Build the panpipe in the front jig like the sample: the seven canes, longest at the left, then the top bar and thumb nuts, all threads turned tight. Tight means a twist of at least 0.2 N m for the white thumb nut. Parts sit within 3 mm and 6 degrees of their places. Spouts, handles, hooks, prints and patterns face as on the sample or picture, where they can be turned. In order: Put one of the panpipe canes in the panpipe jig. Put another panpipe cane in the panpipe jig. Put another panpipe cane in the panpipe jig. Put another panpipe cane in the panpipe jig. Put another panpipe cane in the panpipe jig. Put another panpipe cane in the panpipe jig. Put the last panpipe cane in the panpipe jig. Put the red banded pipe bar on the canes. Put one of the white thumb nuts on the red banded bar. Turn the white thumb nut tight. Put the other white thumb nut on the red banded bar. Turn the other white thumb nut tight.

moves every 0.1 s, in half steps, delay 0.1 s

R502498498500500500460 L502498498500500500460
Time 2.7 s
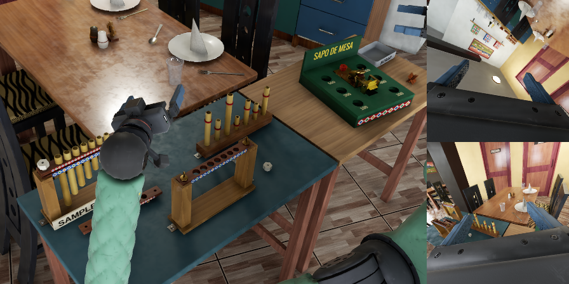C542 R649673587406507533533491594110e721789541 L477663462519507598410540514110e460773357

R502500502500500498460 L501500496499502504460
R502506511500502492460 L497506493498502508460
R497514522500506484460 L490514488495506513460
R495522532502508474468 L484526480489510520474
R486526538501510467500 L479534475486512528500
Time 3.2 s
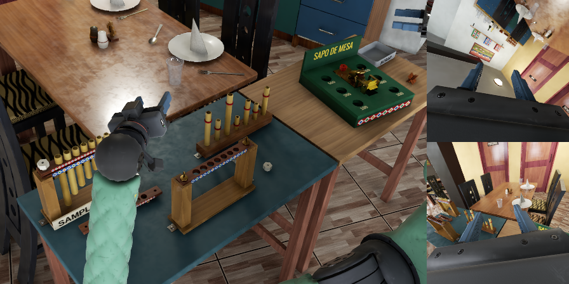C542 R648677591409518536535487593040e727785542 L475667460522513597407532517050e460773355

R475528538502510464500e535446520 L475538472485514530500
R458528534500510461500e520438529 L472542469483516529500
R441526528498510461500e504434536 L470544469481518529500
R420524517498508465500e483432541 L470546469480518526500
R405520506497506467500e459436546 L470546467480520526500
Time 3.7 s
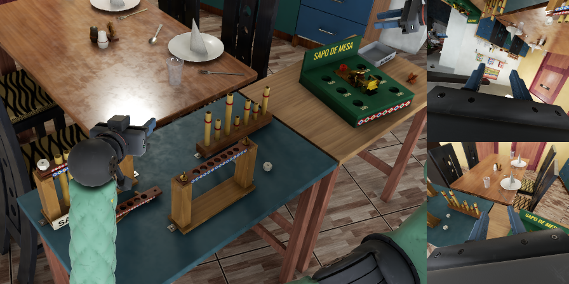C542 R637684599421545543536477590038e732772547 L468677453529532590404512526050e461772350

R397518496496502471500e436446547 L470546467478520524500
R394516487495498474500e421458544 L470544467478520524500
R394514479495496476500e411464540 L471544465478520524500
R395514475495496478500e431450536 L469544465476520523500e496468462
R398514471494494482500e444446531 L469544465477520522500e497444432
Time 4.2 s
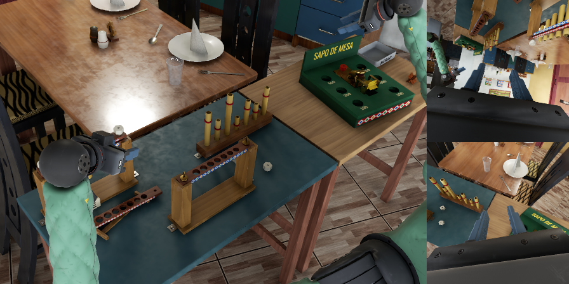C542 R609689597435565541529472591038e716758559 L459690445535555576410498543050e460768342

R399516468493492484500e451440528 L471542463475520521500e498420405
R399516466493492484500e441448526 L471542463475520519500e501406404
R399516464491490486500e428456521 L468540466475520519500e499408422
R396522461489488485500e428454519 L466542468475520521500e499416440
R400526462489488485500e423462516 L466540468475520519500e500420455
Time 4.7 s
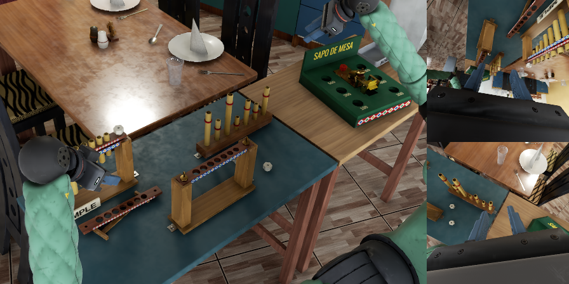C542 R581694589444577531518475595038e702743566 L450702436535576555420494560050e460750322

R402524460489486485500e426456512 L468536466473520519500e497426467
R405526457489486485500e426462510 L468534466473518519500e500430471
R404528454489486485500e411470505 L468532466475518519500e500424473
R406532453487484485500e414468502 L472528471476518517500e499426477
R406534453487482485500e412462499 L476522478481514514500e496438491
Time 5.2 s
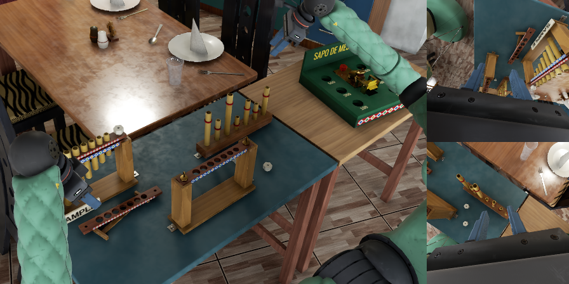C542 R554703578453587516503483599038e682732569 L440713427529591529433497574050e461733313

R409534456487482485500 L485512484485510511500
R414540454485482484500e408472492 L494506490492506507500
R418538455485482482500e416468490 L499498496497502503500
R436528464488486487500e429480488
R457520472492490492500
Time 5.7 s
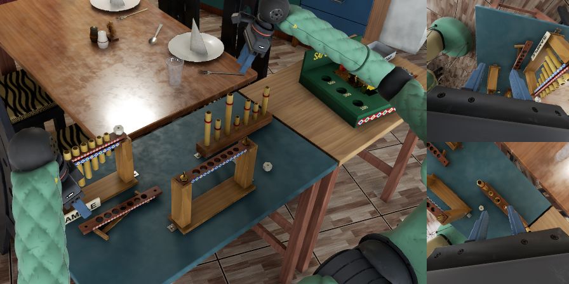C542 R530713566466594498485497599038e662722568 L437716425524595519438500578050e460726311

R481510486497494495500
R495502495
hold
hold
hold
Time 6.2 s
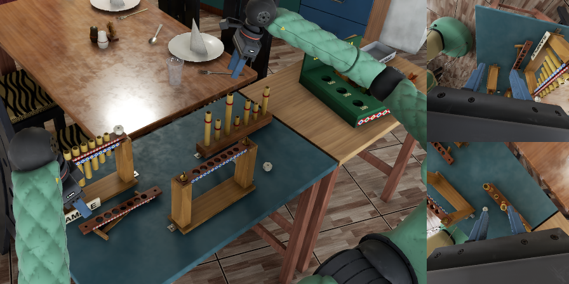C542 R526715564469595495482500598038e654722567 L437716425524595519438500578050e460726311

hold
L504496499
R506494499 L506494499
hold
hold
L505496497
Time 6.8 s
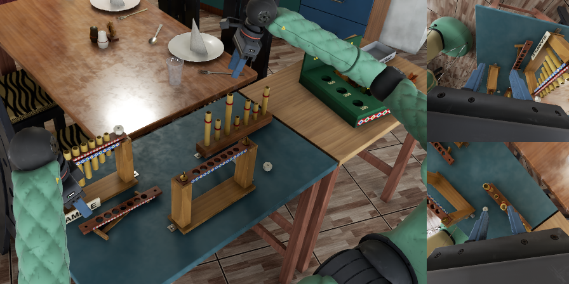C542 R526715564469595495482500598038e655722567 L437716425524595519438500578050e460726311

hold
R502500498
R504508501
R505524503
R505544507
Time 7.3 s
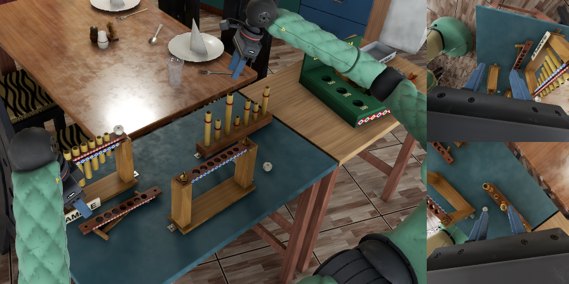C542 R526718564469595495482500598038e655723567 L437716425524595519438500578050e460727311

R504564509
R506576511498500502500
R506580510
R505572507
R502556500
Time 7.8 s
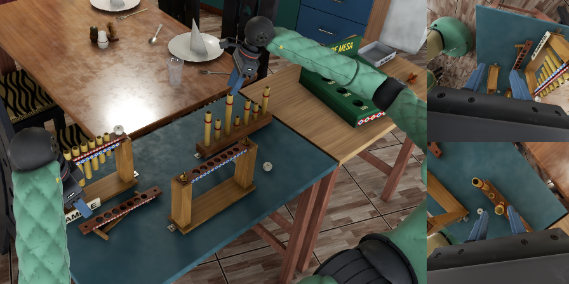C542 R526735566469595494482501598038e659732567 L437716425524595519438500578050e460727311

R502538498
R502526498
R504512499
hold
hold
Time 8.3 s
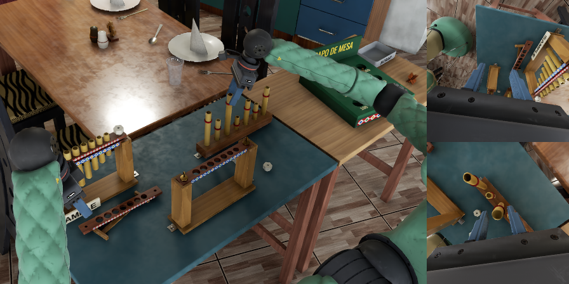C542 R526744566469595494482501598038e661737566 L437716425524595519438500578050e460727311

R502496500500500500462
hold
hold
hold
hold
R502486498
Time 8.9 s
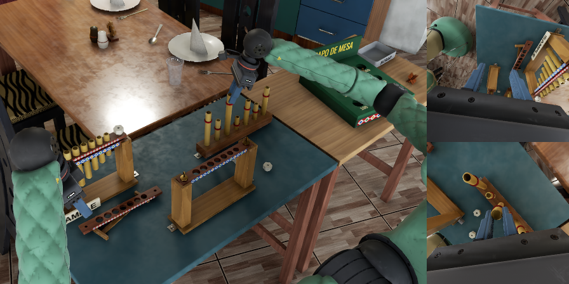C542 R526744567469595494482501598019e661737566 L437716425524595519438500578050e460727311

R502472498
R502446498
R502420498
R502398498
R504388499e467448499
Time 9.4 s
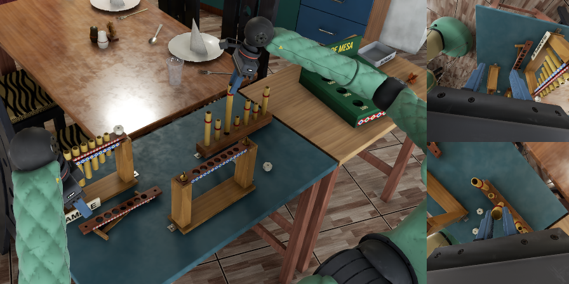C542 R526731567469595494482501598019e660732567 L437716425524595519438500578050e460727311

R502384498
R503388497e474418498 Le498484498
R499386487e480402498 Le498484500
R497386475e473404494
R490396453e476404489
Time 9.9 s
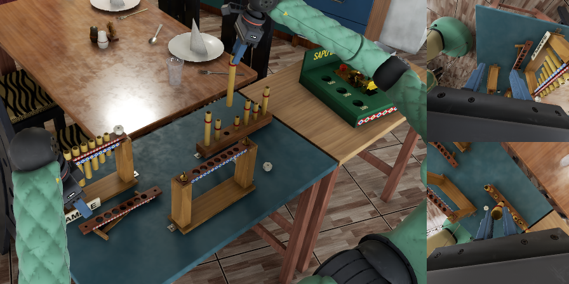C542 R526699564469595494482501598019e654707567 L437716425524595519438500578050e460727311

R484412435e470418485
R479432420e457448482
R475450407e445472482
R473474398e445486482
R473484392
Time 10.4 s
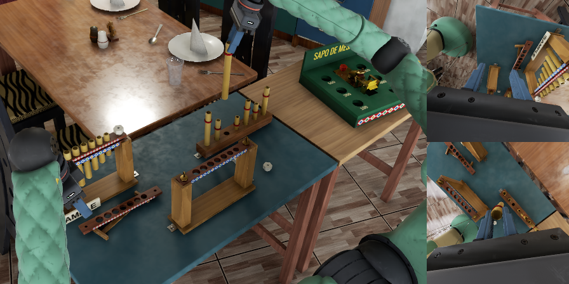C542 R520684545469595494482501598019e648694564 L437716425524595519438500578050e460726311

R473492392
R473496392 L504496499
R472496394
R470498393
R470498393
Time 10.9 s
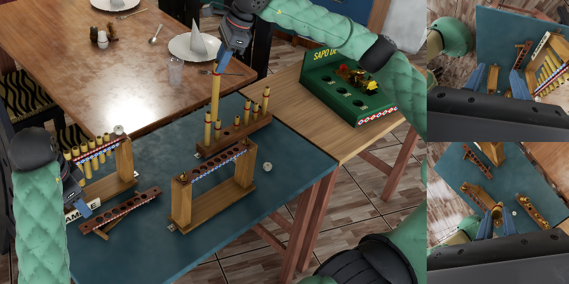C542 R511683517469595494482500598018e635689559 L437716425524595519438500578050e460726311

R471496391
R472498394
R473504390
R479524411
R485548437
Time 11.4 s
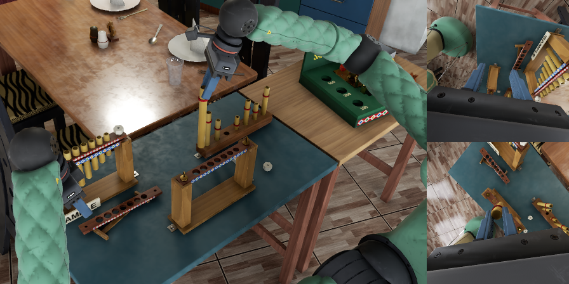C542 R503684488469595494482500598018e620685551 L437716425524595519438500578050e460726311

R494556470500498502500
R500546490
R505526497500500500500
hold
R502498498
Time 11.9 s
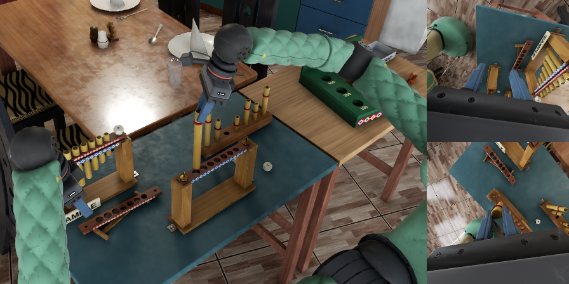C542 R501696483469595494481500598018e616691550 L437716425524595519438500578050e460726311

hold
hold
R504502499
R504510499
R504514499
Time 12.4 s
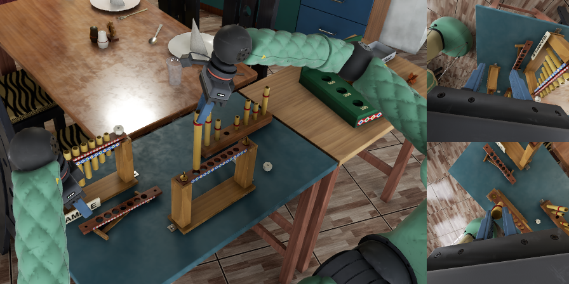C542 R501697482469595494481500598018e616691550 L437716425524595519438500578050e460726311

R504516499
R502514498
R502512498
R504506499e489516495
R504500499
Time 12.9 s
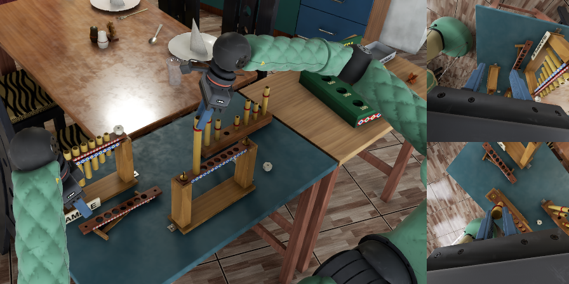C542 R501701482469595494481500598018e616694551 L437716425524595519438500578050e460726311

hold
hold
R504500499
R502512498
R502528498
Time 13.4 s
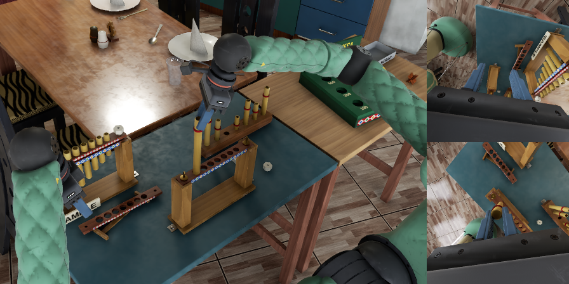C542 R501702482469595494481500598018e616695551 L437716425524595519438500578050e460726311

R502550500
R504568501
R504578499
R504582499
R502582498
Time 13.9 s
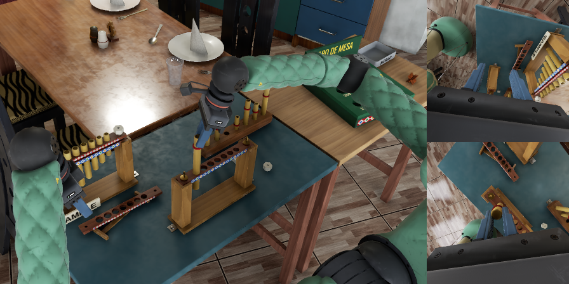C542 R501719482469595494481500598018e618703553 L437716425524595519438500578050e460726311

R502582498
R502572498
R504556499
R504542499
R504524499
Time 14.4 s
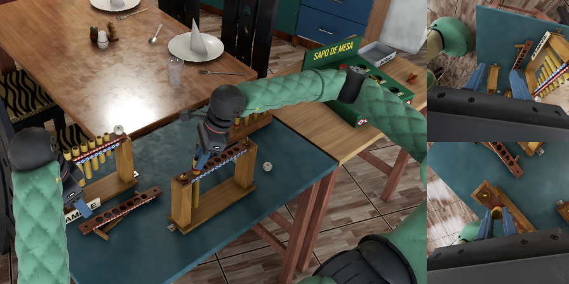C542 R501738482469595494481500598018e620715554 L437716425524595519438500578050e460726311

R502508500
hold
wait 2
R504498501500500500519
hold
hold
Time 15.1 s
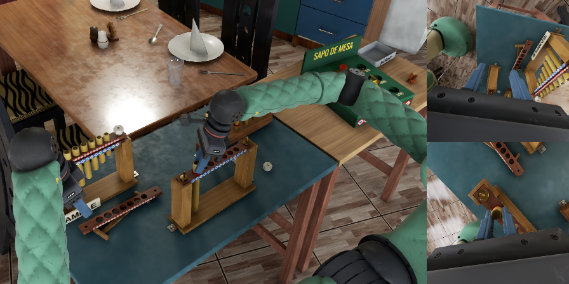C542 R501740482469595494481500598018e620717554 L437716425524595519438500578050e460726311

R502498498
hold
R502496498
R502486498
R502472498
R505450507
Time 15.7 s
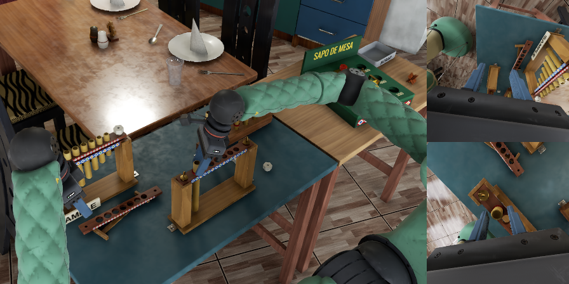C542 R501739482469595494481500598037e620716554 L437716425524595519438500578050e460726311

R506428520
R508432547
R513458583
R515484610500500502500
R515496616
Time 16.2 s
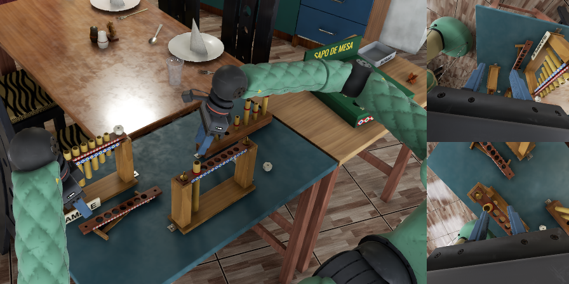C542 R502726492469595494481500598037e624710557 L437716425524595519438500578050e460726311

R514498612
R514498612
R516496614
R516496612
R516500614
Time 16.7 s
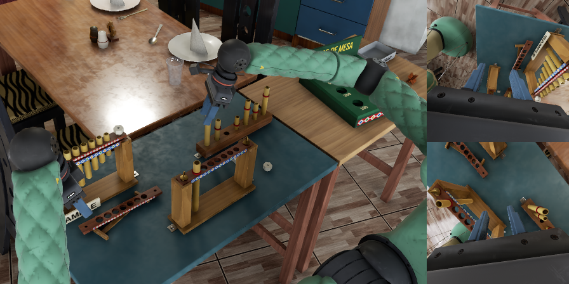C542 R506726523469595493481500598037e638712563 L437716425524595519438500578050e460726311

R514510614
R513532597
R512564576
R508586547
R504588521
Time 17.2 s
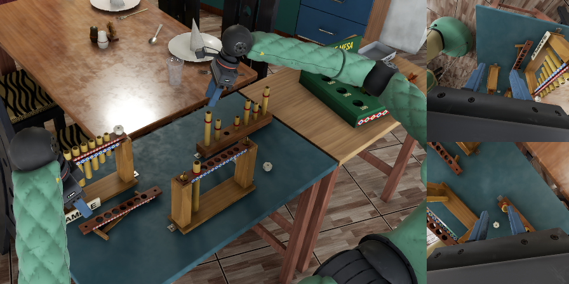C542 R509734549469595493481501598037e647716565 L437716425524595519438500578050e460726311

R503576505
R502552498
R503528497
hold
hold
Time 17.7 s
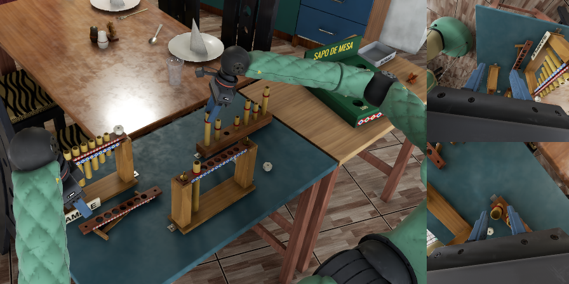C542 R509751552468595494481500598037e650726566 L437716425524595519438500578050e460727311

hold
R502498498500500500462
hold
hold
hold
hold
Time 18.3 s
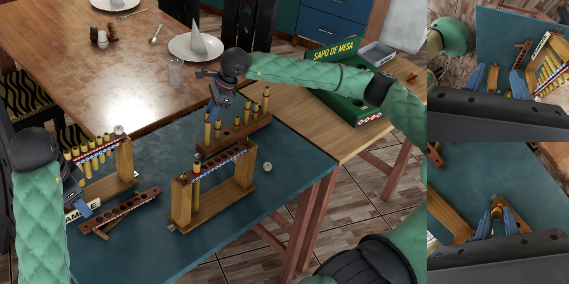C542 R509752552469595494481500598018e650726566 L437716425524595519438500578050e460726311

hold
R502488498
R502472498
R502446498
R504420501
R504400499
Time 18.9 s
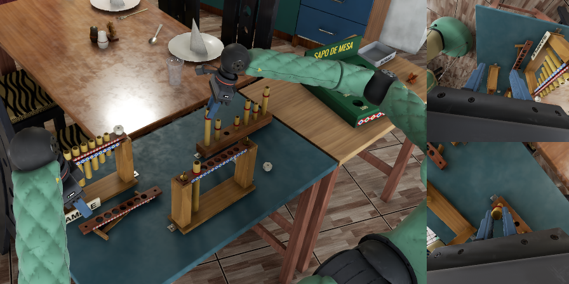C542 R509747552469595494481500598018e649723566 L437716425524595519438500578050e460726311

R502388498
R501384494
R503386488e472452490
R504390474
R501394459
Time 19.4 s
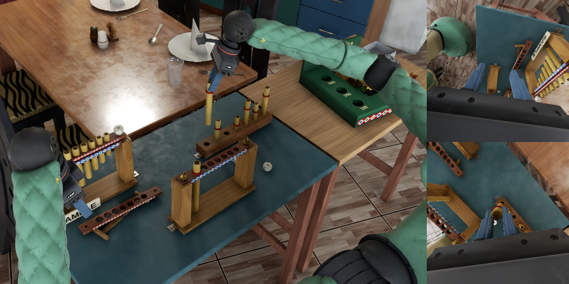C542 R509719551468595494481500598018e646709565 L437716425524595519438500578050e460726311

R500400443
R500416426
R499430412
R499450403
R498466395
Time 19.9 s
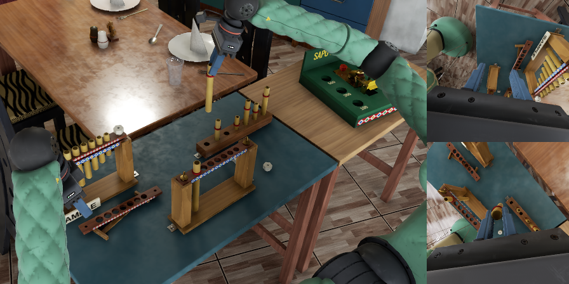C542 R508694532469595494481500598018e637693560 L437716425524595519438500578050e460726311

R498480389
R498488387
R499494385
R500500389
R498510389
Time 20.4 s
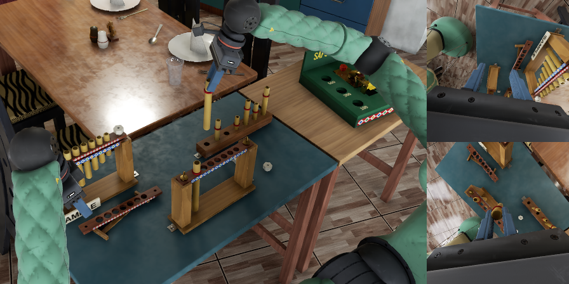C542 R507691506468595494481500598018e630689557 L437716425524595519438500578050e460726311

R499530412e452520483
R500558443
R504568474
R504554493
R502526498
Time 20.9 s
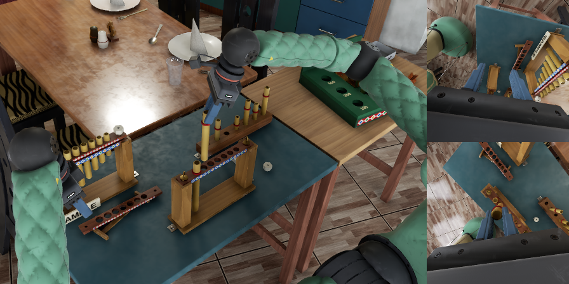C542 R506703487469595494481500598018e623695555 L437716425524595519438500578050e460726311

R503510497
hold
R504496499
hold
hold
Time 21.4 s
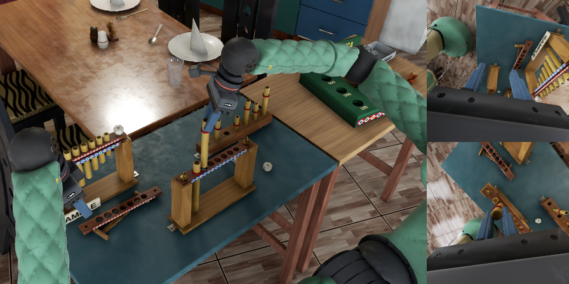C542 R506706486469595494481500598018e623696555 L437716425524595519438500578050e460726311

R502504498
R502512498
R502516498
R502518500
R504532499
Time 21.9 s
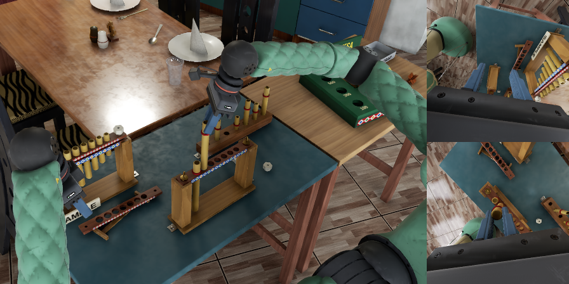C542 R506709487469595494481500598018e623698555 L437716425524595519438500578050e460726311

R504548499
R504564499
R502574500
R502576500
R502576500
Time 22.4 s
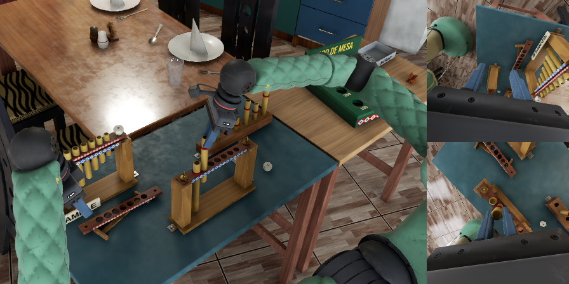C542 R506725487469595494481500598018e625708557 L437716425524595519438500578050e460726311

R502562498
R505550497
R504532499
R502522498
R502510498
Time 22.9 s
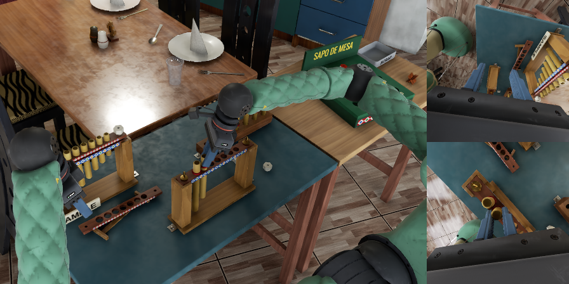C542 R506739487468595494481500598018e626715557 L437716425524595519438500578050e460726311

hold
hold
R502496500500500500520
hold
hold
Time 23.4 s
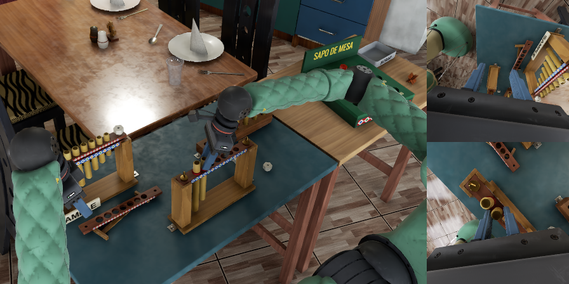C542 R506741487469595494481500598035e626716557 L437716425524595519438500578050e460726311

hold
R504494499
R504482499
R504464501
R506440510
R513426523
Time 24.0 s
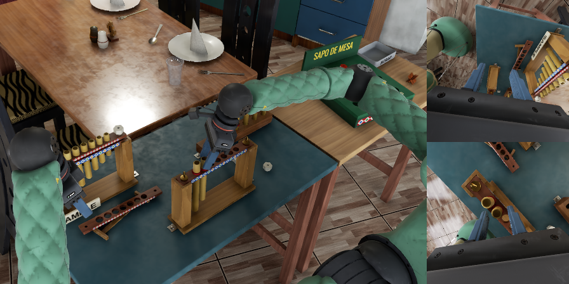C542 R506737487469595494481500598038e626714557 L437716425524595519438500578050e460726311

R531442554
R545472584
R554492600
R552498599
R552498599
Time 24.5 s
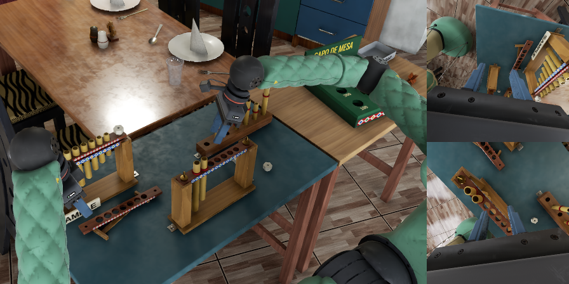C542 R514726503468595494481500598038e639710563 L437715425524595519438500578050e460726311

R551496595
R552496597
R552496599
R552498599
R553498602
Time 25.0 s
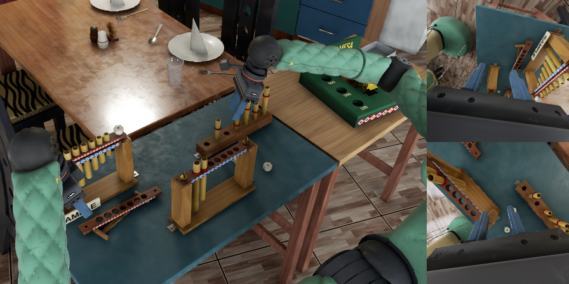C542 R528726532468595494481500598038e663713569 L437716425524595519438500578050e460726311

R552498597
R551496601
R550496597500500498500
R552498599
R552498599
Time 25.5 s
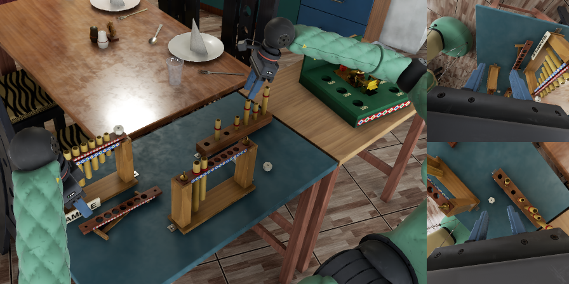C542 R540726556469595494481501598038e677715570 L437716425524595519438500578050e460727311

R552498599
R554500600
R551506595
R547522592
R543544583
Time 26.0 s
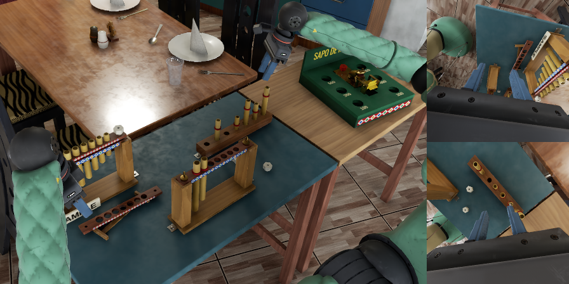C542 R555728585469595493481501598038e691717570 L437716425524595519438500578050e460727311

R534572561
R521590535
R511592517
R505580505
R502560498
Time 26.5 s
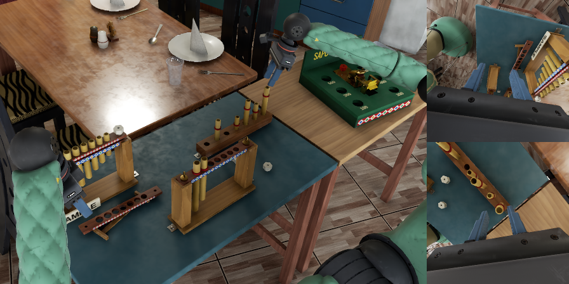C542 R561747597469595493481501598038e696725570 L437716425524595519438500578050e460727311

R502538498
R502516498
hold
hold
R502496498500500500462
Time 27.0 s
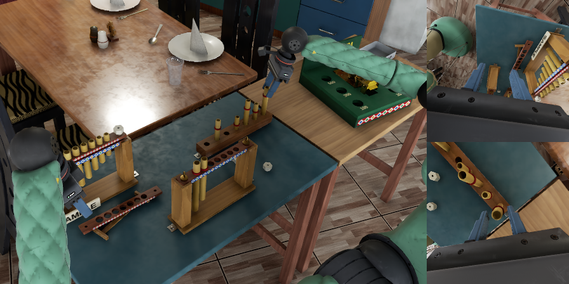C542 R561757597469595494481500598038e698730569 L437716425524595519438500578050e460727311

hold
hold
hold
R502496500
R502482500
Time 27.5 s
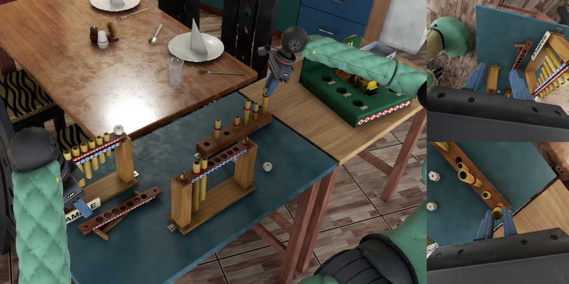C542 R561756596470595494481500598017e698730569 L437716425524595519438500578050e460727311

R502462498
R502434498
R502410498
R501390496
R500390492e470446506
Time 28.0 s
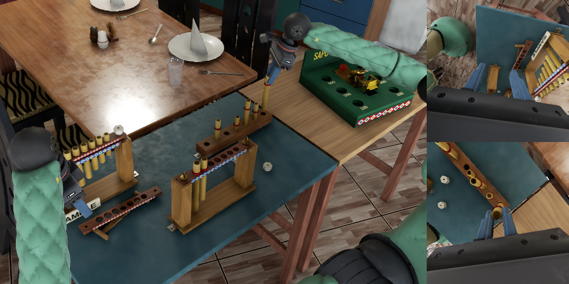C542 R561741596469595494481500598017e696724570 L437716425524595519438500578050e460727311

R496386483
R491386474
R484396460
R479404448
R473414435
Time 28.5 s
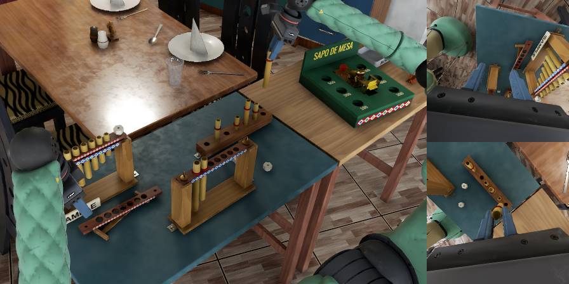C542 R557713590470595494481500598017e690710570 L437716425524595519438500578050e460727311

R468424423
R464440414
R457452405
R456470400
R457480398
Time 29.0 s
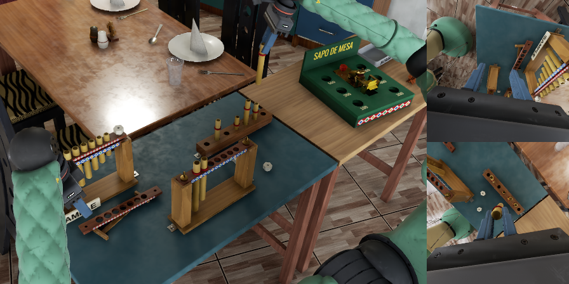C542 R546697565470595494481500598017e676699570 L437716425524595519438500578050e460727311

R457488398
R455492396
R455498398
R457498398
R455498396
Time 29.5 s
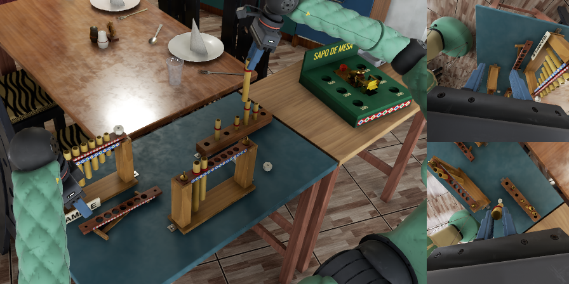C542 R533696538470595494481500598017e661696568 L437716425524595519438500578050e460726311

R457496398
R455496396
R457496398
R457498398
R457498398
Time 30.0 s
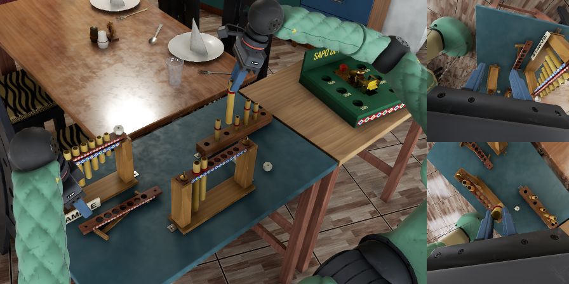C542 R521696514470595494481500598017e647693564 L437716425524595519438500578050e460726311

R458506401
R461518407
R473542435
R485564464
R499560487
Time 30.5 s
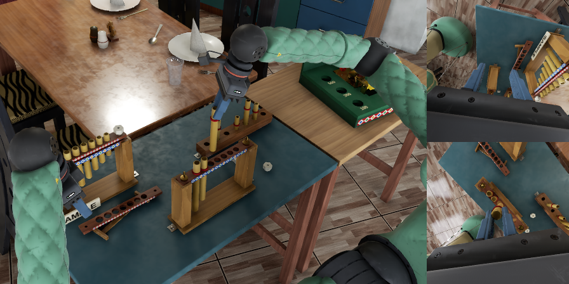C542 R511705491470595494481500598017e629693557 L437716425524595519438500578050e460726311

R503540497
R504518499
hold
hold
hold
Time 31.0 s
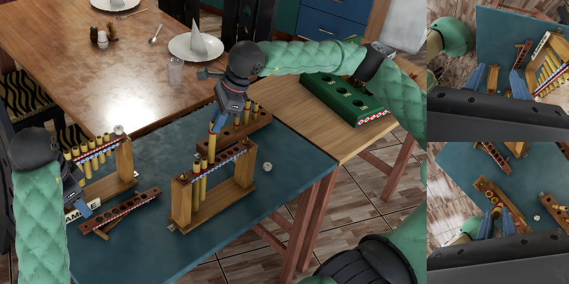C542 R511711491470595494481500598017e629697558 L437716425524595519438500578050e460726311

R504504501
R504512501
R504518501
R502524498
R502540498
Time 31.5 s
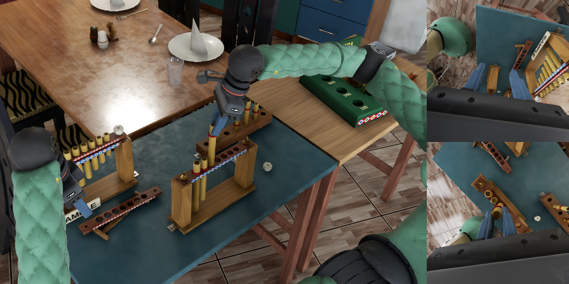C542 R511715491470595494481501598017e630699559 L437716425524595519438500578050e460726311

R502558498
R504574501
R504582499
R502572500
R502560498
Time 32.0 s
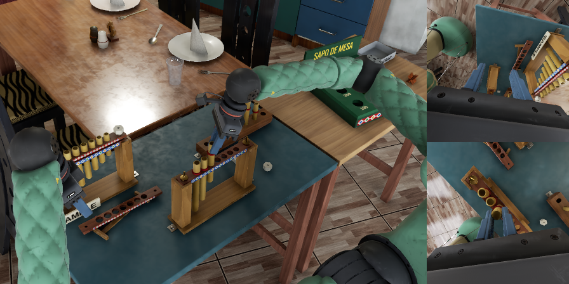C542 R511734491470595494481500598017e632710560 L437716425524595519438500578050e460726311

R504538499
R504524499
R502508500
R502502498
hold
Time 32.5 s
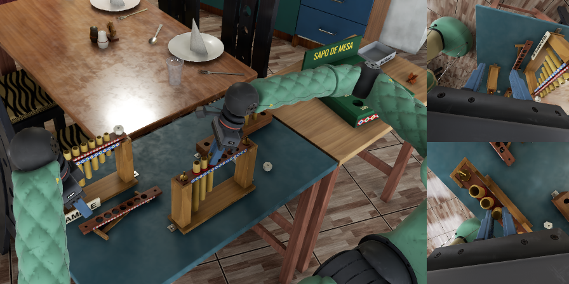C542 R511741491469595494481500598017e632714560 L437716425524595519438500578050e460726311

hold
R502498498500500500520
hold
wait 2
R504494501
R504482501
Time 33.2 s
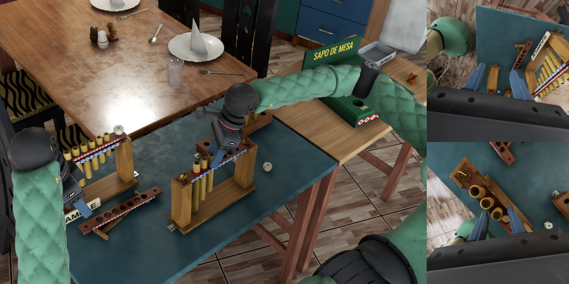C542 R511741491470595494481500598037e632714560 L437716425524595519438500578050e460726311

R504464501
R506438510
R511424525
R524442557
R535472585
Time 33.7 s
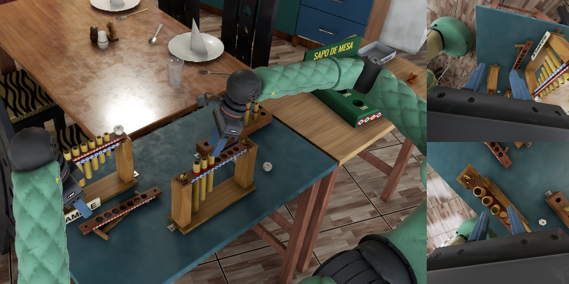C542 R512730493470595494481500598037e633708561 L437716425524595519438500578050e460726311

R541492603
R540496609
R539498603
R539498603
R539498601
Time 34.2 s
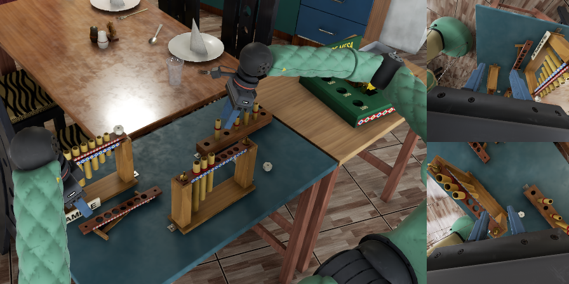C542 R522727522469595493481501598037e654710567 L437716425524595519438500578050e460726311

R540496605e553506512
R540496605e549504509 Le498486500
R540496607
R539502603
R538494605502500500500
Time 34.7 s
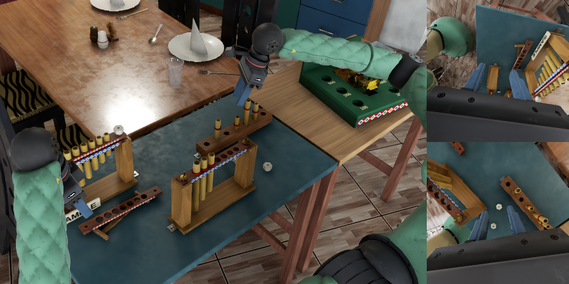C542 R531727547470595493481501598037e667711570 L438716425524595519438500578050e460727311

R541506601
R539516601
R536538590
R530562578
R521586554
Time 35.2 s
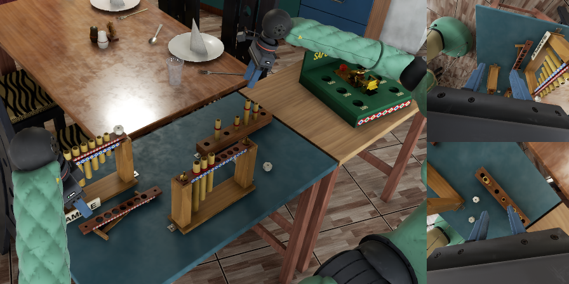C542 R541731574469595494481500598037e679714571 L437716425524595519438500578050e460727311

R513598534
R507594514
R503582503
R502558498
R503538497
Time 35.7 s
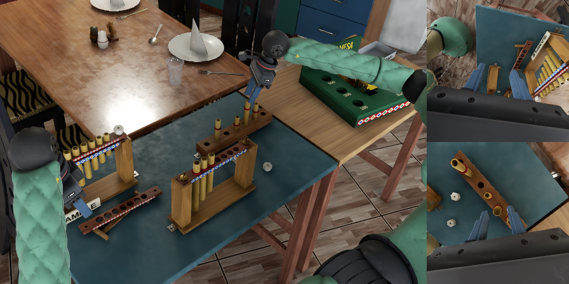C542 R543755582470595494481500598037e684726570 L437716425524595519438500578050e460727311

R502516498
hold
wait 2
R502496498500500500463
hold
hold
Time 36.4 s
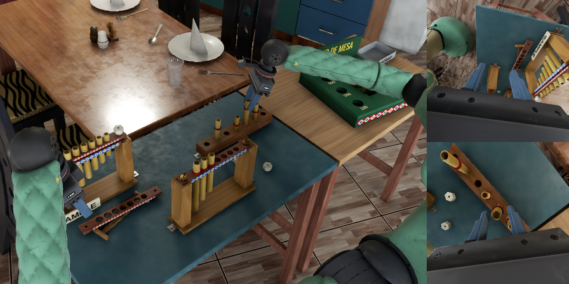C542 R543760582470595494481500598036e684729570 L437716425524595519438500578050e460727311

hold
hold
hold
R504490501
R504474501
R502450498
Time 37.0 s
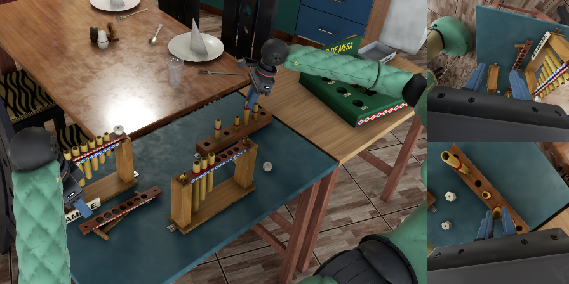C542 R543759582470595494481500598017e684728570 L437716425524595519438500578050e460727311

R502422498e483464502
R501402496e477454503
R500390492e475446503
R499392485
R496386479
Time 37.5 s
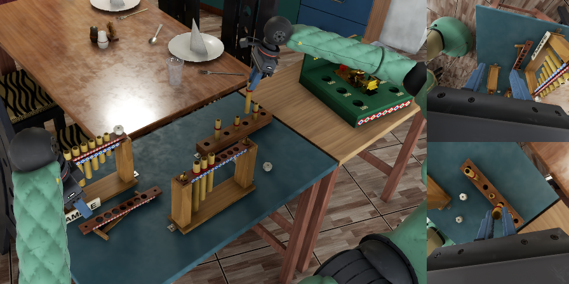C542 R543734580470595494481500598017e681715571 L437716425524595519438500578050e460727311

R493392466
R488400452
R483408439
R481418428
R476432415
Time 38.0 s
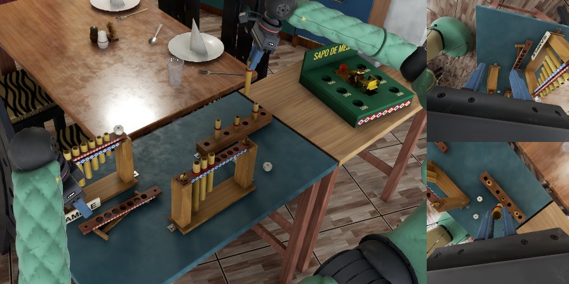C542 R539711569470595494481500598017e676704570 L437716425524595519438500578050e460727311

R474444404
R472460402
R471470397
R470482395
R470492395
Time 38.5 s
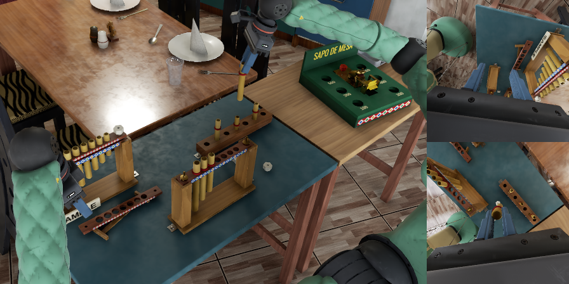C542 R531700544470595495481500598017e664696568 L437716425524595519438500578050e460727311

R469496391
R468496393
R470496393
R471496391
R472502396
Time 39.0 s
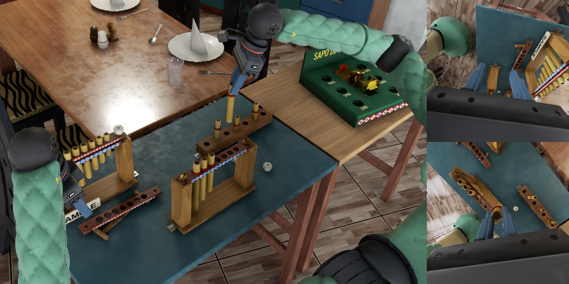C542 R522700516470595495481500598017e650692564 L437716425524595519438500578050e460726311

R471510397
R477532417
R486558450
R495566476
R501548494
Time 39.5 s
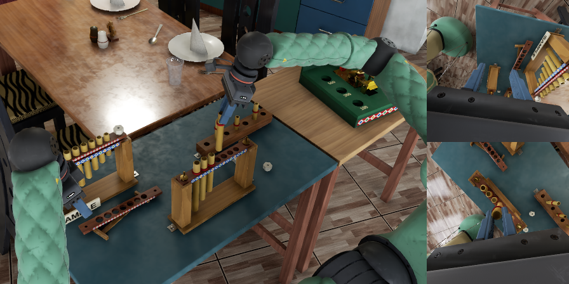C542 R515710495470595494481500598017e636694560 L437716425524595519438500578050e460726311

R504528499
R504510499
hold
hold
hold
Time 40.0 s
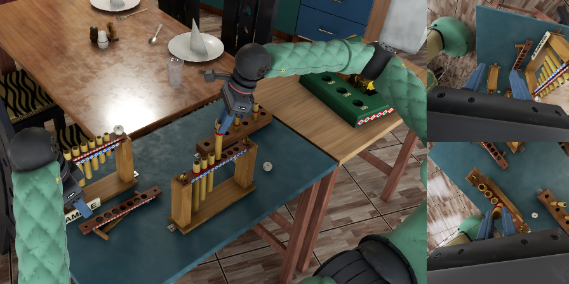C542 R515715495470595494481500598017e636697561 L437716425524595519438500578050e460726311

R504504501
R504512499
R504516499
R502518498
R502532498
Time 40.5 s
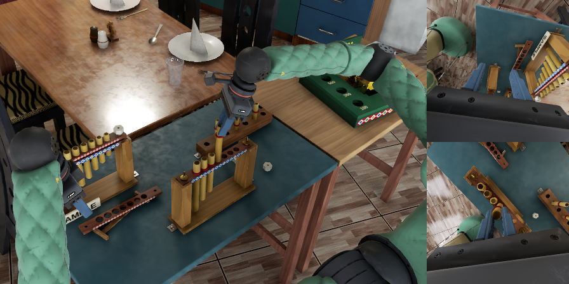C542 R516718495470595494481500598017e637699561 L437716425524595519438500578050e460726311

R502548498
R504564501
R504572501
R502564498
R502550498
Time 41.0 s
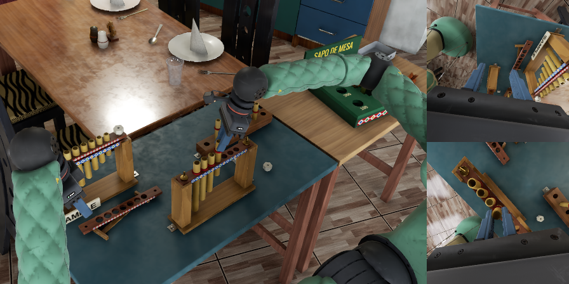C542 R516733495470595494481500598017e638706562 L437716425524595519438500578050e460726311

R502532498
R504520499
R504510499
hold
hold
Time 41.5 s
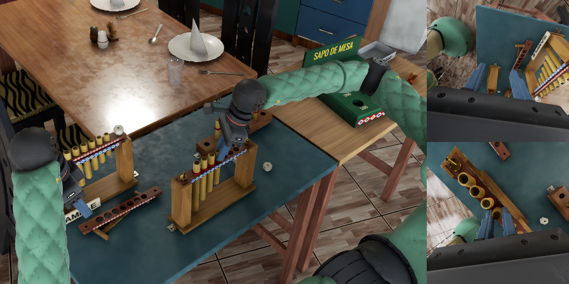C542 R516740495469595494481500598017e638711563 L437716425524595519438500578050e460726311

hold
R502498498500500500521
hold
hold
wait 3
R502488500
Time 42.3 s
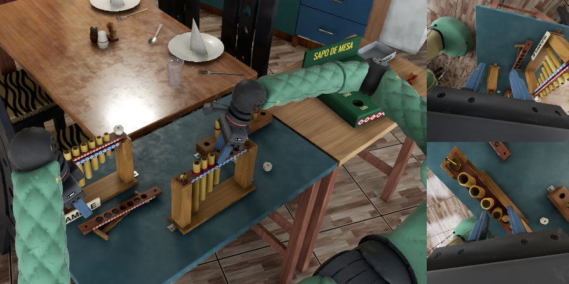C542 R516741495470595494481500598038e638712563 L437716425524595519438500578050e460726311

R502474500
R503454505
R504432511e495466497
R504430538e508468502
R505456573e523484507
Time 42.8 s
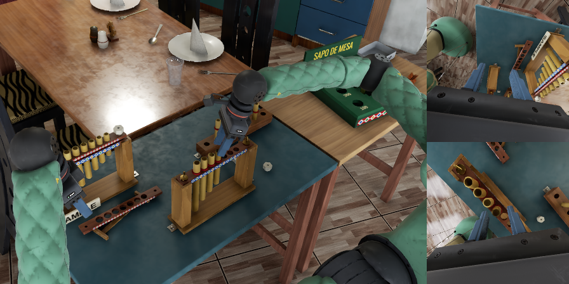C542 R516732496470595494481500598038e638707563 L437716425524595519438500578050e460726311

R507482600
R507494610
R507496610
R505498606
R505498608
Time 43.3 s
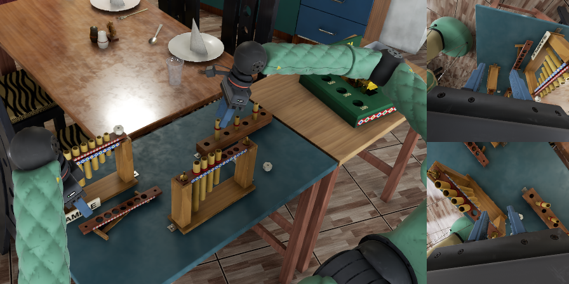C542 R517726524470595494481500598038e650706566 L437716425524595519438500578050e460726311

R506500604500500502500
R506512604
R507530600
R505552587
R504572566
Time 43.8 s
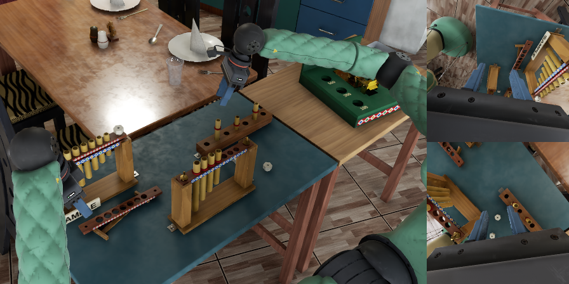C542 R517731551469595493481501598038e657711568 L437716425524595519438500578050e460726311

R503590544
R502598521
R504600509
R504588501
R504568501
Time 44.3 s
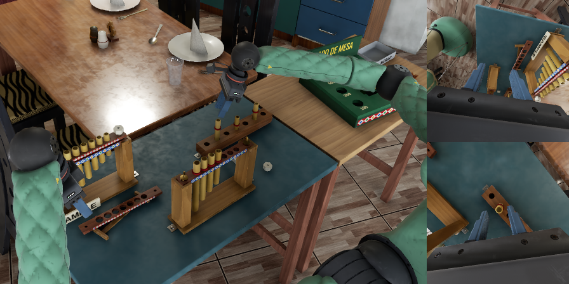C542 R518756560469595494481500598038e660724568 L437716425524595519438500578050e460727311

R502544498
R502526498
hold
hold
hold
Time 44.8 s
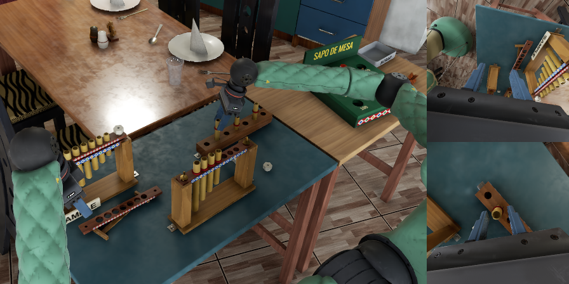C542 R518766559469595494481500598038e661728568 L437716425524595519438500578050e460727311

hold
R502496500500500500462
hold
hold
hold
R502494498
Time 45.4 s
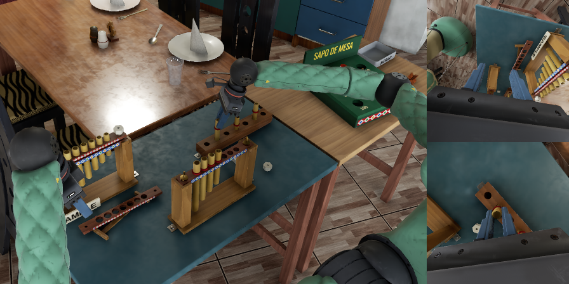C542 R518765560469595494481500598016e661728568 L437716425524595519438500578050e460727311

R502482498
R502466498
R504440499
R504418499
R502400498
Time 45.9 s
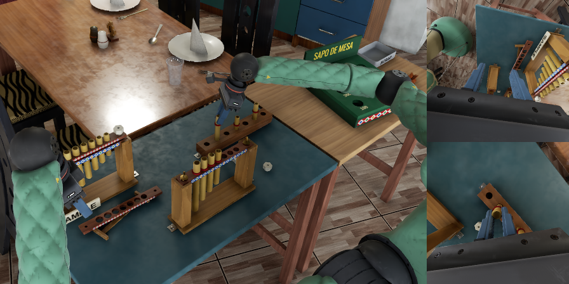C542 R518759559469595494481500598016e660725568 L437716425524595519438500578050e460727311

R501390494
R503390488
R504394480
R505396468
R506400456
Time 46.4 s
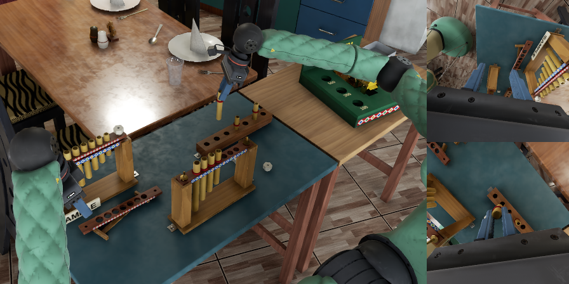C542 R518732557469595494481500598016e658711568 L437716425524595519438500578050e460727311

R505410440e473452492
R506418428e477452491
R507432413e474462490
R508452408500500500500
R506462399
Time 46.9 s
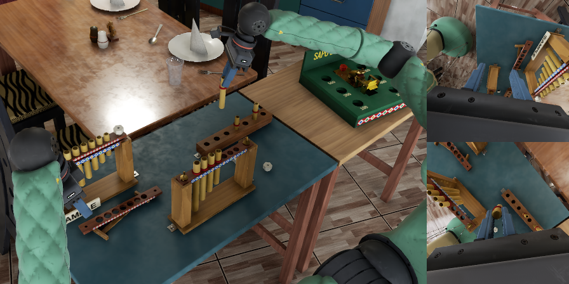C542 R519710541469595494481500598016e654698566 L437716425524595519438500578050e460727311

R509474395
R509484393
R507492393
R508508397
R508524406
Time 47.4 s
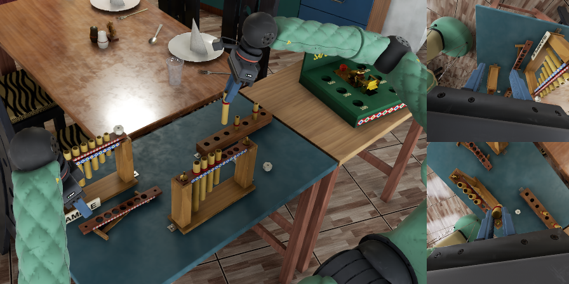C542 R520705513469595494481500598016e647692564 L437716425524595519438500578050e460726311

R506548436
R505562468
R504556491
R503536497
R502518498
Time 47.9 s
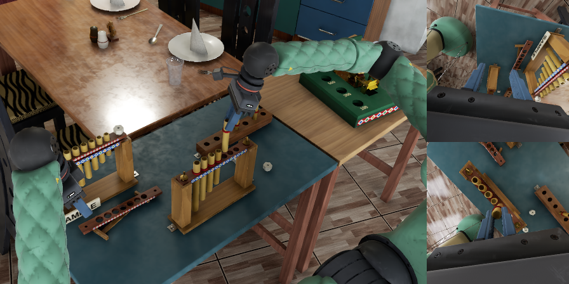C542 R520718499469595494481500598016e643699563 L437716425524595519438500578050e460726311

hold
hold
hold
R504504501
R504512501
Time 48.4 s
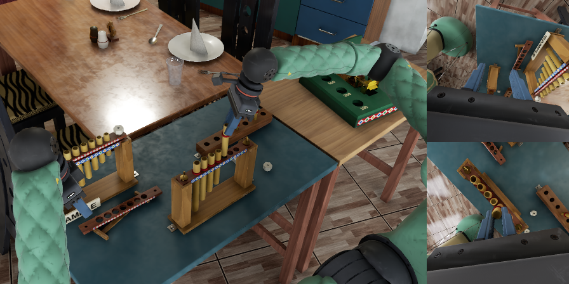C542 R520720499469595494481500598016e643699564 L437716425524595519438500578050e460726311

R504520501
R504524501
R502540498
R502558498
R502564498
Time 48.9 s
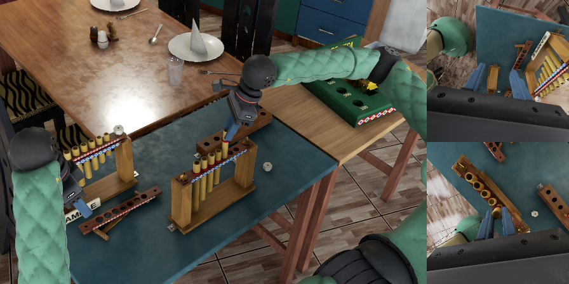C542 R520726499469595494481500598016e644703564 L437716425524595519438500578050e460726311

R504556501
R504542499
R502524498
R502510498
hold
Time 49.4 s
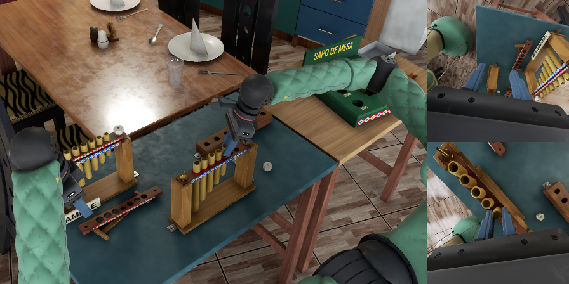C542 R520740499469595494481500598016e645711565 L437716425524595519438500578050e460726311

hold
R502498498500500500522
hold
hold
hold
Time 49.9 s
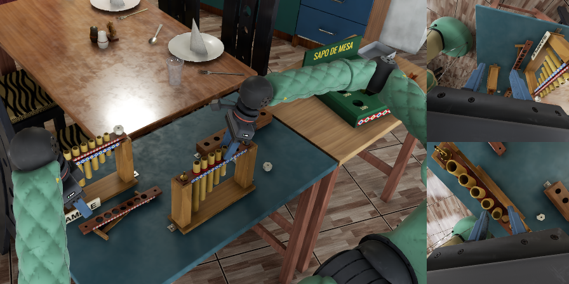C542 R520741499469595494481500598038e645711565 L437716425524595519438500578050e460726311

R504488499
R504472499
R505450505
R508428518
R519432545
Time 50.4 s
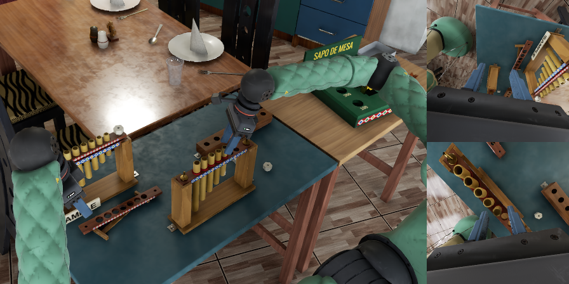C542 R521734500469595494481500598038e645708565 L437716425524595519438500578050e460726311

R532458579
R541486603
R542496609e564508514
R540496609
R540496607
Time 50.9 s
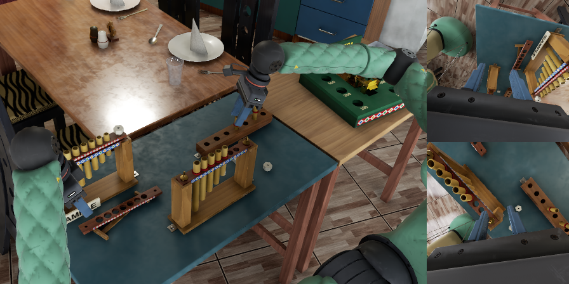C542 R529727523469595494481500598038e659706568 L437716425524595519438500578050e460726311

R540496609
R540498607
R542498609
R540498605
R540500609
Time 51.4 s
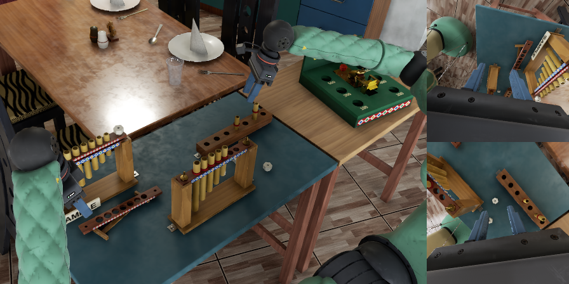C542 R540727554469595494481500598038e678709570 L437716425524595519438500578050e460727311

R540506607
R539520603
R538538598
R534558587
R528576570e516532500
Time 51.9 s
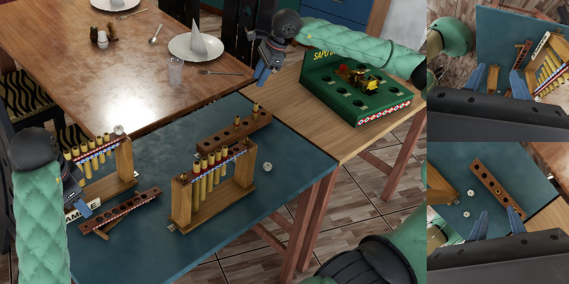C542 R549733579469595494481500598038e687713571 L437716425524595519438500578050e460727311

R520592549e511542498
R515604532e507550497
R509604516
R505594507
R502574500
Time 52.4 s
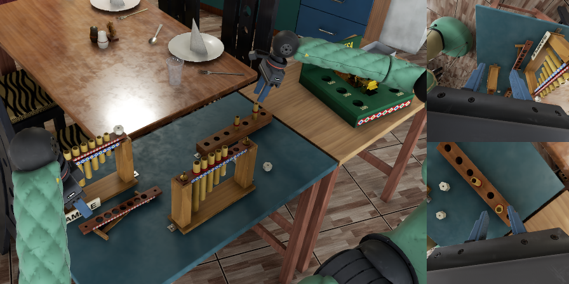C542 R552759589469595494481500598038e693723570 L437716425524595519438500578050e460727311

R502552498
R502528498
R502508498
hold
R502496498500500498500
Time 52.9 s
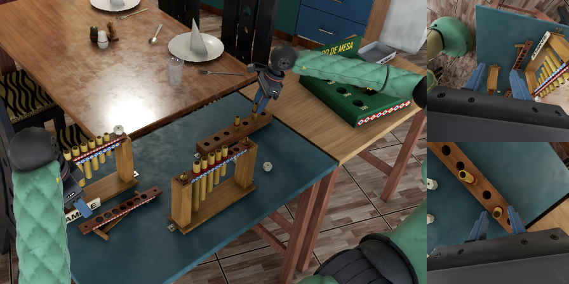C542 R552769589469595494481500598038e693730569 L437716425524595519438500578050e460727311

R502496500
hold
R502498498500500502462
hold
hold
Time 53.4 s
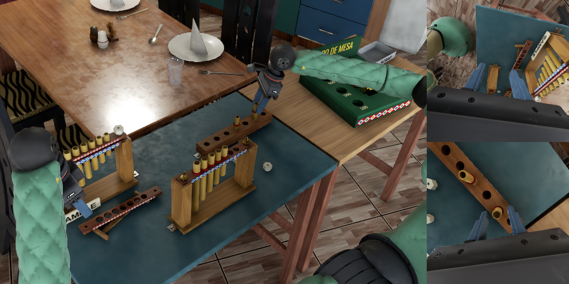C542 R552769589469595494481500598026e693730569 L437716425524595519438500578050e460727311

R502496500
hold
hold
R502488498
R502474498
R502450498
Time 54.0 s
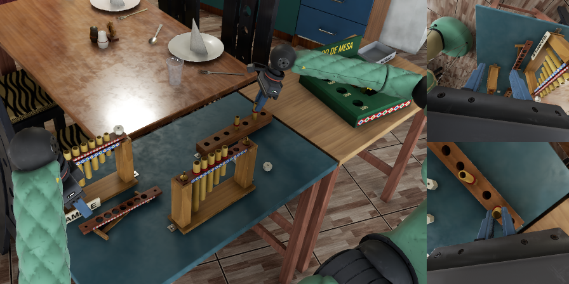C542 R552769589469595494481500598016e693729569 L437716425524595519438500578050e460727311

R502424498
R503402497
R501392494
R499390487
R495388478
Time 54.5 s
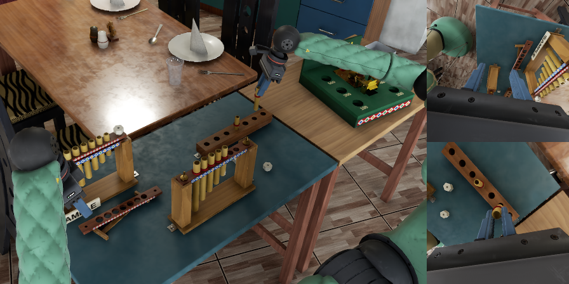C542 R552749589469595494481500598016e692721570 L437716425524595519438500578050e460727311

R493394466e469448501 Le498482502
R490398453
R486408442
R481420428500500500500
R476430415
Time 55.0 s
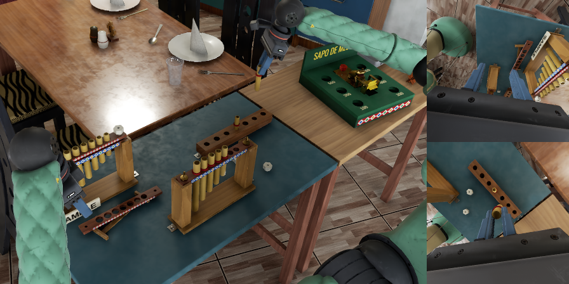C542 R549722579469595494481500598016e687707571 L437716425524595519438500578050e460727312

R473444408
R472460402
R473472398
R472482396
R470488393
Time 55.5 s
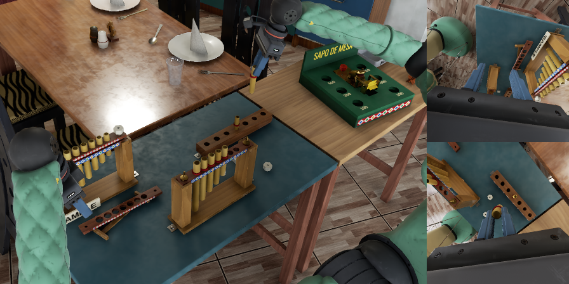C542 R541709554469595494481500598016e677700570 L437716425524595519438500578050e460727312

R470494393
R470496395e439486491
R470496393
R471496391
R472502396
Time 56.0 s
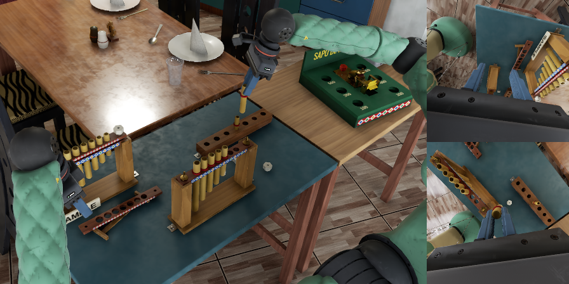C542 R532708524470595494481500598016e660694567 L437716425524595519438500578050e460727311

R471512399
R477534417
R488558450
R497566477
R501550494
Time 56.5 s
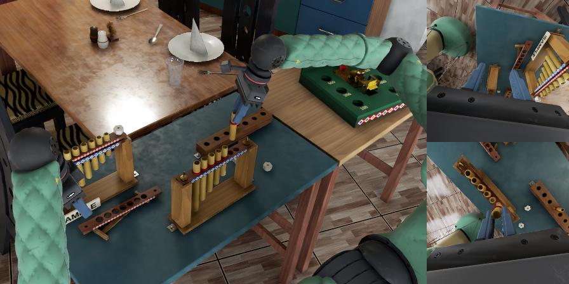C542 R525715504470595494481500598016e650696565 L437716425524595519438500578050e460726312

R502528498
R502508498
hold
hold
hold
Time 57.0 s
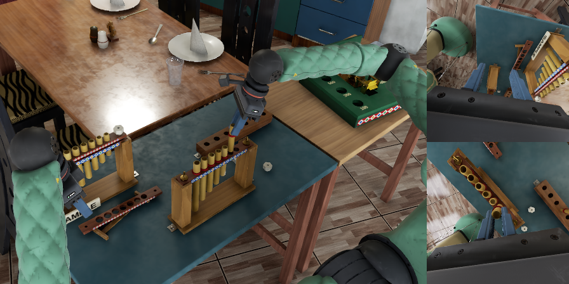C542 R525723503469595494481500598016e649700565 L437716425524595519438500578050e460727311

R504504501
R504512501
R504516499
R502520498
R502534498
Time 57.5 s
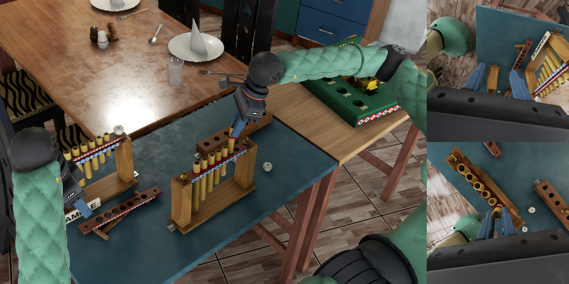C542 R525725503469595494481500598016e650702566 L437716425524595519438500578050e460726311

R504548499
R504550501
R502546500
R502534500
R502520498
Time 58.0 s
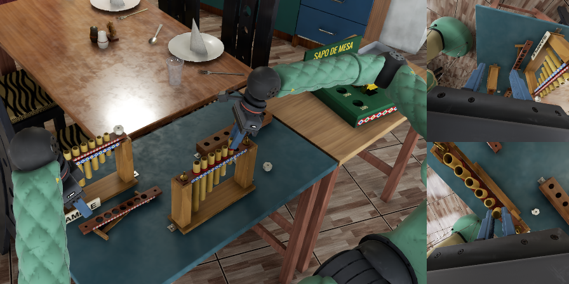C542 R525738503469595494481500598016e651709566 L437716425524595519438500578050e460727311

R502508498
hold
hold
R504496499500500500522
hold
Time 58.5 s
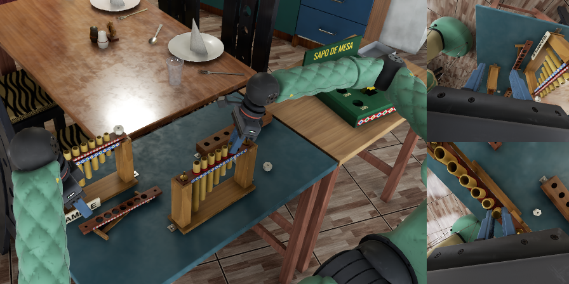C542 R525741503469595494481500598016e651710566 L437716425524595519438500578050e460727311

hold
hold
R502494500
R502482500
R502466500
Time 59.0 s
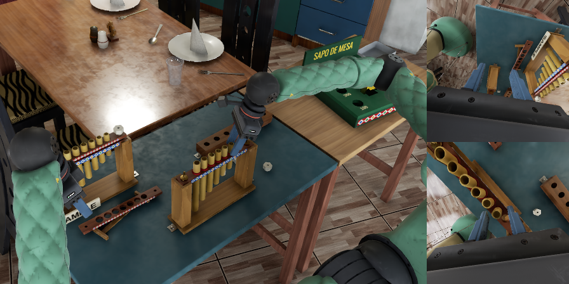C542 R525740503470595494481500598038e651710566 L437716425524595519438500578050e460727311

R505442507e493468496
R506428520
R510442556
R516470587
R518490604
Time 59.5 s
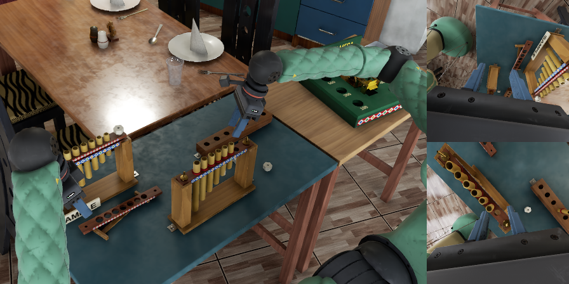C542 R527727514469595494481500598038e656703567 L437716425524595519438500578050e460726312

R518496606
R517498608
R516498606
R516500604
R518506606
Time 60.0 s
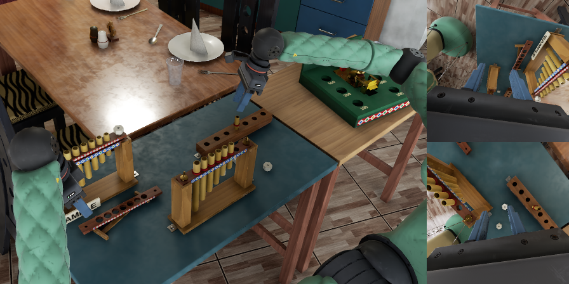C542 R530727540470595494481500598038e665706569 L437716425524595519438500578050e460727311

R517518602
R515532598
R515550589
R514566577
R511582560e510542500
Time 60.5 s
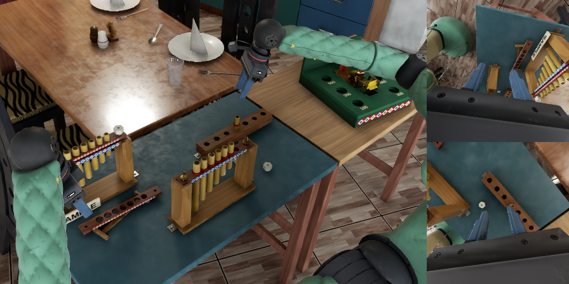C542 R534738567470595494481500598038e674713570 L437716425524595519438500578050e460727311

R507592544e504546499
R507598526e500550498
R505600513e497552497
R503592505
R504578501
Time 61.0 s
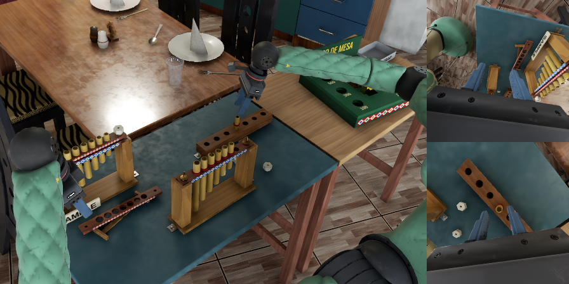C542 R535764574470595494481500598038e677725570 L437716425524595519438500578050e460727311

R502556498
R502536500
R502516498
hold
hold
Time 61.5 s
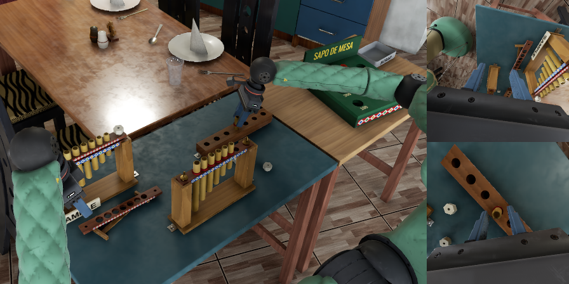C542 R535773574470595494481500598038e678729569 L437716425524595519438500578050e460727312

R502496500
R502496500500500500462
hold
hold
hold
hold
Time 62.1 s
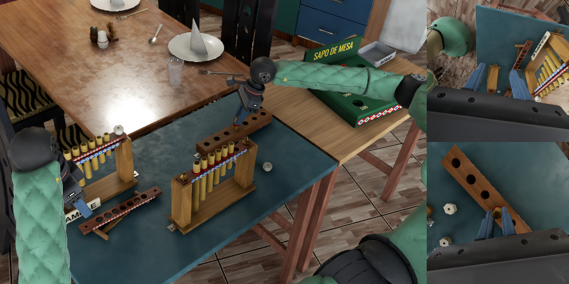C542 R535773574470595494481500598015e678729570 L437716425524595519438500578050e460727311

hold
R502496498
R502482498
R502464498
R502434500
R502412498
R501394494
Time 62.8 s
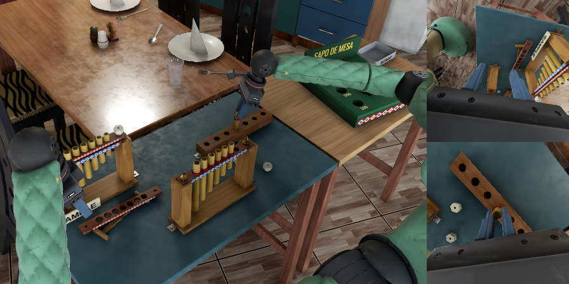C542 R535764574469595494481500598015e678726570 L437716425524595519438500578050e460727311

R503388488
R502384480
R500392471
R499396459
R498402444e476448497
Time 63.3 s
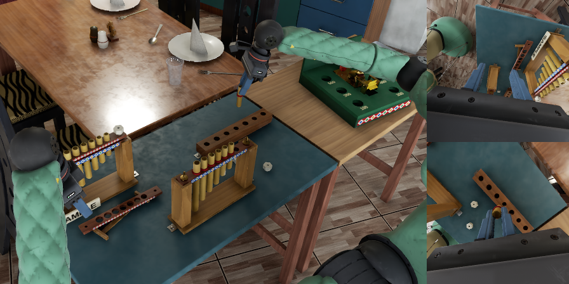C542 R535735570470595494481500598015e675713570 L437716425524595519438500578050e460727311

R497414430e472454496
R496424417
R496440405
R495452401
R495466392
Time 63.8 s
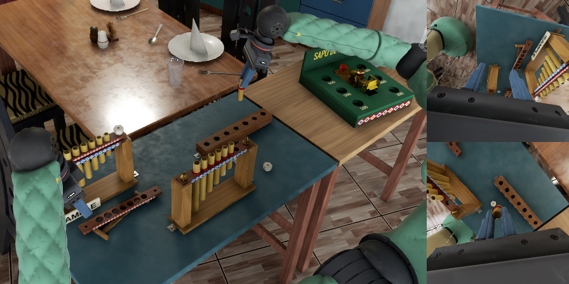C542 R533716549470595494481500598015e670701569 L437716425524595519438500578050e460727312

R495476392
R494486388
R494494388
R495506390
R494518396
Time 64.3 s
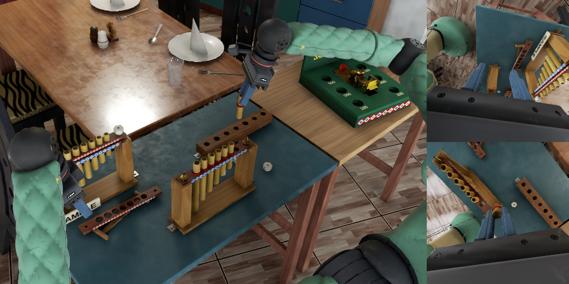C542 R530713517470595494481500598015e659696567 L437716425524595519438500578050e460727312

R497544428
R500566461e484534500
R503562486
R503540497
R504518499
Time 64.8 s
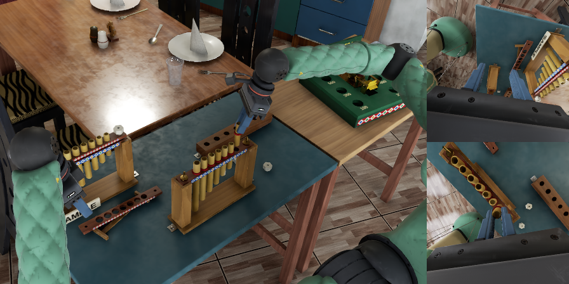C542 R529725507470595494481500598015e655700567 L437716425524595519438500578050e460726312

R502506498
hold
hold
R504504501
R504512501
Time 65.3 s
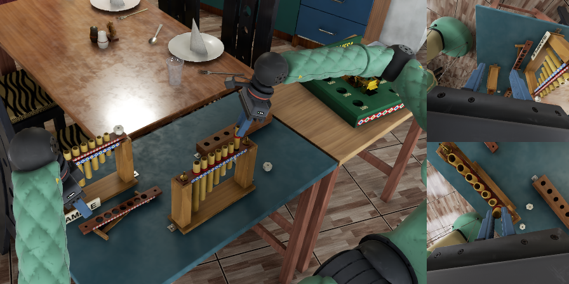C542 R529727507470595494481500598015e655702567 L437716425524595519438500578050e460727311

R504520501
R502524498
R502536498
R502546498
R504540499
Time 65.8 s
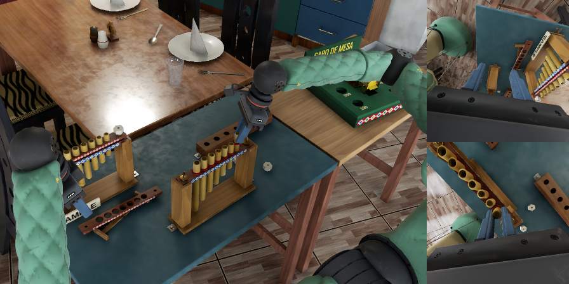C542 R529735507470595494481500598015e656706567 L437716425524595519438500578050e460727311

R504524499
R502508498
R502502498
hold
hold
R502498500500500500523 L504496499500500500504
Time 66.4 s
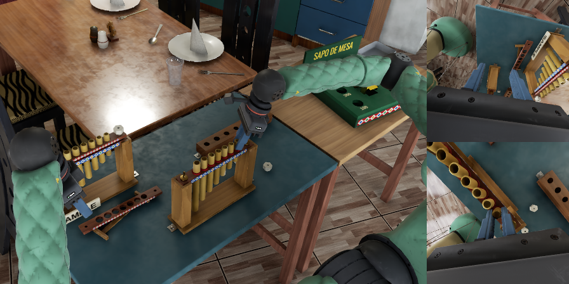C542 R530740507469595494481500598015e657709568 L437716425524595519438500578050e460727311

hold
hold
hold
R504488499 L505498507
R504474499 L506502520
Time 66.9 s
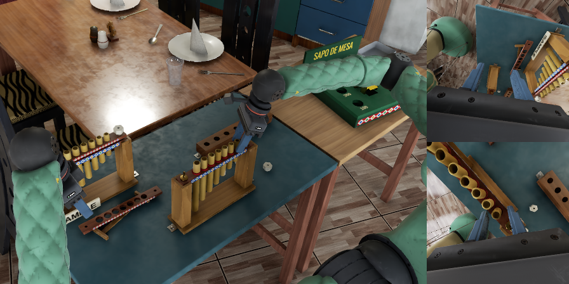C542 R529740507470595494481500598038e656709568 L437716425524595519438500578054e460726311

R506452501 L511506543
R507430504 L516510569
R523430517502500498500 L518510584e499326514
R547448539507502497500 L519512590e503316531
R565470557509502498500 L520516595e502334556
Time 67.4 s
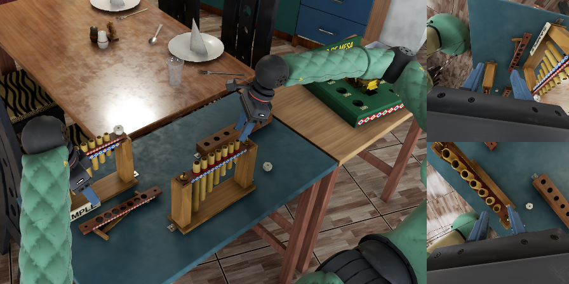C542 R531728509470595495481499598038e658703568 L439718438524595519438501578054e460702312

R575482568511502496500e574484510 L519514598e499354580
R581488571511502494500 L520518603e494384595
R583488571511502494500 L520526605
R581490571511502496500 L519536598
R580488573513502495500 L518554586
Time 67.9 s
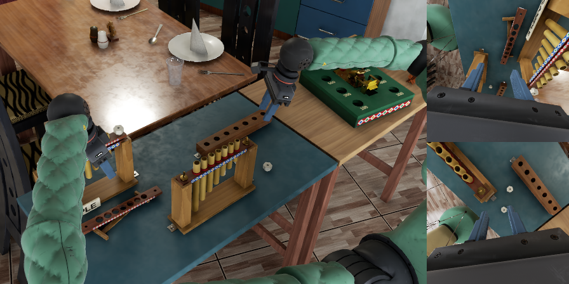C542 R552723528474596505483490598038e684698570 L445725467524595518438501578054e459664335

R585488572513502495500 L516574569
R583490571511502494500 L509592541
R583488571511502494500e584496492 L504600519
R581488571511500494500 L503596505
R583488571513502495500 L502586498
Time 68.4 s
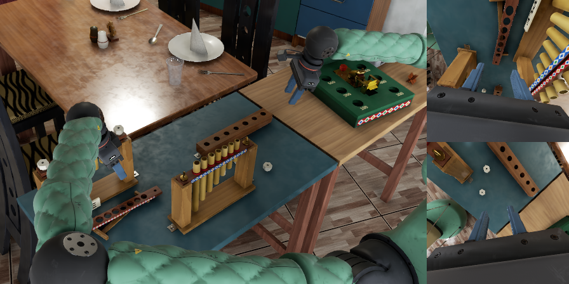C542 R571721545478596515484481597038e702697569 L447745480524595519438500578054e457663348

R576490566511502496500 L502562498
R565492557509502496500 L504538501
R550494544507500497500 L504514501
R533494528504500499500 L502500498
hold
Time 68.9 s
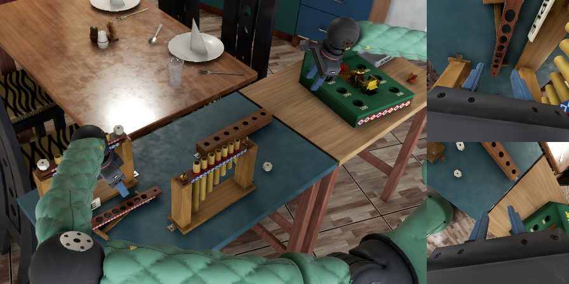C542 R589720562481595524484473595038e721698565 L447761480524595519438500578054e455667351

R504496501
hold
hold
hold
hold
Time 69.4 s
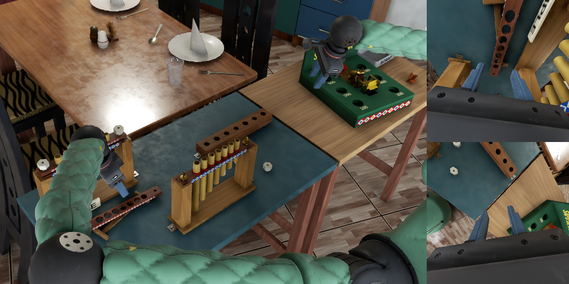C542 R591719563482595525484472595038e723698564 L447760480524595519438500578054e455667351

hold
L502494498
hold
hold
L502512498500500500497
L502532500
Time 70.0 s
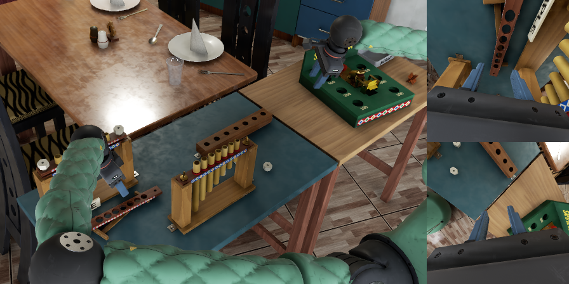C542 R591719563482595525484472595038e723698564 L447760480524595519438500578054e455667351

L502562502500500502500
L501582504
L502582502
L502572500
L502548498e489522530
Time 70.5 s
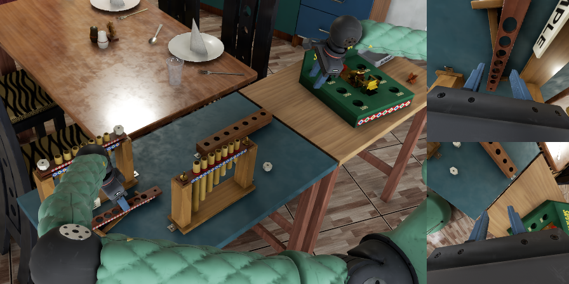C542 R591719563482595525484472595038e722698564 L447779481524595519438500578051e452670357

L503530497
L502512498
hold
hold
hold
hold
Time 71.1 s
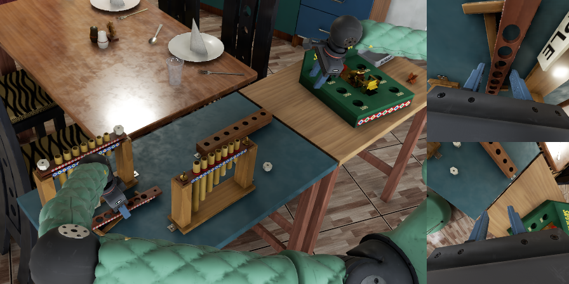C542 R591719563482595525484472595038e723698564 L447785481524595519438500578051e451673359

hold
hold
L500496498
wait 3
L502496498500500500460
L502496498500500500460
L502496500500500500460
L502496500500500500466
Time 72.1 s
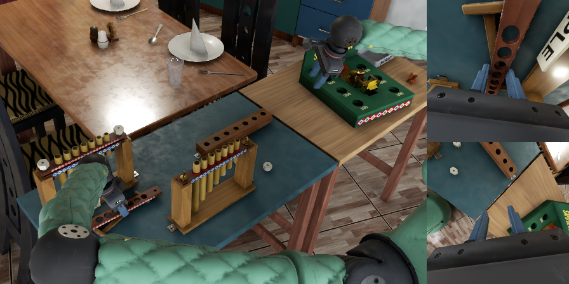C542 R591719563482595525484472595038e723698564 L447785481524595519438500578031e451673359

hold
hold
L502488498
L502474498
L502448498
L504422499
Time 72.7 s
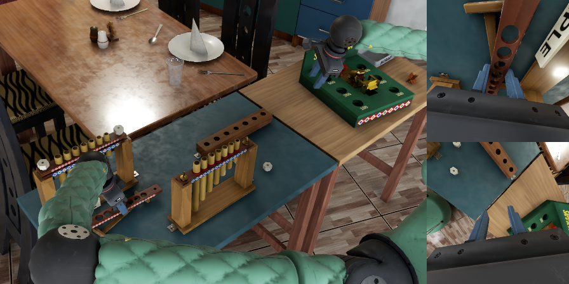C542 R591719563482595525484472595038e723698564 L447782481524595519438500578031e451673358

L504402499
L502390498
L502390498
L502388500e510476494
L502386500
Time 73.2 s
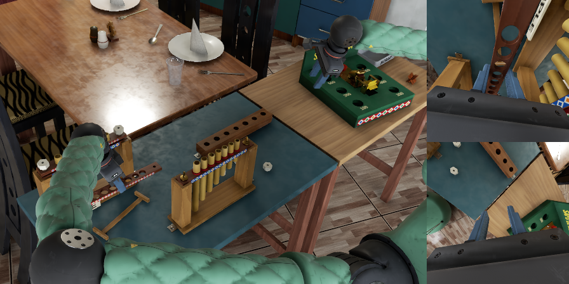C542 R591719563482595525484472595038e723698564 L447756481524595519438500578031e455666351

L502386498
L512386503
L527392506
L552422514
L582458526500498500500
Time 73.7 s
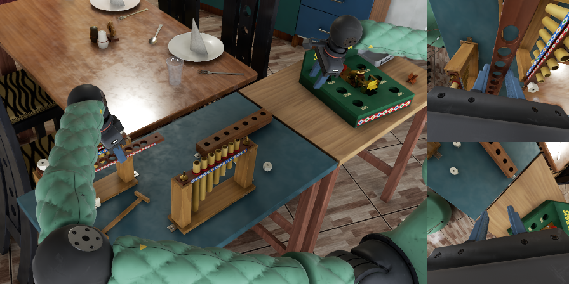C542 R591719563482595525484472595038e723698564 L450728482524595519438500578031e459658347

L599488532
L605500533500498500500
L609502534e509468553
L609502534500498498500
L607504534500498498500
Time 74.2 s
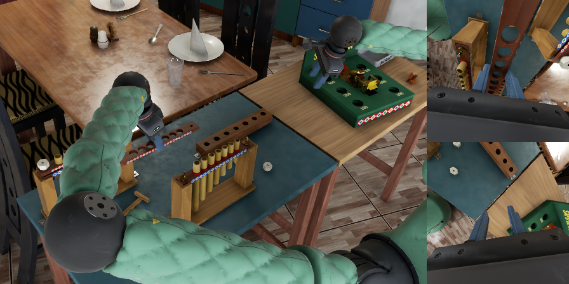C542 R591719563482595525484472595038e722698564 L479727492523595519436500577031e463646357

L607502534
L605502533502498500500
L596502529
L581502524500498498500
L558502517500498498500
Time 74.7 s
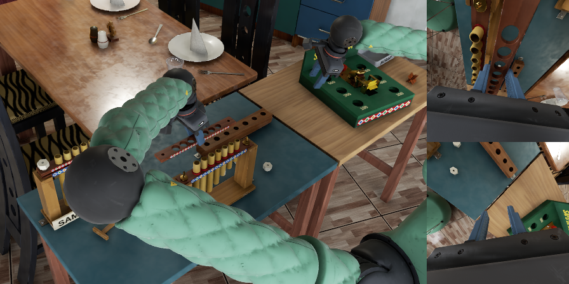C542 R591719563482595525484472595038e722698564 L504728500523595520435500576031e469635370

L535500510
L514496501
hold
hold
hold
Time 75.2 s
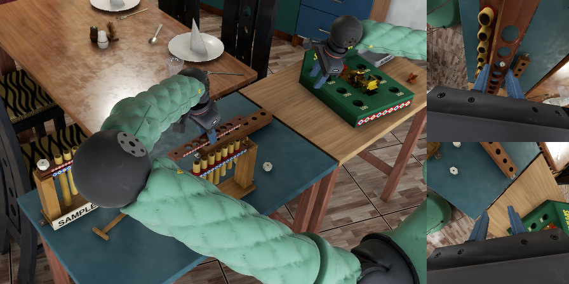C542 R591719563481595525484472595038e722698564 L508728501524595520434500576031e470634373

hold
hold
L500498498
hold
L500498498
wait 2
L511498488
L521500478
L530502466
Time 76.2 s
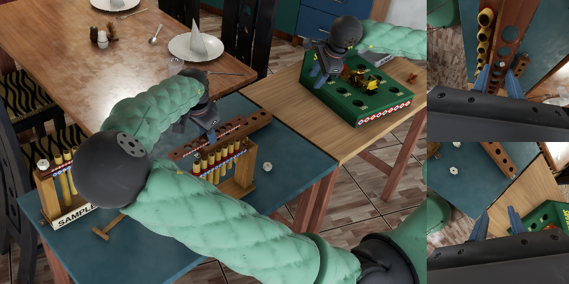C542 R591719563482595525484472595038e722698564 L509729501524595520435500576031e470634372

L533508462502502498500
L522514472
L509520488
L503514497
hold
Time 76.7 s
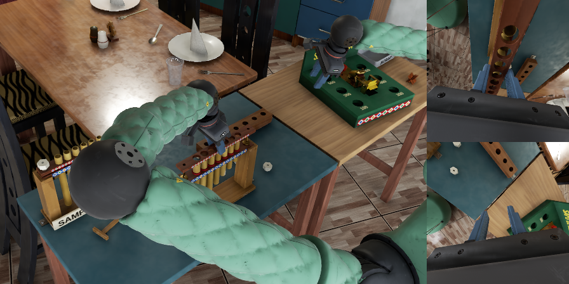C542 R591719563481595525484472595038e722698564 L515732494524595521435499576031e470634368

L502496498
hold
hold
hold
L500502500
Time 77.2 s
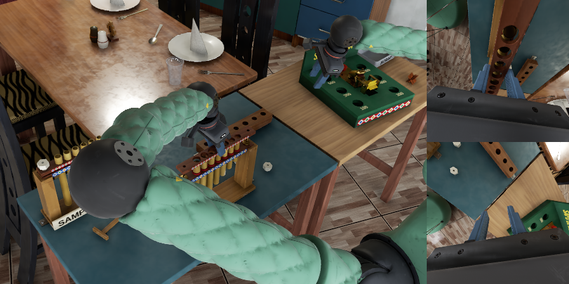C542 R591719563481595525484472595038e722698564 L515733494524595521435500576031e470634368

L502506500
L502508498
L502508498
L500508498
L500508498
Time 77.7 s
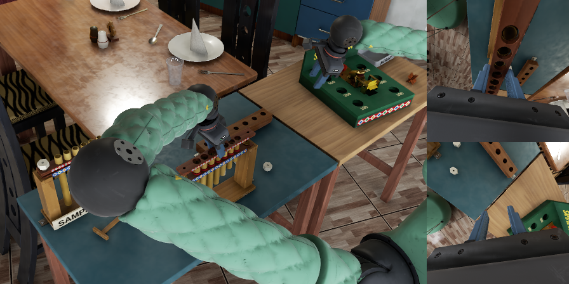C542 R591719563482595525484472595038e722698564 L515735494524595521435500576031e470634369

L500510498
L500512498e491510521
L502514498e493510523
L502516498e495508523
L500516498e495508521
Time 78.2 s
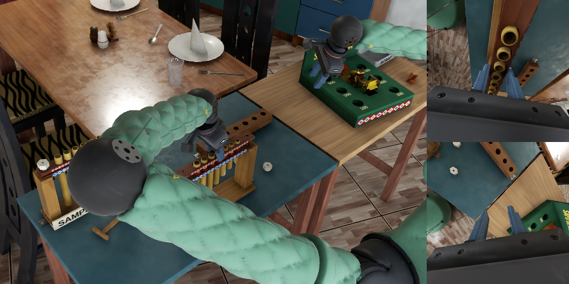C542 R591719563481595525484472595038e722698564 L515739494524595521435500576031e469635371

L500510498500498500500e495508521
L502504498e496506518
L502500498
hold
hold
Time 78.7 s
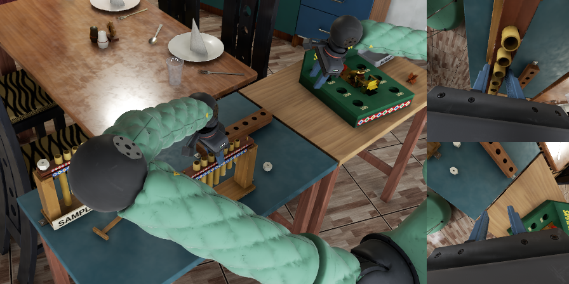C542 R591719563481595525484472595038e722698564 L515742494524595521435500576031e469635372

R500498498500500500508 L502498498502500498514
hold
hold
R502496498
L500498498500500500500
hold
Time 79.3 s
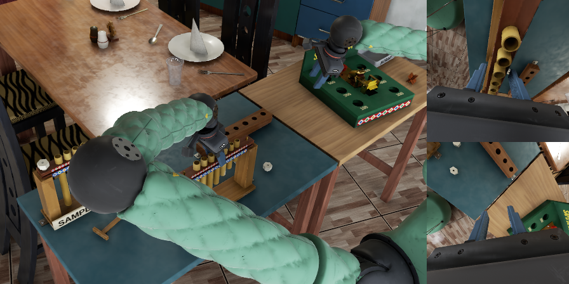C542 R591719563482595525484472595038e722698564 L515742494524595521435500576045e469636372

hold
hold
L502494498
L502482498
R500498498 L500462498
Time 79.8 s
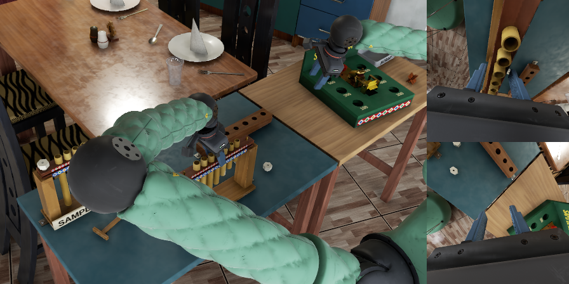C542 R591719563482595525484472595046e722698564 L515741494524595521435500576045e469636372

R497498493500494498500 L493436492
R494500490501486496500 L483420482499500504500
R489500485501480496500 L458436460498500510500
R483500482501474496500 L430464437497500514500
R480502479499468494500e474500507 L414484426497498516500
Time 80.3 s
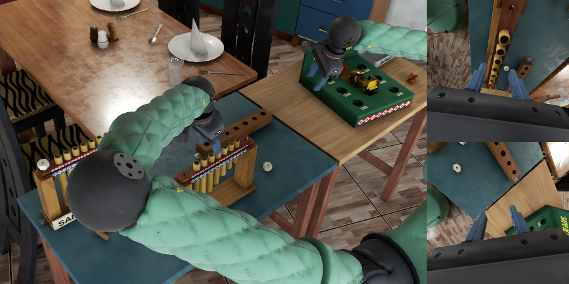C542 R589720561481595523473473592046e721698565 L508727489520596520435497576045e471634362

R478504477500466492500 L410490423496498518500
R478504477500464492500 L410492423496498520500
R478504477499462494500 L410492423496498520500
R480502477499462494500 L412492425496498520500e497540432
R480504477499462494500 L410490423496498520500e497544432
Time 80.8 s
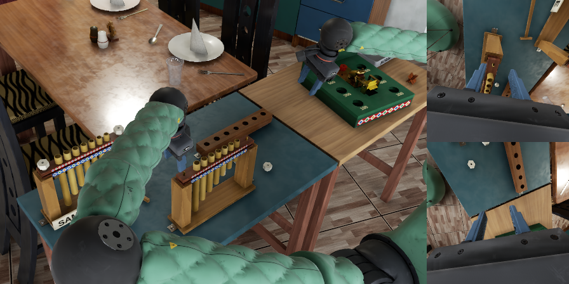C542 R583721556481597516443476578046e715698566 L484724469504598518435489575045e470641338

R481504475500464492500 L409490421496498520500e502542435
R480502477500464492500 L412490423496498520500
R482502478499462494500 L410490423496498520500
R480502477499462494500 L410490423494498519500
R482504478501464494500 L414490424494498519500
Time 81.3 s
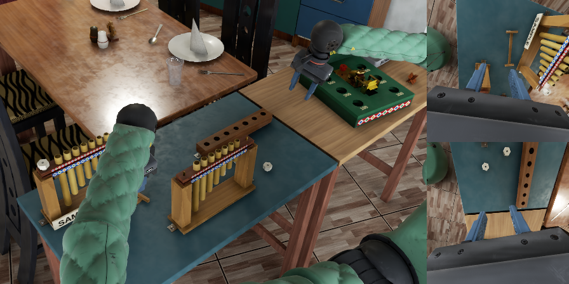C542 R577723549484598509416481551046e706699568 L458723447487598515436480574045e472658313

R480504479501464494500 L414488424496498520500e517524450
R482504478500464492500 L418488427496498518500e522510456
R482502478500464492500 L425488432496498518500
R482504478499464494500 L444492447495498513500
R482504480499464494500e460502504 L463494463496498509500
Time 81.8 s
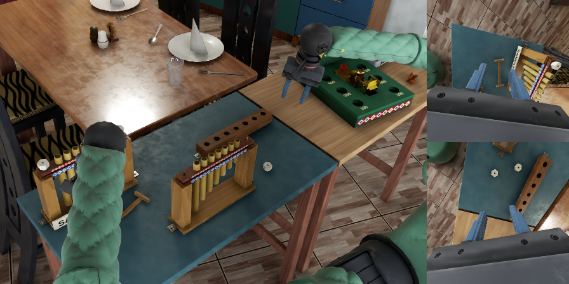C542 R571724544488599505404487524046e698699569 L439721431474596512438474574045e477662301

R480504479500462492500e458496503 L480494481
R480502477500462492500
R480502477499464494500
R482504478499462494500
R484506478500462492500
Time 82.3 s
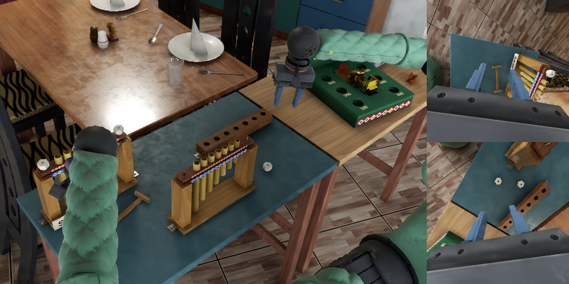C542 R565726538493600501401493490046e689699570 L435720428471595511438473574045e480660299

R482510478500464492500
R482524478499464494500
R484542480499466494500
R490570488501478496500
R497594495
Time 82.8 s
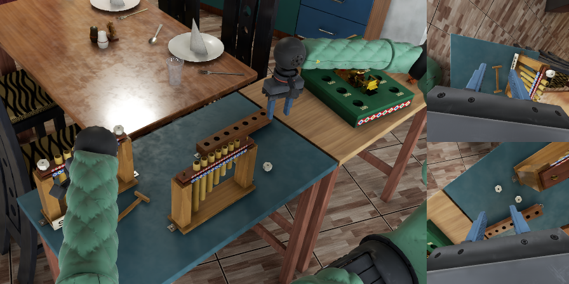C542 R560733533500600500409500458046e679702570 L435720428471595511438473574045e480660299

R502606498500498500500e500554502 L504496499
R502608498
R502602498
R502588498
R502568500
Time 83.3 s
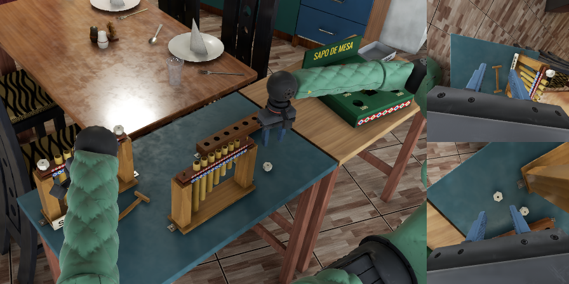C542 R560763533500600500410500457046e680718571 L435720428471595511438473574045e480661299

R502544500
R502520500
R504504499
hold
hold
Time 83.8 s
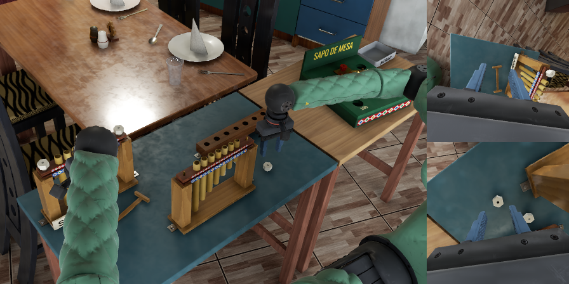C542 R560770533500600500410500457046e680721570 L435720428471595511438473574045e480661299

hold
hold
L504496499
hold
L504496499
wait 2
R502510500
R502524500500502500500
R502544502500504500500
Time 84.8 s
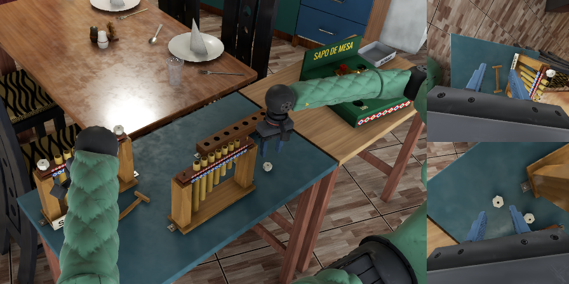C542 R560772533500600500410500457046e680723570 L435720428471595511438473574045e480661299

R502556502500504502500
R502560500
R502552500
R502540498
R500524498
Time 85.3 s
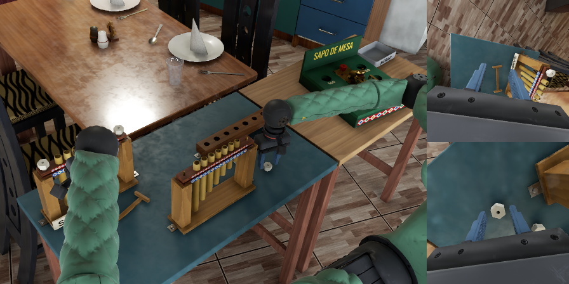C542 R560786533500600500409500459046e681729570 L435720428471595511438473574045e480661299

R502512498
hold
hold
hold
R502496500500502500460
R502496500500502500460
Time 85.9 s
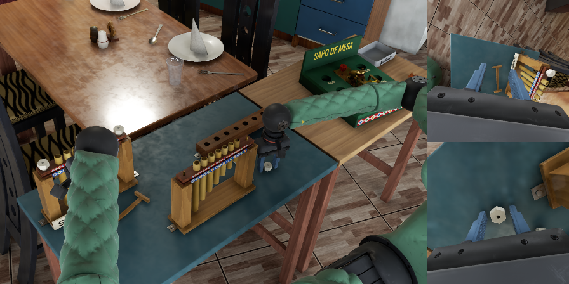C542 R560789533500600500409500459046e681731569 L435720428471595511438473574045e480661299

R502496498500500500460
R502498498500500500460
R502498498500500500474
hold
R502488500
R502474500
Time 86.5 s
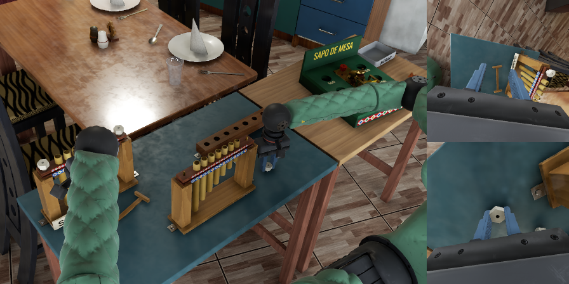C542 R560788533500600500409500459025e681731569 L435720428471595511438473574045e480661299

R502448498
R502420498
R502398500
R502390498
R502382498e489436504
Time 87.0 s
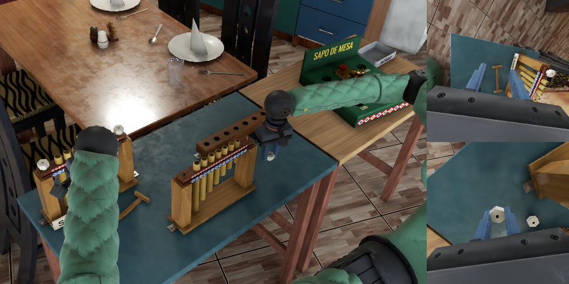C542 R560770533500600500409500459025e680721570 L435720428471595511438473574045e480661299

R502382500 Le490506510
R502384500e484442499
R502380500
R503390497500498500500
R497382493
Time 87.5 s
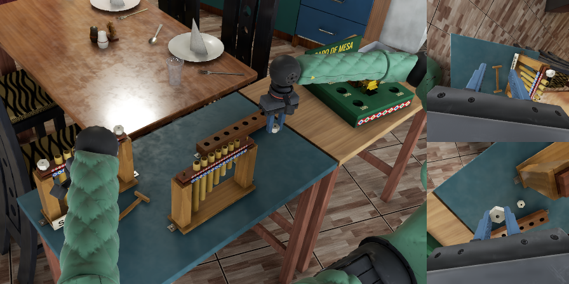C542 R560743533500600500409500459025e679708570 L435721428471595511438473574045e480662299

R478404477500490500500e459428491
R449440452500476500500e430424485
R426472435500466500500e405454483
R420492427500462500500
R418496427500462502500
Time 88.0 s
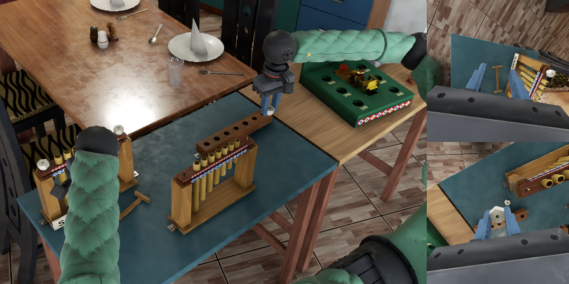C542 R550723525500600500416500445025e666691568 L435721428471595511438473574045e480661299

R418498425500460502500
R418496425500460500500
R418496425502462500500
R418498425502462502500e393498458
R418498427500462502500
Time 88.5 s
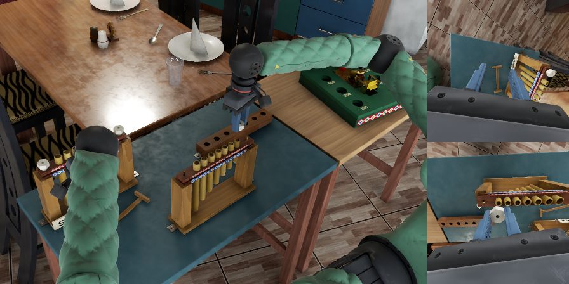C542 R527723505501600500441500419025e638690560 L435720428471595510438473574045e480660299

R418498425500460502500
R416496424500460502500
R416498424500460502500
R416498424500462500500
R432514436502468500500
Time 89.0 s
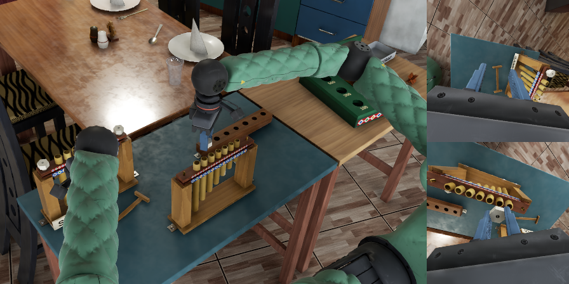C542 R504723485500600500474500404025e612690547 L435720428471595510438473574045e480661299

R451540452500476502500
R475552476500486502500
R492544492
R500524498
R504508499
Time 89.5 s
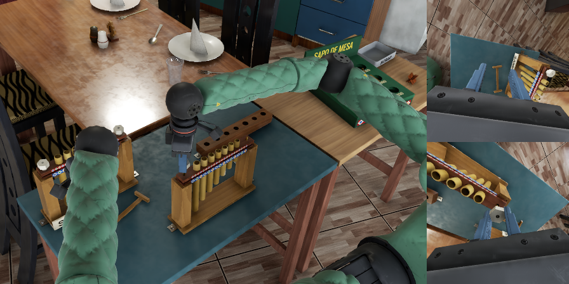C542 R492733475500600500492500400025e600695539 L435720428471595511438473574045e480661299

hold
hold
hold
R502502500
R502508500
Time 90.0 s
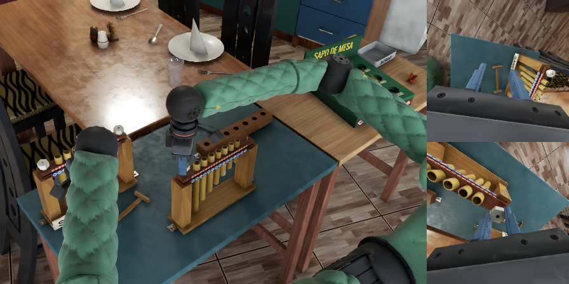C542 R492734475500600500492500400025e600696539 L435720428471595511438473574045e480661299

R504510501
R504508499
R502504498
hold
hold
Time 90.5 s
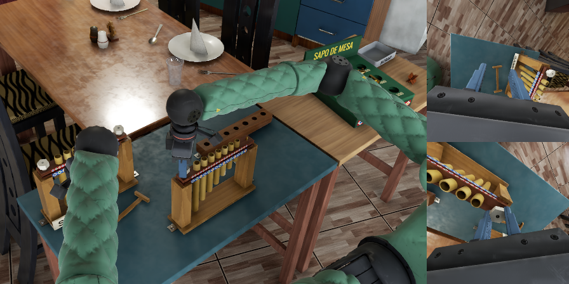C542 R492737475500600500492500400025e600697540 L435720428471595511438473574045e480661299

hold
R504500499
R504506499500508502500
R502504500500544500500
R502500500500584500500
R502498498500604500500
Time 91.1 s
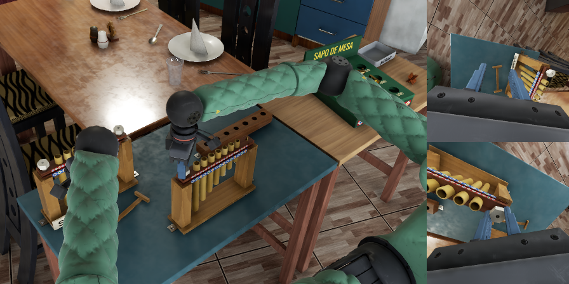C542 R492738475500600500461500408025e600697540 L435720428471595511438473574045e480661299

R504498499500608500500
R504498499500608500500
R502498498500608500500
R502498498500608500500
R502498498500608500500
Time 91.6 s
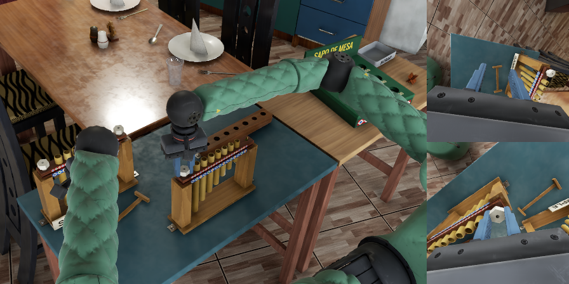C542 R492738475500600500404500472025e601694540 L435720428471595511438473574045e480661299

R502498498500608500500e495482493
R500498498500608500500
R500498498502610500500
R500498498502612500500
R500500498502608502500
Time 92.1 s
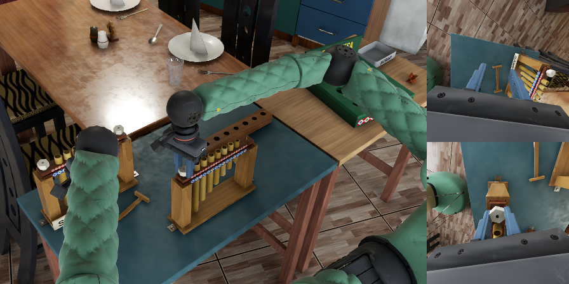C542 R493738475501600500432500573025e601687539 L435720428471595511438473574045e480661299

R500500500500606502500
R498498500500608502500
R498500500500610500500
R500500498502612500500
R500500500502608500500
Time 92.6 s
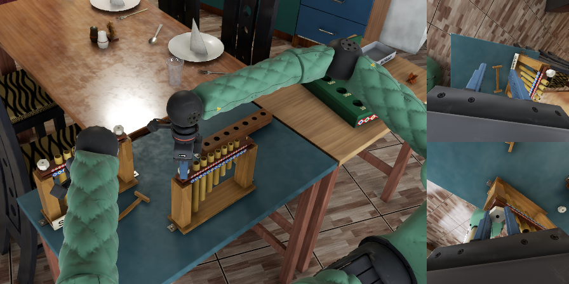C542 R493738475501600499514500599025e602682538 L435720428471595511438473574045e480661299

R500500500502608502500
R500500500502608500500
R500500502502610500500e492470482
R500500502500610500500
R500500502502608500500
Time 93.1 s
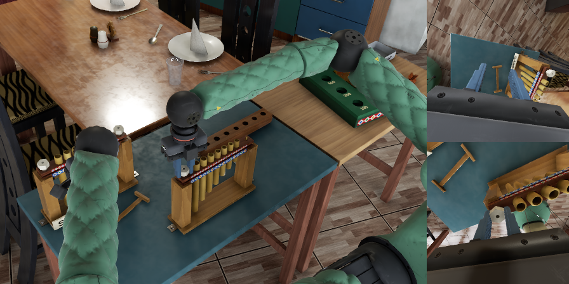C542 R492738475501600499594500533025e603672535 L435720428471595511438473574045e480661299

R502500502502610502500
R502500502502608502500
R502500502502600500500
R502500502500564500500
R504500501500524502500
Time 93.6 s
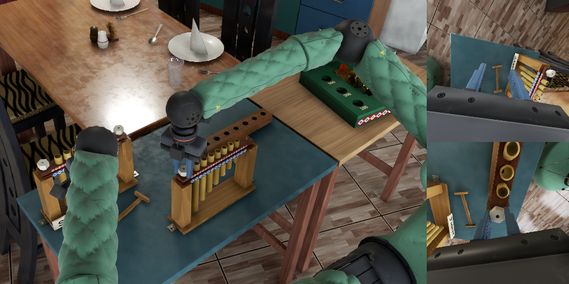C542 R492738475500600500586500449025e604664532 L435720428471595511438473574045e480661299

hold
hold
R502500500500500500510
hold
hold
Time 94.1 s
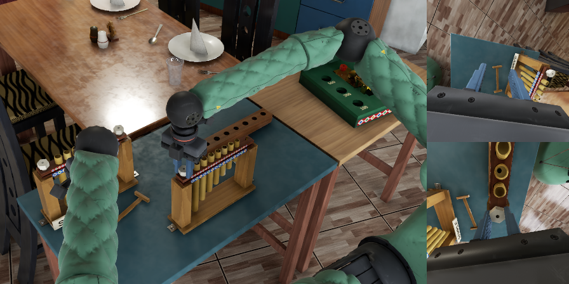C542 R492738475500600500585500447029e604663532 L435720428471595511438473574045e480661299

hold
R504496501500492502500
R504494499500454502500
R504496499500414500500
R502498498500396500500
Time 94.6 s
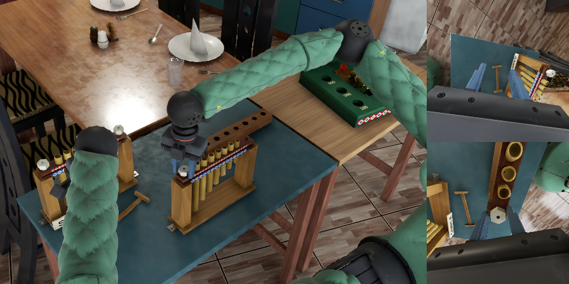C542 R492738475500600500597500476035e604667534 L435720428471595511438473574045e480660299

R502498500500392500500
R502496498500388500500
R504496499502388500500
R504496499502392500500
R502498498500390500500
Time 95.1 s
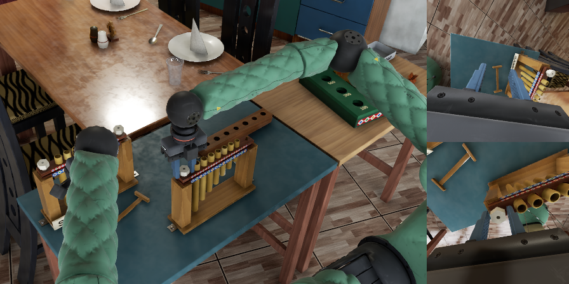C542 R492738475500600500579500561035e603675536 L435720428471595511438473574045e480660299

R502498498500390500500
R502498498500390500500
R504496499500390500500
R504498499500388500500
R504496499500390500500
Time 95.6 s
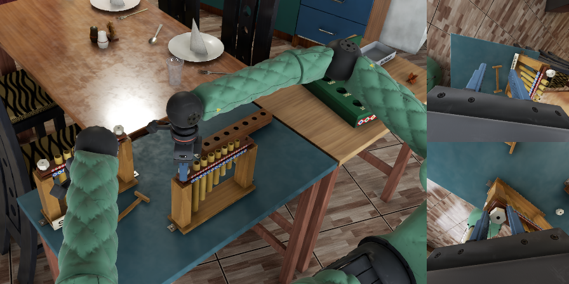C542 R492738475500600500490500600035e602683538 L435720428471595511438473574045e480660299

R502496498500392500500
R502496500500392500500
R502496500500388500500
R504498499500390500500
R504498499500390500500
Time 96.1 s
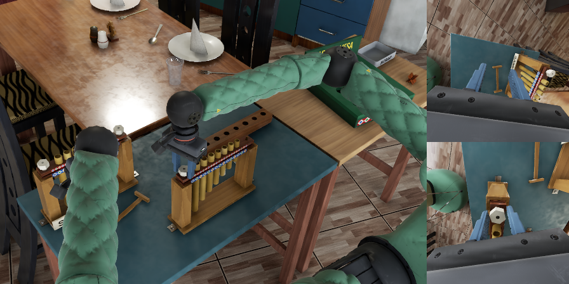C542 R492738475500600500411500545035e601689539 L435720428471595511438473574045e480660299

R504496499500392500500
R502496498500388500500
R502498498500390500500
R502498500500388500500
R502496498500392500500
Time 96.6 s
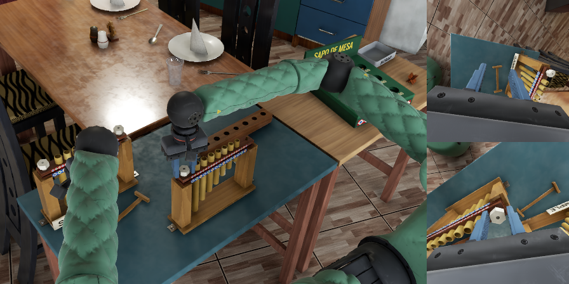C542 R492738475500600500414500448035e601694540 L435720428471595511438473574045e480660299

R504496499500392500500
R504498499500390500500
R502496500500396500500
R502496498500436500500
R502496498500474500500
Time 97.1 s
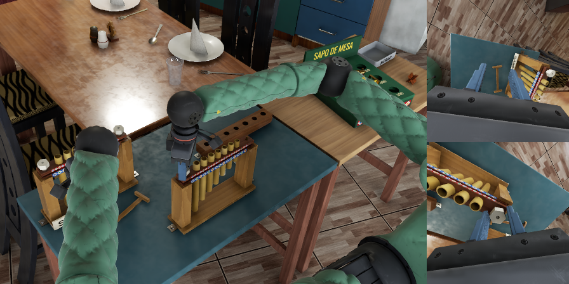C542 R492738475500600500491500400035e600698540 L435720428471595511438473574045e480660299

hold
hold
R504498499500502500465
hold
hold
R502496500
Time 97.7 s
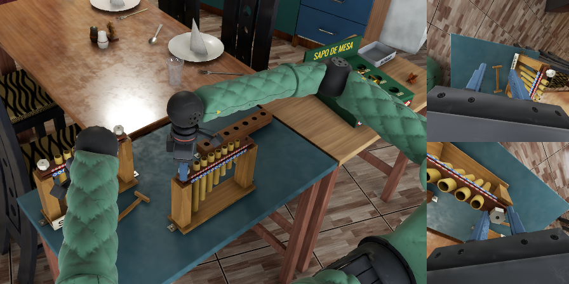C542 R493738475500600500496500400026e600699540 L435720428471595511438473574045e480660299

hold
hold
R504496499500506500500
R504496499500544500500
R502496498500584500500
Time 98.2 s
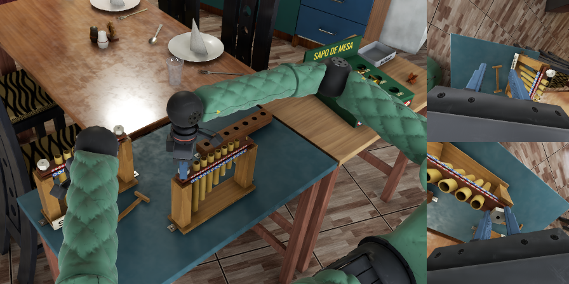C542 R493738475500600500491500400025e600698540 L435720428471595511438473574045e480660299

R502496498500606500500
R502496498502608500500
R504496501502612500500
R504496501500610500500e493484492
R504496501500612500500
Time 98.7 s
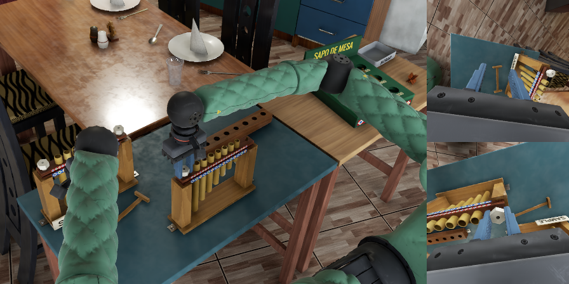C542 R492738475500600500413500451025e601694540 L435720428471595511438473574045e480660299

R502496498500610500500
R502496498500608500500
R502496498500610500500
R504496499500610500500
R504496499500612500500
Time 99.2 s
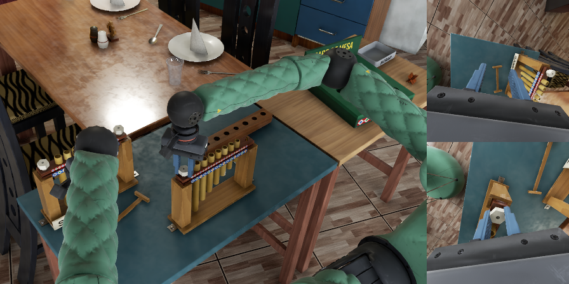C542 R492738475500600500412500547025e602689540 L435720428471595511438473574045e480660299

R502496500500608500500
R502496500500610500500
R502496498500610500500
R502496498500610500500
R504496499500610500500e493474486
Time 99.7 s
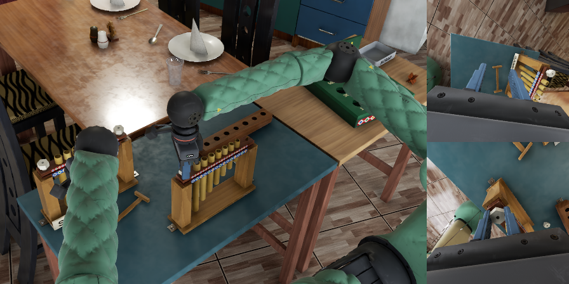C542 R492738475500600500483500598025e602684539 L435720428471595511438473574045e480660299

R504496499500612500500
R502496498500610500500
R502496498500610500500
R502498500500610500500
R504498501500608500500
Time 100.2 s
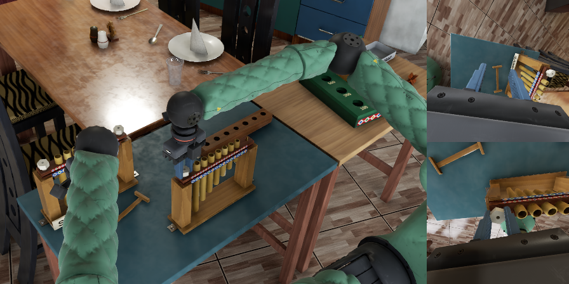C542 R492738475500600500580500560025e603674536 L435720428471595511438473574045e480661299

R504496499500610500500
R502498498500610500500
R502498498500610502500
R502498498500604502500
R502496498500564500500
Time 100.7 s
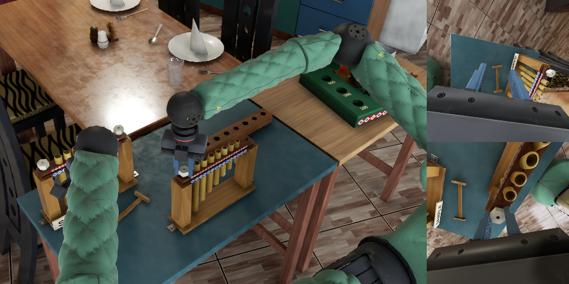C542 R493738475500600500593500464025e604665533 L435720428471595511438473574045e480661299

R502496500500524500500
hold
hold
R504496499500500502510
hold
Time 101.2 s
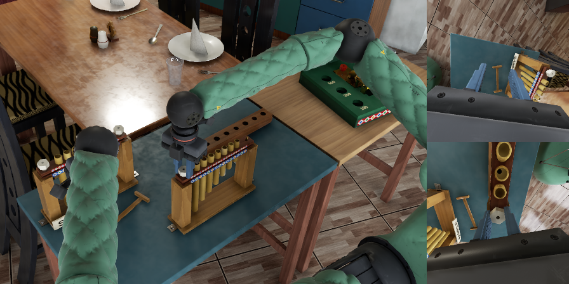C542 R492738475500600500585500447025e604664532 L435721428471595511438473574045e480661299

hold
R502498500500500500500
R502498500500492500500
R502498498500456500500
R502496498500416500500
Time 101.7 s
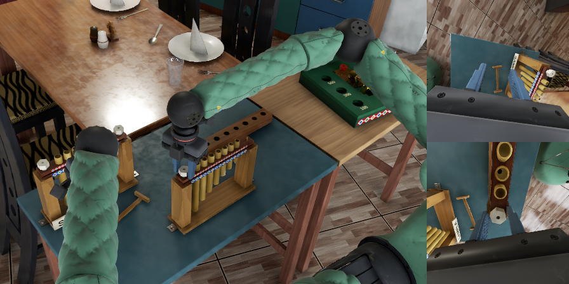C542 R492738475500600500588500452035e604665533 L435720428471595511438473574045e480661299

R504498499500394500500
R504498501500392500500
R504498499500392500500
R502496498500388500500
R502496498500388500500
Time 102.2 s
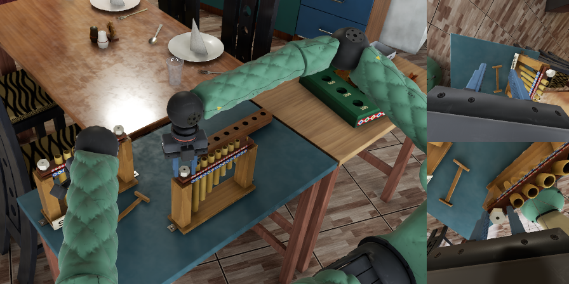C542 R493738475500600500594500534035e603673536 L435720428471595511438473574045e480661299

R502496498500388502500
R502498498500390502500
R502498498500390500500
R502498498502388500500
R502496500500392500500
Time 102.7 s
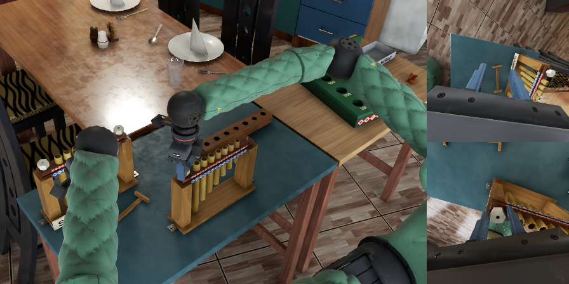C542 R492738475500600500511500599035e602683539 L435720428471595511438473574045e480661299

R504496499500390500500
R504498499500390500500
R502498498500388500500
R502496500500388500500
R502498500500392500500
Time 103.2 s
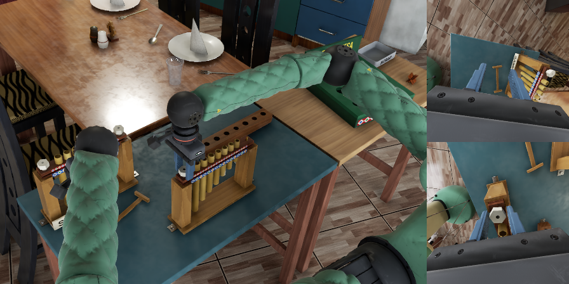C542 R493738475500600500428500569035e601689539 L435720428471595511438473574045e480661299

R504496499500390500500
R504496499500392500500
R502498498500392500500
R502498498500388500500
R502496498500390500500
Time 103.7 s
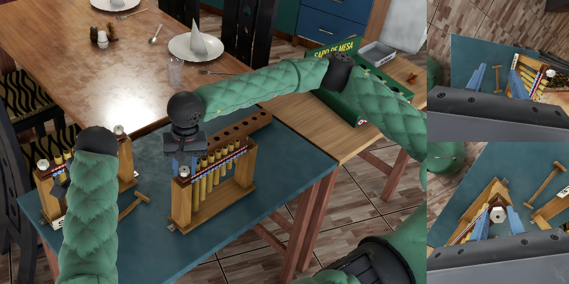C542 R492738475500600500405500468035e600695540 L435720428471595511438473574045e480661299

R502496498500390500500
R502498498500390500500
R504498501500392500500
R504496501500398500500
R504496501500432500500
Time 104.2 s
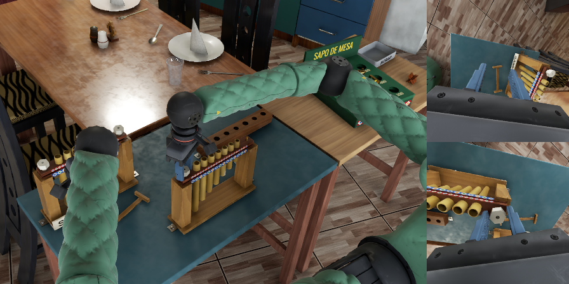C542 R492739475500600500466500406035e600698540 L435720428471595511438473574045e480661299

R502496498
hold
hold
R502498498500500500465
hold
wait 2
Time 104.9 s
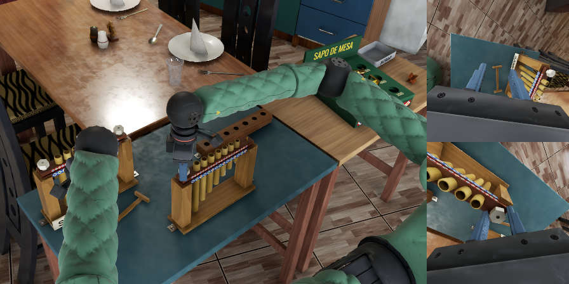C542 R492738475500600500496500400035e600699540 L435720428471595511438473574045e480661299

hold
hold
hold
hold
R504496499500508502500
R504496499500544502500
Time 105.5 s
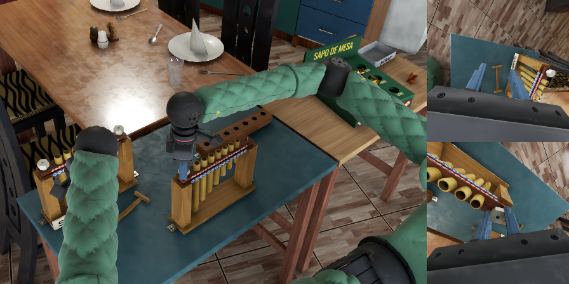C542 R492738475500600500495500400025e600699540 L435720428471595511438473574045e480661299

R502496500500586500500
R502496500500606500500
R502496498500608502500
R504496499500608502500e497484495
R502496498500610500500
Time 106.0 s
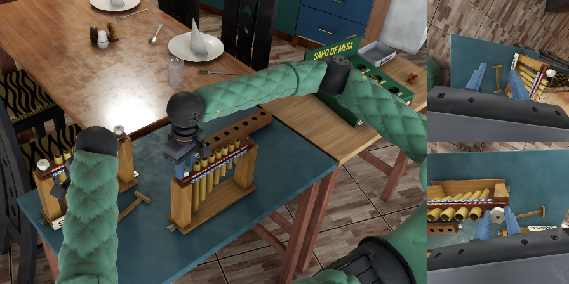C542 R492738475500600500431500427025e600697540 L435721428471595511438473574045e480661299

R502496498500612500500
R502496498500612500500
R504496501500610500500
R504496501500610500500
R504496499500608500500
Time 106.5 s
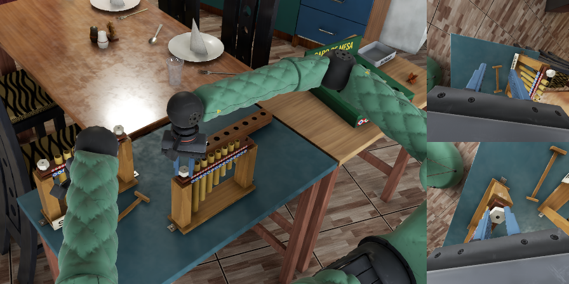C542 R492739475500600500404500528025e601690540 L435720428471595511438473574045e480660299

R502496498500612500500
R502496498502610500500
R502496498500608500500
R504496499500608500500
R502496500500610500500
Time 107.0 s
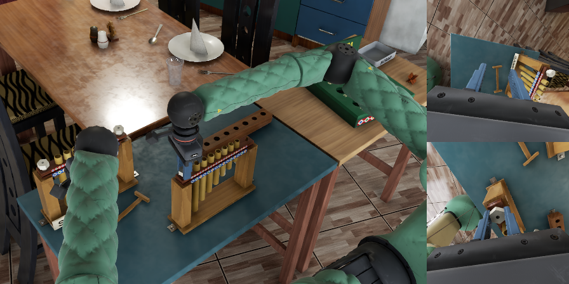C542 R493739475500600500463500593025e602686539 L435720428471595511438473574045e480660299

R502498500500612500500
R504498499500610500500
R504498499500610500500
R502498500500610500500
R502498500500610500500
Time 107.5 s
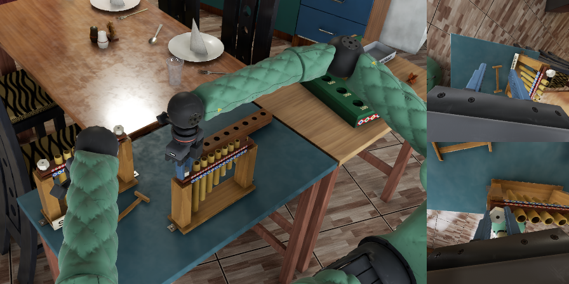C542 R493739475500600500559500581025e603679538 L435720428471595511438473574045e480660299

R502498498500612500500e492470482
R504498499500608500500
R504498499500608500500
R504498501500610500500
R502498500500602500500
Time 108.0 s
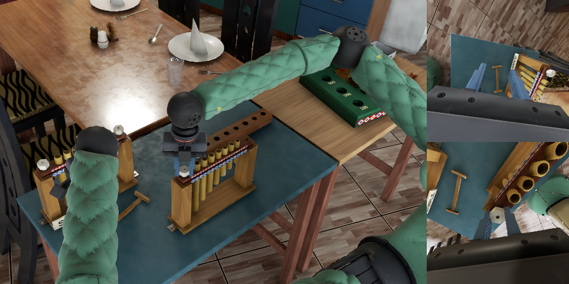C542 R493739475500600500600500494025e604670535 L435720428471595511438473574045e480661299

R502498500500568500500
hold
hold
hold
R504498499500500500510
hold
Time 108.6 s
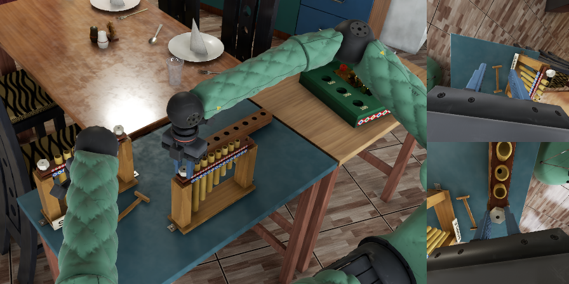C542 R492739475500600500585500447025e604665533 L435720428471595511438473574045e480661299

hold
R502496498
R502496498500476500500
R502496498500432500500
R502496500500402500500
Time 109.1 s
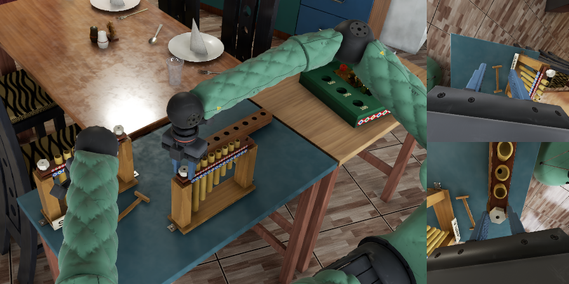C542 R492739475500600500591500458035e604667534 L435720428471595511438473574045e480661299

R502496500500392502500
R504498499500392500500
R504498499500388500500
R502496498500390500500
R502496498500390500500
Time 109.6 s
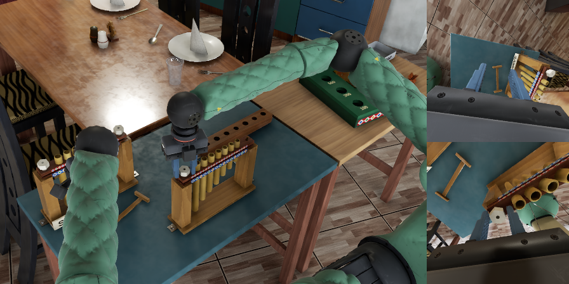C542 R493739475500600500590500545035e603675537 L435720428471595511438473574045e480661299

R502498498500390500500
R502498498500390502500
R504498499500390502500
R504496501500392500500
R502496498500390500500
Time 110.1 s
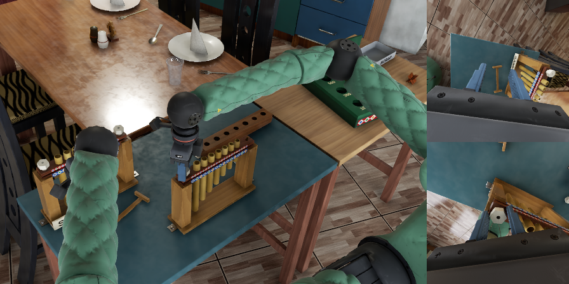C542 R493739475500600500510500599035e602684539 L435720428471595511438473574045e480661299

R502498498500390500500
R502498498502390500500
R502496500500390500500
R502496498500390500500
R504498499500390500500
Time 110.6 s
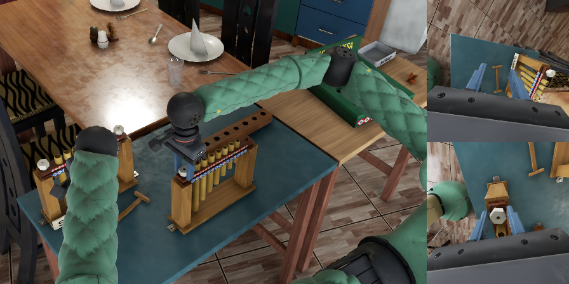C542 R492739475500600500416500555035e601691540 L435720428471595511438473574045e480661299

R504498499500388500500
R502498500500390500500
R502496500500390500500
R502496498500390500500
R504496499500390500500
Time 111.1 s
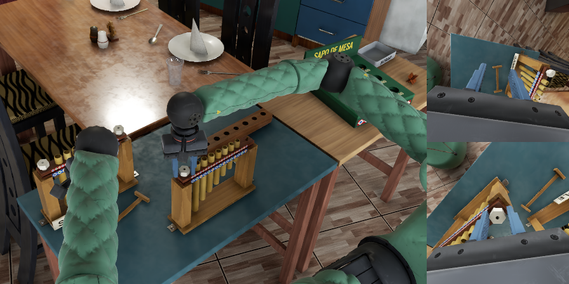C542 R492739475500600500409500458035e600696540 L435720428471595511438473574045e480660299

R504498499500390500500
R502498498500388500500
R502496498500390500500
R502496498500416500500
R502496500500458500500
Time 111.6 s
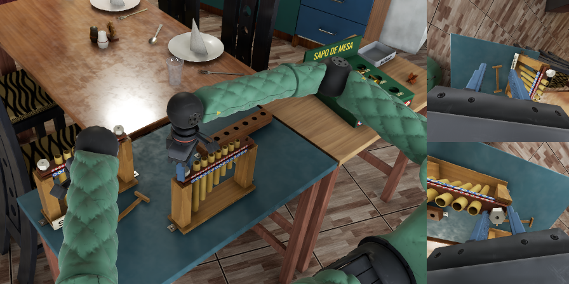C542 R492739475500600500485500401035e600699540 L435720428471595511438473574045e480660299

hold
hold
R504498499
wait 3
R504498499
hold
hold
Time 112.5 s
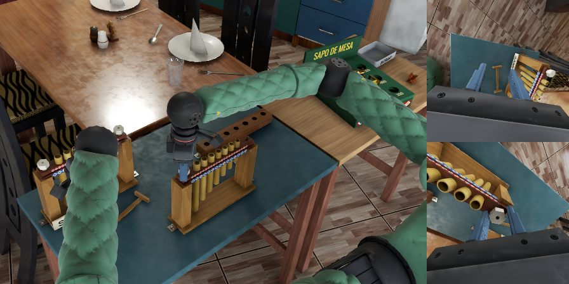C542 R493739475500600500495500400035e600699540 L435720428471595511438473574045e480660299

R502496498
R502496498500500502465
hold
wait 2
R502496498500506500500
R502496498500544500500
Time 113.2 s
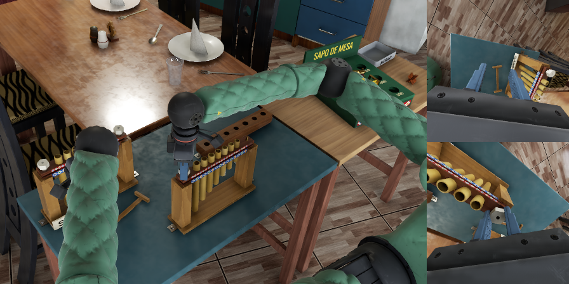C542 R493739475500600500495500400025e600699540 L435720428471595511438473574045e480660299

R504496499500586500500
R504496501500608500500
R504496501500612500500
R502496500500610500500
R502498498500612500500e493486492
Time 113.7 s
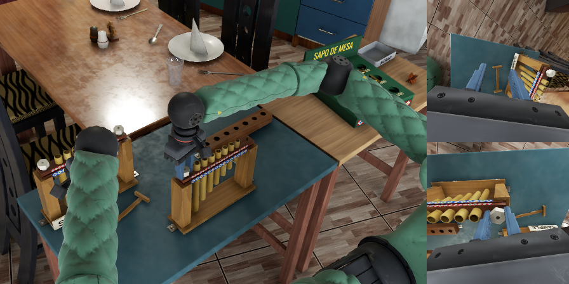C542 R493739475500600500424500435025e601696540 L435720428471595511438473574045e480660299

R502498498500614500500
R504498499500608500500
R504498499500568500500
R504498499500530500500
hold
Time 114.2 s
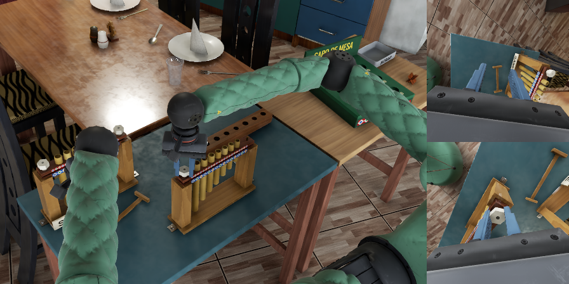C542 R493739475500600500400500508025e601693540 L435721428471595511438473574045e480660299

hold
R502498498498548500500
R502498498498588500500
R504498499500568500500
R504498499500532500500
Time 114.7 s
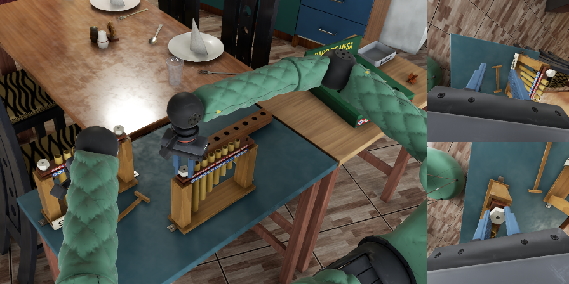C542 R492739475500600500408500538025e601691540 L435720428471595511438473574045e480660299

hold
hold
R504498499500504500510
hold
hold
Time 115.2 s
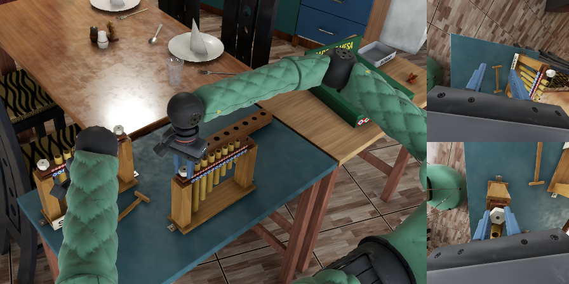C542 R493739475500600501413500549035e601690540 L435720428471595511438473574045e480660299

hold
R502494498
R502480498
R504462501
R508438508498496502500
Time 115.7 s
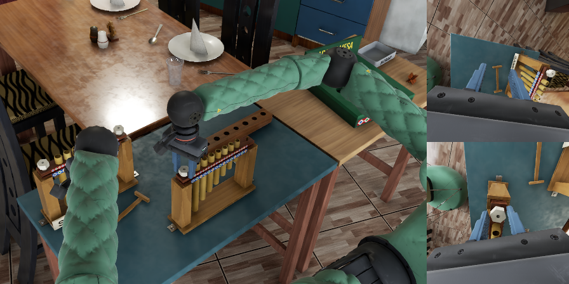C542 R493737475500600500414500550035e601690540 L435721428471595511438473574045e480660299

R517424518496490501500
R528442539492478500500
R539472556488470497500
R545490567486464497500
R545496565486464499500
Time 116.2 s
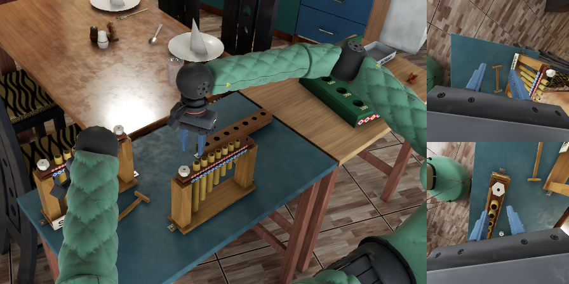C542 R499724484501600493406503535035e608687544 L435720428471595511438473574045e480660299

R547498568486462499500
R546496563486464499500
R547496566486464499500
R547498566486464499500e542508524
R547498566488464497500e543488520
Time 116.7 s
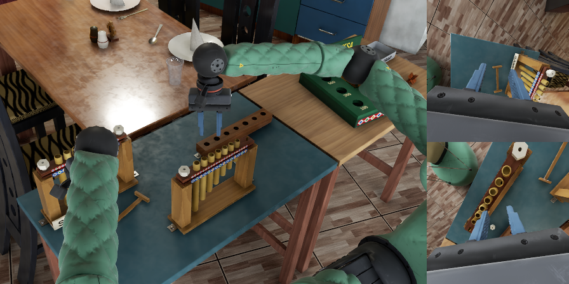C542 R510724502506598481400506500035e622696554 L435720428471595511438473574045e480660299

R547494566488464497500e537492516
R547496564486464499500e536490514
R547496566486464499500e534484512
R547494568486464499500e533476509
R547496566486464499500e532464505
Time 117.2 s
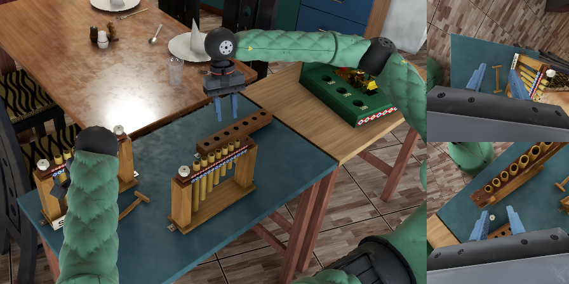C542 R523724521516595472407505464035e638691560 L435720428471595511438473574045e480661299

R548498570486462497500e529454500
R547500568488464497500e521460498
R544520563488466499500e516474500
R537548553490470500500e510496502
R524578532494482499500e497528505
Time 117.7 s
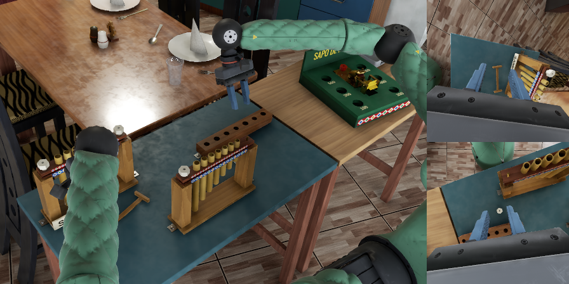C542 R534729538526591468423500437035e647682561 L435720428471595511438473574045e480661299

R510598510e488548508
R502608498e486558507
R500608498e484564507
R502606498e485560505
R502594498
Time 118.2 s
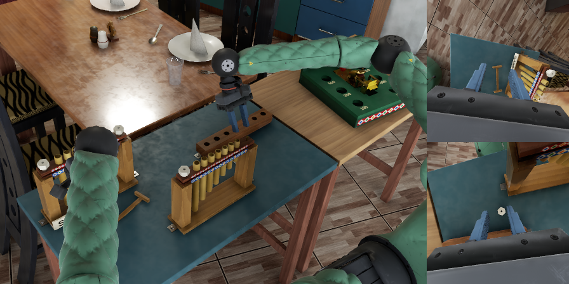C542 R535758540528590468425500434035e646695564 L435720428471595511438473574045e480661299

R502570498
R502546498
R502520498
R502504498
hold
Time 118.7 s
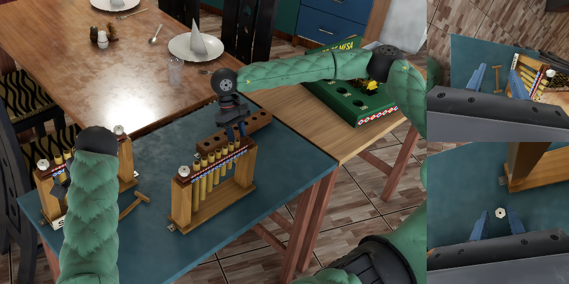C542 R535769540528591468424500434035e646701564 L435720428471595511438473574045e480661299

hold
hold
hold
R502496500
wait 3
R500508500500500502510
R500522500
R502544500
R502558502500502500500e484530497
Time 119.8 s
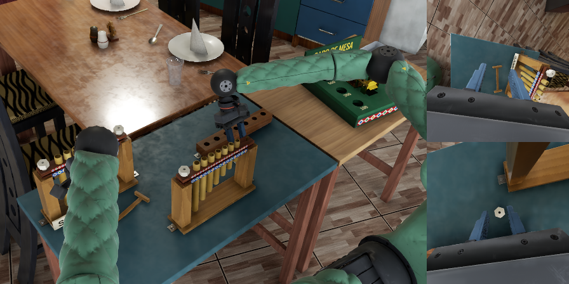C542 R535771540527591468424499434045e645702564 L435720428471595511438473574045e480661299

R502562502e484534497
R502550500
R502538498
R504526499
R504512501
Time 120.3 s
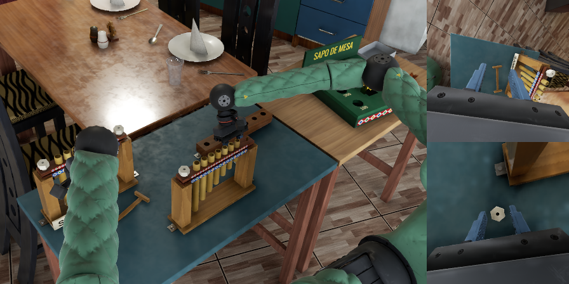C542 R535786540527591467424499435045e644709564 L435720428471595511438473574045e480661299

hold
hold
R502496498
R502496498502500500460
R502496498500500500460
R502498498500500500460
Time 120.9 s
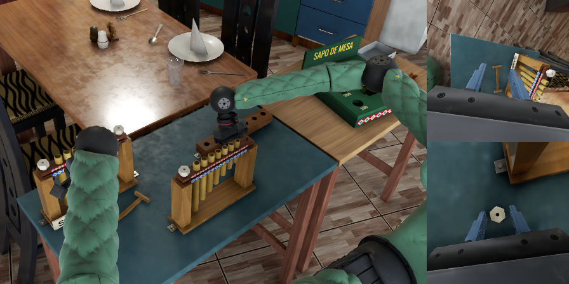C542 R535787540527591468424500435040e644710565 L435720428471595511438473574045e480661299

hold
R502494500
R502480500
R502460498
R502432498
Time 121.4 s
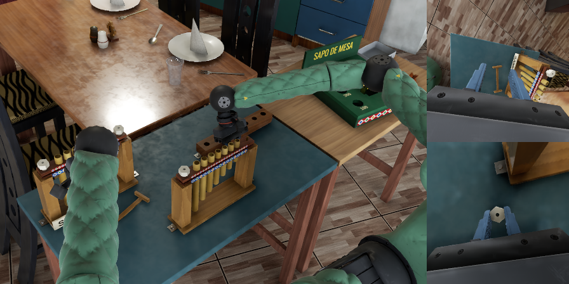C542 R535784540527591468424500435025e645709565 L435721428471595511438473574045e480661299

R502408498e497454495
R502390498
R502384498
R502384498
R502382500e492448490
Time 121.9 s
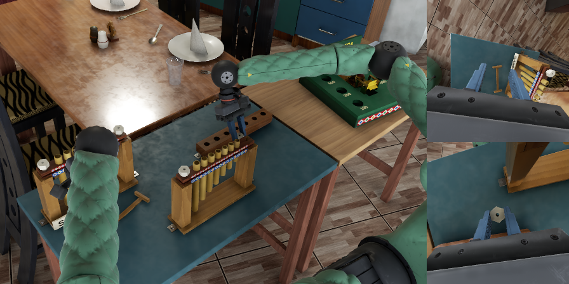C542 R535760540527591468424500435025e646697564 L435720428471595511438473574045e480661299

R504380501e490442488
R503382497e487450487
R504388493500504500500e491452486
R503396484500512500500
R506426471500524500500
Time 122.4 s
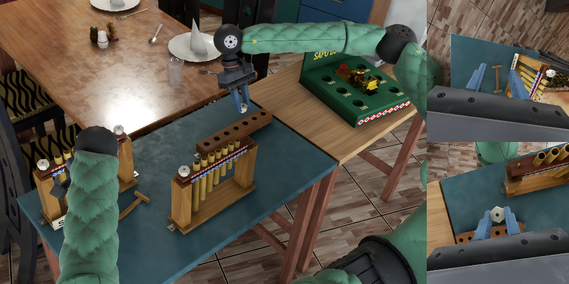C542 R535727539526591467421500438025e648679561 L435721428471595511438473574045e480661299

R507460461498534500500
R508484455498540500500
R506494454500540500500e518492502
R506496454500540500500e518490502
R506496454500540502500e518492502
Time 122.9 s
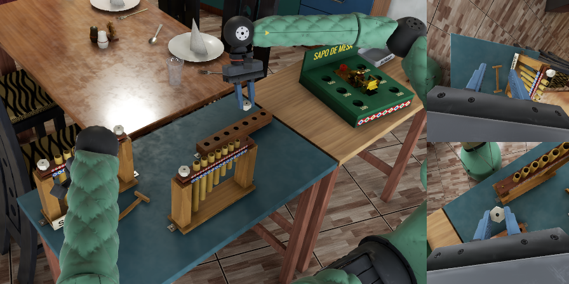C542 R536722528514591461405500468025e655675561 L435720428471595511438473574045e480661299

R506498454500540502500e520492502
R506498454498540500500e516492501
R506500456498540500500e516488500
R505508458500538500500
R506528464500532502500
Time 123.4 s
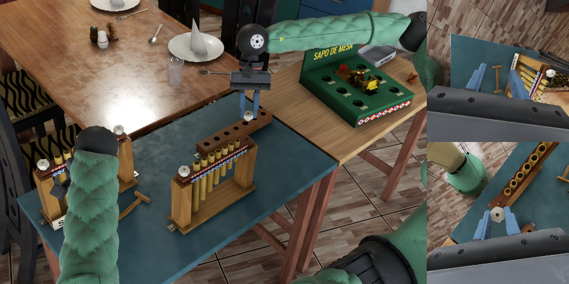C542 R537723516499591458400500504025e662670562 L435721428471595511438473574045e480661299

R506544473500524502500
R505546485500514500500
R503536495500506500500
R502520498
hold
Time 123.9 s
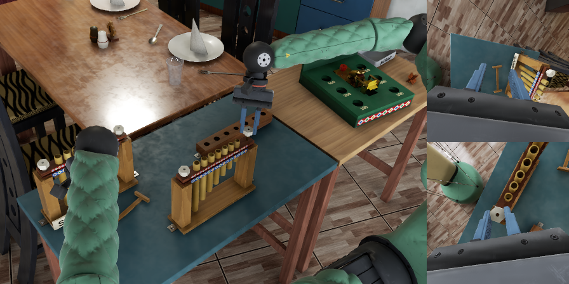C542 R537733512493591458401500516025e664673563 L435721428471595511438473574045e480661299

hold
hold
hold
R502502500
R502508500
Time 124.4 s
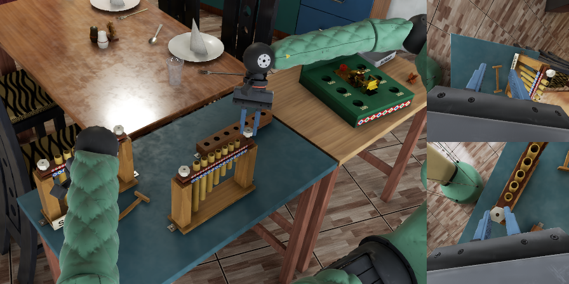C542 R537733512493591458401500516025e664674563 L435720428471595511438473574045e480661299

R504510501
R504508499
R504504499
R502502498
Re488498497
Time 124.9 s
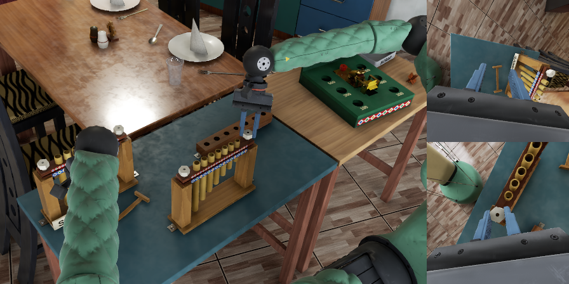C542 R537736512493591458401500516025e664675563 L435720428471595511438473574045e480661299

hold
hold
R502500498
R502504498
R502504498
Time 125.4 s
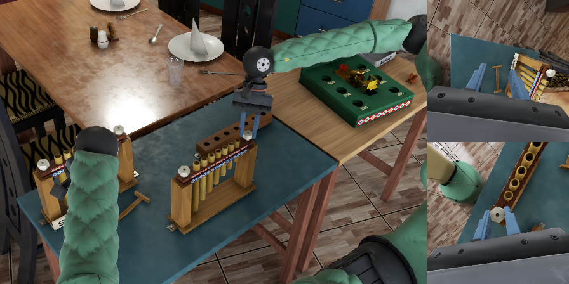C542 R537736512493591459401500516025e664674563 L435720428471595511438473574045e480661299

hold
hold
hold
R504498499500500500510
hold
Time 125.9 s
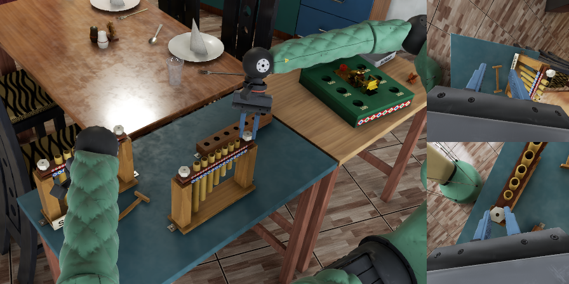C542 R537737513493591459401500516025e664674563 L435720428471595511438473574045e480661299

hold
hold
R502498498502500500500
R502498500506500499500
R502498500513500499500
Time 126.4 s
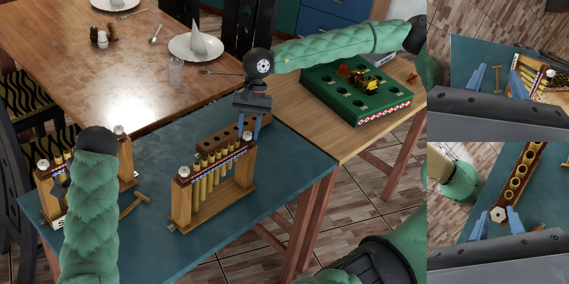C542 R537737512493591460401500516035e664674563 L435720428471595511438473574045e480661299

R502498498521500496500
R504500499530500494500
R504500501534500495500
R503500503534500495500
R503498503532500495500
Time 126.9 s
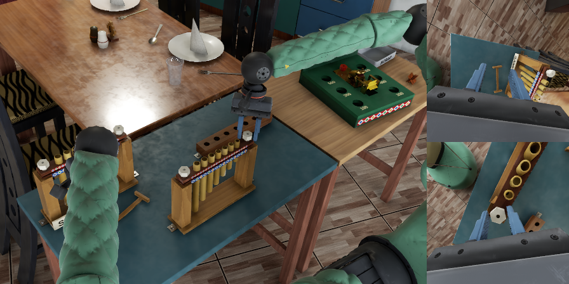C542 R537738513497598482401500516035e659664559 L435720428471595511438473574045e480661299

R502496500526500495500
R502496500519500498500
R504498501512478501500e479492491
R504498501506442501500
R504498499500416500500e489536514
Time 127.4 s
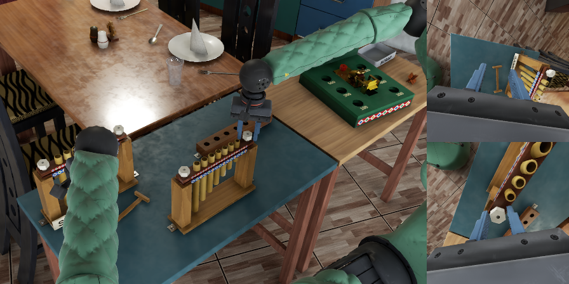C542 R537738513500600500400500504035e654654553 L435720428471595511438473574045e480661299

R504498499500408500500
R502496498500408500500
R502498498500408500500e485540513
R502498498500426500500
R502496498500462500500
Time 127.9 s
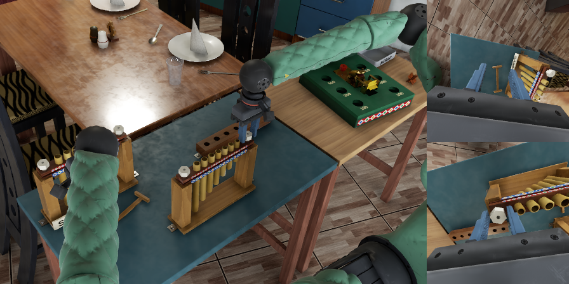C542 R537738513500600500433500426035e655664558 L435720428471595511438473574045e480661299

hold
hold
R502498498500502500465
hold
hold
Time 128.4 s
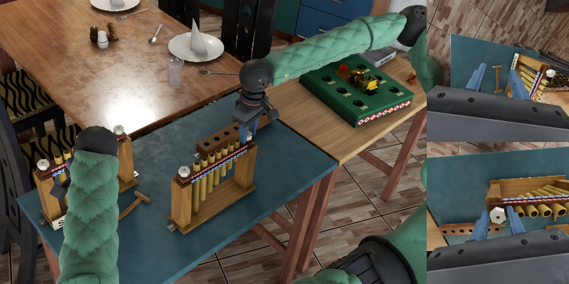C542 R537738513500600500436500423035e654665558 L435720428471595511438473574045e480661299

hold
R504496499500506500500
R504496499500544500500
R502496498500584500500e488474487
R502498498500604500500
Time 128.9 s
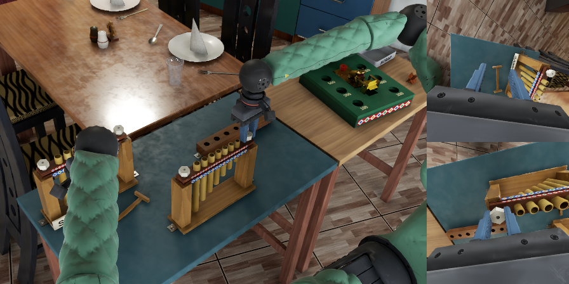C542 R537738513500600500421500438025e654664557 L435721428471595511438473574045e480661299

R502498498502608500500e488462479
R504498499500610500500
R504498499500608500500e487460477
R504498501500610500500
R504498499500610500500e484458472
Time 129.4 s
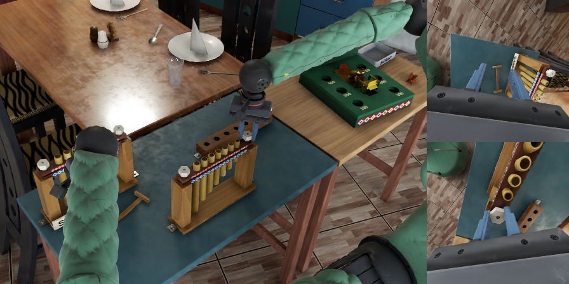C542 R537738513500600500405500532025e654653552 L435720428471595511438473574045e480661299

R504498499500608500500
R504498499500606500500e481456467
R504498499500610500500
R504498499500610500500e478452460
R504498499500608500500
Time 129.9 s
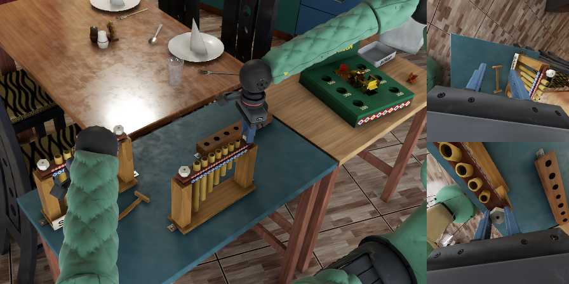C542 R537738513500600500484500599025e652637542 L435721428471595511438473574045e480661299

R505498497500610500500e473452453
R503498497500608500500
R503498497498606500500e468452448
R505500497498608500500
R505500497500610500500
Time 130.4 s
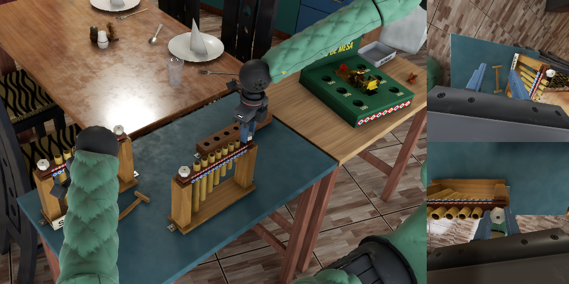C542 R537738513500600500567500575025e649625531 L435720428471595511438473574045e480661299

R505500497500610500500
R505500497498610500500e460458430
R503500497498608500500
R503500497500608500500
R503500497500608500500
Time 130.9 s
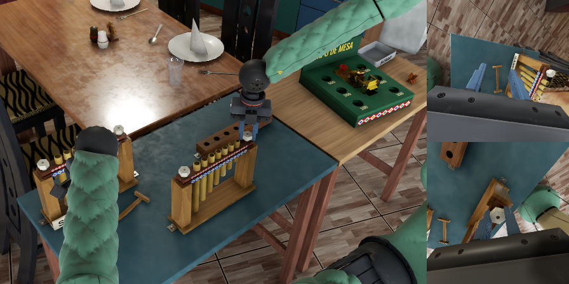C542 R537738513500600500597500474025e640608508 L435720428471595511438473574045e480661299

R505500497500600500500
R504500499500562500500
R504500499500524500500
R504500499500504500500
hold
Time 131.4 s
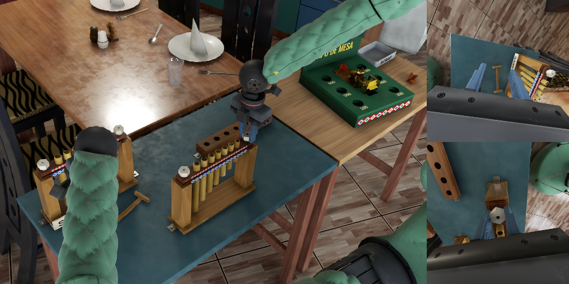C542 R537738513500600500573500432025e636604497 L435720428471595511438473574045e480661299

R502500498500504500500
R502500498500530500500e489512514
R503500497500558500500e493514521
R502500498500572500500
R502500498500568500500
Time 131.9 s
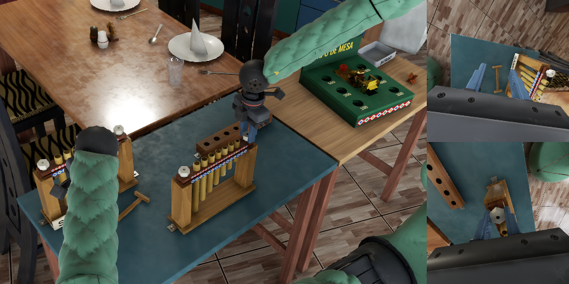C542 R537738513500600500551500414025e636604499 L435720428471595511438473574045e480661299

R503500497500544502500
hold
R504500499500502500500
hold
R502500498500498500510
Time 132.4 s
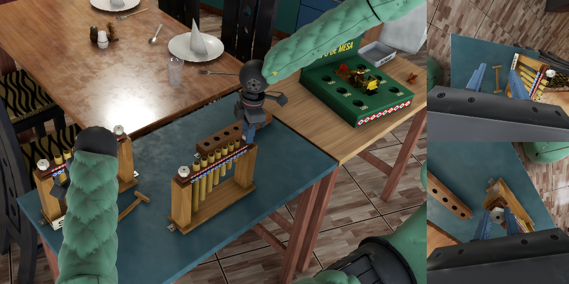C542 R537738513500600500526500404025e633602492 L435720428471595511438473574045e480661299

hold
hold
hold
R502496498500492500500e494512517
R504496499500456500500
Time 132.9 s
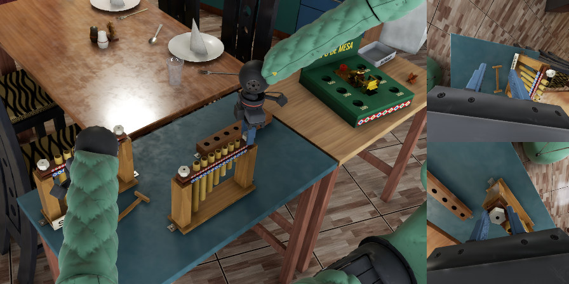C542 R537738513500600500528500404035e633602492 L435721428471595511438473574045e480661299

R504498501500416500500
R504498501500392500500
R502498500500392500500
R502496498500392500500
R502496498500390500500
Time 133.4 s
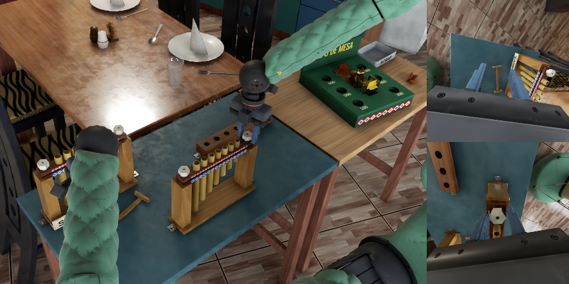C542 R537738513500600500593500462035e642612514 L435720428471595511438473574045e480661299

R502496498500390500500
R502498498500392500500
R504498499500390500500
R504498499500392500500e508564565
R502498498500390500500
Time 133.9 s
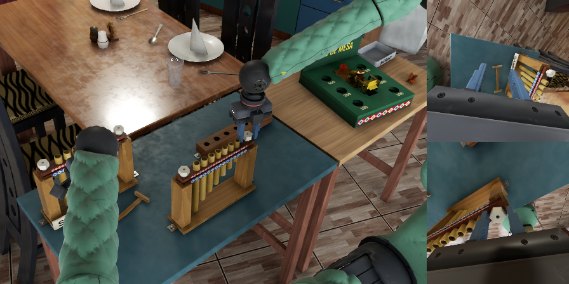C542 R537738513500600501586499550035e648624530 L435720428471595511438473574045e480661299

R502498498498392500500e503562554
R502498498498388500500
R502496498500390502500
R502498498500392502500e496560538
R502498498500390500500
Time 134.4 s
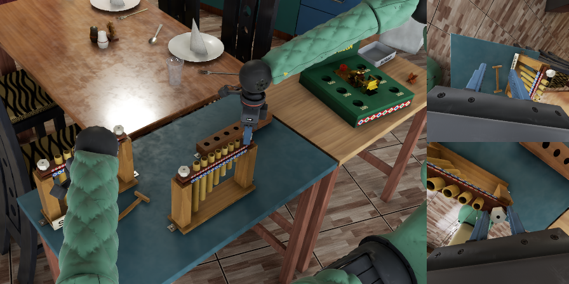C542 R537738513500600500495500600035e653641545 L435721428471595511438473574045e480661299

R502496498500388500500
R504498499500390500500e495556532
R504498501500390500500
R502498498500390500500e491552525
R502498498500388500500
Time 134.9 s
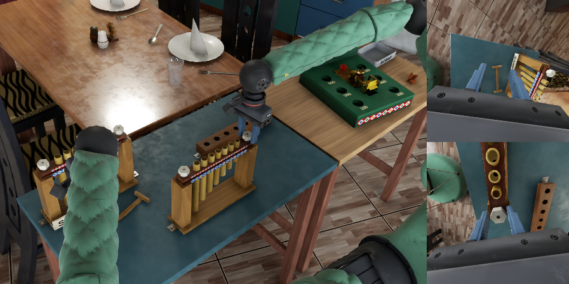C542 R537738513500600500413500549035e654654553 L435720428471595511438473574045e480661299

R502496498500388500500e491550521
R502498500500392500500
R502498498500392500500e490544516
R504498499500390500500
R502496498500396500500e489540514
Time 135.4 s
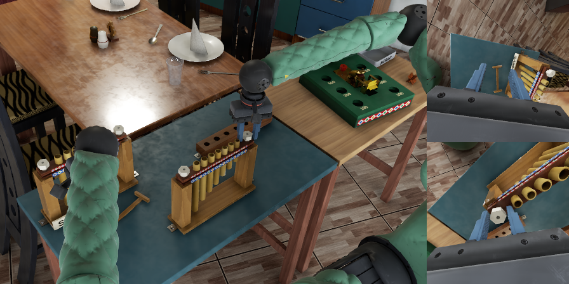C542 R537738513500600500408500461035e654664557 L435720428471595511438473574045e480661299

R502498500500436500500
R502498498500474500500
hold
hold
R502496498500502500465
hold
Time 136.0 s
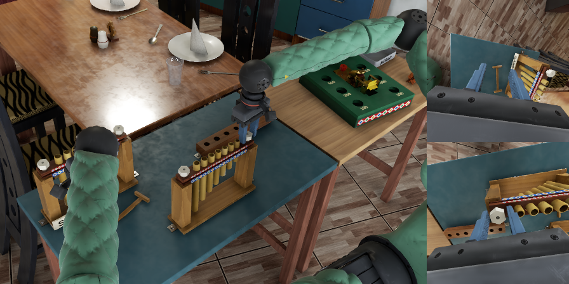C542 R537738513500600500430500429035e654668559 L435720428471595511438473574045e480661299

hold
hold
hold
hold
R504498501500506500500
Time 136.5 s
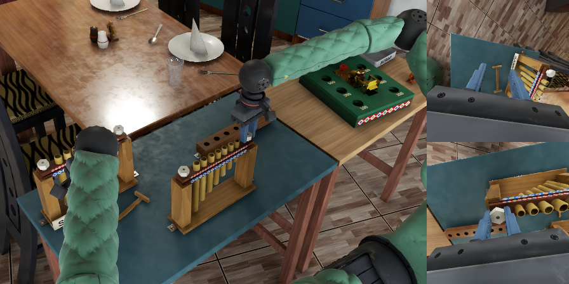C542 R537738513500600500429500429025e654668559 L435720428471595511438473574045e480661299

R504498501500542500500
R504498501500582500500e492476488
R502498498500600500500
R502498498502606500500
R502498498500606500500e489466483
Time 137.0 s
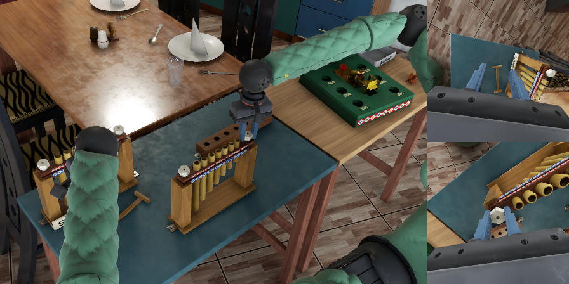C542 R537738513500600500404500471025e654663557 L435721428471595511438473574045e480661299

R502498498500606500500
R502498498500608500500e488460479
R504498499500606500500
R504498499500606500500e487460475
R504498499500606500500
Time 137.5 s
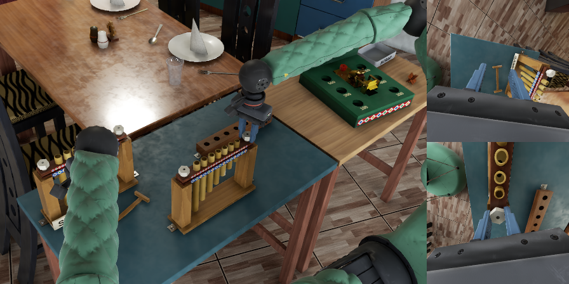C542 R537738513500600500422500563025e654653552 L435720428471595511438473574045e480661299

R504498499500606500500
R504498499500606500500e482458469
R504498499500608500500
R505498497500606500500e478454462
R505498497500606500500
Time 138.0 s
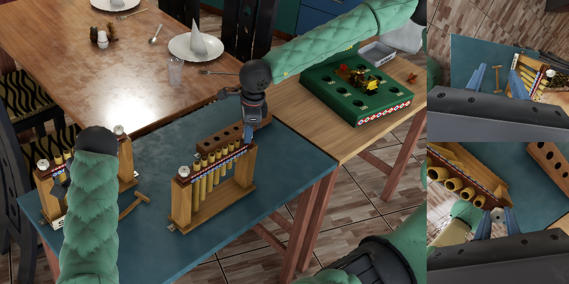C542 R537738513499600500518500598025e652637542 L435720428471595511438473574045e480661299

R505498497498604500500e475454456
R505498497498606500500
R505498497498608500500
R505498497500608500500
R505498497498606500500e464454441
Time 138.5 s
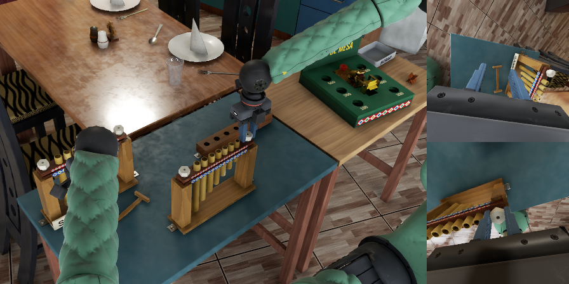C542 R537738513500600500591500541025e648623529 L435720428471595511438473574045e480661299

R503498497498606500500
R503498497500608500500
R503498497500604500500
R505498497500600500500
R505498497500564500500
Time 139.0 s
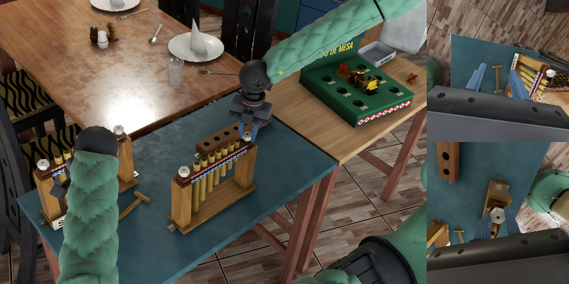C542 R537738513500600500586500448025e641609510 L435720428471595511438473574045e480661299

hold
hold
hold
R502498498498500500510
hold
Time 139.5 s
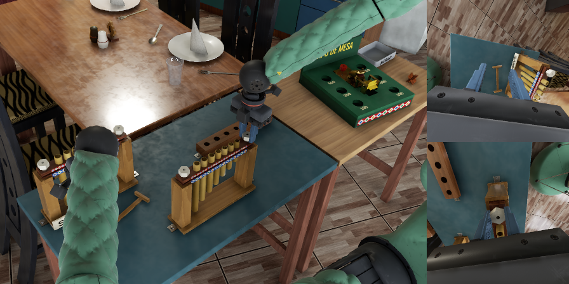C542 R537738513500600501574500433025e640608508 L435720428471595511438473574045e480661299

hold
hold
R504498499500490500500
R504498499500452500500
R502498498500412500500
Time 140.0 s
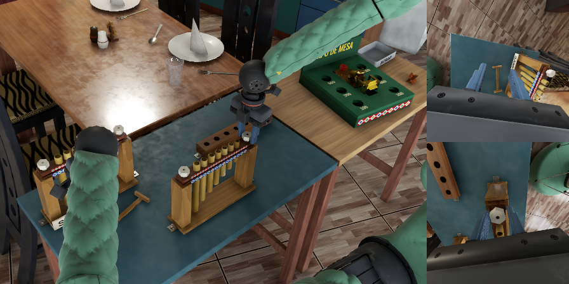C542 R537738513500600500576500435035e640609509 L435720428471595511438473574045e480661299

R502498500500390502500
R504496501500384502500
R504496501500388500500
R502496498500388500500e506564565
R501498496500386500500
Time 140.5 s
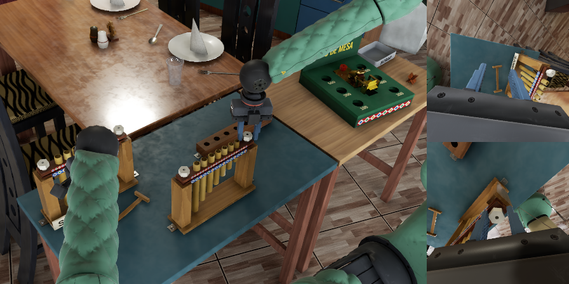C542 R537738513500600500597500522035e648622528 L435720428471595511438473574045e480661299

R503498497500386500500
R504498501500388500500e503564554
R504498501500388502500
R502498498500386502500
R502498498500386500500e495564540
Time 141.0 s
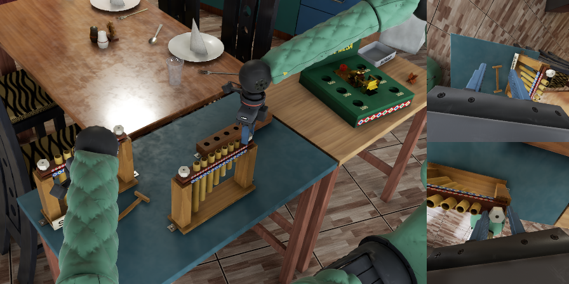C542 R537738513500600500520500598035e653641545 L435720428471595511438473574045e480661299

R502496500500386500500
R502496498500384500500e493556531
R502498498500384500500
R502498498500388500500e492552525
R504498501500388500500
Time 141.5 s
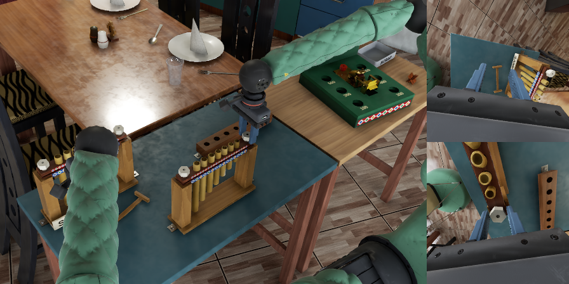C542 R537738513500600500425500567035e654654553 L435720428471595511438473574045e480661299

R502496498500384500500e493552523
R502498498500386500500
R502498498500392500500e490544516
R504498501500432500500
R502496498
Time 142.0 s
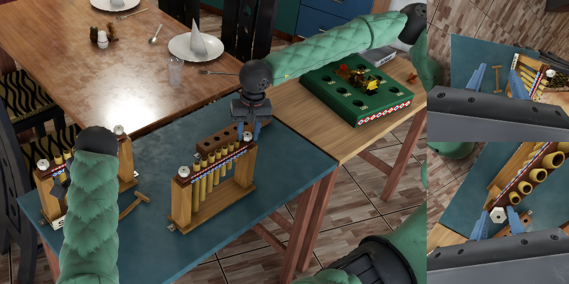C542 R537738513500600500403500474035e654664558 L435721428471595511438473574045e480661299

hold
R502498498
hold
hold
R502498498500500500465
hold
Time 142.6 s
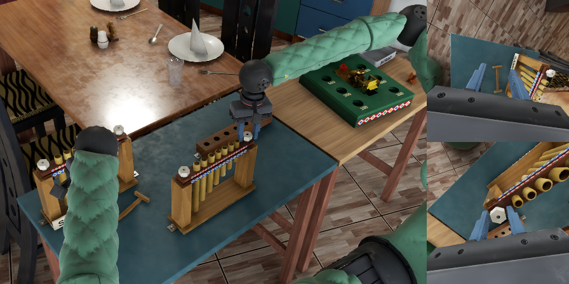C542 R537738513500600500405500470035e654664558 L435720428471595511438473574045e480661299

hold
hold
hold
hold
R504496501500522500500
R504496499500562500500
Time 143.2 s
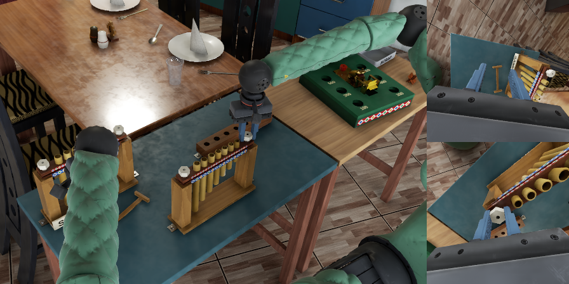C542 R537738513500600500403500475025e654664557 L435720428471595511438473574045e480661299

R502498498500594502500e491470486
R502498498502604500500
R502498498500602500500e488464481
R504498499500604500500
R504498499500604500500
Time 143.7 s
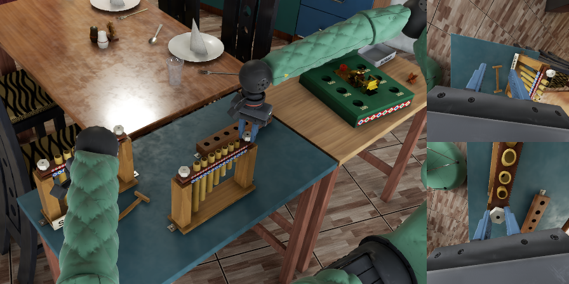C542 R537738513500600500415500553025e654656554 L435720428471595511438473574045e480661299

R504498499500604500500e485462474
R504498499500606500500
R504498499500604500500e482456469
R504498499500604500500
R504498499500602500500
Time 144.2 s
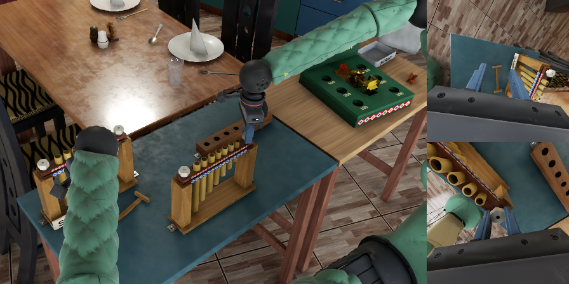C542 R537738513499600500493500600025e653644547 L435720428471595511438473574045e480661299

R504498499500606500500e478456462
R504498499500604500500
R504498499500604500500e473454453
R504500499498606500500
R505500497498604500500
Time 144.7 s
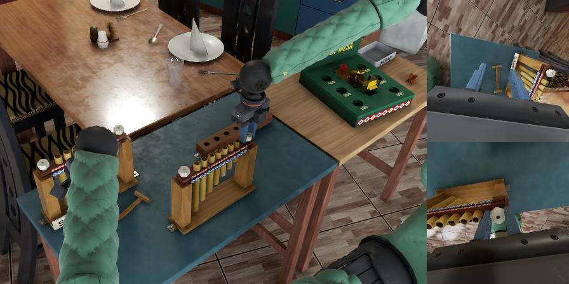C542 R537738513499600500584501555025e650628534 L435721428471595511438473574045e480661299

R505500497500602500500e465452443
R505500497500602500500
R503500497498606500500
R503500497498604500500
R505500497498604500500
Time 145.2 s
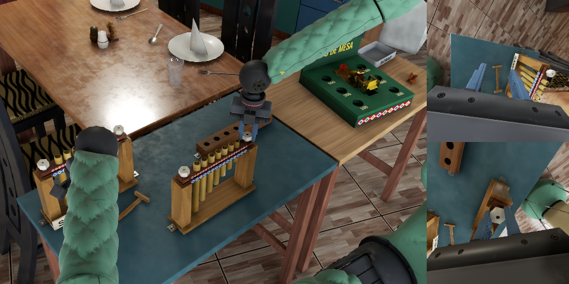C542 R537738513500600500593500464025e644614518 L435720428471595511438473574045e480661299

R504500499500580500500
R504500499500540500500
hold
hold
hold
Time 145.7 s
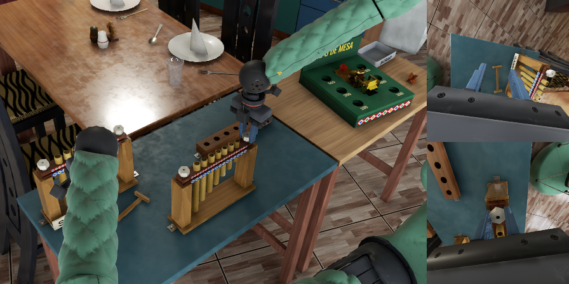C542 R537738513500600500574500433025e641609510 L435720428471595511438473574045e480661299

R502500498500500500510
hold
hold
hold
R505496497500474500500
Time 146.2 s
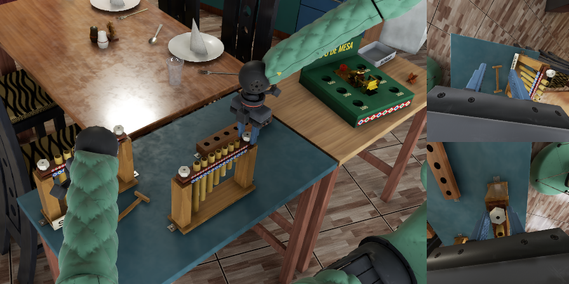C542 R537739513500600500574500433035e641609510 L435721428471595511438473574045e480661299

R505496497500430500500
R502498500500398500500
R502498502500388500500e515562579
R502498500500388500500
R502496498500388500500
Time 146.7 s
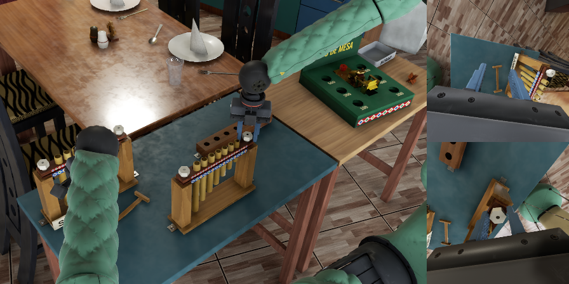C542 R537739513500600500599500511035e647621527 L435720428471595510438473574045e480661299

R503496497500386500500e508568565
R504498499500386500500
R504498499500388500500e503564554
R502498500500386500500
R502498500500384500500e498564545
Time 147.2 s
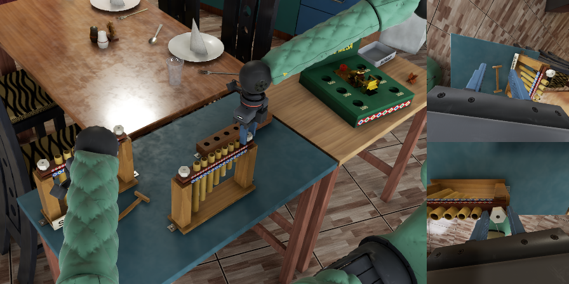C542 R537738513500600501550500587035e651634539 L435720428471595511438473574045e480661299

R502498498500386500500
R502496498500388500500e496560536
R502498498500386500500
R504498499500388500500e495558532
R504498499500388500500e494554527
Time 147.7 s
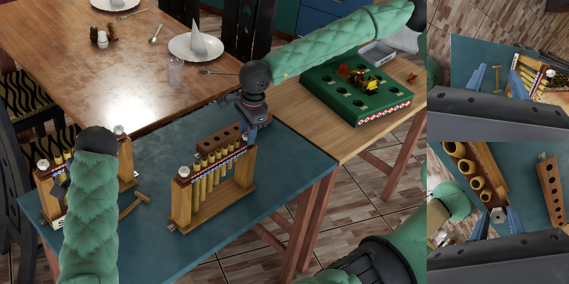C542 R537738513500600501450499587035e653648550 L435720428471595511438473574045e480661299

R502496498500386500500
R502498498500386500500e491552523
R502498500500386500500
R502498498500386500500e490548518
R502498498500412500500
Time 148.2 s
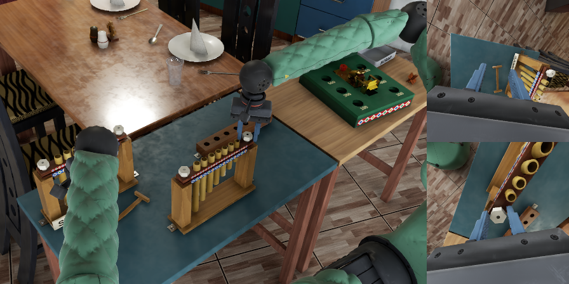C542 R537739513500600500401500489035e654663557 L435720428471595511438473574045e480661299

R502496498500458500500
R502496498500488500500
hold
hold
R504498501500500500465
hold
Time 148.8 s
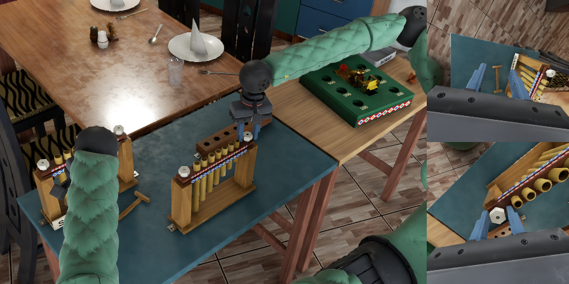C542 R537738513500600500405500470035e654665558 L435720428471595511438473574045e480661299

hold
hold
hold
hold
R502498498500526500500
R502498498500568500500e488478487
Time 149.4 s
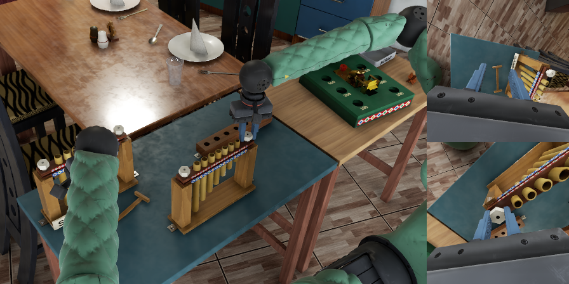C542 R537738513500600500404500472025e654665558 L435720428471595511438473574045e480661299

R502498498500600500500
R502498498500610500500e488462481
R502498498500612500500
R504498499500612500500e487460477
R504498499500614500500
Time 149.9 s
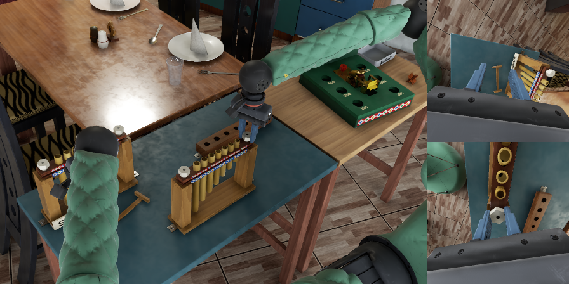C542 R537738513500600500425500567025e654654553 L435721428471595511438473574045e480661299

R504498499500616500500e486458472
R504498499500614500500
R502498498500612500500e481454467
R504498499500612500500
R504498499500612500500e478452460
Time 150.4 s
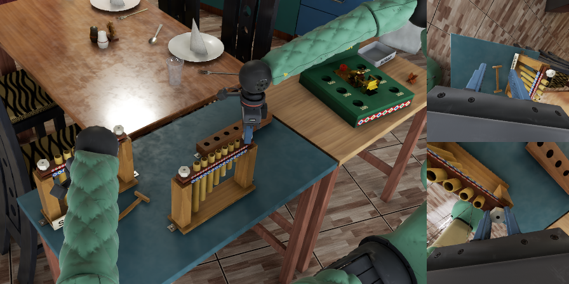C542 R537738513500600500520500598025e652640544 L435720428471595511438473574045e480661299

R504498499500612500500
R504498499500614500500
R503498497500606500500e473454453
R503498497500594500500
R503498497500580500500
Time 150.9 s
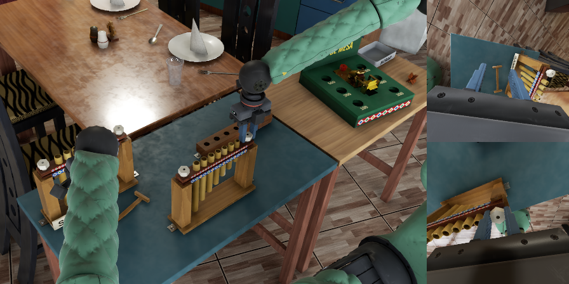C542 R537738513500600501591500541025e649626532 L435720428471595511438473574045e480661299

R504498499498568500500
R504498499498556500500e476478470
R504498499500550500500
R504498499500538500500
hold
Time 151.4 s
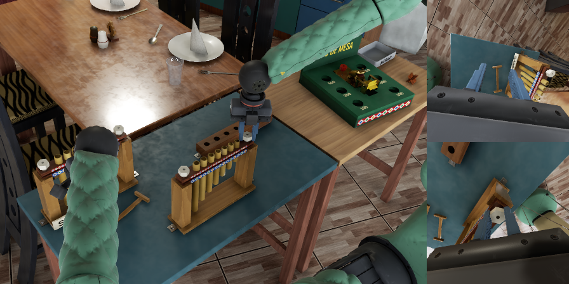C542 R537738513500600500600500498025e647620526 L435720428471595511438473574045e480661299

hold
R504498499500506500500
hold
hold
R503498497500550500500
R502498498500590500500
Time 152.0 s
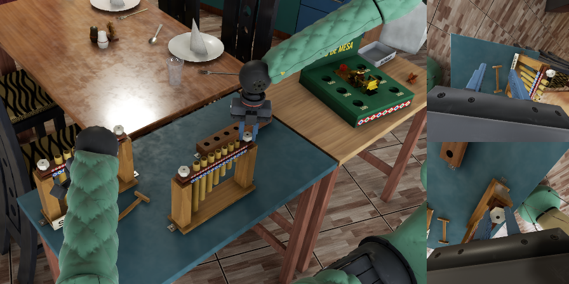C542 R537738513500600500600500491025e646617522 L435720428471595511438473574045e480661299

R503498497500572500500
hold
hold
hold
R504498499500508500510
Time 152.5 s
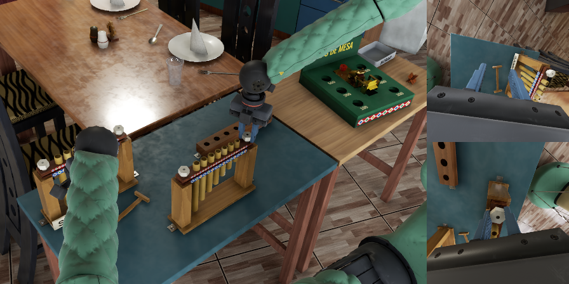C542 R537738513500600500590500456025e644614517 L435720428471595511438473574045e480661299

hold
hold
R502498498
R502490498
R502476498
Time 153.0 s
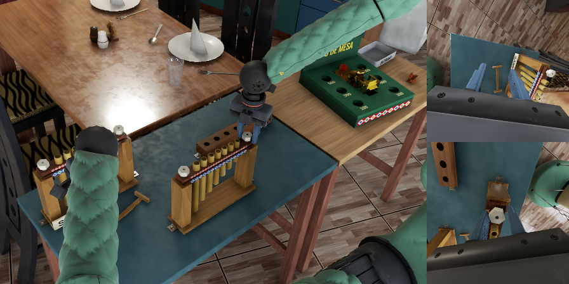C542 R537739513500600500589500453035e644613516 L435720428471595511438473574045e480661299

R504454501
R506428501
R522418513503500505500
R547426531510500512500e578490519
R568442546515500518500e607508544
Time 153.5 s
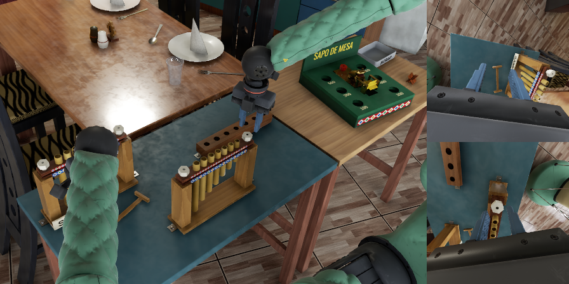C542 R539726514499600501588502453035e651609514 L435721428471595511438473574045e480661299

R580456556516500520500e620518551
R579466558516500520500e618528550
R573468551516500520500e613538553
R559474540513500515500e591540544
R543480530510500510500e560524523
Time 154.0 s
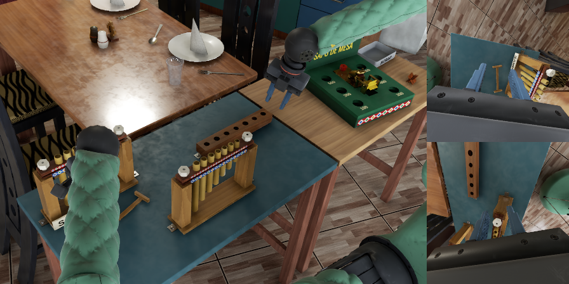C542 R557714528481597515586524455035e685613526 L435720428471595511438473574045e480661299

R525488516505500505500
hold
hold
hold
hold
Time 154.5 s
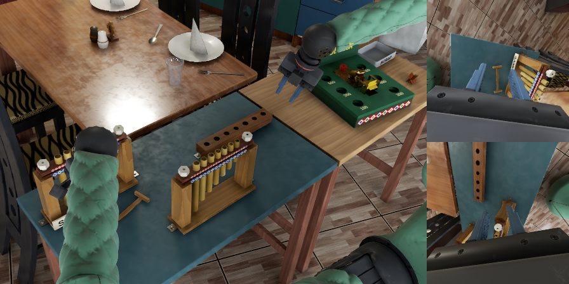C542 R563712532476595519585530456035e695616528 L435721428471595511438473574045e480661299

hold
hold
hold
hold
hold
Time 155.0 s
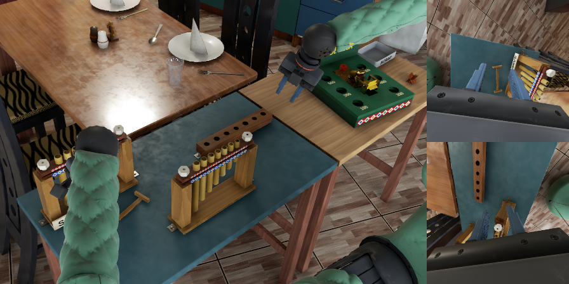C542 R563712532476595519585530456035e695616528 L435720428471595511438473574045e480661299

hold
hold
hold
hold
hold
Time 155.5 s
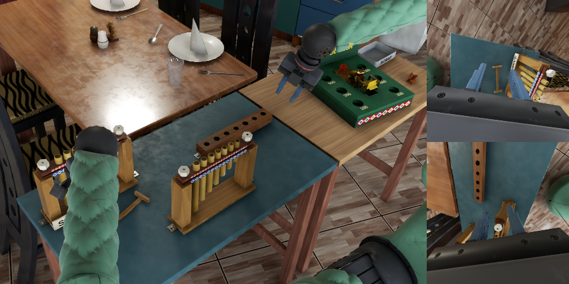C542 R563712532476595519585530456035e695616528 L435720428471595511438473574045e480661299

done
